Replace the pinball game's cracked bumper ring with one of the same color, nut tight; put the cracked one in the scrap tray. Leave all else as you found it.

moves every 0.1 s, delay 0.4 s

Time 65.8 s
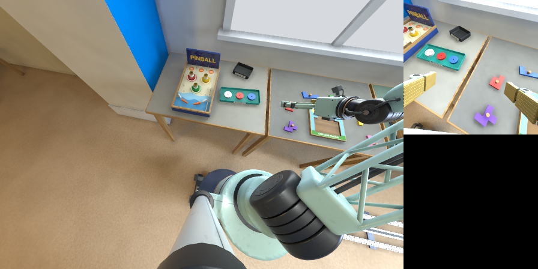C569 R638664360484577562599509513176e649481306

hold
R494500503499499501500
R485500509499497502493
R472500517497494502500
R460500524496491503486
R452499529494489504500
R448499532492488504500
R447499532491488502485
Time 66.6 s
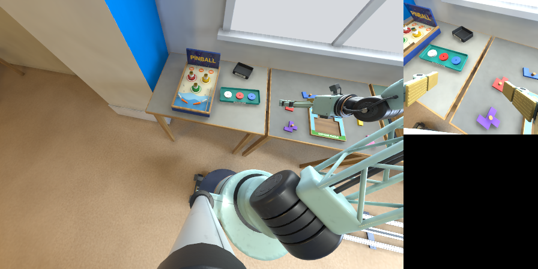C569 R632665364480578560598512517169e645481310

R448499531492488500500
R450499530492489500480
R451499529492491499500
R451499529493491498480
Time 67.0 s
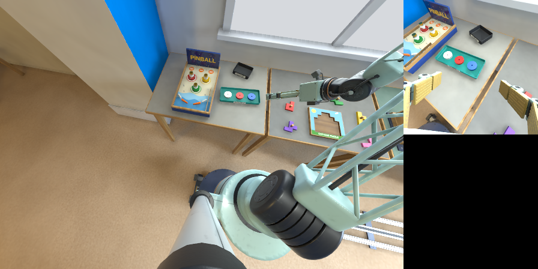C569 R608664378467583544592519533140e627478324

R451499529494492497500
R451499529494493496500
R448499530495494496485
R446499530495495496500
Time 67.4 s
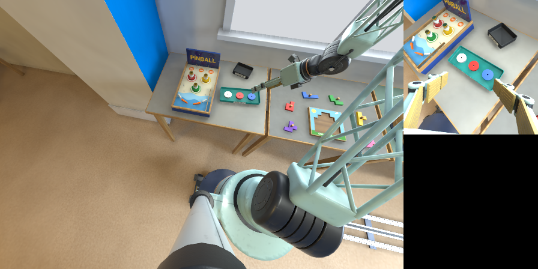C569 R587664391464589528588521543111e606476335

R444499531495496496480
R443499533496496497500
R442499533497497497480
R442499533496498497500
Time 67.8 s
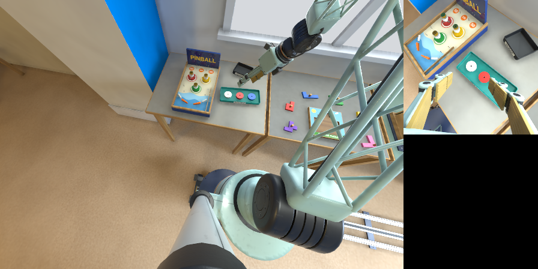C569 R564664403469594517585519549093e584476343

R440499533496498497480
R441500532497499497500
R441500532498499496487
R441500532498499495500
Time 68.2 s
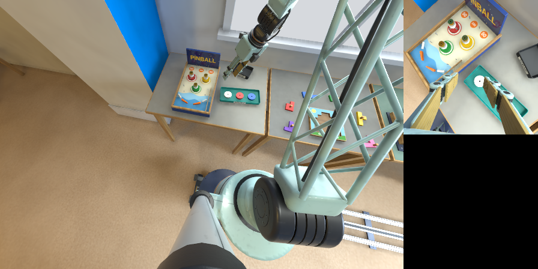C569 R539664417475596508584518552064e562480350

R441502532499499494500
R442506531500500493500
R443511530501500493500
R448519527501500493500
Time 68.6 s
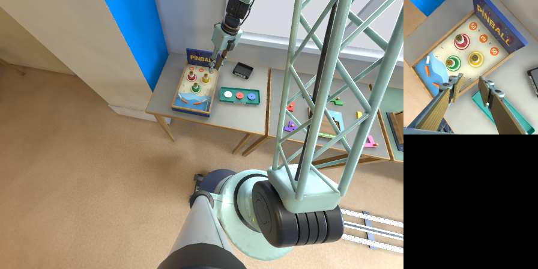C569 R514664431483599502584514553046e542487356

R457525523501500494500
R468530517501501495500
R481531510501501497500
R491528505
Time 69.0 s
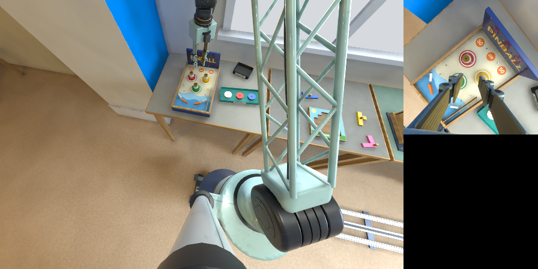C569 R494668442494600500585506553046e522500362

R497520502502500500500
hold
R501501499
hold
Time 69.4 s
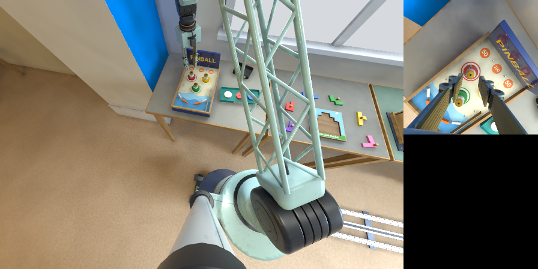C569 R483680447501600499585500552046e511513368

hold
hold
R500510500
R500520500
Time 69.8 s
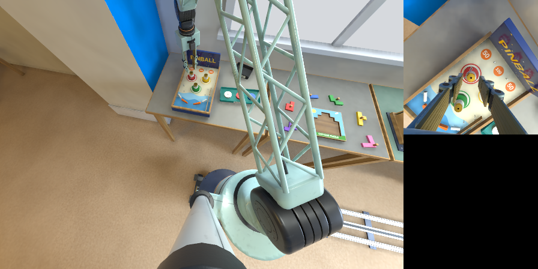C569 R483682447500600500585500552046e511514369

R500522500
R501516500
R500507500
R500503500
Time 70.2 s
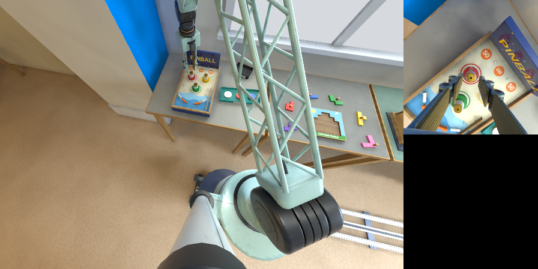C569 R483687447500600500585500552045e510516370

hold
R500500500500500500472
hold
hold
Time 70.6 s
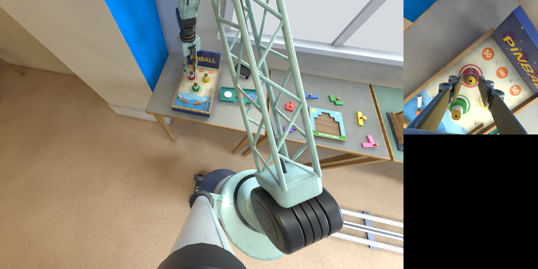C569 R483691447500600500585500552045e510519372

hold
hold
hold
hold
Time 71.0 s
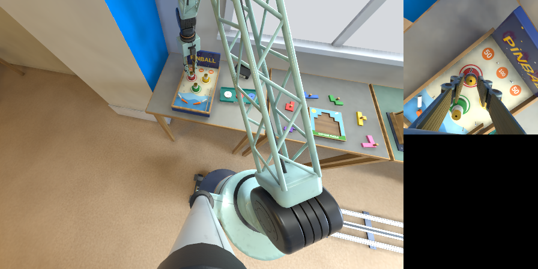C569 R483691447500600500585500552027e510519372

hold
R500499500500483500500
R500499500500466500500
R500499500500458500500
R500498500500458500500
R500498500500458500500
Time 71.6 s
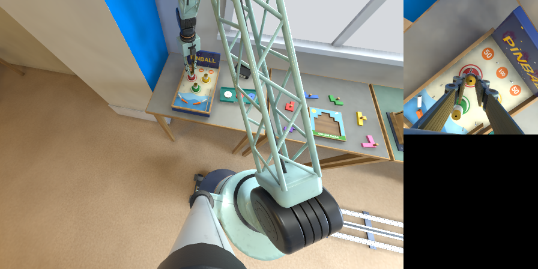C569 R483691447500600500580500560026e510519372

R500498500500458500500
R500498500500458500500
R500498500500459500500
R500498500500458500500
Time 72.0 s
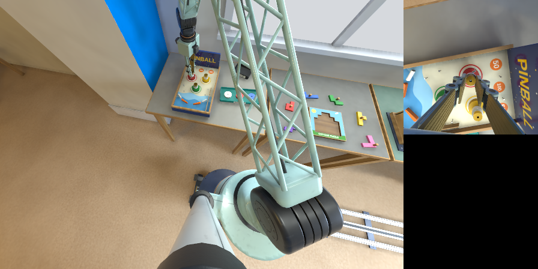C569 R484691447500600500530500595026e510519372

R500498499500458500500
R500498499500458500500
R500498499500458500500
R500498499500458500500
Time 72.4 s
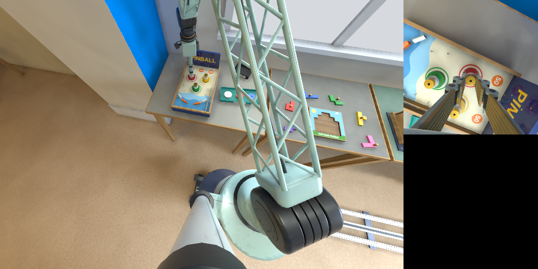C569 R484691447500600500468500595026e510519372

R500498499500459499500
R500498499500459500500
R500498499500458500500
R500498499500458500500
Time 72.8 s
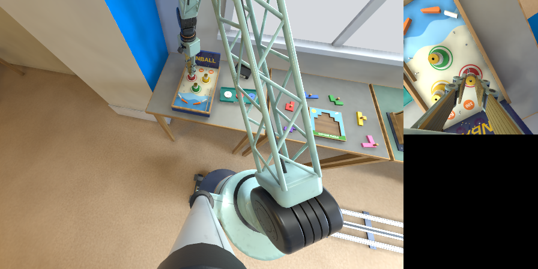C569 R483691447500600500419500558026e510519372

R500498499500458500500
R500498499500458500500
R500498499500458500500
R500498499500459500500
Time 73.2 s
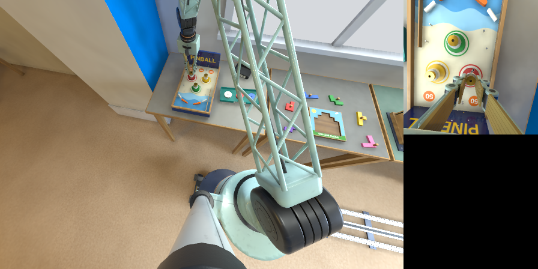C569 R483691447500600500400500507026e510519371

R500498499500459499500
R500498499500458499500
R500498499500458500500
R500498499500459500500
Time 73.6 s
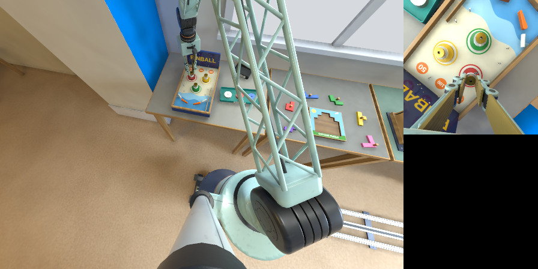C569 R483691447500600500415500448026e510519372

R500498499500458500500
R500498499500458500500
R500498499500458500500
R500498499500459500500
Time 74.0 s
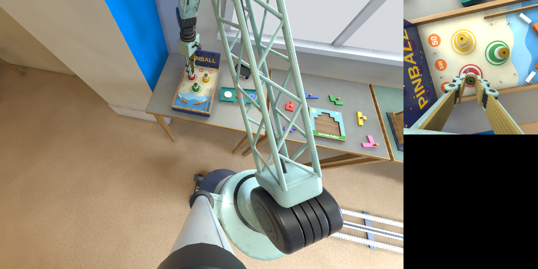C569 R483691447500600500461500408026e510519372

R500498500500459500500
R500498500500458500500
R500498500500458500500
R500498500500458500500
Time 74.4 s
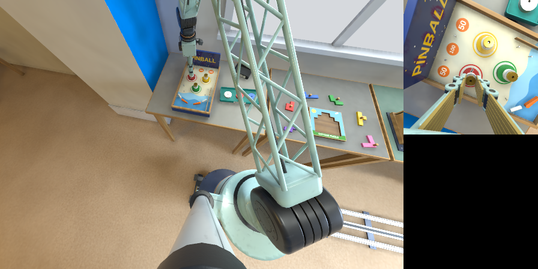C569 R483691447500600500523500403026e510519372

R500498500501458500500
R500498500501458500500
R500498500500458500500
R500498500500458500500
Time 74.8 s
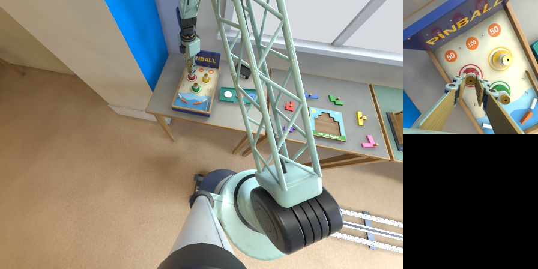C569 R483691447500600500580500440026e510519372

R500498500500468500500
R500498500500484500500
hold
hold
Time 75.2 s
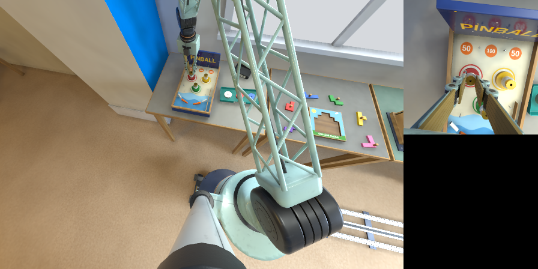C569 R483691447500600500600500499026e510519371

R500499500500501500510
R500500500500502500509
R500500500500503500500
R500501500500505500500
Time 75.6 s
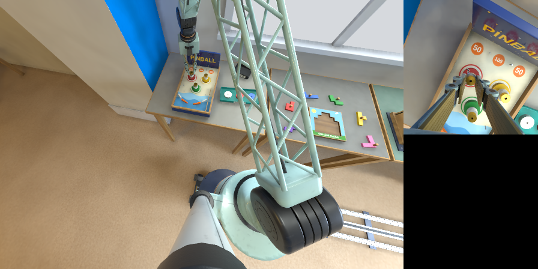C569 R483691447500600500599500513026e510519372

R500501500500518500500
R500500500500533500500
R500500499500539500500
R500500499500540500500
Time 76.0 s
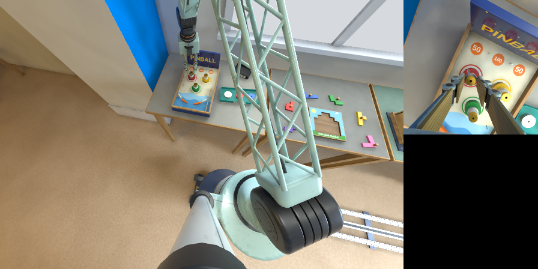C569 R483691447500600500600500505035e510519372

R500500500500541500500
R500500500500540500500
R500500500500540500500
R500500500500541500500
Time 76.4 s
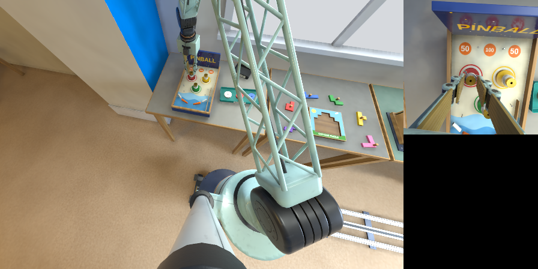C569 R483691447500600500590500457035e510519372

R500500500500541500500
R500500500500540500500
R500500500500540500500
R500500500500540500500
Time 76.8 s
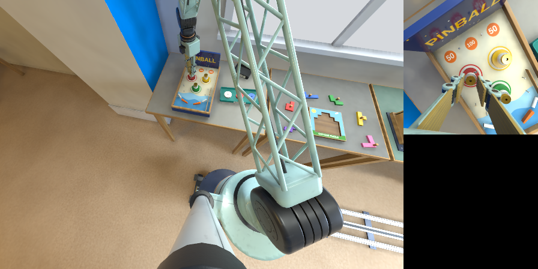C569 R483691447500600500549500413035e510519372

R500500500500541500500
R500500500500540500500
R500500500500540500500
R500500500500540500500
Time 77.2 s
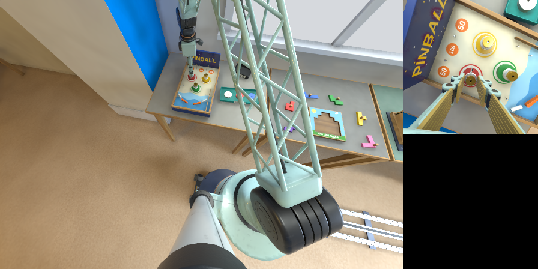C569 R483691447500600500483500401035e510519372

R500500500500541500500
R500500500500540500500
R500500500500540500500
R500500500500540501500
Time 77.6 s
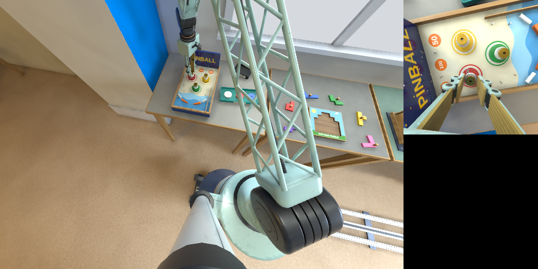C569 R483691447500600500436500423035e510519371

R500500500500541501500
R501500500500541500500
R500500500500540500500
R500500500500540500500
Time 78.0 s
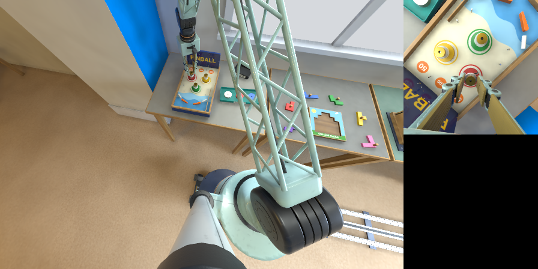C569 R483691447500600500404500473035e510519372

R500500500500540500500
R500500500500541500500
R500500500500540500500
R500500500500540500500
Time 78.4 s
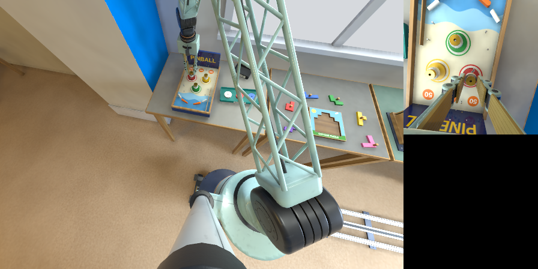C569 R483691447500600500406500533035e510519372

R500500500500541500500
R500500500500541500500
R500500500500540501500
R500500500500540501500
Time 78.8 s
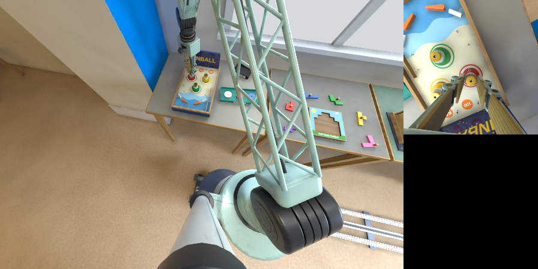C569 R483691447500600500448500585035e510519372

R500500500500531500483
hold
R500500500500501500500
hold
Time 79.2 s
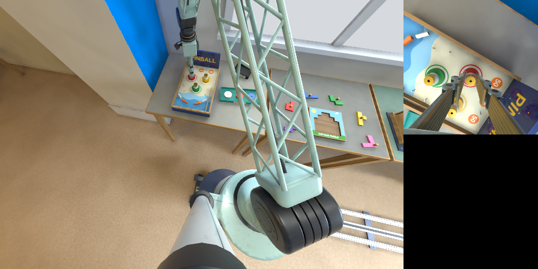C569 R483691447500600500498500600035e510519372

R500499500500489500500
R500499500500474500500
R500499500500463500500
R500498500500459500500
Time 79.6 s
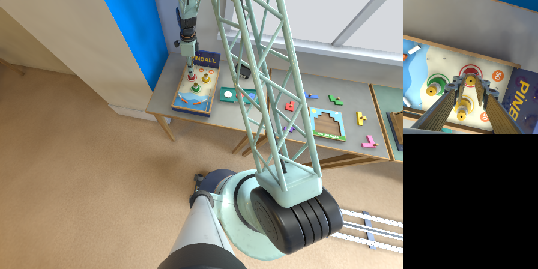C569 R483691447500600500510500600027e510519372

R500498500500459499500
R500498500500460499500
R500497500500460500500
R500497500500459500500
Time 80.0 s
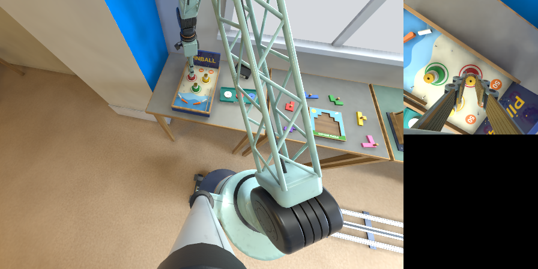C569 R483691447500600500455500589027e510519372

R500497500500460500500
R500498500500460500500
R500498500500460500500
R500498500500459500500
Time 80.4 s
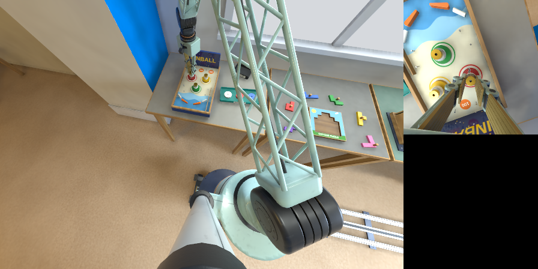C569 R483691447500600500416500555027e510519371

R500498500501459500500
R500497500500460500500
R500497500500460500500
R500497500500460500500
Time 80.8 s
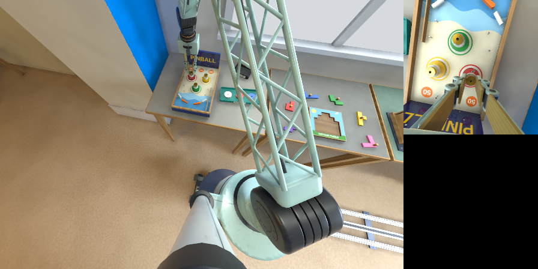C569 R483691447500600500401500489027e510519372

R500498500501460500500
R500498500500459500500
R500498500500459500500
R500498500500459500500
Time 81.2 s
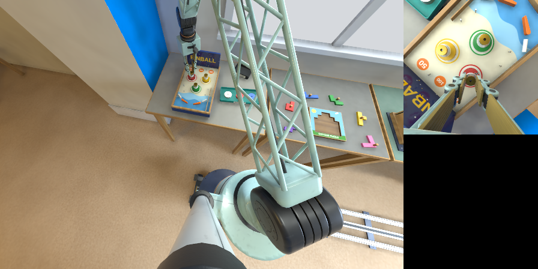C569 R483691447500600500424500435027e510519372

R500498500500460500500
R500498500501460500500
R500498500500460500500
R500498500500459500500
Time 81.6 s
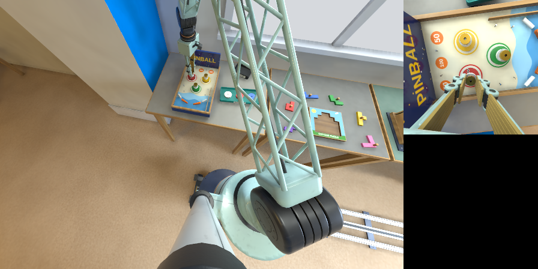C569 R483691447500600500468500405027e510519372

R500498500500460500500
R500498500500460500500
R500498500500460500500
R500498500500459500500
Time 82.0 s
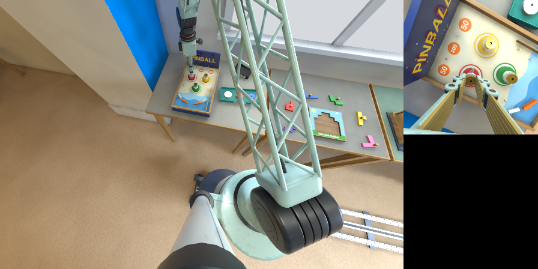C569 R483690447500600500527500404027e510519372

R500498500500459500500
R500498500500460500500
R500498500500460500500
R500498500500459500500
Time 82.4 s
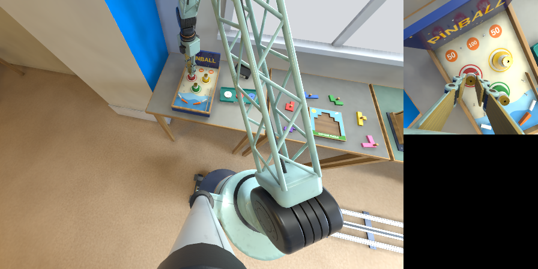C569 R483690447500600500582500443027e510519372

R500498500500462500500
R500498500500477500500
R500498500500492500500
hold
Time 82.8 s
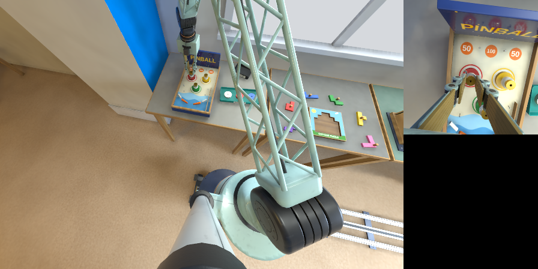C569 R483690447500600500600500492027e510519372

hold
R500499500500501500510
R500500500500502500509
hold
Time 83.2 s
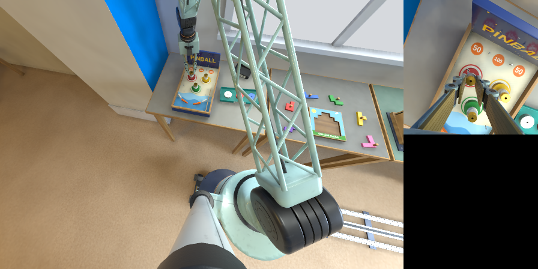C569 R483690447500600500599500513027e510519372

R500501499500504500500
R500500499500518500500
R500500500500533500500
R500500500500540500500
R500500500500541500500
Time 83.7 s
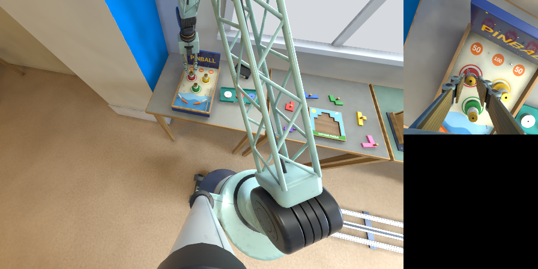C569 R483690447500600500600500509036e510519372

R500500500500540500500
R500500500500540500500
R500500500500540500500
R500500500500541500500
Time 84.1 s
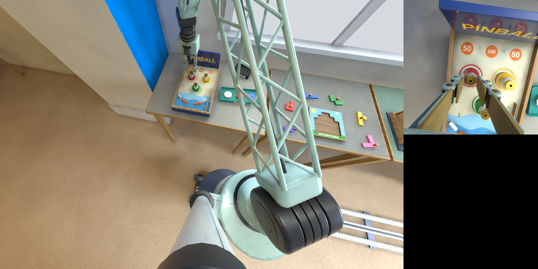C569 R483690447500600500593500463036e510519371

R500500500500541500500
R500500500500540500500
R500500500500540500500
R500500500500540500500
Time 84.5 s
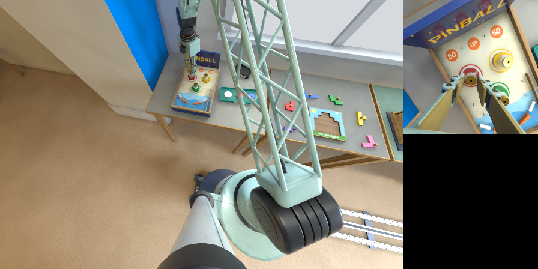C569 R483690447500600500556500417036e510519372

R500500500500540500500
R500500500500540500500
R500500500500541500500
R500500500500541500500
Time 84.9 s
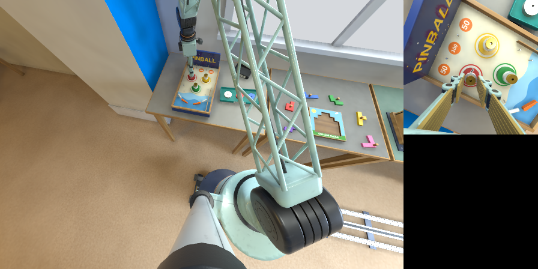C569 R483690447500600500498500400036e510519372

R500500500500540500500
R500500500500540500500
R500500500500540500500
R500500499500541500500
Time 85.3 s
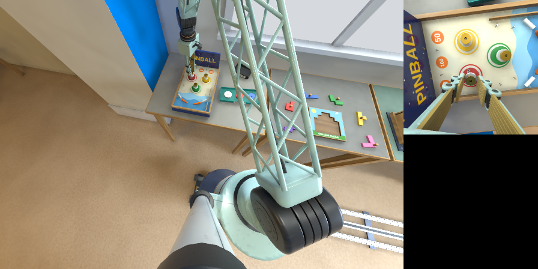C569 R483690447500600500436500423036e510519372

R500500500500541500500
R500500500500540500500
R500500500500540500500
R500500500500540500500
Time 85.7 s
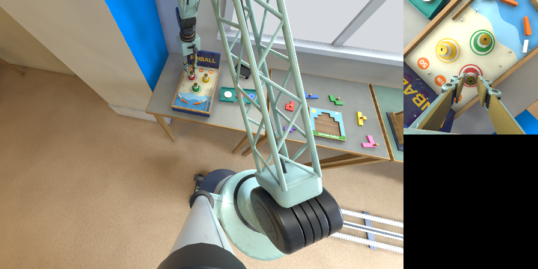C569 R483690447500600500406500466036e510519371

R500500500500540501500
R500500500500540501500
R501500500500540500500
R500500500500541500500
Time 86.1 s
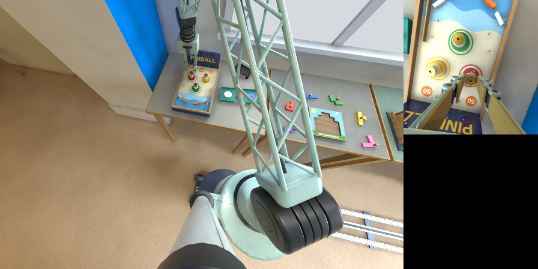C569 R483690447500600500404500526036e510519371

R500500500500541500500
R500500500500540500500
R500500500500540500500
R500500500500540500500
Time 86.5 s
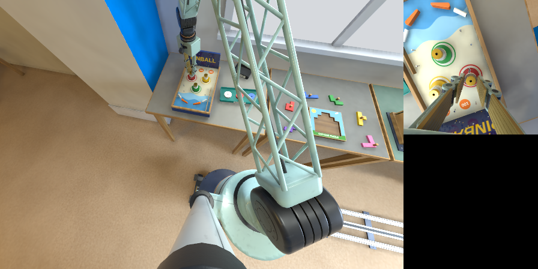C569 R483690447500600500442500581036e510519372

R500500500500531500482
hold
hold
R500500500500498500500
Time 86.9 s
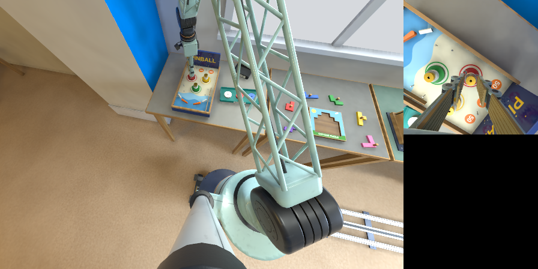C569 R483690447500600500498500600036e510519372

R500500500500489500500
R500499500500474500500
R500499500500463500500
R500498500500459500500
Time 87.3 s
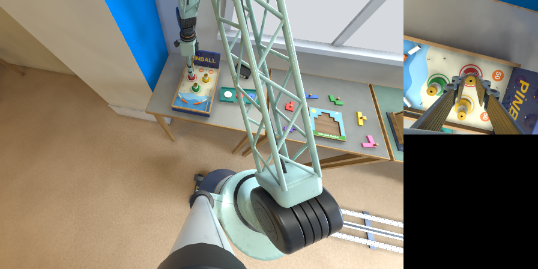C569 R483690447500600500510500599027e510519371

R500498500500459500500
R500498500500460500500
R500498500500460500500
R500498500500459500500
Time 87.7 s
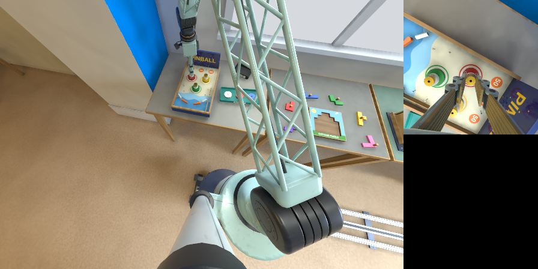C569 R483690447500600500470500595026e510519371

R500498500500459500500
R500498500500460500500
R500498499500460500500
R500498499500459500500
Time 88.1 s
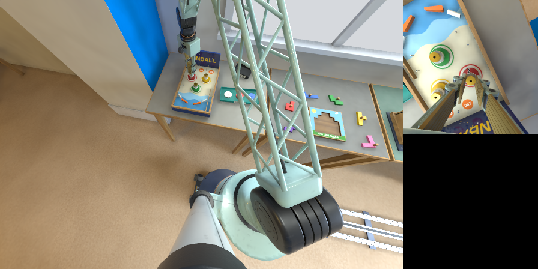C569 R483690447500600500421500561026e510519371

R500498499500460500500
R500498500500460500500
R500498500500459500500
R500498500500460500500
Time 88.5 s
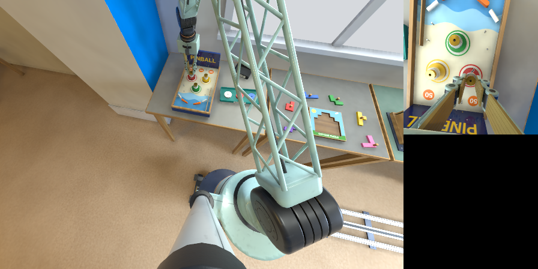C569 R483690447500600500400500505026e510519371

R500498499500460500500
R500498499500460500500
R500498500500459500500
R500498500500459500500
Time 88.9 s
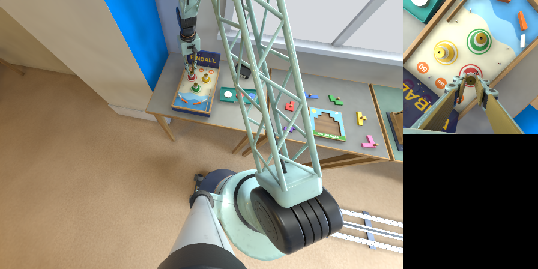C569 R483690447500600500419500441026e510519371

R500498500500460500500
R500498500500460500500
R500498500500460500500
R500498500500459500500
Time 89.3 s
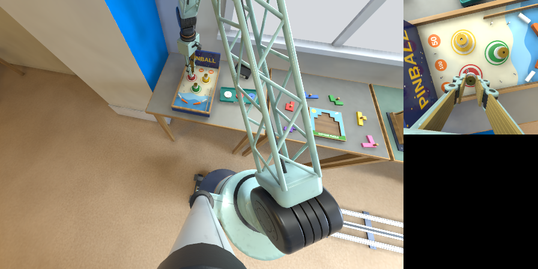C569 R483690447500600500468500405026e510519372

R500498500500459500500
R500498500500459500500
R500498500501460500500
R500498500501460500500
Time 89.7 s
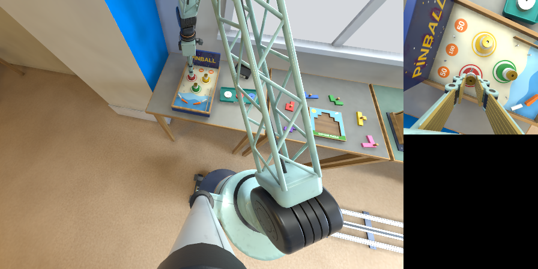C569 R483690447500600500527500404026e510519372

R500498500500460500500
R500498500500460500500
R500498500500459500500
R500498500500459500500
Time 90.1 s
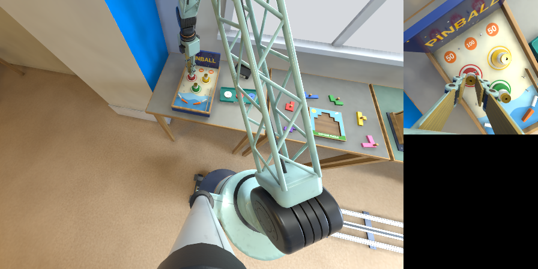C569 R483690447500600500572500431026e510519371

R500498500500462500500
R500498500500477500500
R500498500500492500500
R500498500500499500500
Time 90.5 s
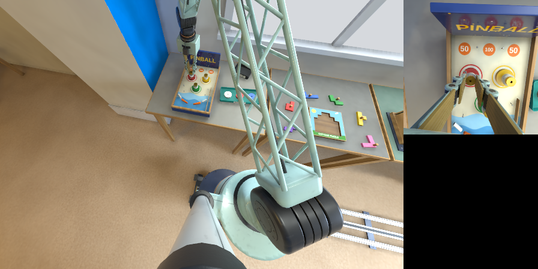C569 R483690447500600500599500484026e510519371

hold
R500498500500500500510
R500499500500501500509
R500500500500502500500
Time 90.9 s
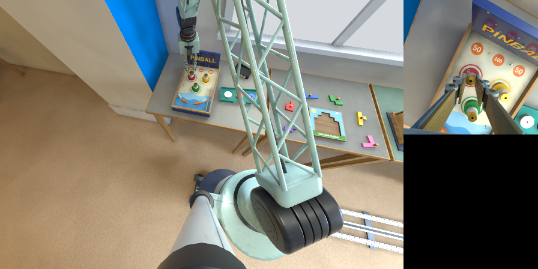C569 R483690447500600500599500513026e510519371

R500501499500502500500
R500501500500505500500
R500500500500518500500
R500500500500532500500
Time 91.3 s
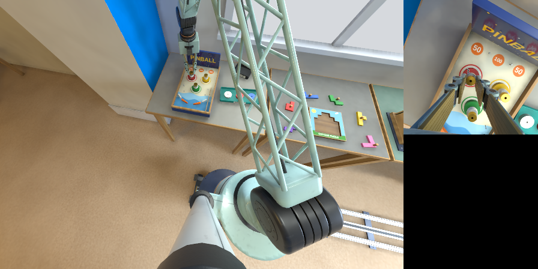C569 R483690447500600500599500512037e510519372

R500501500500539500500
R500500500500540500500
R500500500500541500500
R500500499500541500500
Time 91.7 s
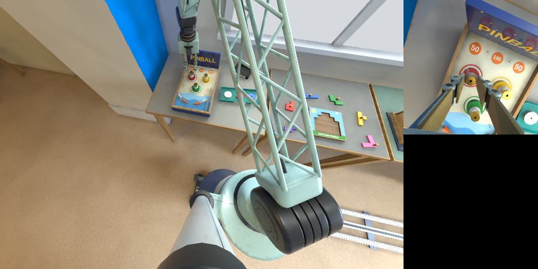C569 R483690447500600500600500493035e510519371

R500500500500540500500
R500500500500540500500
R500500500500541500500
R500500500500541500500
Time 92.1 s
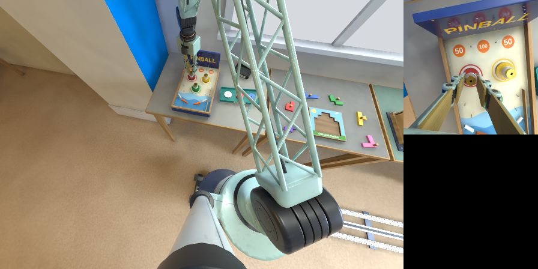C569 R483690447500600500578500437035e510519371

R500500500500540500500
R500500500500540500500
R500500500500540500500
R500500500500540500500
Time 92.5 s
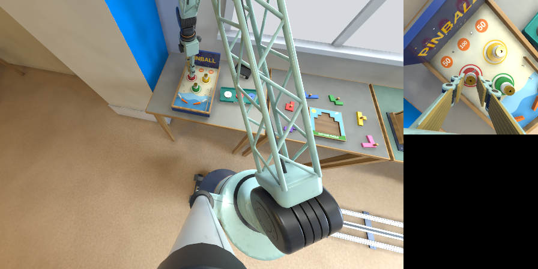C569 R483690447500600500528500404035e510519371

R500500500500541500500
R500500500500541500500
R500500500500540500500
R500500500500540500500
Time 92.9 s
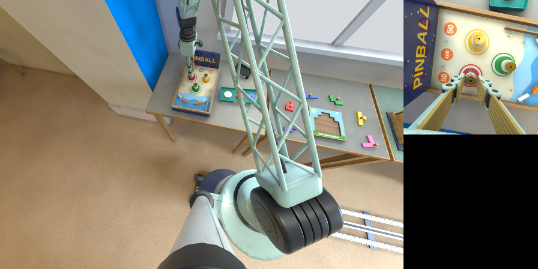C569 R483690447500600500462500408035e510519371

R500500500500541500500
R500500500500540500500
R500500500500540500500
R500500500500540501500
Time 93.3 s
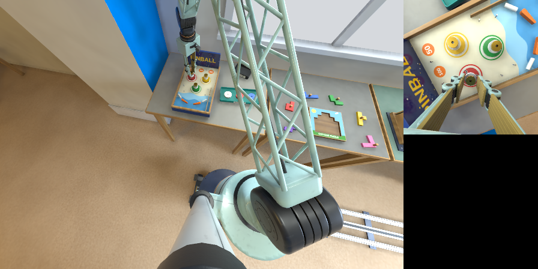C569 R483690447500600500420500440035e510519371

R500500500500540501500
R501500500500541500500
R500500500500541500500
R500500500500540500500
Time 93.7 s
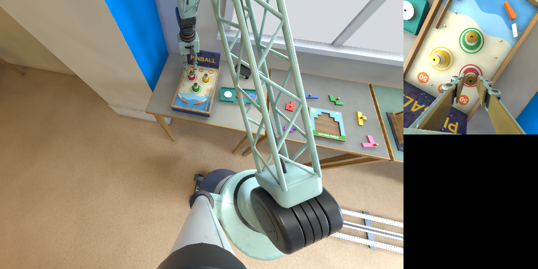C569 R483690447500600500400500503035e510519371

R500500500500540500500
R500500500500541500500
R500500500500540500500
R500500500500540500500
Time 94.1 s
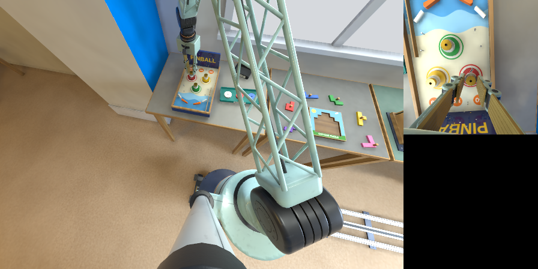C569 R483690447500600500416500554035e510519371

R500500500500540500500
R500500500500540500500
R500500500500531500483
hold
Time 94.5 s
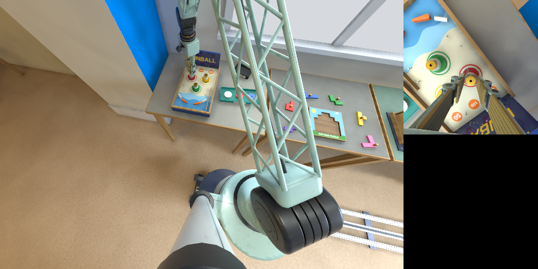C569 R483690447500600500468500595035e510519371

hold
R500500500500498500500
R500500500500489500500
R500499500500474500500
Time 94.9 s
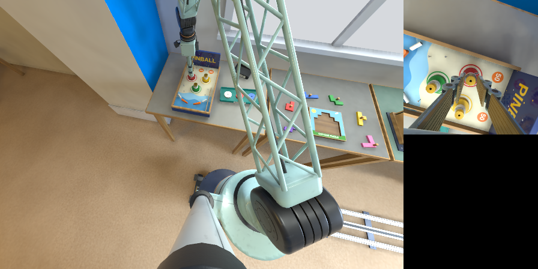C569 R483690447500600500510500599028e510519371

R500499500500463500500
R500498500500460500500
R500498500500459500500
R500498500500459500500
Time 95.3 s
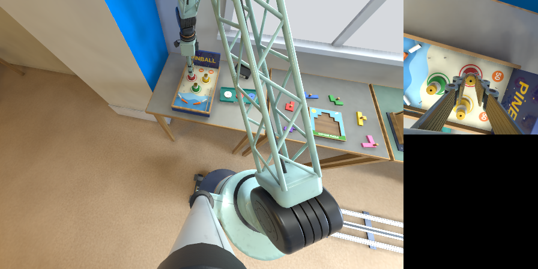C569 R483690447500600500499500600027e510519371

R500498500500460500500
R500498500500460500500
R500498500500460500500
R500498500500459500500
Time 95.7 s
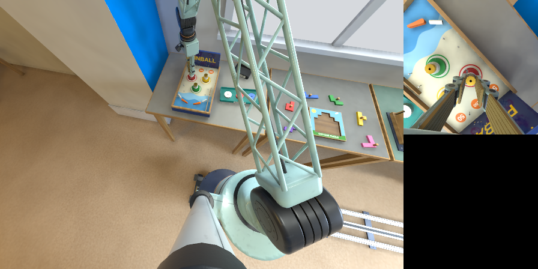C569 R483690447500600500436500577027e510519371

R500498500500459500500
R500498500500460500500
R500498500500460500500
R500498500500459500500
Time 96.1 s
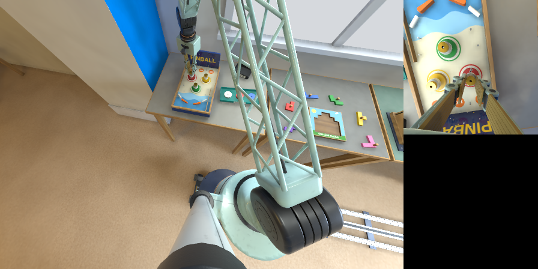C569 R483690447500600500404500527027e510519371

R500498500500459500500
R500498499500460500500
R500498499500460500500
R500498500500460500500
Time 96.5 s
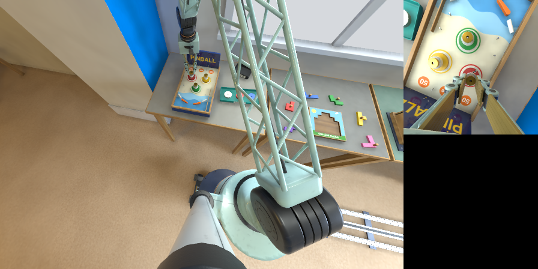C569 R483690447500600500405500467027e510519371

R500498500500460500500
R500498500500459500500
R500498500500459500500
R500498500500460500500
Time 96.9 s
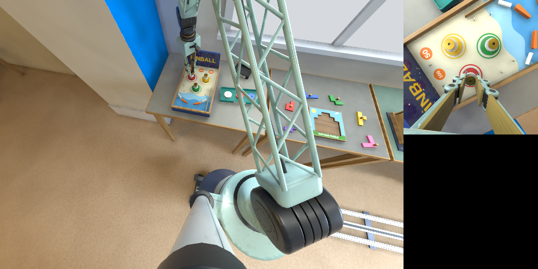C569 R483690447500600500435500424027e510519371

R500498500501460500500
R500498500500459500500
R500498500500459500500
R500498500501460500500
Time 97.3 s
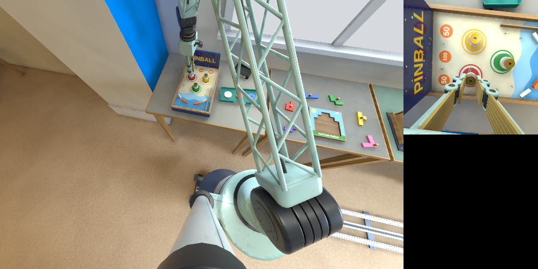C569 R483690447500600500490500401027e510519372

R500498500501460500500
R500498500500459500500
R500498500500459500500
R500498500500460500500
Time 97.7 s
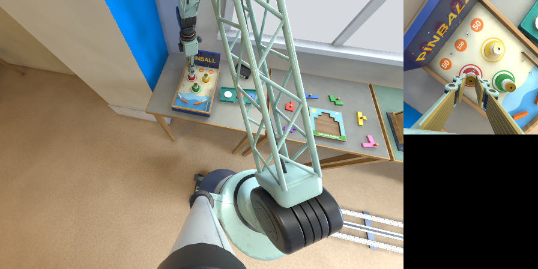C569 R483690447500600500554500416027e510519371

R500498500500460500500
R500498500500460500500
R500498500500462500500
R500498500500476500500
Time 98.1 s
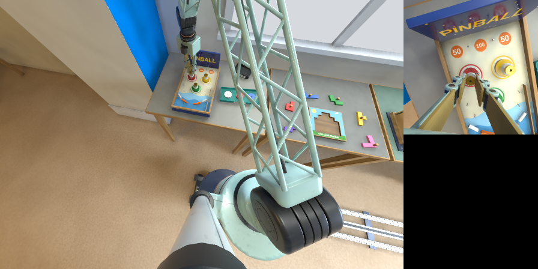C569 R483690447500600500593500462027e510519371

hold
hold
hold
R500499500500501500510
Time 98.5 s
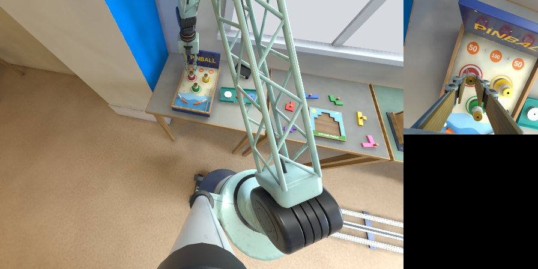C569 R483690447500600500599500510027e510519371

R500500500500501500509
R500500500500502500500
R500500500500505500500
R500500500500518500500
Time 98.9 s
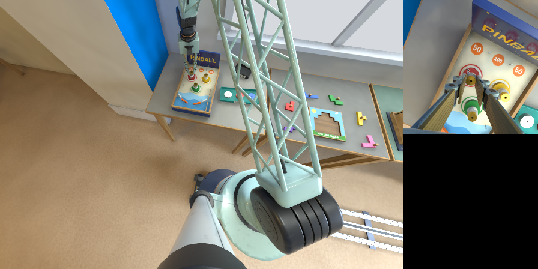C569 R483690447500600500599500512027e510519371

R500500499500532500500
R500500499500540500500
R500500500500541500500
R500500500500541500500
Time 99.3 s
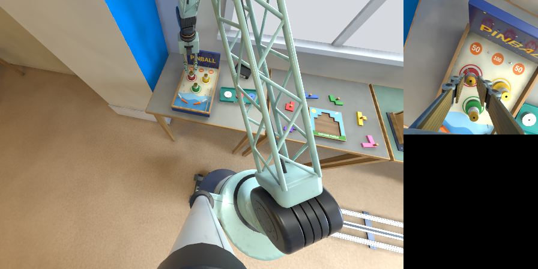C569 R483690447500600500600500500036e510519372

R500500500500540500500
R500500500500540500500
R500500500500541500500
R500500500500541500500
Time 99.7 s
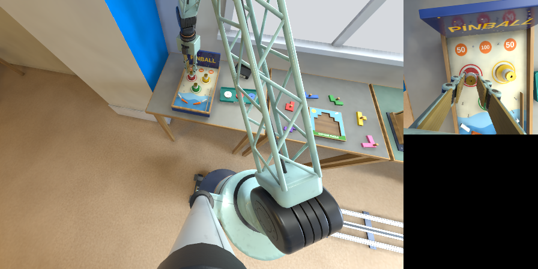C569 R483690447500600500578500437036e510519371

R500500500500540500500
R500500500500540500500
R500500500500540500500
R500500500500540500500
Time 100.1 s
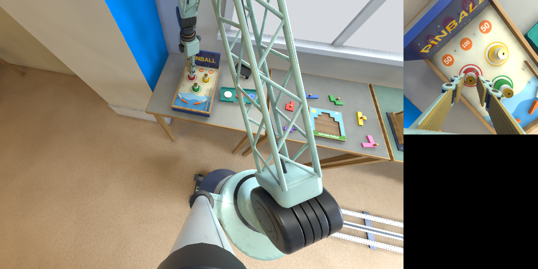C569 R483690447500600500535500406036e510519371

R500500500500541500500
R500500500500541500500
R500500500500540500500
R500500500500540500500
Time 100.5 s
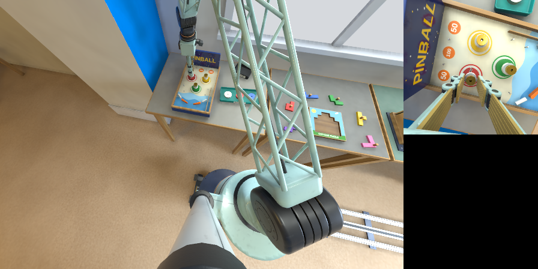C569 R483690447500600500476500403036e510519371

R500500500500541500500
R500500500500541500500
R500500500500540500500
R500500500500540500500
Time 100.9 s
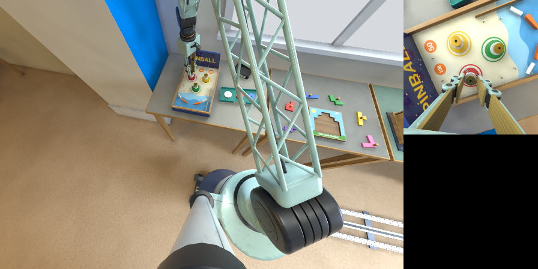C569 R483690447500600500420500440036e510519371

R500500500500540501500
R500500500500540501500
R501500500500540500500
R500500500500541500500
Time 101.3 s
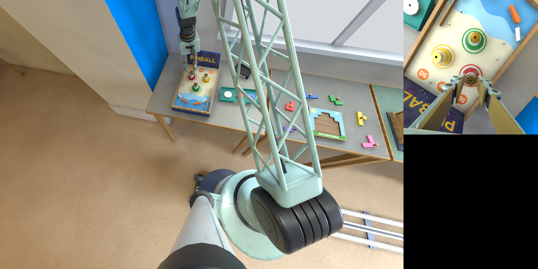C569 R483690447500600500401500489036e510519371

R500500500500541500500
R500500500500540500500
R500500500500540500500
R500500500500541500500
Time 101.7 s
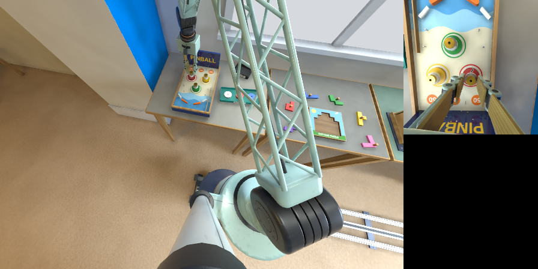C569 R483690447500600500412500547036e510519371

R500500500500540500500
R500500500500540500500
R500500500500540501500
R500500500500531501482
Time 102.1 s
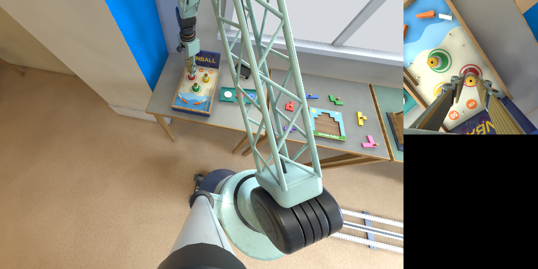C569 R483690447500600500455500589036e510519371

R500500500500514500500
hold
R500500500500498500500
R500500500500488500500
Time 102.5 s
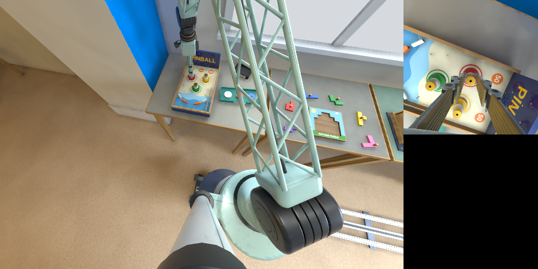C569 R483690447500600500511500599029e510519371

R500499500500473500500
R500499500500463500500
R500499500500460500500
R500498500500459500500
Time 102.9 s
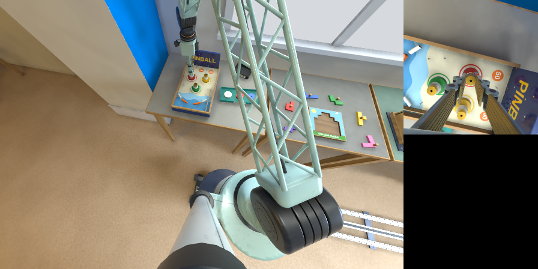C569 R483690447500600500504500600026e510519371

R500498500500460500500
R500498499500460500500
R500498499500459500500
R500498499500459500500
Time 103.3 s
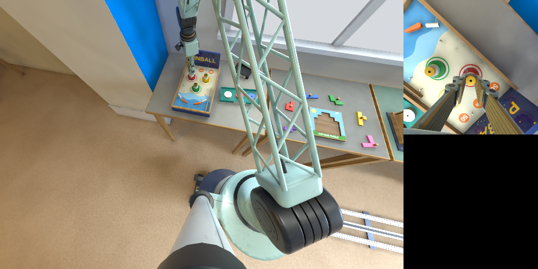C569 R484690447500600500449500586026e510519371

R500498499500460500500
R500498499500460500500
R500498499500459500500
R500498499500459500500
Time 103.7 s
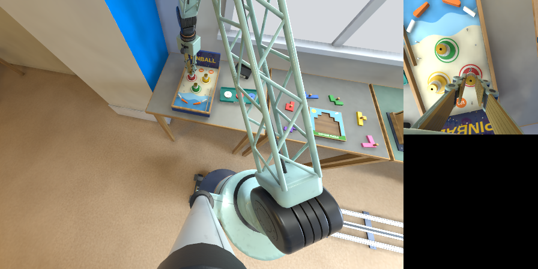C569 R483690447500600500409500542026e510519371

R500498499500460500500
R500498499500460500500
R500498499500460499500
R500498499500459499500
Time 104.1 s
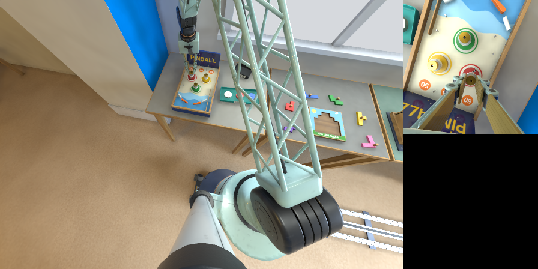C569 R483690447500600500402500482026e510519371

R500498499500459500500
R500498499500460500500
R500498499500460500500
R500498499500460500500
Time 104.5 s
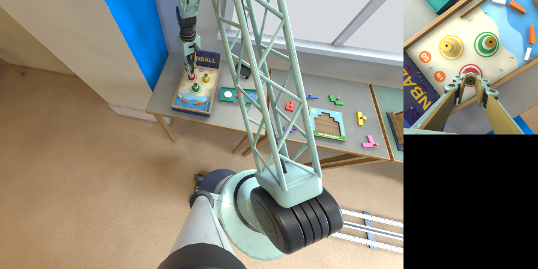C569 R483690447500600500429500429026e510519371

R501498500500460500500
R500498500500459500500
R500498500500459499500
R500498500501460500500
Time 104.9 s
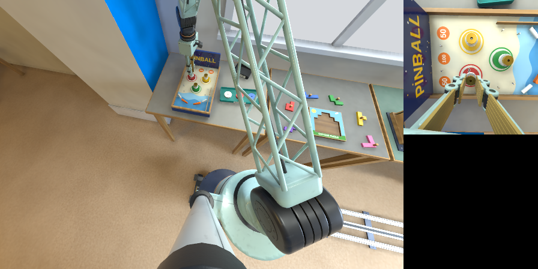C569 R483690447500600500482500402026e510519371

R500498500500460500500
R500498500500460500500
R500498500500460500500
R500498500501459500500
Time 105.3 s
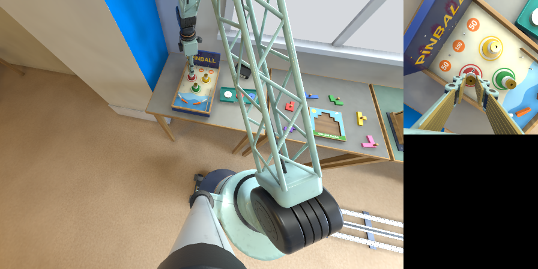C569 R483690447500600500541500409026e510519371

R500498500500459500500
R500498500500460500500
R500498500500460500500
R500499500500463500500
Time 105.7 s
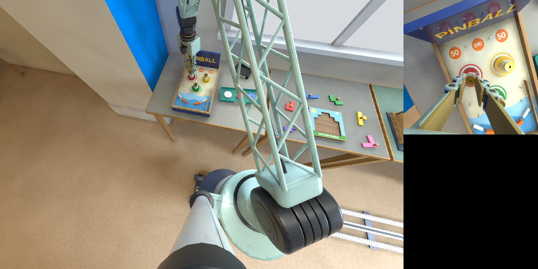C569 R483690447500600500586500449026e510519371

R500500500500476500500
hold
hold
R500500500500500500500
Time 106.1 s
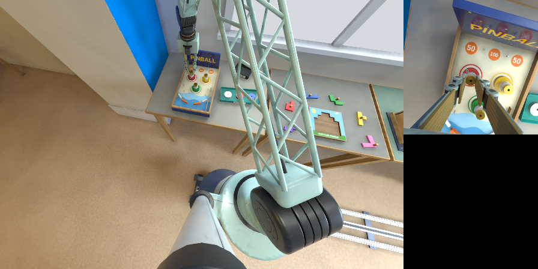C569 R483689447500600500600500505026e510518371

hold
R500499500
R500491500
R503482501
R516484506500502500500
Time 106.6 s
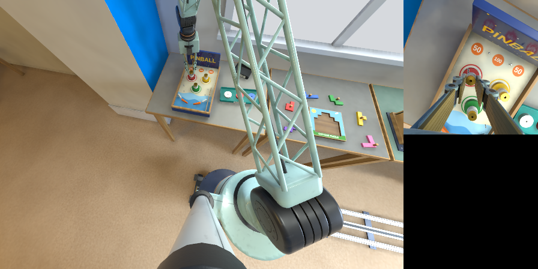C569 R483689447500600500599500513026e510518371

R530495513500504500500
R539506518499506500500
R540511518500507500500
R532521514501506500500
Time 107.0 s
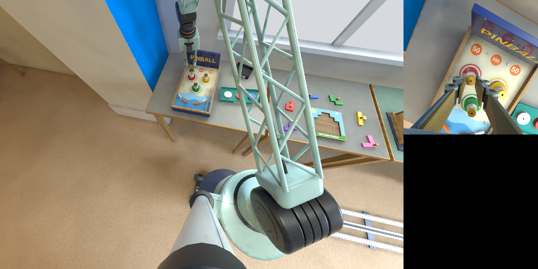C569 R486684449500600501599500512028e512515370

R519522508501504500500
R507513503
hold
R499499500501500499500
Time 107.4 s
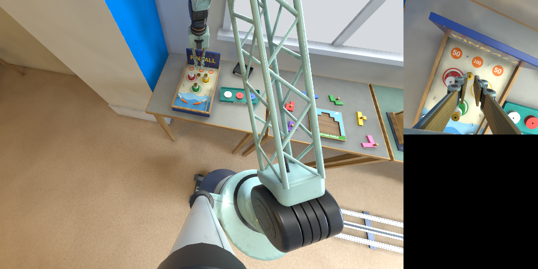C569 R502690456499600499600501502018e522520376

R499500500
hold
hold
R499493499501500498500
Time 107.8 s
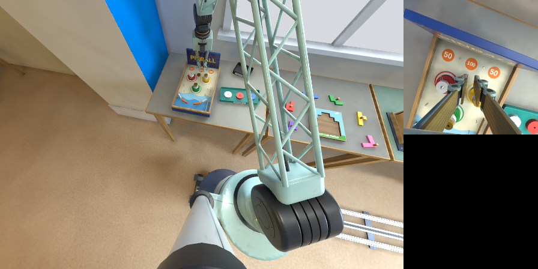C569 R503692456499600500600501501018e523522377

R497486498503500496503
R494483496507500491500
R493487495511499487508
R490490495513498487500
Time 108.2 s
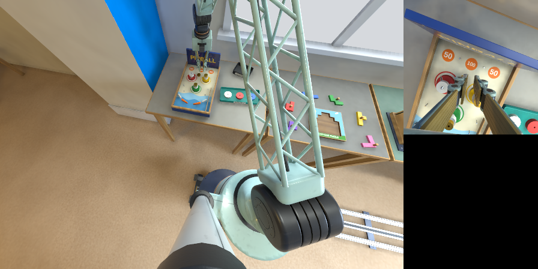C569 R503691456501600500600499501018e522521376

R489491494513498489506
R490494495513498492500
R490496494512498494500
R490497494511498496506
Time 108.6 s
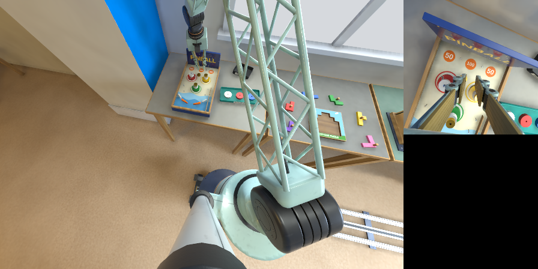C569 R500684454516597517599484501029e513513369

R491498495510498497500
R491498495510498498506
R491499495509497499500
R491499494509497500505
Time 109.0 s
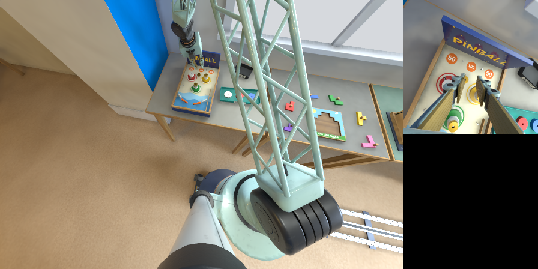C569 R496683452521592532597477501038e505508362

R492499495509498500500
R492499495509498500504
R492499495509497501500
R492499495509497502500
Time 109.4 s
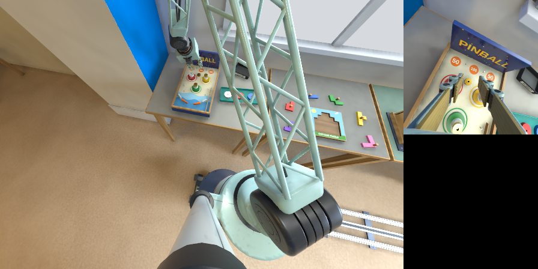C569 R492682450521587545597476502050e500506359

R493499496509497503500
R492501496509496505500
R492502495509496507500
R492505495508496509500
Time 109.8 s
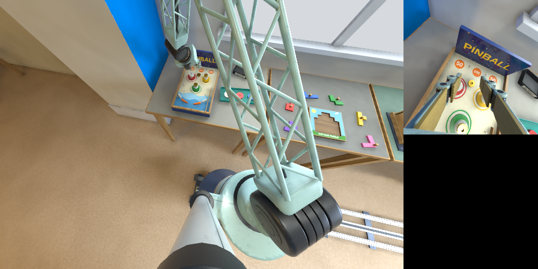C569 R489682447518580557597477502054e496506357

R492508495507496511500
R494512497505497512500
R496514498503497511500
R499510499502498507500
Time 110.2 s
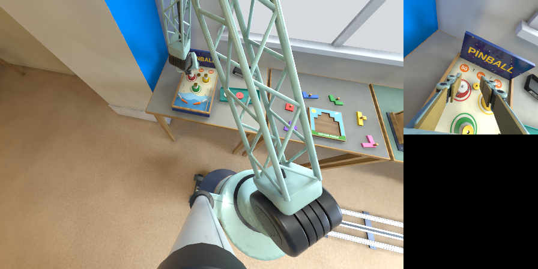C569 R486682445507573567599486505054e495507358

hold
hold
R501500501
hold
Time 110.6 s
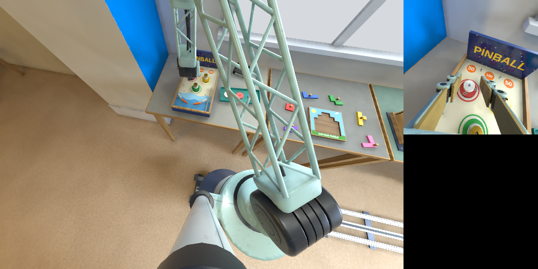C569 R483687444495570572600499508054e498513362

hold
R500509503
R500518505
R500520505
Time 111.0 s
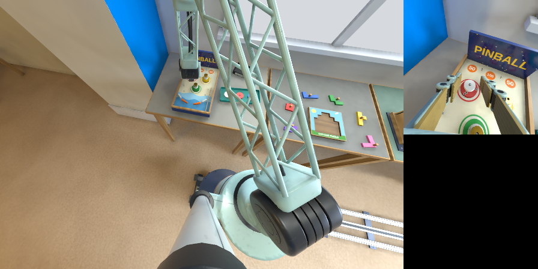C569 R484687444494570572600500508054e498513363

R500514502
R500507500
hold
hold
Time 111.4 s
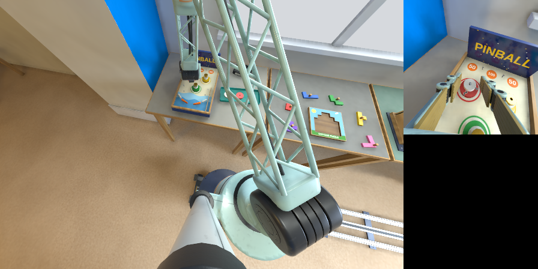C569 R484693446494570571600500508054e498518366

R500500500499500500475
R500501500
R500500500500500500500
hold
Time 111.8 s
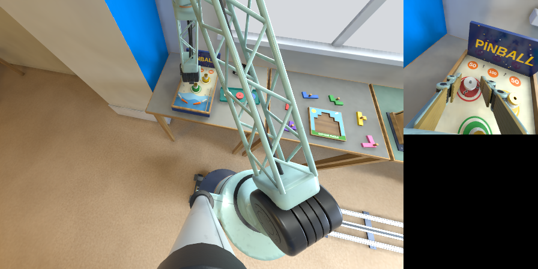C569 R484695446494569572600500508054e497520367

hold
hold
hold
hold
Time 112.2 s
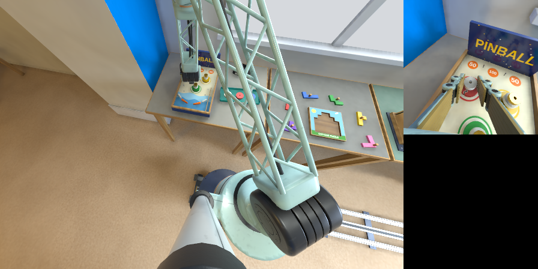C569 R484695446494570571600500508034e497520367

R500491500
R500481500
R500471499
R500468503
R502479519
R503495535
R503516538
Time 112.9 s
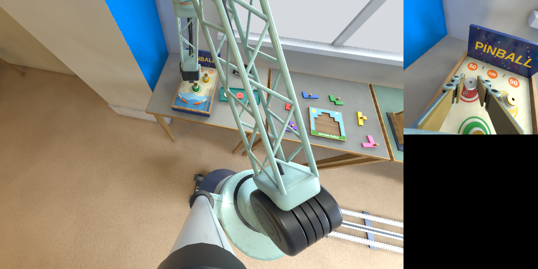C569 R484688446494570572600500508034e499514364

R502527528
R501531515
R501530505
R500521499
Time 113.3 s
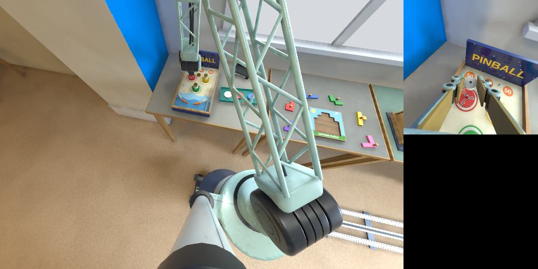C569 R484684455495571571600500508034e503513364

R500515499500500500514
R499508500500500500500
hold
R500501499
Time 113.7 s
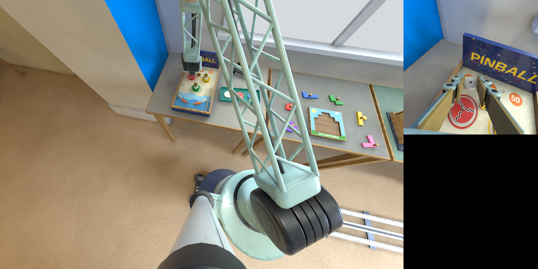C569 R485696461494570571600500508034e502524371

hold
hold
hold
hold
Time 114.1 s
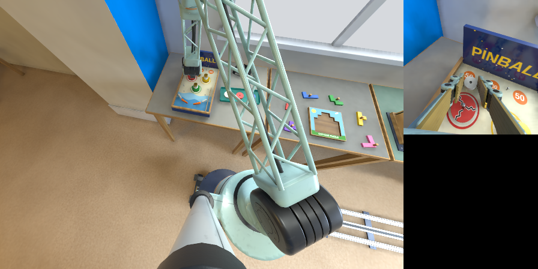C569 R485699461494570572600500508048e502526372

R500490500
R500480498500501500509
R499479487499506500500
R496487475498511500526
R495495470498515500500
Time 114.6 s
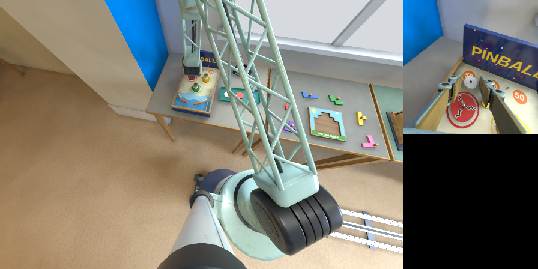C569 R485697461494570572600500508048e502525371

R496499470498516499514
R497505476498512499500
R498508483499508499500
R500507491
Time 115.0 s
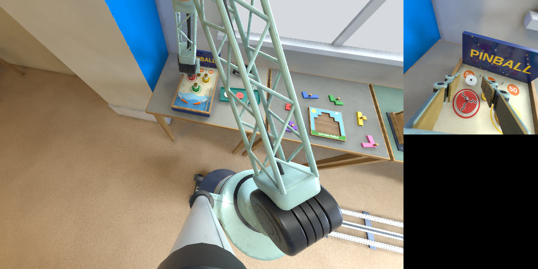C569 R484691452503571570600501495074e496517365

hold
hold
hold
R500507503
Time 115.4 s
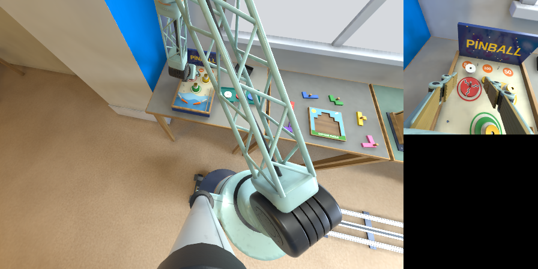C569 R483693445512572569599500483076e488518361

R501513504
R501515504
R500511502500500500500
R500506500
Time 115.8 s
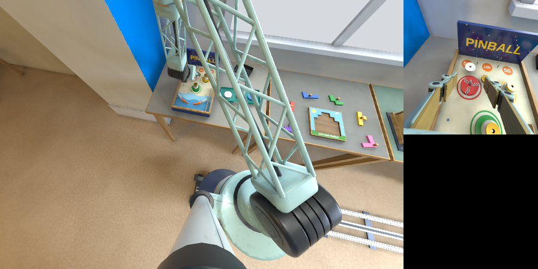C569 R483694445512572568598500483076e487519362

hold
hold
R500500500500500500475
hold
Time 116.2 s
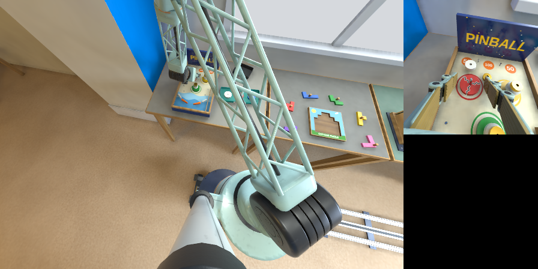C569 R483699446512572568598500482076e487523363

hold
hold
hold
hold
hold
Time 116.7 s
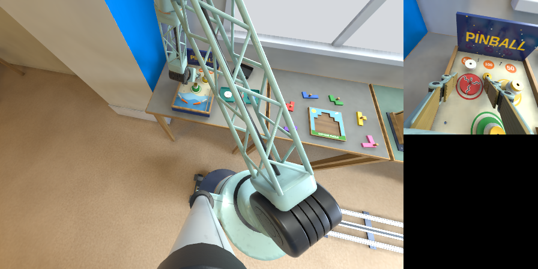C569 R483699446512572568598500483072e487524364

R500500500500500500494
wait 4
R500493500
R500486500
R500478500
R500473501
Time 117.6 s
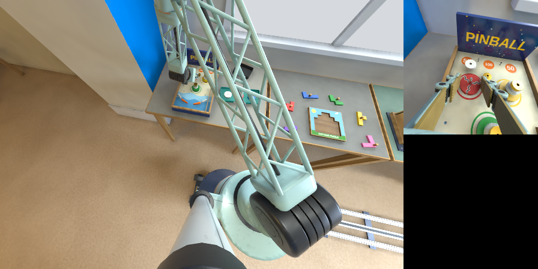C569 R483699446512572568598500483057e487524364

R500471500
R500468500
R500462501
R501454500499501500500
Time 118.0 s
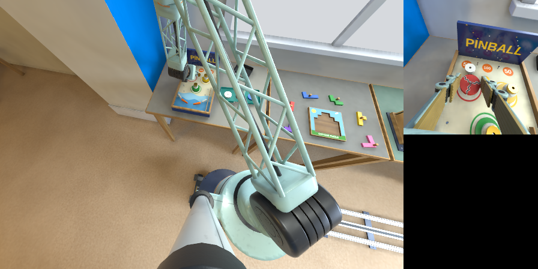C569 R483689446512572568599500483057e489516360

R505448501499502500500
R511448503
R525455507500502500500
R538465510500502500500
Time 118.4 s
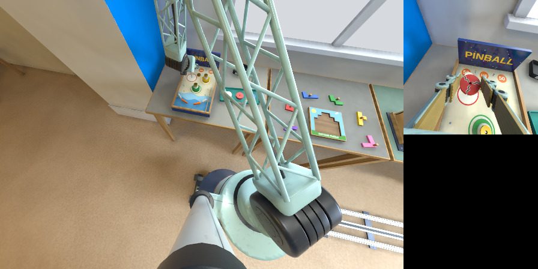C569 R483674446512572568598500482057e493502353

R548482513501502500500
R553495513501502499500
R555504514501503499500
R555507514500503499500
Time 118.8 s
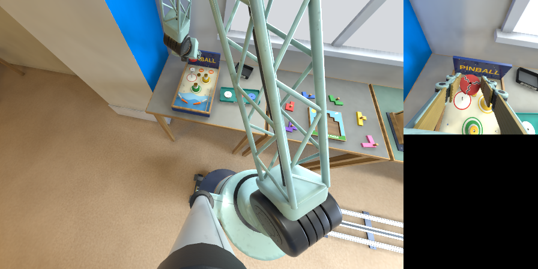C569 R496654449513573567598501480057e504488345

R555507513500503499500
R555507513500503500500
R554507513501503500500
R554506514501503499500
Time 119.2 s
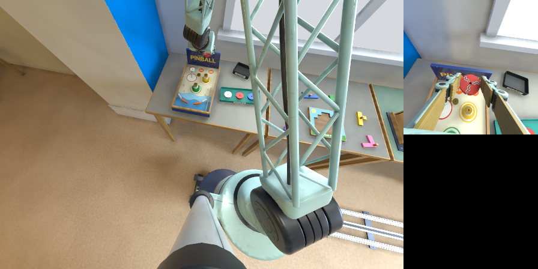C569 R516655454516573567597500477057e519487350

R554506514501503499500
R555506513500503499500
R555507513500503500500
R554508513500503500500
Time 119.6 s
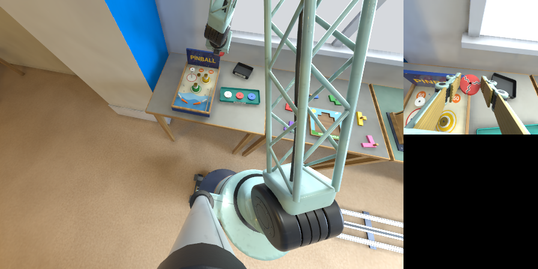C569 R540658460518572567596500474057e534489357

R553511513
R551515512501502499500
R546526511501503499500
R537537509
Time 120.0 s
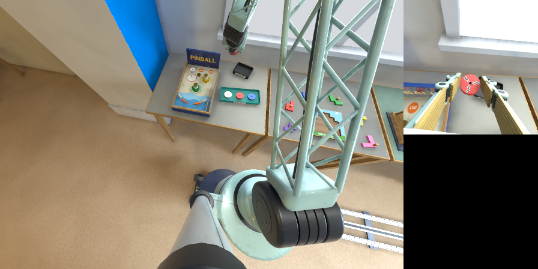C569 R563661466520573565595500470057e549492361

R525547506501502499500
R513552504501502500500
R504549501
R500543500501501499500
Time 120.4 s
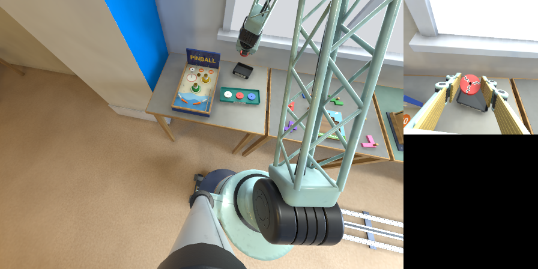C569 R583672471522573564595500467057e562502369

R498532499
R498524500
R499514499
hold
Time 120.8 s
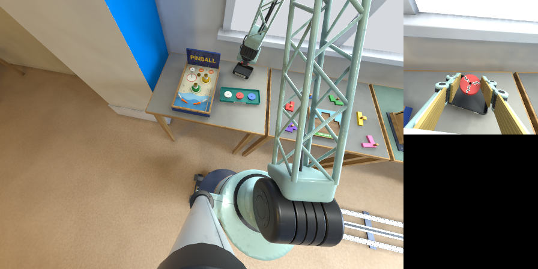C569 R587692472524572565594500466057e565519379

hold
hold
R500508500
R500516500
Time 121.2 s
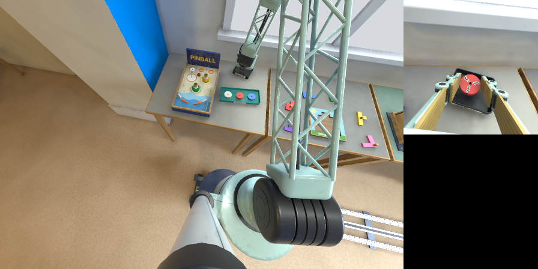C569 R586699472524572565594500465057e564525382

R500521501
R500520500
R499515500
R500510500500500500510
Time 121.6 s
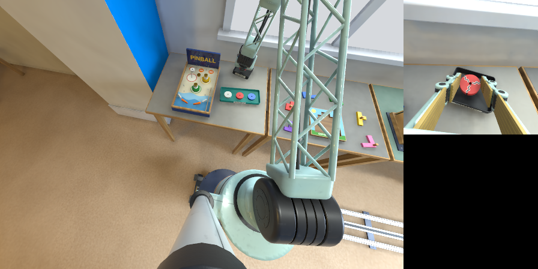C569 R586703472524573564594500465057e564528383

R500504500500501500507
hold
hold
R500500499
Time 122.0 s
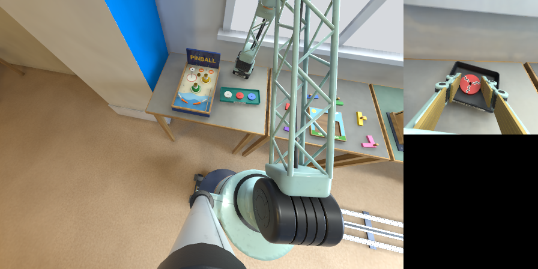C569 R586709472524572565594500465060e564534386

hold
hold
hold
R500494500
R500487498
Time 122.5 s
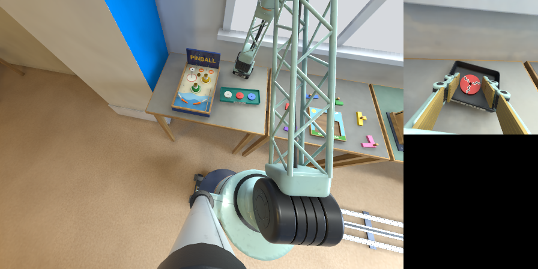C569 R586709472525572565593500464064e564534386

R497479486
R495476472500501500503
R492481458
R491490450499502500506
R490497446499503500500
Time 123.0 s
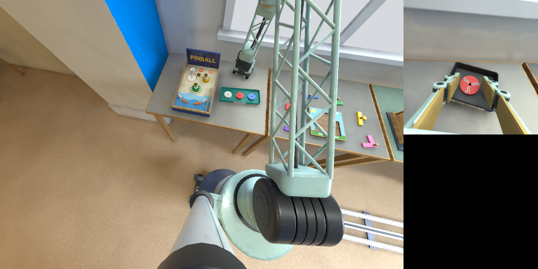C569 R586704469525572565593500465064e564529384

R490497446500503500503
R490498446499503500500
R490498446499503500503
R490498446499503499500
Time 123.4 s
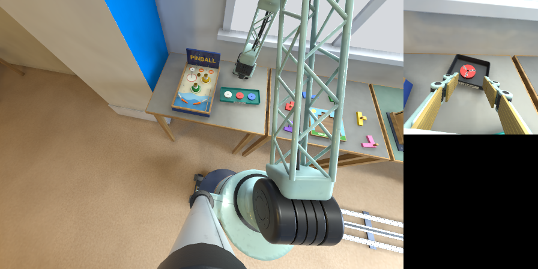C569 R581698447526572564593501462073e560520380

R490499448
R491503453499502499500
R494508461499502500500
R496515475
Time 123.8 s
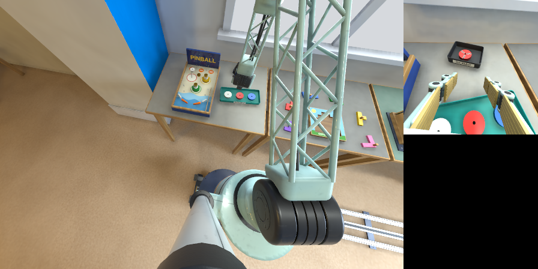C569 R577697426527572564592501460076e554518379

R498517486
R499511495
hold
R500500500
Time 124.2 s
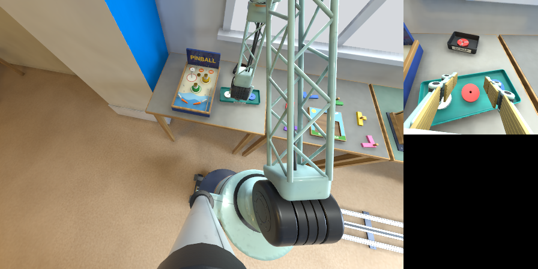C569 R574701409528572563591501458076e549523381

hold
hold
hold
R502508502
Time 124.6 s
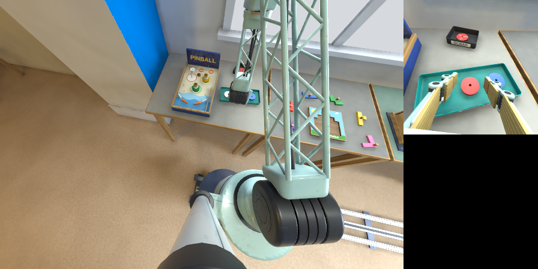C569 R574703409529572563591500458076e548526383

R503516504
R503518504
R502513501
R501507500
R500503500
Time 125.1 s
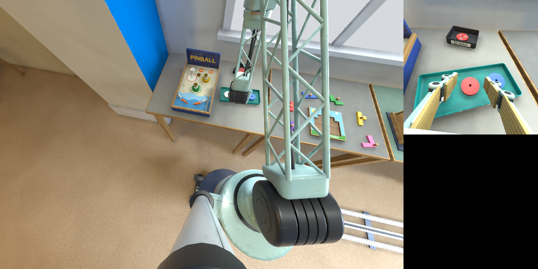C569 R575706409529573562591500458076e549530384

hold
R500500500500500500475
R500500500
hold
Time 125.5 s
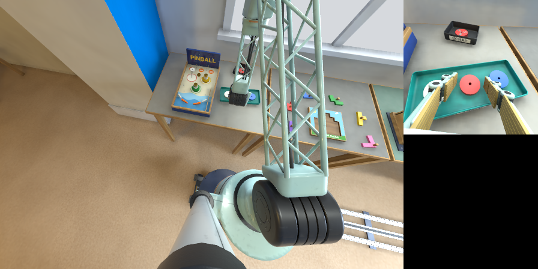C569 R575710410529573562591500458076e550534386

hold
hold
hold
R500500500500500500495
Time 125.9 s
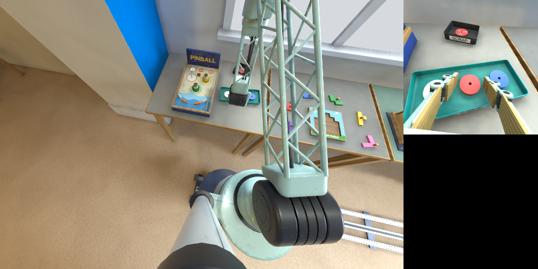C569 R575710410529573562591500458059e549534386

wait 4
R500490500
R499479501
R495467502500500499500
R488461505501499498500
R474462509501498497500
R462469514501496497500
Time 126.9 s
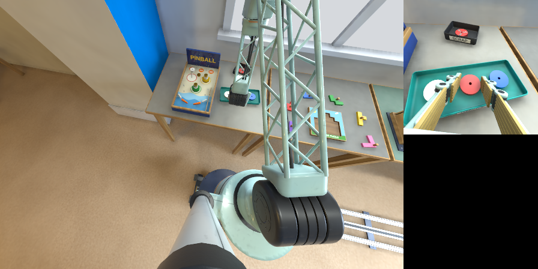C569 R575707410529572563591500458056e549529384

R454480518501496496500
R451487520501496497500
R449491520500495497500
R449492520500495498500
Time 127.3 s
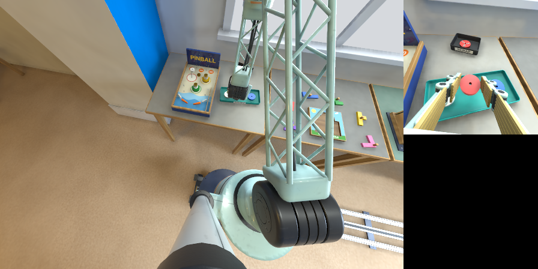C569 R567692413529571564592499461056e539513375

R449491520500496500500
R449492520500497500500
R450492520499497501500
R450492520499497501500
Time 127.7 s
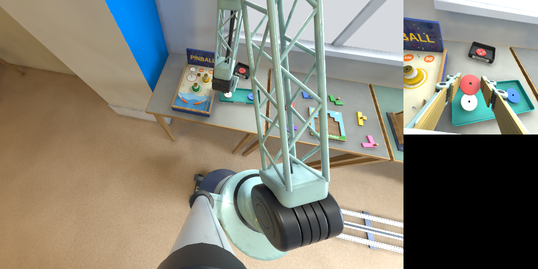C569 R547686421529570566594493466056e519509368

R450492520500497502500
R450491520500497503500
R450492520500497504500
R450492520500497504500
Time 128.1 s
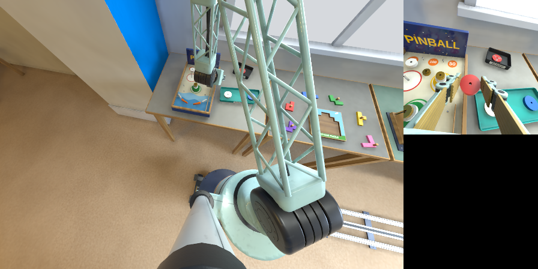C569 R525683429527570566595493469056e506506361

R452495519501497504500
R456500518501498504500
R464508515500498504500
R473515511
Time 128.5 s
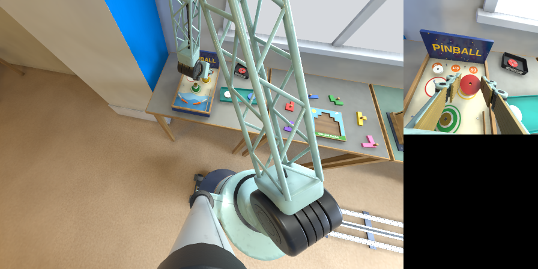C569 R503680438523571566596495472056e496505356

R485518507
R494515503501498501500
R500509500
R501504500
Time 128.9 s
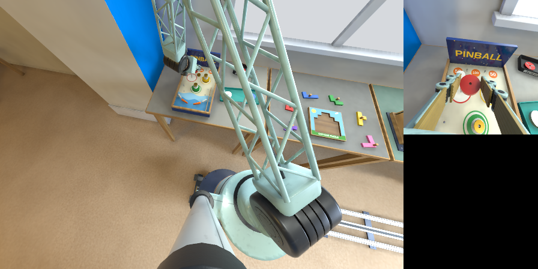C569 R486681445519572566596499473056e488509355

hold
R501500500499500500500
hold
hold
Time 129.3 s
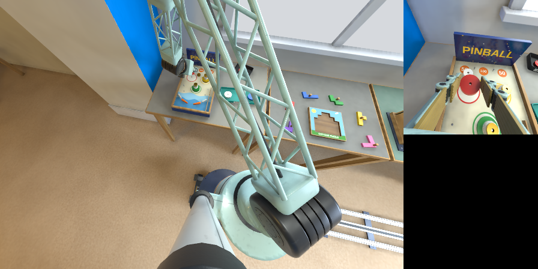C569 R483686446517572567597500475056e487513357

hold
R500502500
R500503500
R500505500
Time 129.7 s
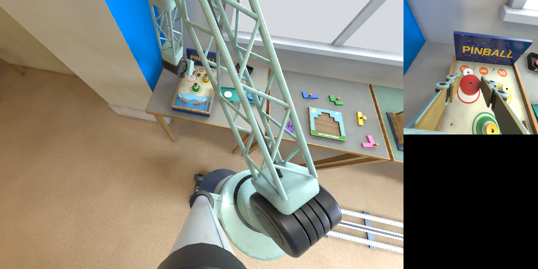C569 R483686446517573567597500475056e488513357

R499505500
R499505500
R500505500
R500506500
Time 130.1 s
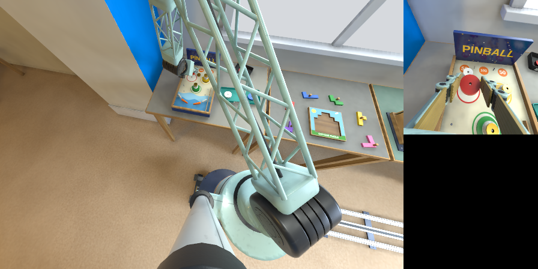C569 R483687446517573567597500475056e487514358

R500506500
R500506500
R501505500
R500506500
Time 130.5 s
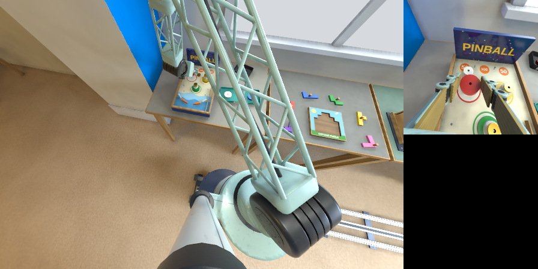C569 R483690446517573567597500475056e486516359

R500506500
R500505500
R500505500
R500506500
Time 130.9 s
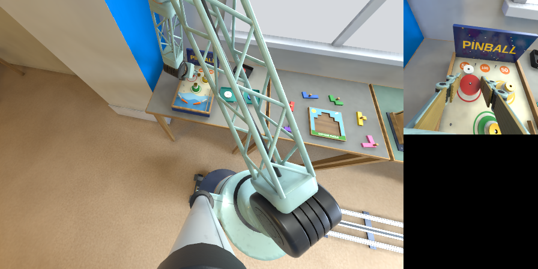C569 R483693446517573567597500475056e486518360

R500506500
R500506500
R500506500
R500506500
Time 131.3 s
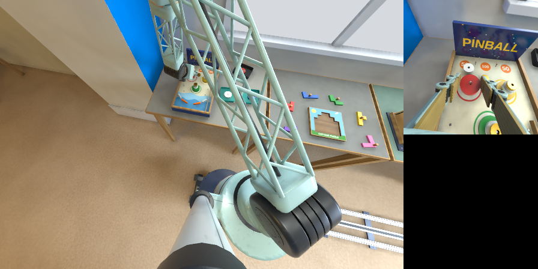C569 R483695446517573567597500475056e485520361

R500505500
R500505500
R500505500500500500511
R500504500
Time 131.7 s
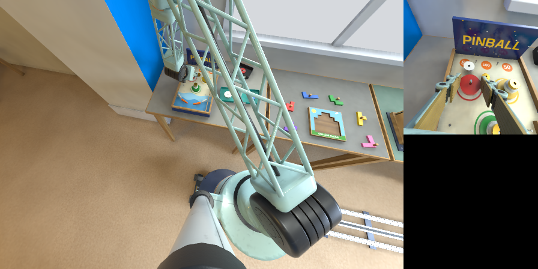C569 R483697446517573567597500475056e485522362

hold
hold
hold
hold
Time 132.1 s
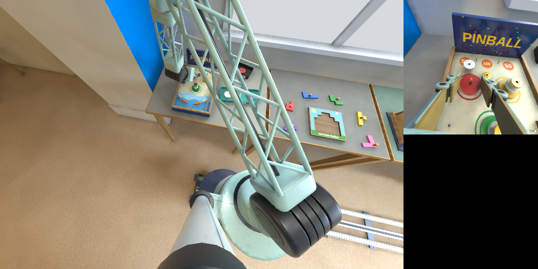C569 R483699446517573567597500475067e484524363

R500493500
R500487500
R501482504501495500497
R502482511501490500492
R504486516501487500500
R503491517502486500491
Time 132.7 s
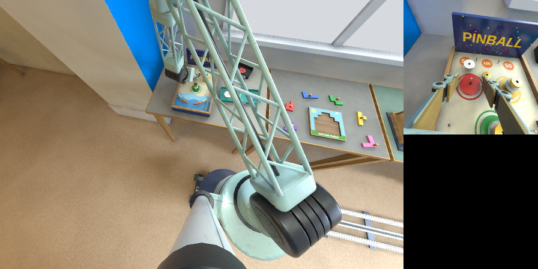C569 R483697446517572567597500475067e485522361

R503495519502485500500
R503496520502485500500
R502500517502489501500
R501504513502494501500
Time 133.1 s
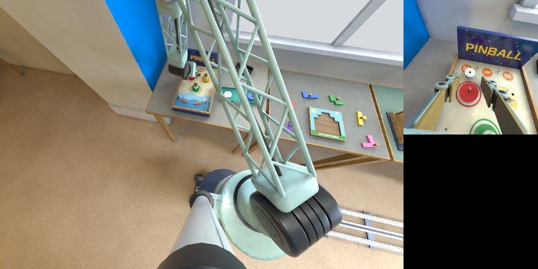C569 R484691451508571570599500489056e493517363

R500504507501497501500
R501501503
hold
hold
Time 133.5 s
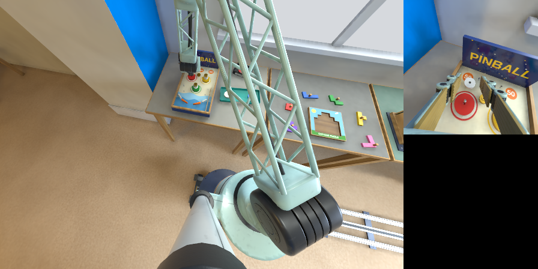C569 R485690458496570572600499506054e501518368

R499509503
R499518505
R500521505
R500515501
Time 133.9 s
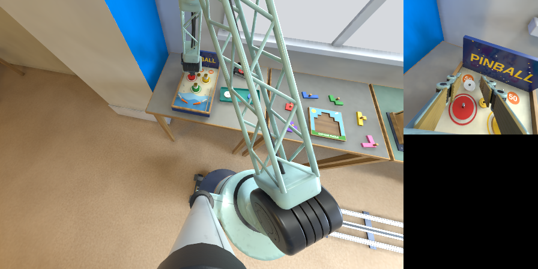C569 R485691459495569572600500508054e502519368

R500507499
hold
R500500500
R500500500500500500475
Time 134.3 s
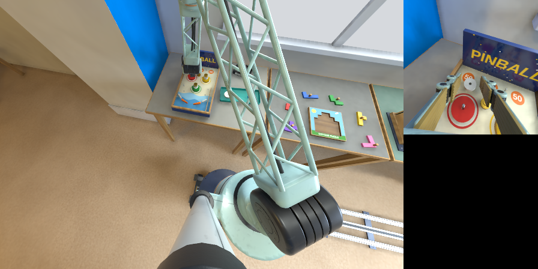C569 R485698461495569572600500508054e501525372

hold
hold
hold
hold
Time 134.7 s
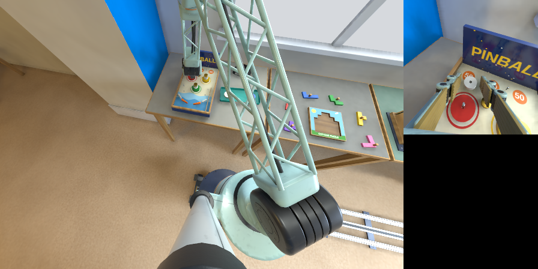C569 R485699461495569572600500508054e501526372

hold
hold
hold
R500494500
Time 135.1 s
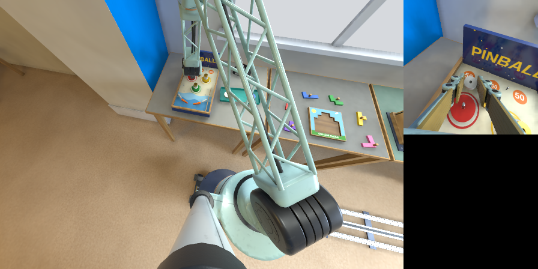C569 R485699461495569572600500508034e501526372

R500486499
R500476495
R499469490
R498471481
R498479473
R498490473
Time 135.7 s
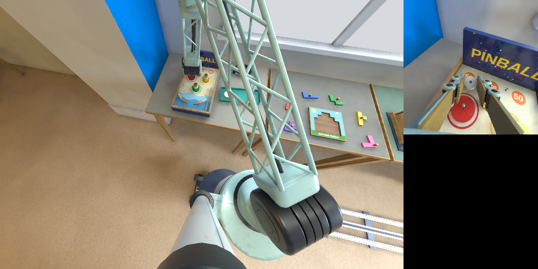C569 R485693460494569572600500508034e502521370

R498497476
R498504484
R499508491
hold
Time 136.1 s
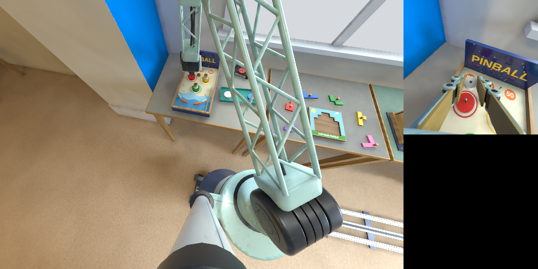C569 R484684452494569572600500508034e501511363

R500502499
hold
R500501500
hold
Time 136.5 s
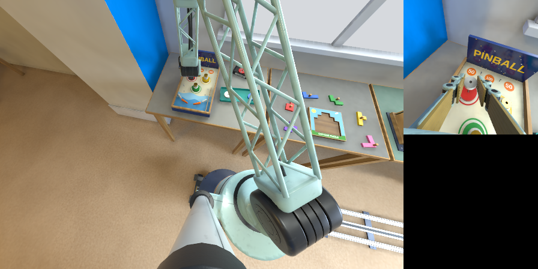C569 R484685445495569572600500508034e499512362

hold
R500501500
R500502500
R500504500
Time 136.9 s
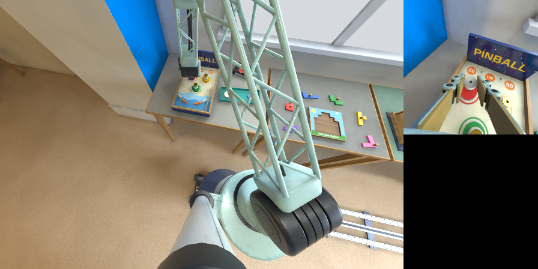C569 R484686446495569572600500508034e499512362

R500505500
R500505500
R500505500
R500505500
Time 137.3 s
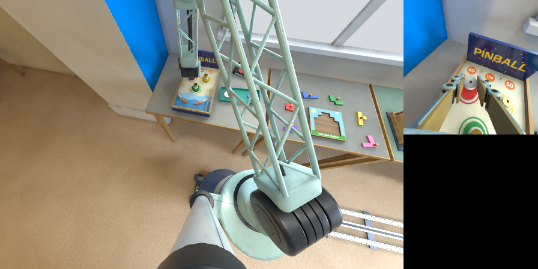C569 R484687445495569572600500508034e498512363

R500505500
R500505500
R500505500
R500505500
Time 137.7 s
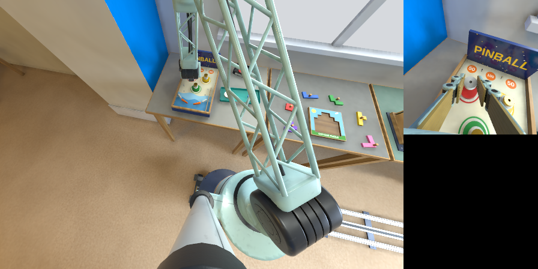C569 R484689445495569572600500508034e498515364

R500505500
R500505500
R500505500
R500505500
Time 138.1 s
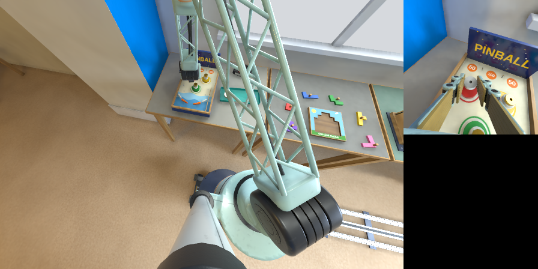C569 R484691445495569572600500508034e497516365

R500505500
R500505500
R500505500
R500504500500500500514
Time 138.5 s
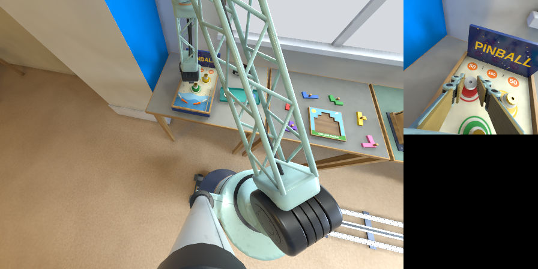C569 R484694446495569572600500508034e497519366

hold
hold
hold
hold
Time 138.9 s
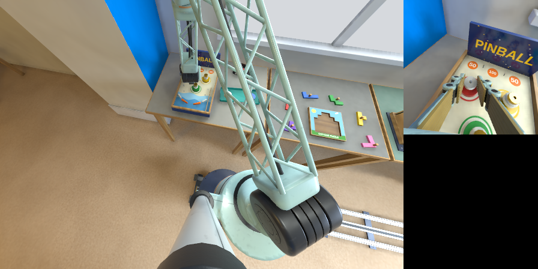C569 R484695446495569572600500508035e497520367

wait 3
R500490500
R500480500
R503478501497505500500
R505485503494510501500
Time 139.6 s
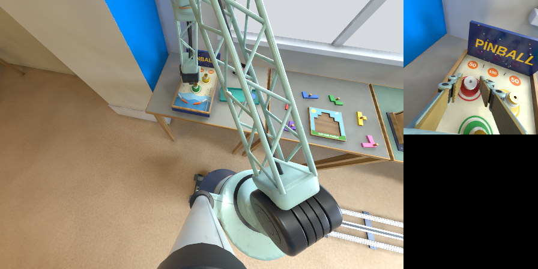C569 R484695446495569572600500508048e497520367

R506492504492513502500
R507494503492515503497
R507497503492516505500
R507499504493516506496
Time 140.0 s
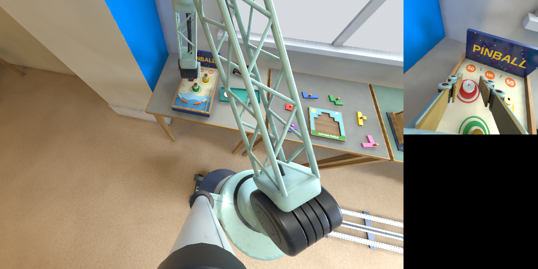C569 R485688446499572570600501501048e498512362

R507500504494516506500
R506500503495516506500
R507500503497517505500
R507501503498517503497
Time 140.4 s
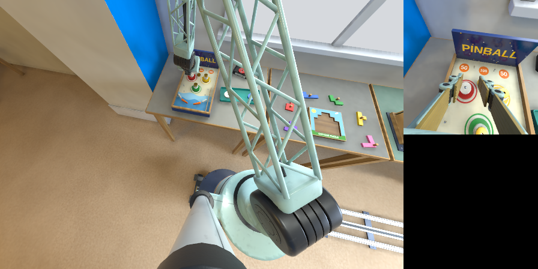C569 R488686448508579560597507478044e499508360

R506502503500517501500
R506502502502518498500
R505502502503518495500
R504503503503517493497
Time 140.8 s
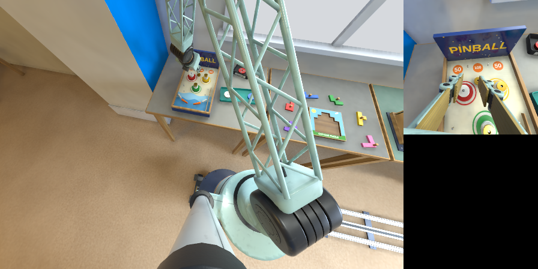C569 R491687449517583552587513452041e499509360

R505504502503517492500
R504504502503517491500
R503505503502516491500
R503505504501516491500
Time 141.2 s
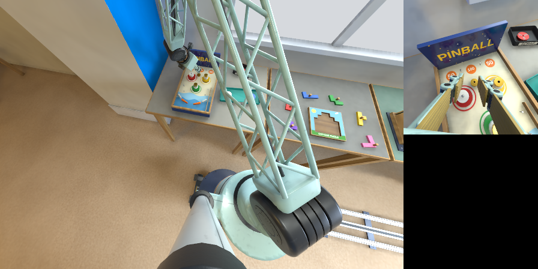C569 R493688450532581549574511434038e492514361

R504506503501517492500
R504508503500517493500
R503510503500514494500
R502512503500510496500
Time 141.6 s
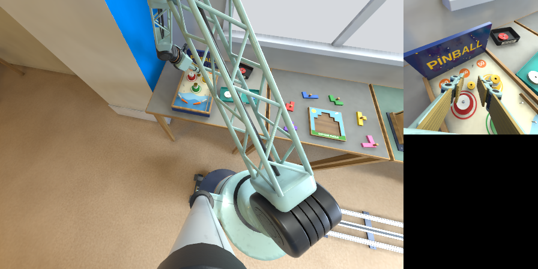C569 R495690452554575539555504416038e483526363

R501508501
R501503500501501499500
hold
hold
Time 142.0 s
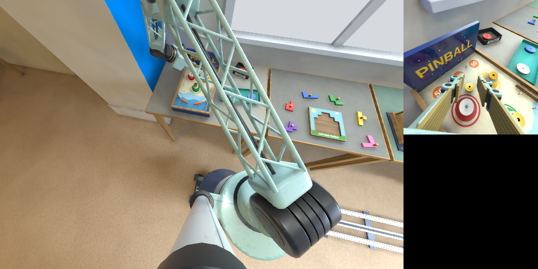C569 R496694453565571526538499407038e479540367

hold
hold
R500506501
R501512500
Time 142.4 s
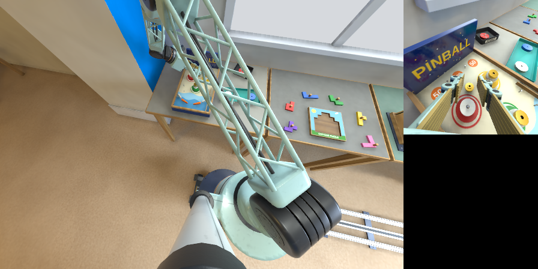C569 R496694452566571527538500407038e478542367

R501514500
R500511500
R500506500
hold
hold
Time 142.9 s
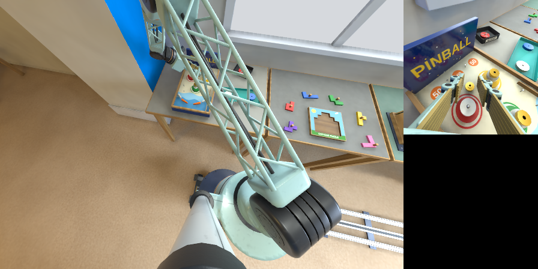C569 R496698452566571527538500407038e478545368

R500499500500500500480
hold
hold
hold
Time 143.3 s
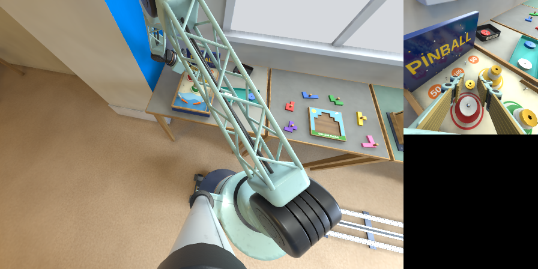C569 R496699453566571527538500407038e478546369

hold
hold
hold
hold
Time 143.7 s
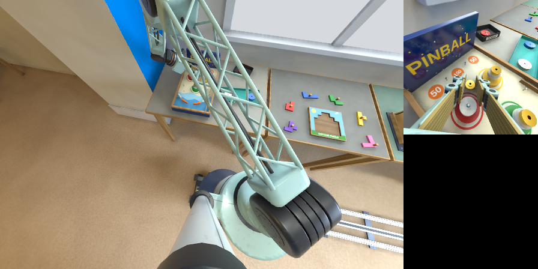C569 R496699452566570527538500407026e478546369

R500492501499500503500
R501484501498500506500
R503480500497502512500
R504482500495503516500
R505483501494503518500
R505485501494502519500
R505487501494502520500
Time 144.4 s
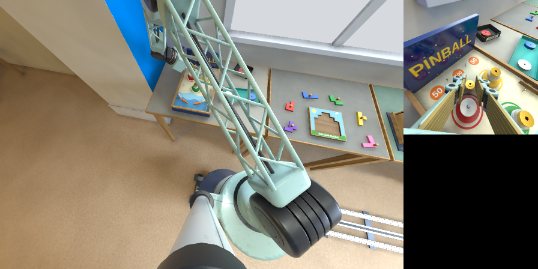C569 R497694453560576526537502407026e482537368

R505488501494503520500
R505488501494503520500
R506489501494503520500
R507490500494502520500
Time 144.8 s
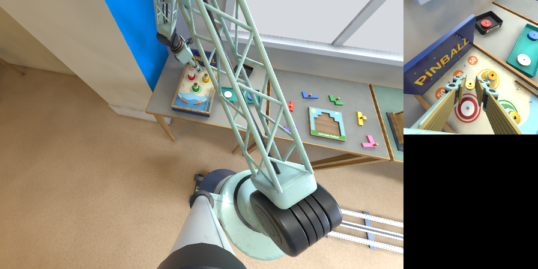C569 R498688453543588519534504406026e497522368

R508492498494502520500
R509493497494502520500
R510494496494503520500
R510497495494503520500
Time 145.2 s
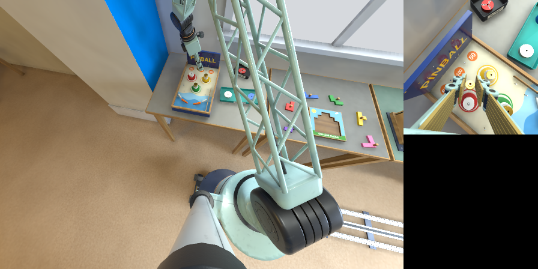C569 R500683453515598510529505404026e513513369

R511498494495502519500
R512499494495502519500
R512500494495502520500
R512502494494502520500
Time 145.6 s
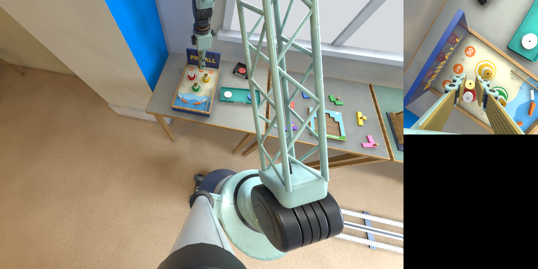C569 R504681451493600503525505403026e530510371

R513503492494502520500
R513504491495503520500
R513505491495503520500
R513508490495502520500
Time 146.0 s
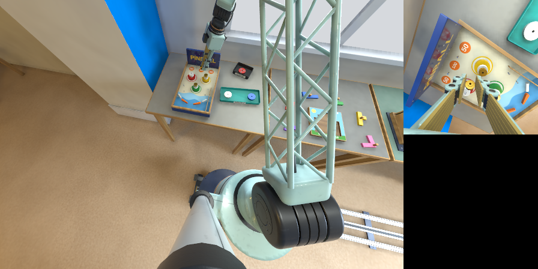C569 R508681449467594497521504402026e546512375

R513512491495502519500
R510514493496502514500
R506514496498501508500
R502509498
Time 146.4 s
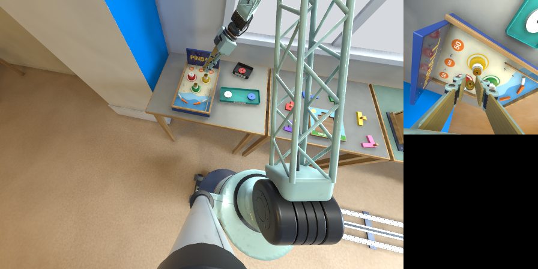C569 R514682445444582492516502401026e562521380

R500503499500500501500
hold
hold
R499503500
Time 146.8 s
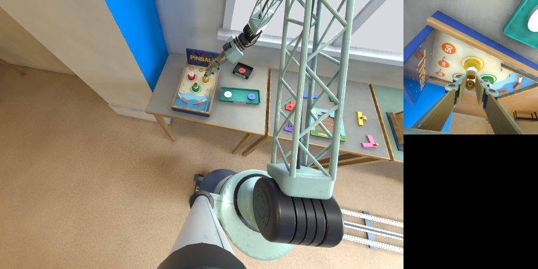C569 R517688442430571490514500401026e570530384

R499505500
R499505500
R500503500500500500516
hold
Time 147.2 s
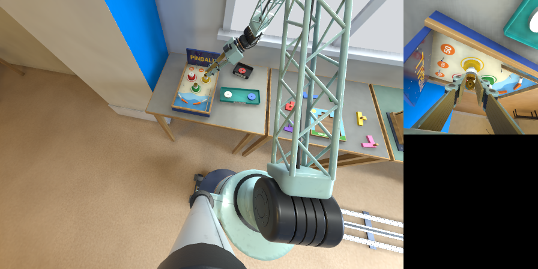C569 R517688442430571490514500401026e570531385

hold
hold
hold
hold
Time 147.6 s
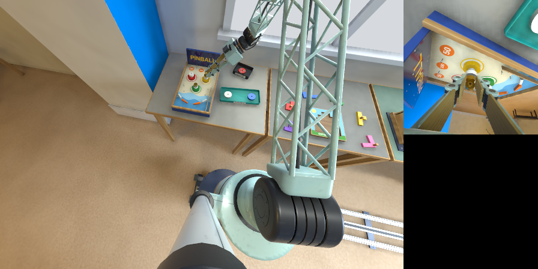C569 R517689442430571490515500401026e570532385

hold
hold
R499498500501500495504
R499497500502500490500
R497495499502500485500
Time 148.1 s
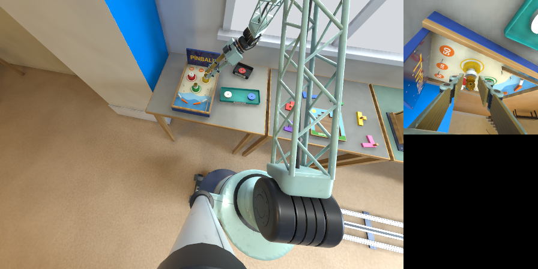C569 R517690442430571490514500401042e570532385

R497496500502500482500
R495495499502500480500
R495494499503500479500
R495496499503500479500
R494496500503500479500
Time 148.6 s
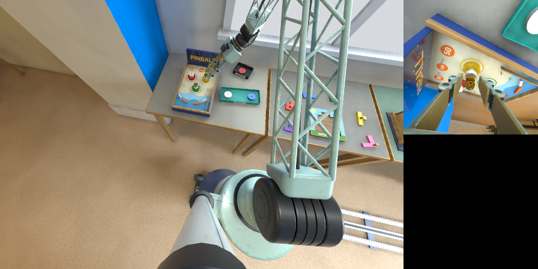C569 R516689442444582492514500401046e561522381

R494497500503499479500
R493497499503499479500
R493498499503500479500
R493499500503500479500
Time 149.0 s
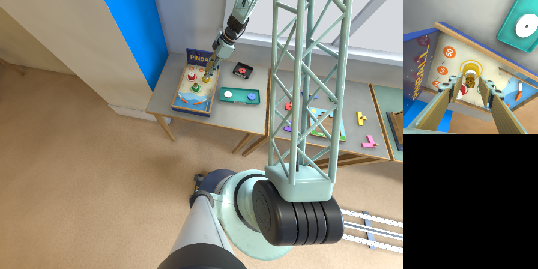C569 R514687442465594495514500401046e546512375

R493499500503500479500
R494500499503500479500
R494501499503500478500
R494502500503500478500
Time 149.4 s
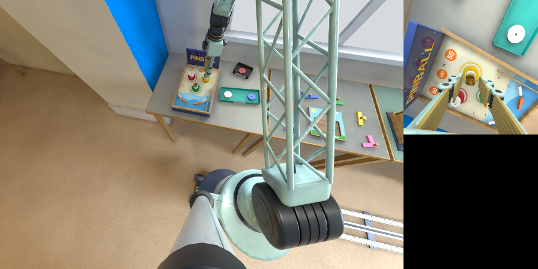C569 R511686441496600500514500401046e530508370

R493502500503500479500
R494503499503500479500
R495503500503500478500
R495504500504500478500
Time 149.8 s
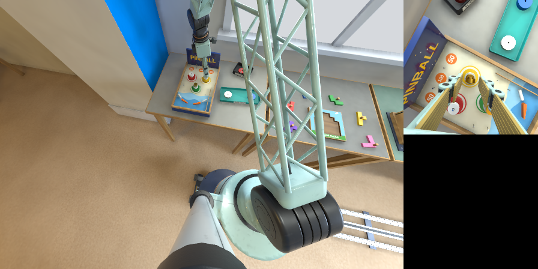C569 R509686441520598503514500401046e513512368

R495505500504499479500
R496505499504499480500
R497505500503500483500
R498503500502500487500
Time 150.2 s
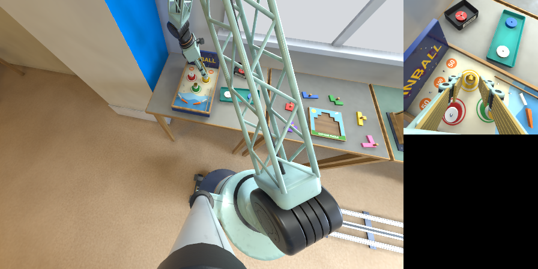C569 R507687441547588506514499401046e496522368

R499502500501500492500
R500501499
hold
hold
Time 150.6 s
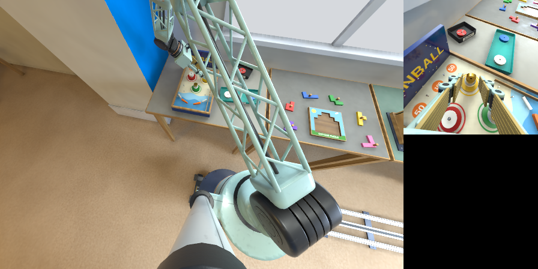C569 R505689441566574509514500401046e484535368

R500500500501499500472
hold
R500500500500500500500
hold
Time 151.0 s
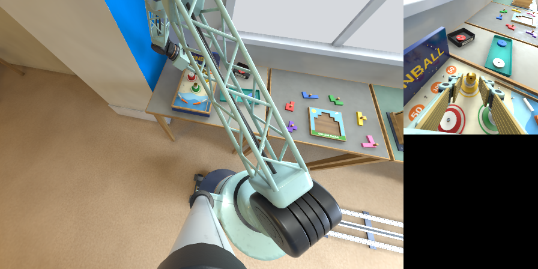C569 R505689440570571510514500401046e483537368

hold
hold
hold
hold
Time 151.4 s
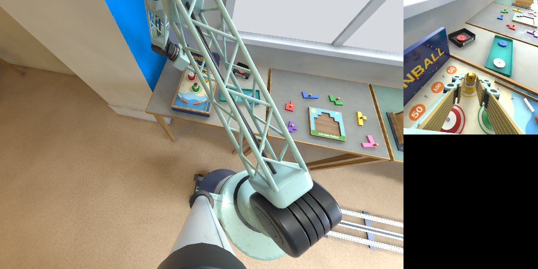C569 R505689440570571510514500401026e482537368

R499493503500501503500
R497486506501502507500
R495484509502504513500
R494489512502505517500
R495494513502505519500
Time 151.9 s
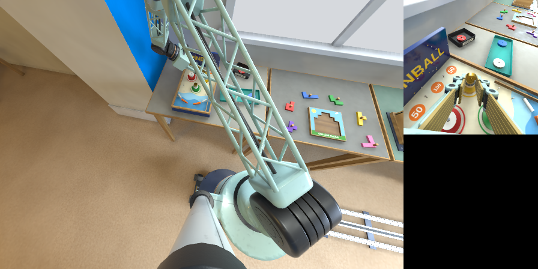C569 R505687441569572510514501401026e483536367

R495497513502505519500
R496498511503505519500
R496498511503506520500
R497498510503506520500
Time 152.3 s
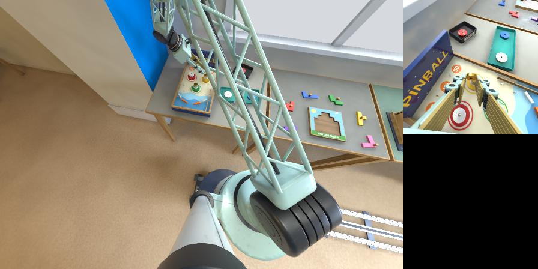C569 R502683445554584509507506400026e492525367

R497498510502505520500
R497499510503505520500
R498499510503505520500
R499499509503505520500
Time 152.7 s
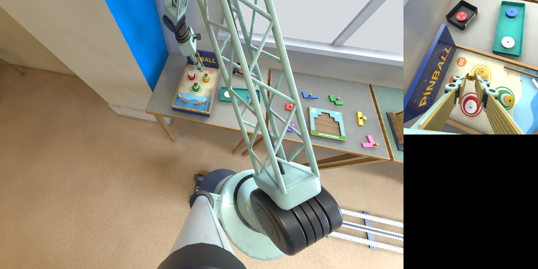C569 R501682450531594509497511401026e504516368

R498499509502505520500
R499501508502505519500
R499501508503504518500
R499502507503504517500
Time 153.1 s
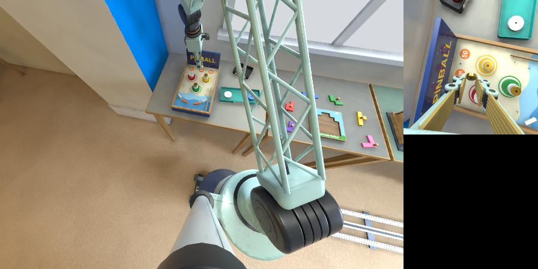C569 R499682454506599512486513402026e517510368

R500502507502504515500
R500504506502504514500
R500505505502504514500
R501506505502504514500
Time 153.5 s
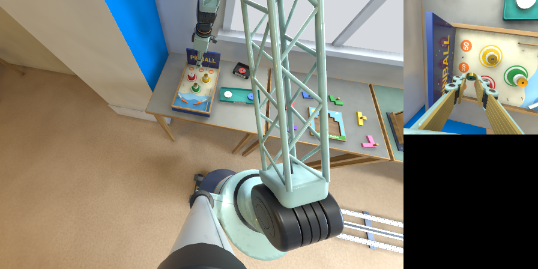C569 R498682458481597516475511404026e528509371

R501507504502503514500
R501509503502503515500
R501510502503504515500
R502513502503505516500
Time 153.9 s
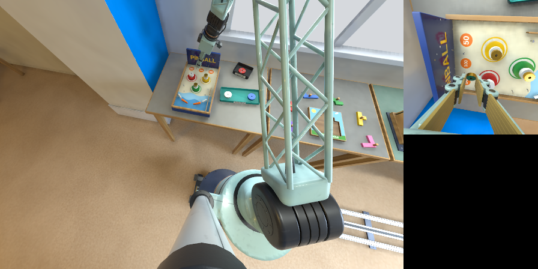C569 R498685460465591520468508406026e537511373

R503515500503505518500
R504518501503504518500
R503522500503503514500
R502522500502502509500
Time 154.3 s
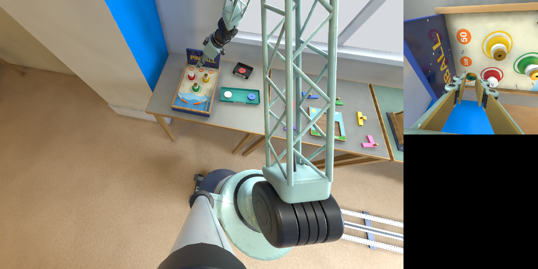C569 R499689461448582526461504408026e546517378

R501518499
R501511499500501501518
hold
R500501500
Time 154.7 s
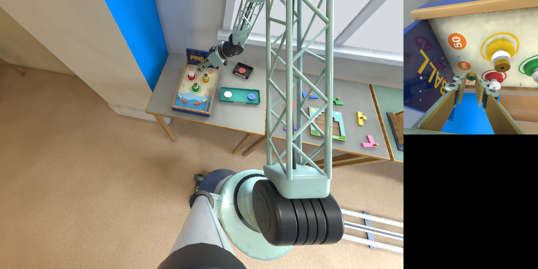C569 R499697461437571530457500410026e554530385

hold
hold
hold
hold
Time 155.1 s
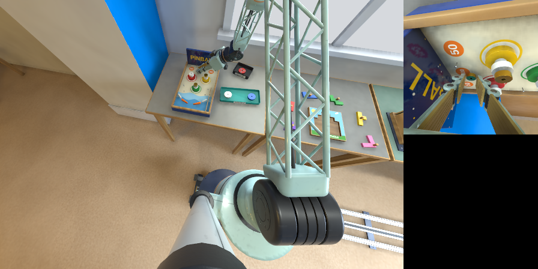C569 R500700461436570531456500410044e555532386

hold
R500493500
R500486500500499499500
R500486500501497497500
R500492500503494494500
R500497501504490491500
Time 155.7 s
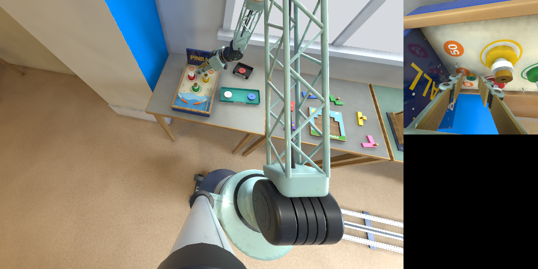C569 R500699460436571531456500410044e555531385

R499496501505487489500
R499497501506486488500
R499498500507486487500
R499499500507486487500
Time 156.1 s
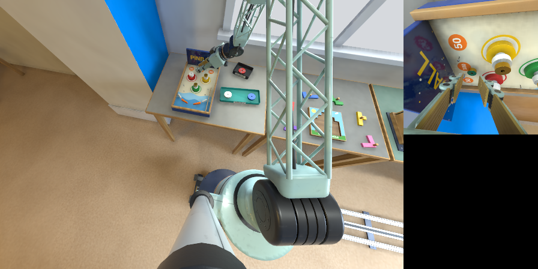C569 R500695460439573529462505408044e553526383

R499499500506486487500
R499498500506486488500
R499498500506486489500
R499499500506486489500
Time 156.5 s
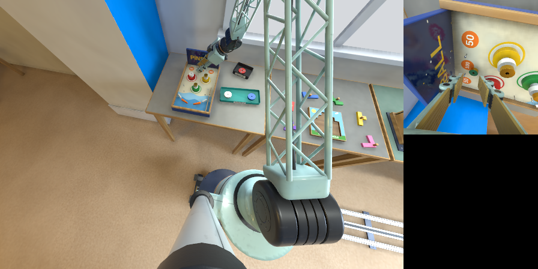C569 R499694461446581525484519403044e548523381

R499499500506485489500
R499499499506484489500
R500499500505484490500
R500499500505484490500
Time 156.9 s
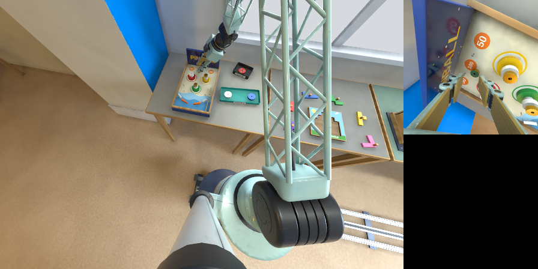C569 R499693461456587522512530405044e543520379

R500499500505484491500
R499499500504483491500
R499500500504483492500
R500500500503483492500
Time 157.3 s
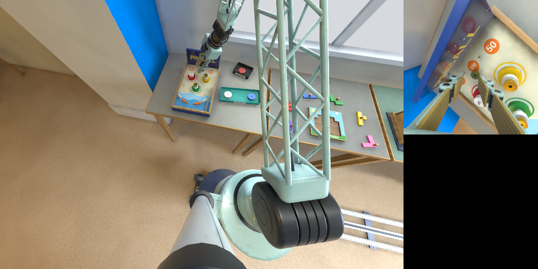C569 R499693461463591520536533413044e538518378

R500500499502483493500
R500500500502482493500
R500500500502482493500
R500500500501482493500
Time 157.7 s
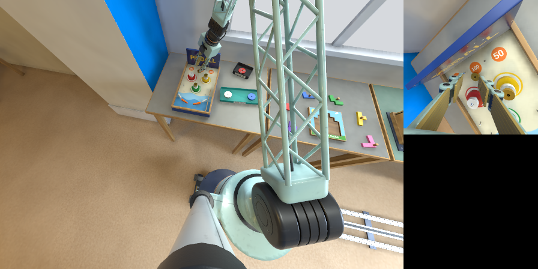C569 R499692461470594517560533427044e535518377

R499500501500483492500
R499501501499483492500
R499501501499482492500
R500501501499482492500
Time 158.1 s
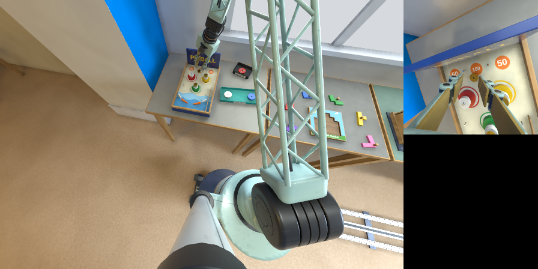C569 R499692461476596512583527450044e532519377

R499501500499483491500
R498501501498483491500
R498502501498484491500
R499504500498487492500
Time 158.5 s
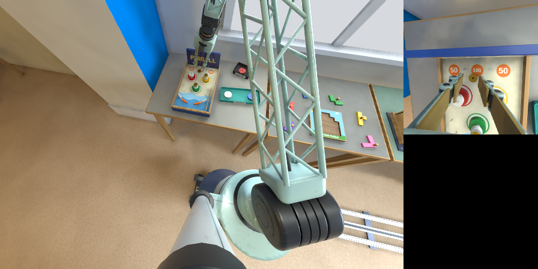C569 R499692461484598506594517471044e528522378

R499506499499490493500
R500505500
hold
hold
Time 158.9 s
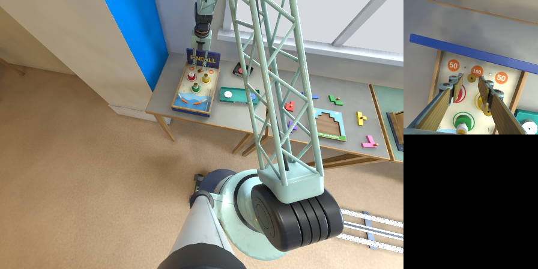C569 R498693462495600501600505495044e522527379

hold
hold
hold
R500507500
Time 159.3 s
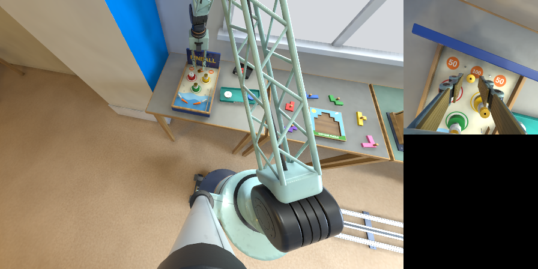C569 R498694462500600500600500501044e520528379

R500514499
R500516500
R500511500
R500505500
hold
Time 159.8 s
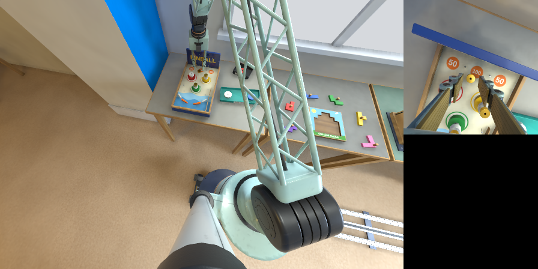C569 R498697461500600500600500501044e520530380

hold
R500500500500500500474
hold
hold
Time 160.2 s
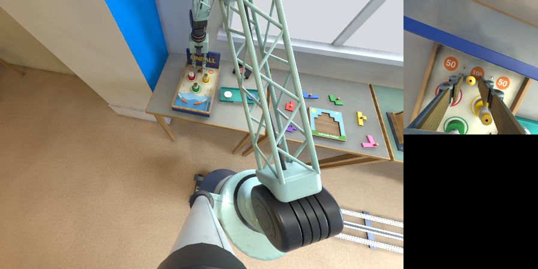C569 R498700461500600500600500501044e520532381

hold
hold
hold
hold
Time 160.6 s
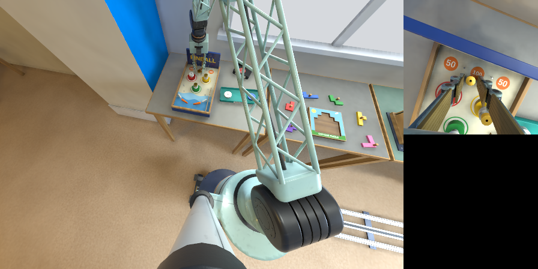C569 R498700461500600500600500501027e520532381

hold
R500494500
R499486499500499500500
R495474495500498500500
R489467489500496499500
R480471481499495499500
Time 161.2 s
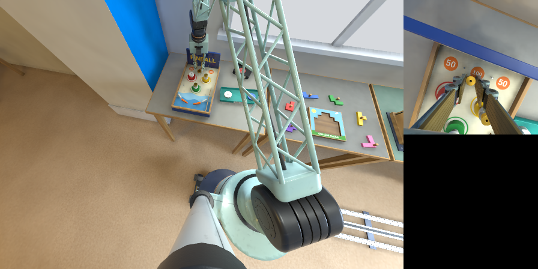C569 R498699461500600500600500501026e520531380

R474480475499494499500
R474491476499495500500
R478495479499496500500
R486503487
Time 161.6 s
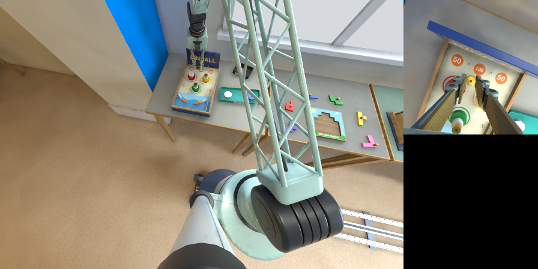C569 R492687456500600501600500507026e517521375

R492509492
R497508497
hold
hold
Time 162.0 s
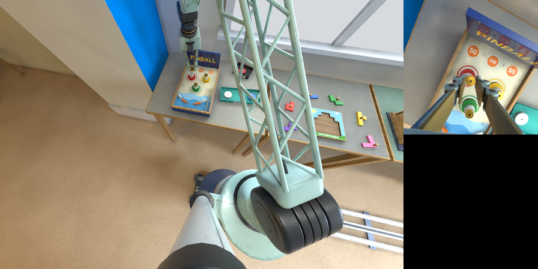C569 R484685448501600501599499512026e511516370

hold
R500501500
R500503500
R500505500
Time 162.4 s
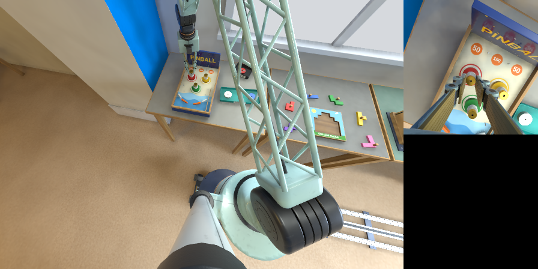C569 R483687447500600500599500512026e510517370

R500505500
R500505500
R500505500
hold
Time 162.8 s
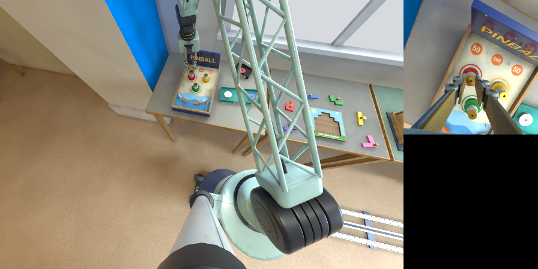C569 R484689447500600500599500512026e510518371

hold
R500502500500517500500
R500502500500534500500
R500502500500542500500
R500501500500542500500
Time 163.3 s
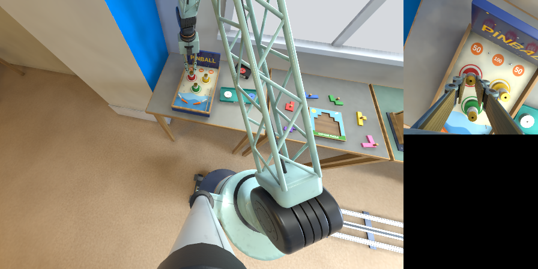C569 R483690447500600500599500512026e510519371

R500501500500542500500
R500501500500542500500
R500501500500542500500
R500501500500542500500
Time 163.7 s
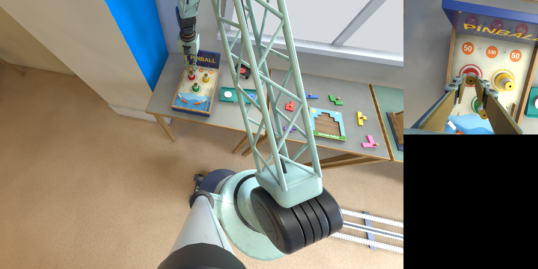C569 R483690447500600500594500465026e510519371

R500501500500542500500
R500501500500542500500
R500501500500541501500
R500501500500542500500
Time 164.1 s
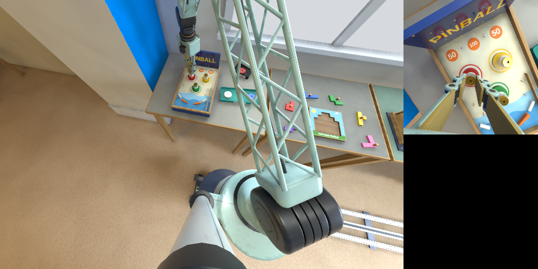C569 R483690447500600500549500413026e510519371

R500501500500542500500
R500501499500542500500
R500501499500541500500
R500501499500542500500
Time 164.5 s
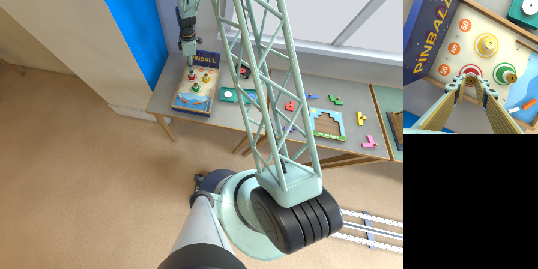C569 R483690447500600500489500401026e510519371

R500501500500542500500
R500501499500542500500
R500501499500541500500
R500501499500541500500
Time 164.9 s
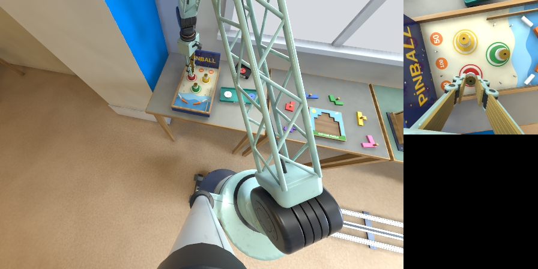C569 R483690447500600500433500426026e510519371

R500501500500541500500
R500501500499542500500
R500501499500542501500
R500501499500542501500
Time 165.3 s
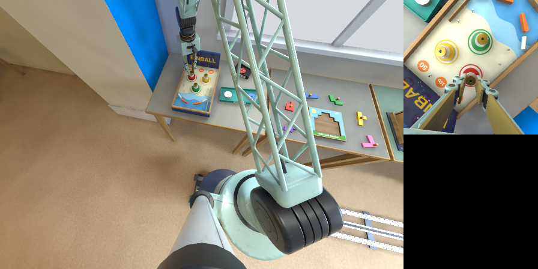C569 R483690447500600501404500472026e510519371

R500501499500541500500
R500501500499541500500
R500501499500542501500
R500501500500542501500
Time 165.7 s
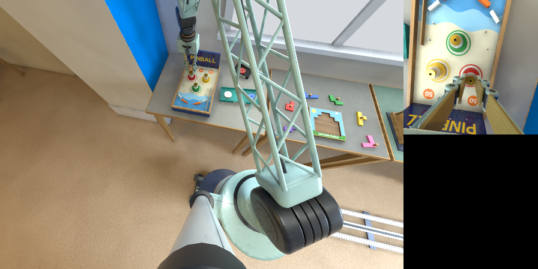C569 R483690448500600501409500541026e510519371

R500501500500542500500
R500501500500542500500
R500501500500541501500
R500501500500541501500
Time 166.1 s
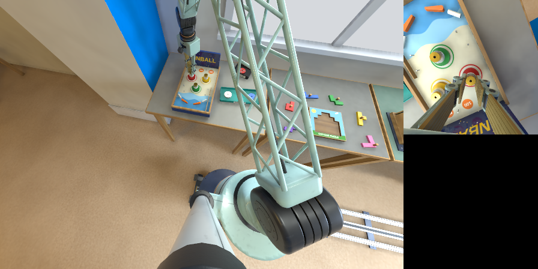C569 R483690447500600501443499582026e510519371

R500501500500542500500
R500501500499542500500
R500501500500542500500
R500501500500541500500
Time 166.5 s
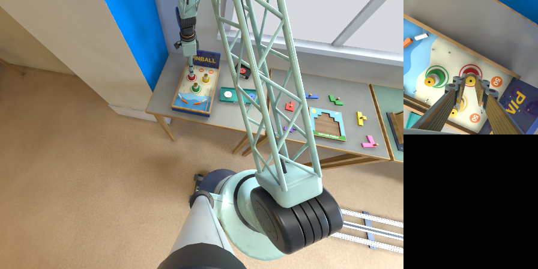C569 R483690447500600500502500600026e510519371

R500501500500542500500
R500501500500533501500
R500501500500516500500
hold
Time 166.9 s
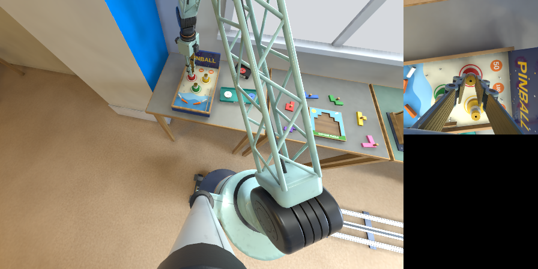C569 R484690447500600500566500575026e510519372

hold
R500500500500499500510
R500500500500498500509
R500500500500497500500
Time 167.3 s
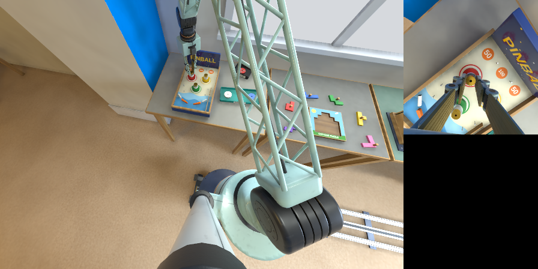C569 R483690447500600500585500552026e510519371

R500499500500495500500
R500499500500481500500
R500500500500466500500
R500500500500460500500
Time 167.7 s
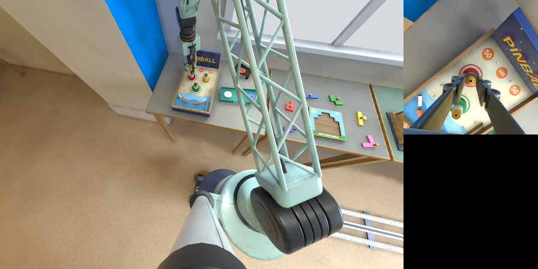C569 R483690447500600500584500554035e510519371

R500500500500459500500
R500500500500459500500
R500500500500458500500
R500500500500458500500
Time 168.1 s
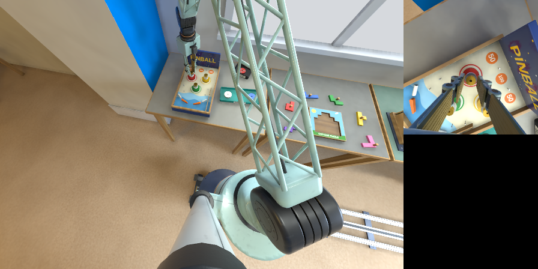C569 R483690447500600500561500579035e510519371

R500500500500458500500
R500500500500459500500
R500500500500459500500
R500500500500459500500
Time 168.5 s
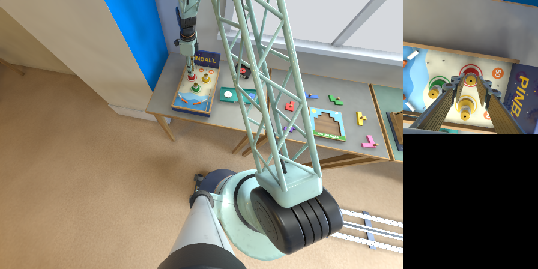C569 R483690447500600500503500600035e510519371

R500500500500459500500
R500500500500459500500
R500500500500459500500
R500500500500458500500
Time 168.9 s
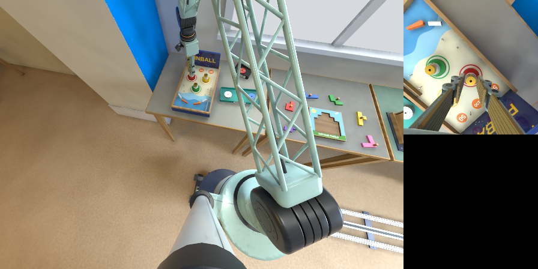C569 R483690447500600500444500583035e510519371

R500500500500458500500
R500500500500459500500
R500500500500459500500
R500500500500459499500
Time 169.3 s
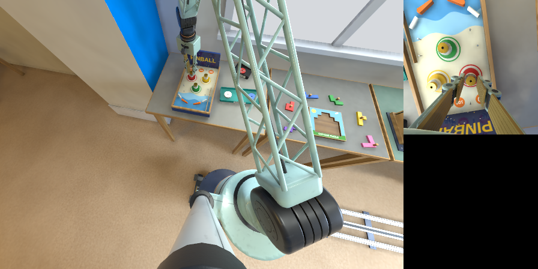C569 R483690447500600500404500528035e510519371

R500500500500459499500
R500500500500458500500
R500500500500458500500
R500500500500459500500
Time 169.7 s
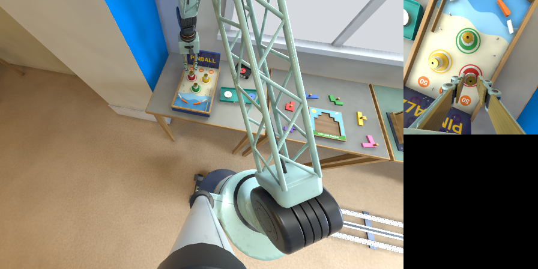C569 R483690447500600500403500474035e510519371

R500500500500459500500
R501500500500459500500
R500500500500458500500
R499500500500458500500
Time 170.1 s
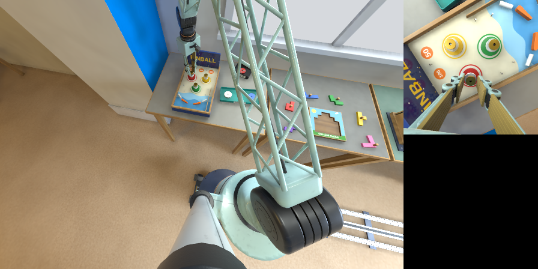C569 R483690447500600500437500423035e510519371

R500500500500459500500
R500500500500459500500
R500500500500458500500
R500500500500458500500
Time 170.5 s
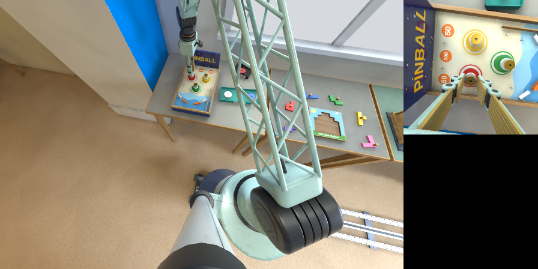C569 R483690447500600500501500400035e510519371

R500500500500459500500
R500500500500459500500
R500500500500459500500
R500500500500459500500
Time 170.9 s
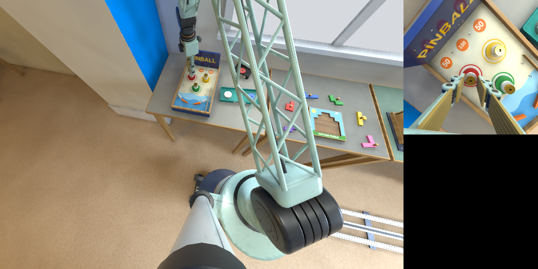C569 R483690447500600500553500415035e510519371

R500500500500458500500
R500500500500458500500
R500500500500469500483
R500500500500486500500
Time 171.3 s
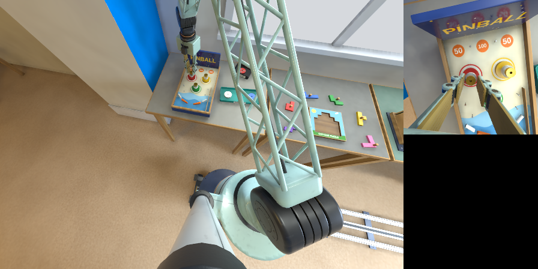C569 R483690447500600500592500462035e510519372

R500500500500498500500
R500500500500502500500
R500500500500511500500
R500500500500527500500
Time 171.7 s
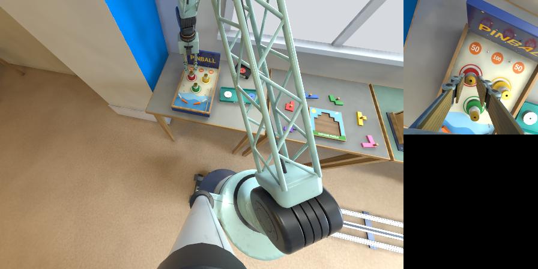C569 R483690447500600500599500512030e510519371

R500500500500539500500
R500500500500542500500
R500500500500541500500
R500500500500541500500
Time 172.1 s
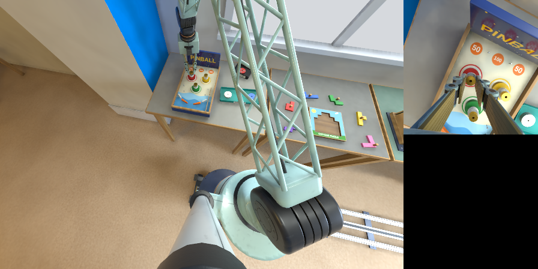C569 R483690447500600500600500493026e510519371

R500500500500541500500
R500500500500542500500
R500500500500541500500
R500500500500541500500
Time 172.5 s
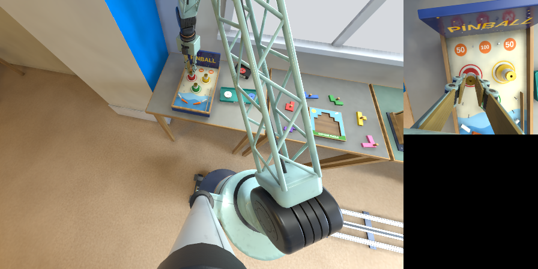C569 R483690447500600500577500437026e510519371

R500500500500542500500
R500500500500542500500
R500500500500541500500
R500500500500541500500
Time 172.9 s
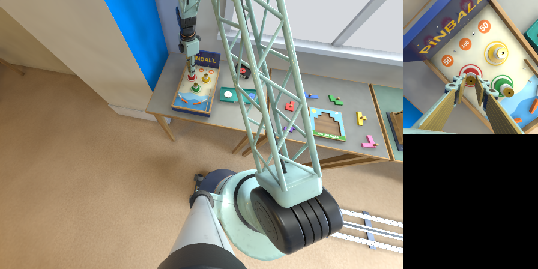C569 R483690447500600500533500406026e510519372

R500500499500542500500
R500500499500542500500
R500500499500541500500
R500500499500541500500
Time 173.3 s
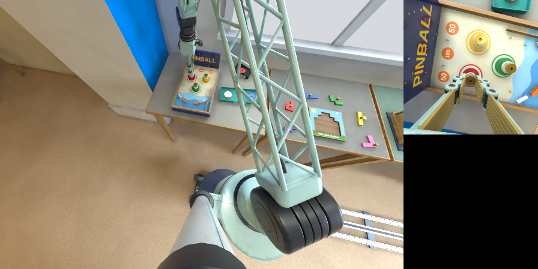C569 R483690447500600500472500404026e510519372

R500500499500541500500
R500500499500541500500
R500500499500542500500
R500500499500542500500
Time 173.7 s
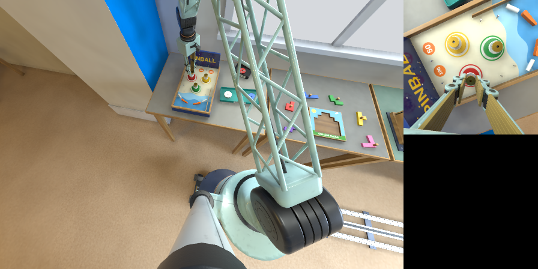C569 R483690447500600500421500438026e510519371

R500500499500542500500
R500500499499541500500
R500500499499541500500
R500500499500541500500
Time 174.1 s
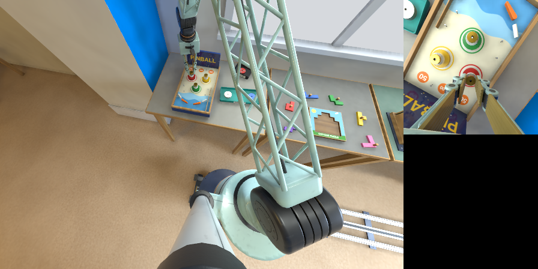C569 R483690447500600500400500504026e510519371

R500500499500541500500
R500500499500542500500
R500500500500542501500
R500500499500541501500
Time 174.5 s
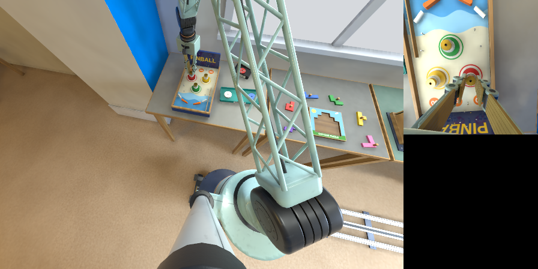C569 R483690447500600500421500561026e510519371

R500500500500541500500
R500500500500541500500
R500500500500542500500
R500500500500542501500
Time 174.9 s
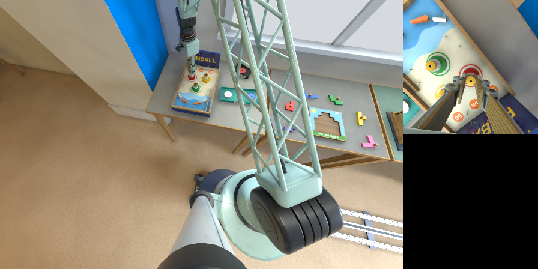C569 R483690447500600500464500593026e510519372

R500500500500542501490
R500500500500541500500
R500500500500541500500
R500500500500538500500
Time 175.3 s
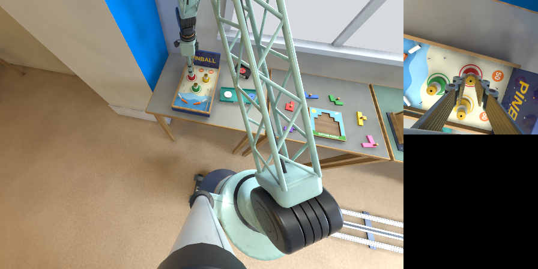C569 R483690447500600500525500597026e510519372

R500500500500524500500
R500500500500509500500
hold
hold
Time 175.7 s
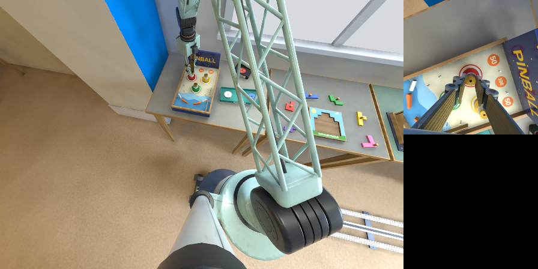C569 R484690447500600500576500565026e510519372

hold
hold
R500500500500499500510
R500500500500498500509
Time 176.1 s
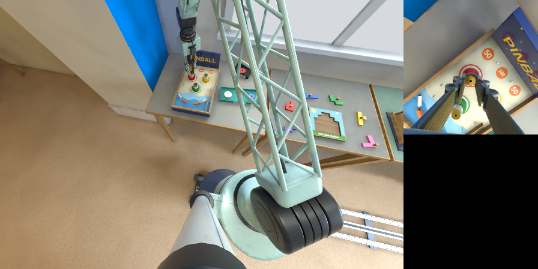C569 R483690447500600500585500553026e510519372

R500500500500498500500
R500500500500496500500
R500500500500482500500
R500500500500467500500
R500500500500459500500
R500500500500458500500
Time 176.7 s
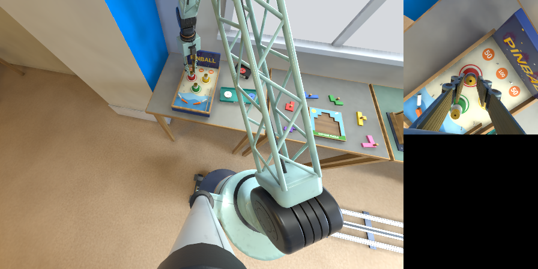C569 R483690447500600500583500555035e510519372

R500499500500459500500
R500499500500458500500
R500500500500458500500
R500501500500459500500
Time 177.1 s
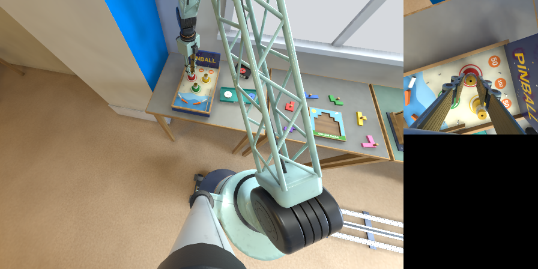C569 R483690447500600500548500588035e510519372

R500500500500459500500
R500500500500459500500
R500500500500459500500
R500500500500458500500
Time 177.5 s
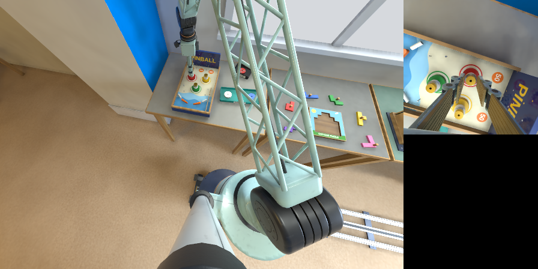C569 R483690447500600500480500598035e510519371

R500500500500459500500
R500500500500459500500
R500500500500459500500
R500500500500459500500
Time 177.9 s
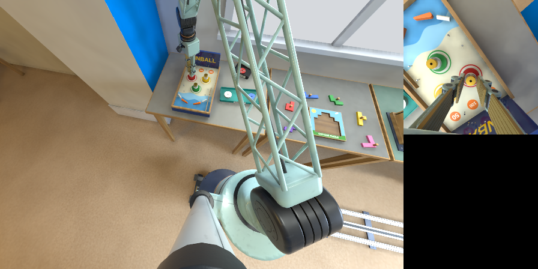C569 R483690447500600500432500574035e510519371

R500500500500459500500
R500500500500458500500
R500500500500458500500
R500500500500459500500
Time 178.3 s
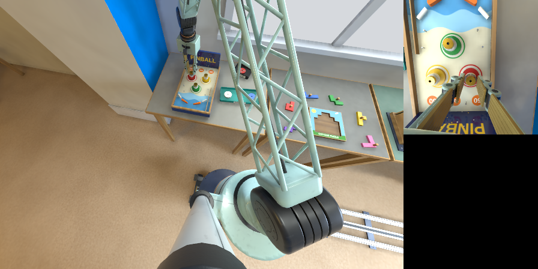C569 R483690447500600500402500521035e510519372

R500500500500459500500
R500500500501459500500
R500500500501458500500
R500500499500459499500
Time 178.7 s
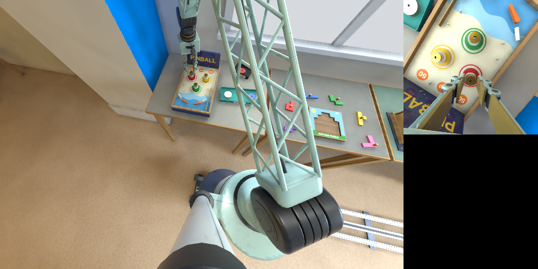C569 R483690447500600500412500453035e510519372

R500500500500459499500
R500500500500459500500
R500500500500459500500
R500500500500459500500
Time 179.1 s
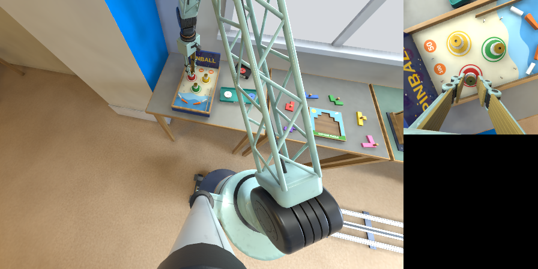C569 R483690447500600500449500414035e510519371

R500500500500458500500
R501500500500458500500
R500500500500459500500
R500500500500459500500
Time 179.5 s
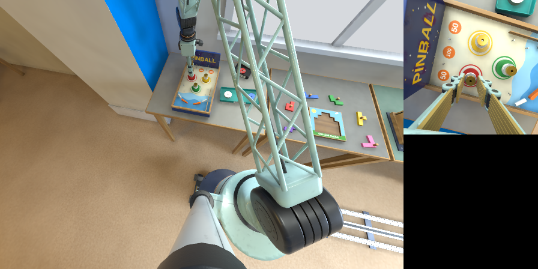C569 R483690447500600500516500401035e510519371

R500500500500459500500
R500500500500459500500
R500500500500459500500
R500500500500458500500
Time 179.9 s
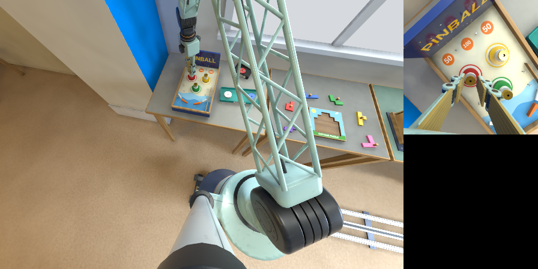C569 R483690447500600500565500424035e510519371

R500500500500459500500
R500500500500469500483
R500500500500486500500
hold
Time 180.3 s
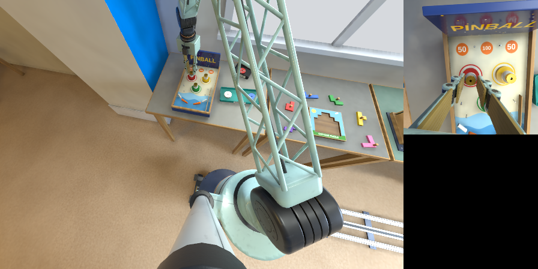C569 R483690447500600500597500476035e510519371

R500500500500502500500
R500500500500512500500
R500500500500527500500
R500500500500538500500
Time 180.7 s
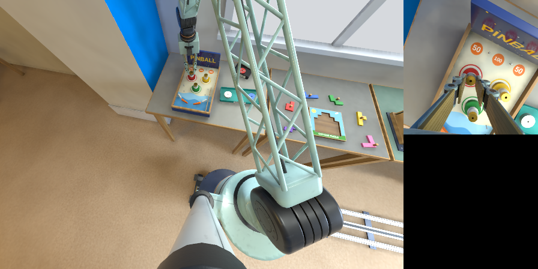C569 R483690447500600500599500512027e510519371

R500500500500542500500
R500500500500541500500
R500500500500541500500
R500500500500542500500
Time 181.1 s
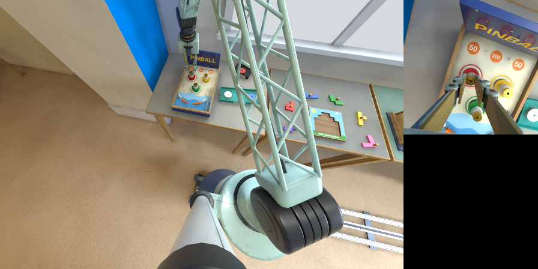C569 R483690447500600500597500477026e510519371

R500500500500542500500
R500500500500541500500
R500500500500541500500
R500500500500542500500
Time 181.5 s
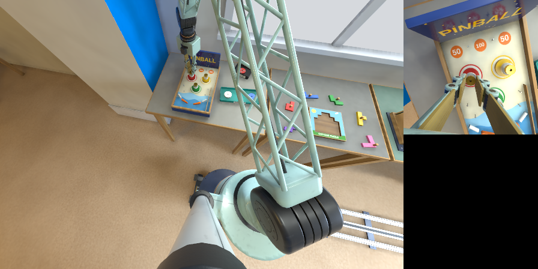C569 R483690447500600500572500430026e510519371

R500500500500542500500
R500500500500541500500
R501500500500541500500
R501500499500542500500
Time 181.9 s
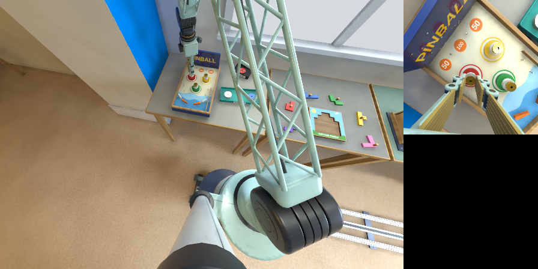C569 R483690447500600500509500400026e510519371

R500500499500542500500
R500500499500541500500
R500500499500541500500
R500500499500541500500
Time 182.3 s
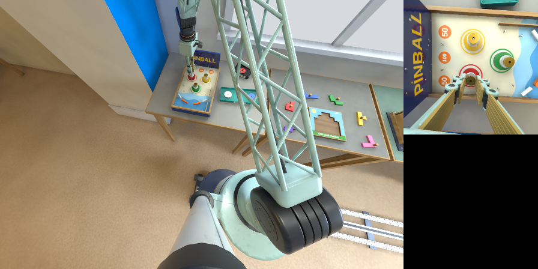C569 R483690447500600500457500410026e510519372

R500500499500542500500
R500500499500542500500
R500500499500541500500
R500500499500541500500
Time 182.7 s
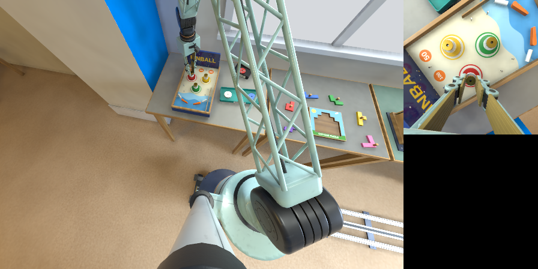C569 R483690447500600500412500452026e510519371

R500500499500541500500
R500500499500542500500
R500500499500542500500
R500500499500542501500
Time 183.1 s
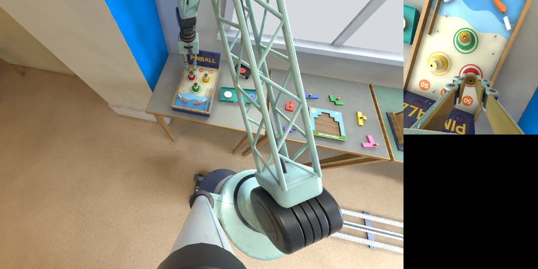C569 R483690447500600500402500519026e510519371

R500500499500542501500
R500500499500541501500
R500500500499541500500
R500500500500541500500
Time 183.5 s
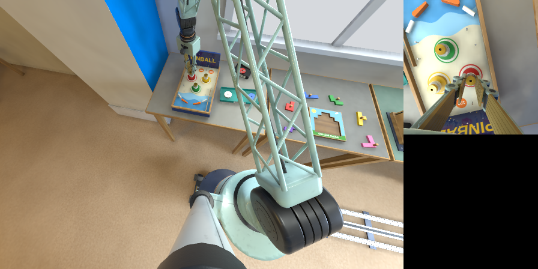C569 R483690447500600500426500568026e510519371

R500500500500541500500
R500500499500542500500
R500500500500542501500
R500500500500542501500
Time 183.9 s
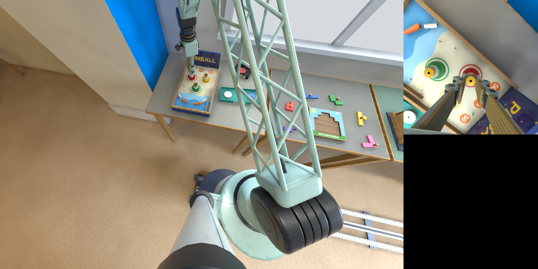C569 R483690447500600500479500598026e510519372

R500500500500542500500
R500500500500541499500
R500500500500538500500
R500500500500524501500
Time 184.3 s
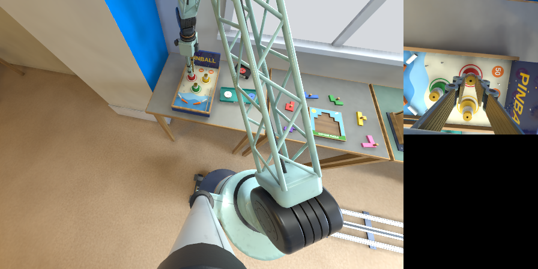C569 R484690447500600500540500591026e510519372

hold
R500500500500501500500
hold
hold
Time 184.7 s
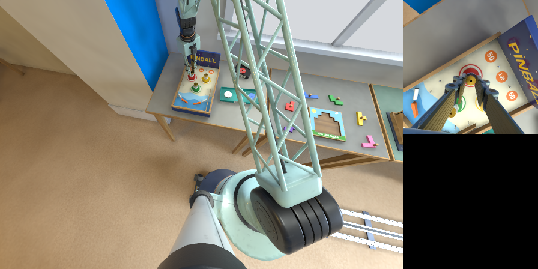C569 R483690447500600500584500555026e510519372

R500500500500499500510
R500500500500498500509
hold
R500500500500496500500
R500500500500481500500
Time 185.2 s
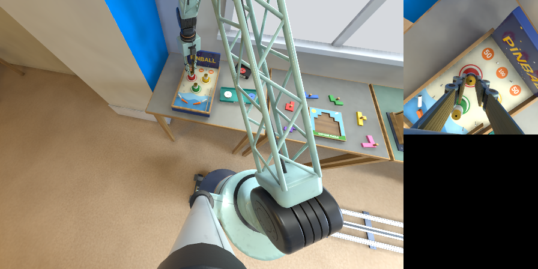C569 R483690447500600500585500553027e510519372

R500500500500466500500
R500500500500460500500
R500500500500459500500
R500500500500459499500
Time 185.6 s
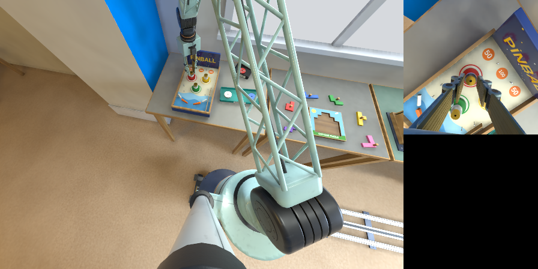C569 R483690447500600500581500558035e510519372

R500500500500458499500
R500500500500458500500
R500500500500458500500
R500500500500459500500
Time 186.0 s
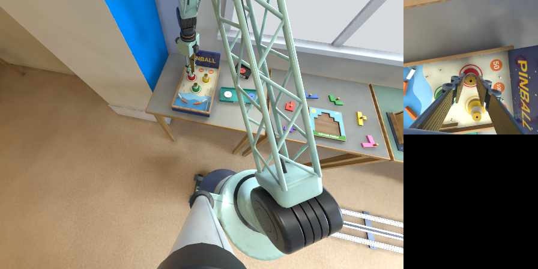C569 R483690447500600500535500594035e510519372

R500500500500459500500
R500500500500459500500
R500500500500459500500
R500500500500458500500
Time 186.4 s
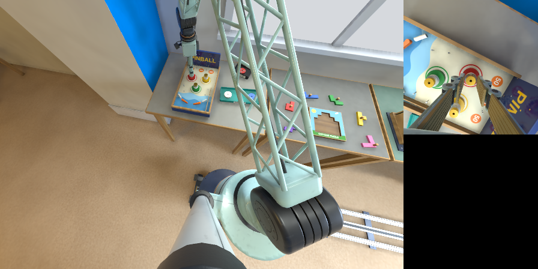C569 R483690447500600500473500596035e510519372

R500500500500459500500
R500500500500459500500
R500500500500459500500
R500500500500458500500
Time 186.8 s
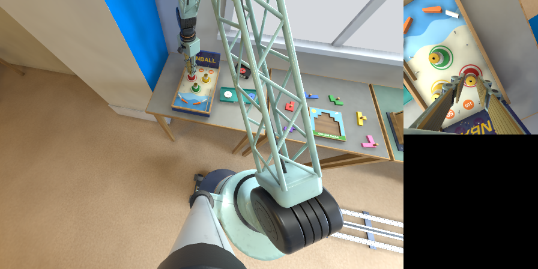C569 R483691447500600500418500557035e510519372

R500500500500458500500
R500500500500459500500
R500500500500459500500
R500500500500459500500
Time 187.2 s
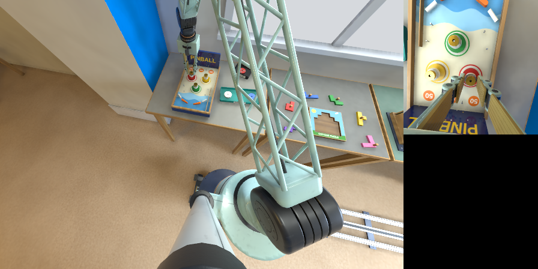C569 R483690447500600500400500506035e510519372

R500500500500458499500
R500500500500458499500
R500500500500459500500
R500500500500459500500
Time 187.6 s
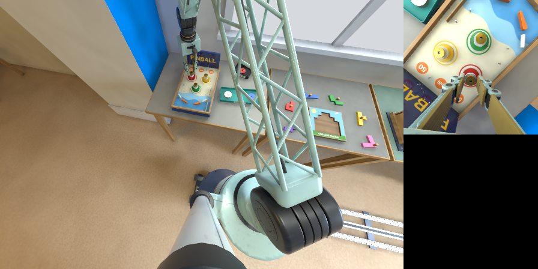C569 R483690447500600500419500441035e510519372

R500500500500459500500
R500500500500459500500
R501500500500458500500
R500500500500459500500
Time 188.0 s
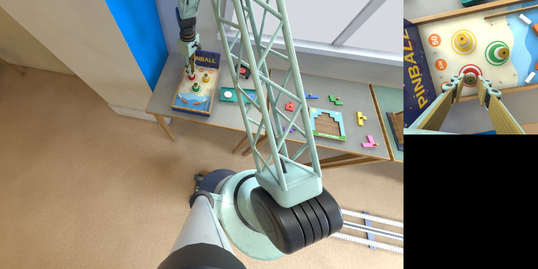C569 R483690447500600500469500405035e510519372

R500500500500459500500
R500500500500459500500
R500500500500458500500
R500500500500458500500
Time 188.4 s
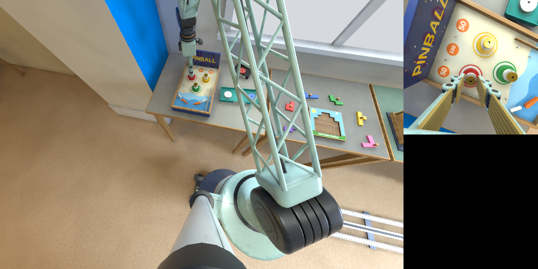C569 R483690447500600500530500405035e510519372

R500500500500459500500
R500500500500459500500
R500500500500459500500
R500500500500459500500
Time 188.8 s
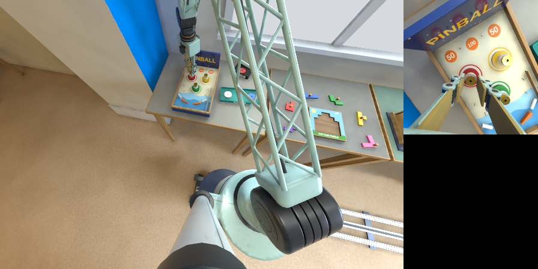C569 R483690447500600500576500435035e510519372

R500500500500468500483
hold
hold
R500500500500502500500
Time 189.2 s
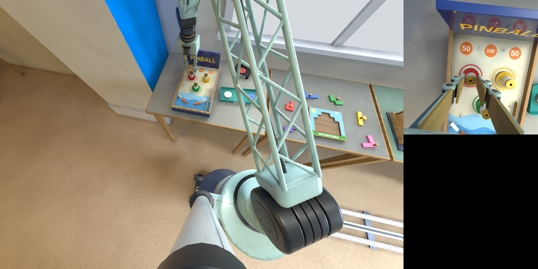C569 R483690447500600500600500490035e510519372

R500500500500512500500
R500500500500527500500
R500500500500538500500
R500500500500542500500
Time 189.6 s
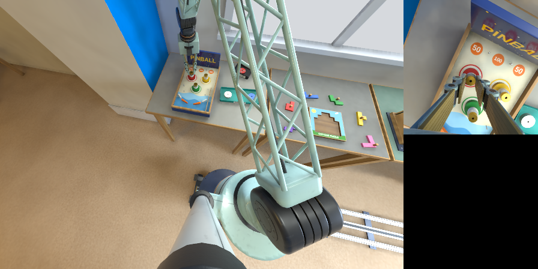C569 R483690447500600500599500511027e510519372

R500500500500542500500
R500500500500541500500
R500500500500541500500
R500500500500542500500
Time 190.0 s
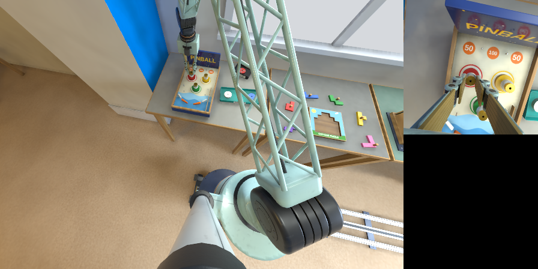C569 R483691447500600500595500469026e510519372

R500500500500542500500
R500500500500542500500
R500500500500541500500
R500500500500541500500
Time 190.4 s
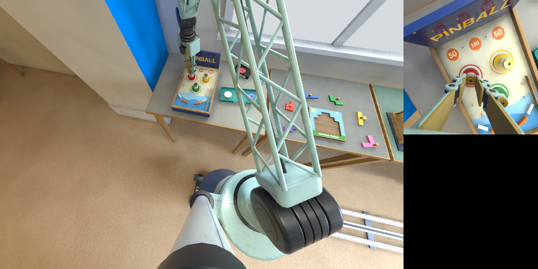C569 R483691447500600500559500420026e510519372

R500500500500542500500
R500500499500542500500
R500500499500542500500
R500500499500541500500
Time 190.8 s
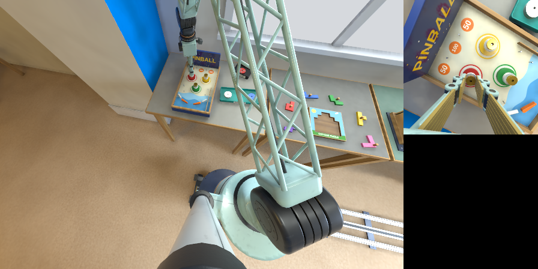C569 R483691447500600500502500400026e510520372

R500500500500541500500
R500500499500541500500
R500500499500541500500
R500500499500542500500
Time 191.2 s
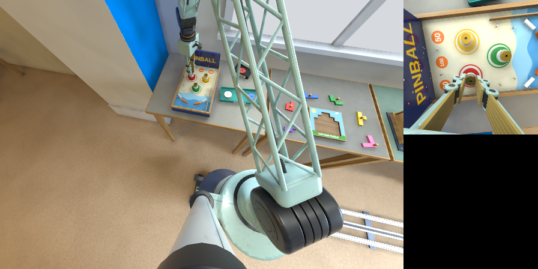C569 R483691447500600500442500418026e510520372

R500500500500542500500
R500500499500541500500
R500500499500541500500
R500500499500541500500
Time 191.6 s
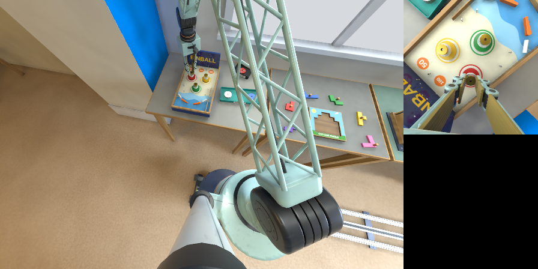C569 R483691447500600500406500467026e510519372

R500500500500542500500
R500500500500542500500
R500500500500541500500
R500500500500541500500
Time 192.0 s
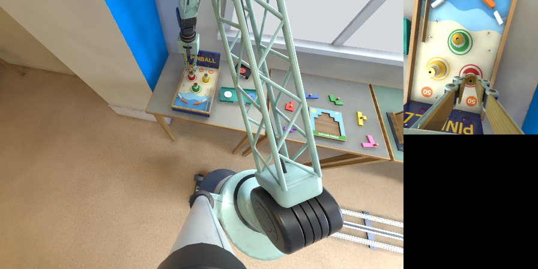C569 R483691447500600500406500535026e510519372

R500500500500541500500
R500500500500542500500
R500500500500542500500
R500500500500541501500
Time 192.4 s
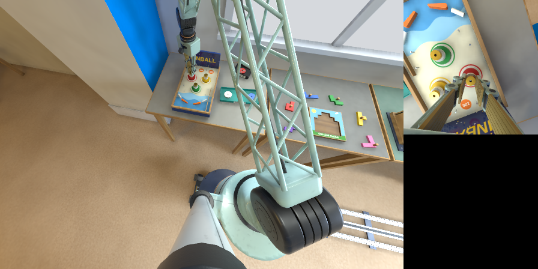C569 R483691447500600500444500583026e510519372

R500500500500541501500
R500500500500542500500
R500500500500542500500
R500500500500541500500
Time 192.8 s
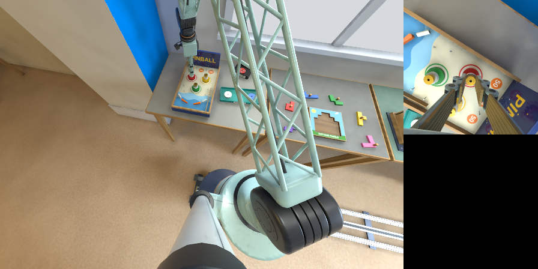C569 R483691447500600500496500600026e510519372

R500500500500541501500
R500500500500539500500
R500500500500524500500
R500500500500509500500
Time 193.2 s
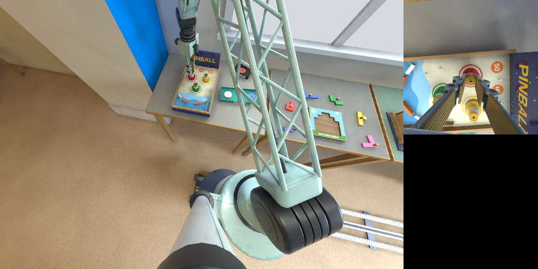C569 R484691447500600500555500584026e510519372

hold
hold
R500500500500499500510
R500500500500498500509
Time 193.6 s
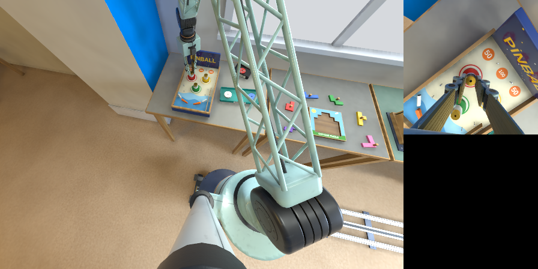C569 R483691447500600500586500552026e510519372

R500500500500498500500
R500500500500495500500
R500500500500481500500
R500500500500467500500
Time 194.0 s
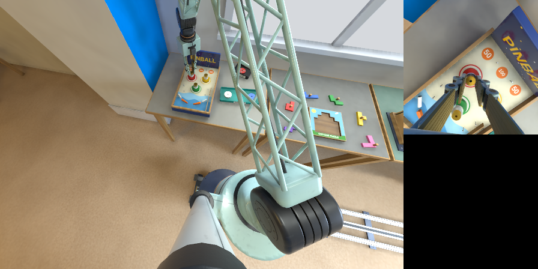C569 R483691447500600500585500553031e510519372

R500500500500460500500
R500500500500458500500
R500500500500458500500
R500500500500458500500
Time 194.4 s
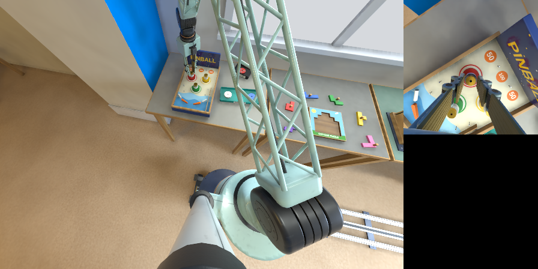C569 R483691447500600500568500573036e510519372

R500500500500459500500
R500500500500459500500
R500500500500458500500
R500500500500458500500
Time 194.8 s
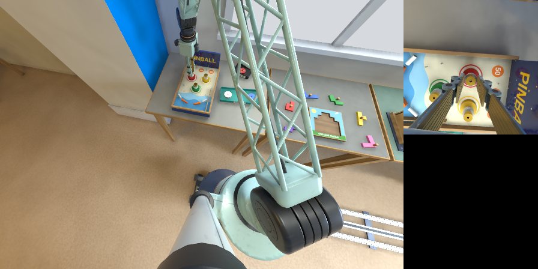C569 R483691447500600500512500599036e510519372

R500500500500459500500
R500500500500459499500
R500500500500458499500
R500500500500458500500
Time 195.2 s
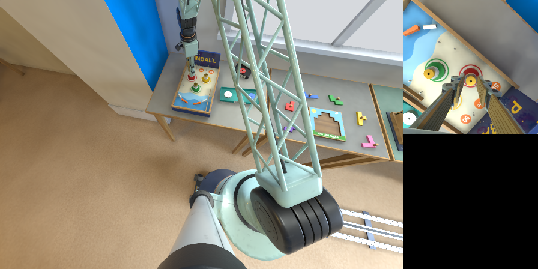C569 R483691447500600500446500584036e510519372

R500500500500459500500
R500500500500459500500
R500500500500458500500
R501500500500459500482
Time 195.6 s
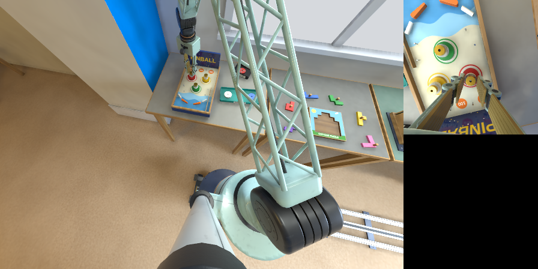C569 R483691447500600500410500543036e510519372

R500500500500473500500
hold
R500500500500501500500
R500500500500504500500
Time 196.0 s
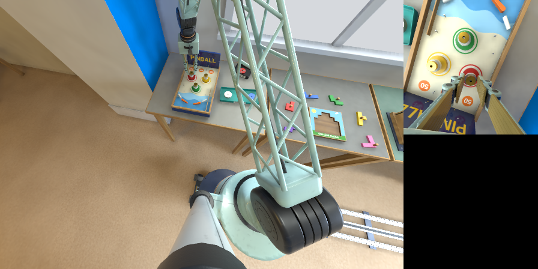C569 R484691447500600500401500483036e510519372

R500500500500516500500
R500500499500531500500
R500500500500540500500
R500500500500542500500
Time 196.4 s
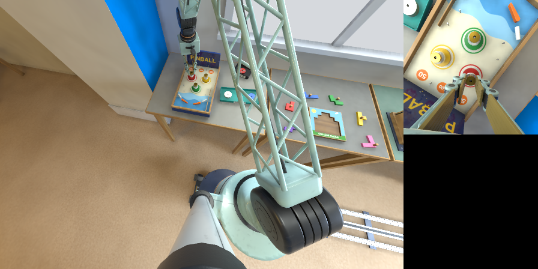C569 R483691447500600500403500477027e510519372

R500500500500542500500
R500500500500542500500
R500500500500542500500
R500500500500542500500
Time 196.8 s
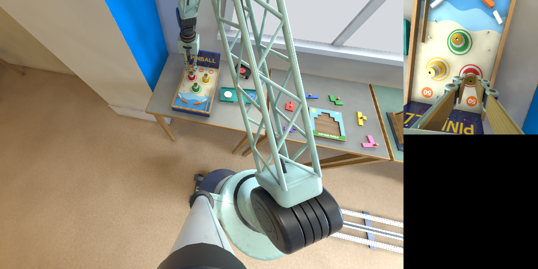C569 R483691447500600500404500529026e510519372

R500500500500542500500
R500500500500541501500
R500500500500541501500
R500500500500538500500
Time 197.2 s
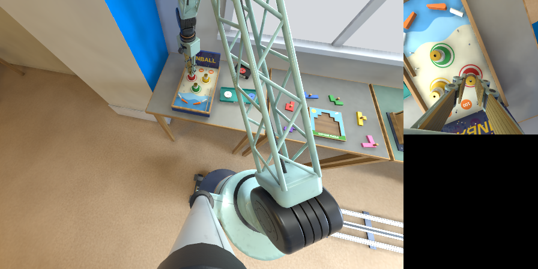C569 R483691447500600500440500580026e510519372

R500500500500533500500
R500500500500531500500
R500500500500531501500
R500500500500531500500
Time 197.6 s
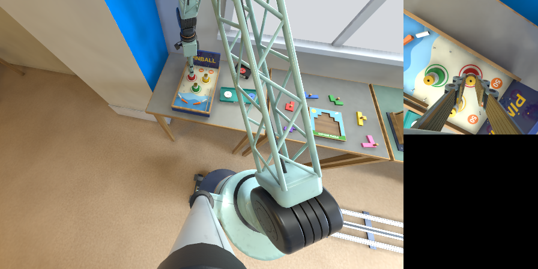C569 R483691447500600500495500600026e510519372

R500500500500531500500
R500500500500531500500
R500500500500529500500
R500500500500521500500
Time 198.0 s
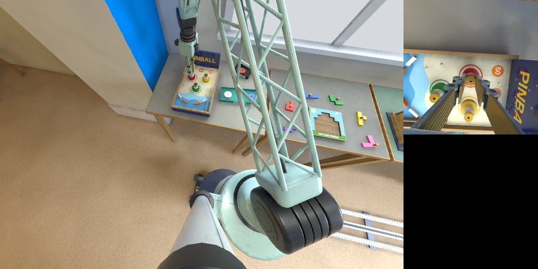C569 R483691447500600500539500592027e510519372

hold
hold
R500500500500501500515
hold
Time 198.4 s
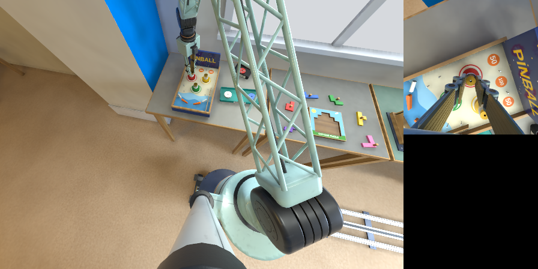C569 R483691447500600500571500570027e510519372

hold
hold
R500499500
R500492500
R500482499500500500512
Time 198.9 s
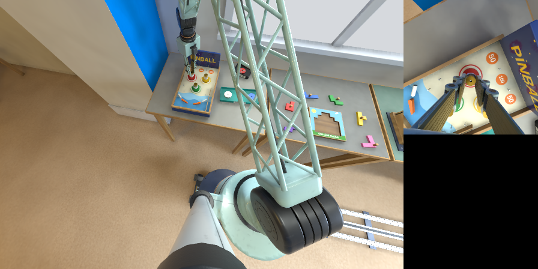C569 R483691447500600500572500569034e510519372

R501469498
R502459495500500500525
R504456488
R507457479499500500536
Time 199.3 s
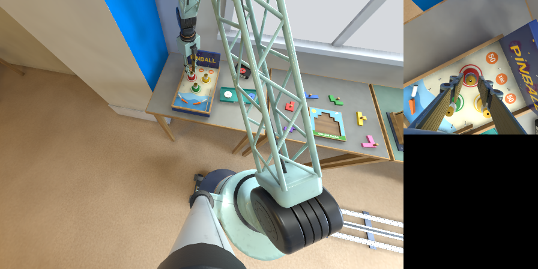C569 R483689447500600500573500569045e510517370

R509465473
R510471472499500499525
R508478476
R507483481
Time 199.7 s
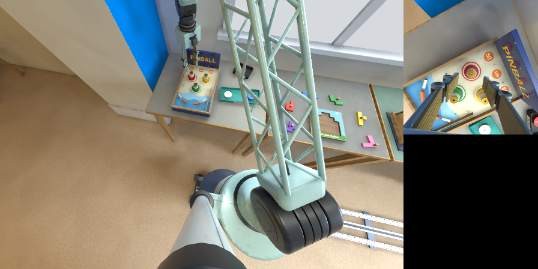C569 R485672444500600501573499569080e513502362

R505490488
hold
R500500500498500500500
hold
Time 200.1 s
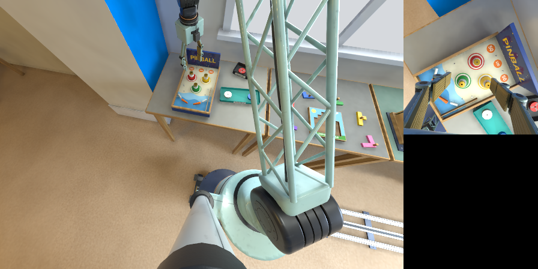C569 R488660433500600502573499569110e516490353

hold
hold
hold
hold
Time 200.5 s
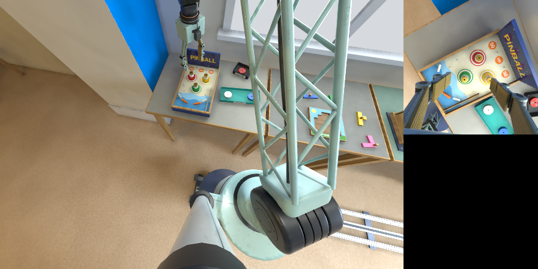C569 R489658431500600501573500569111e517489352

hold
hold
hold
hold
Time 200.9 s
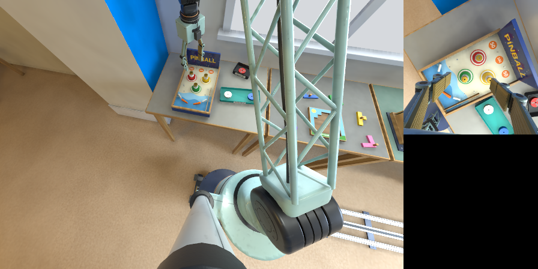C569 R489658431500600500573500569111e517489352

hold
hold
hold
hold
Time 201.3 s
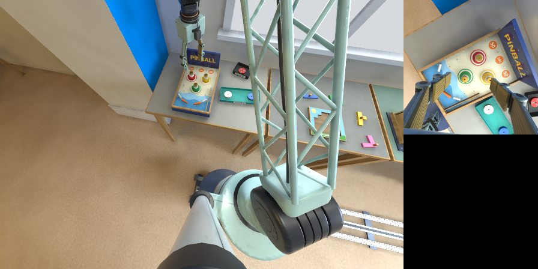C569 R489658431500600500573500569110e517489352

hold
hold
hold
hold
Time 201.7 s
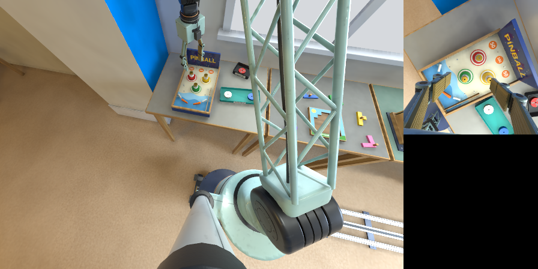C569 R489658431500600500573500569110e517489352

done
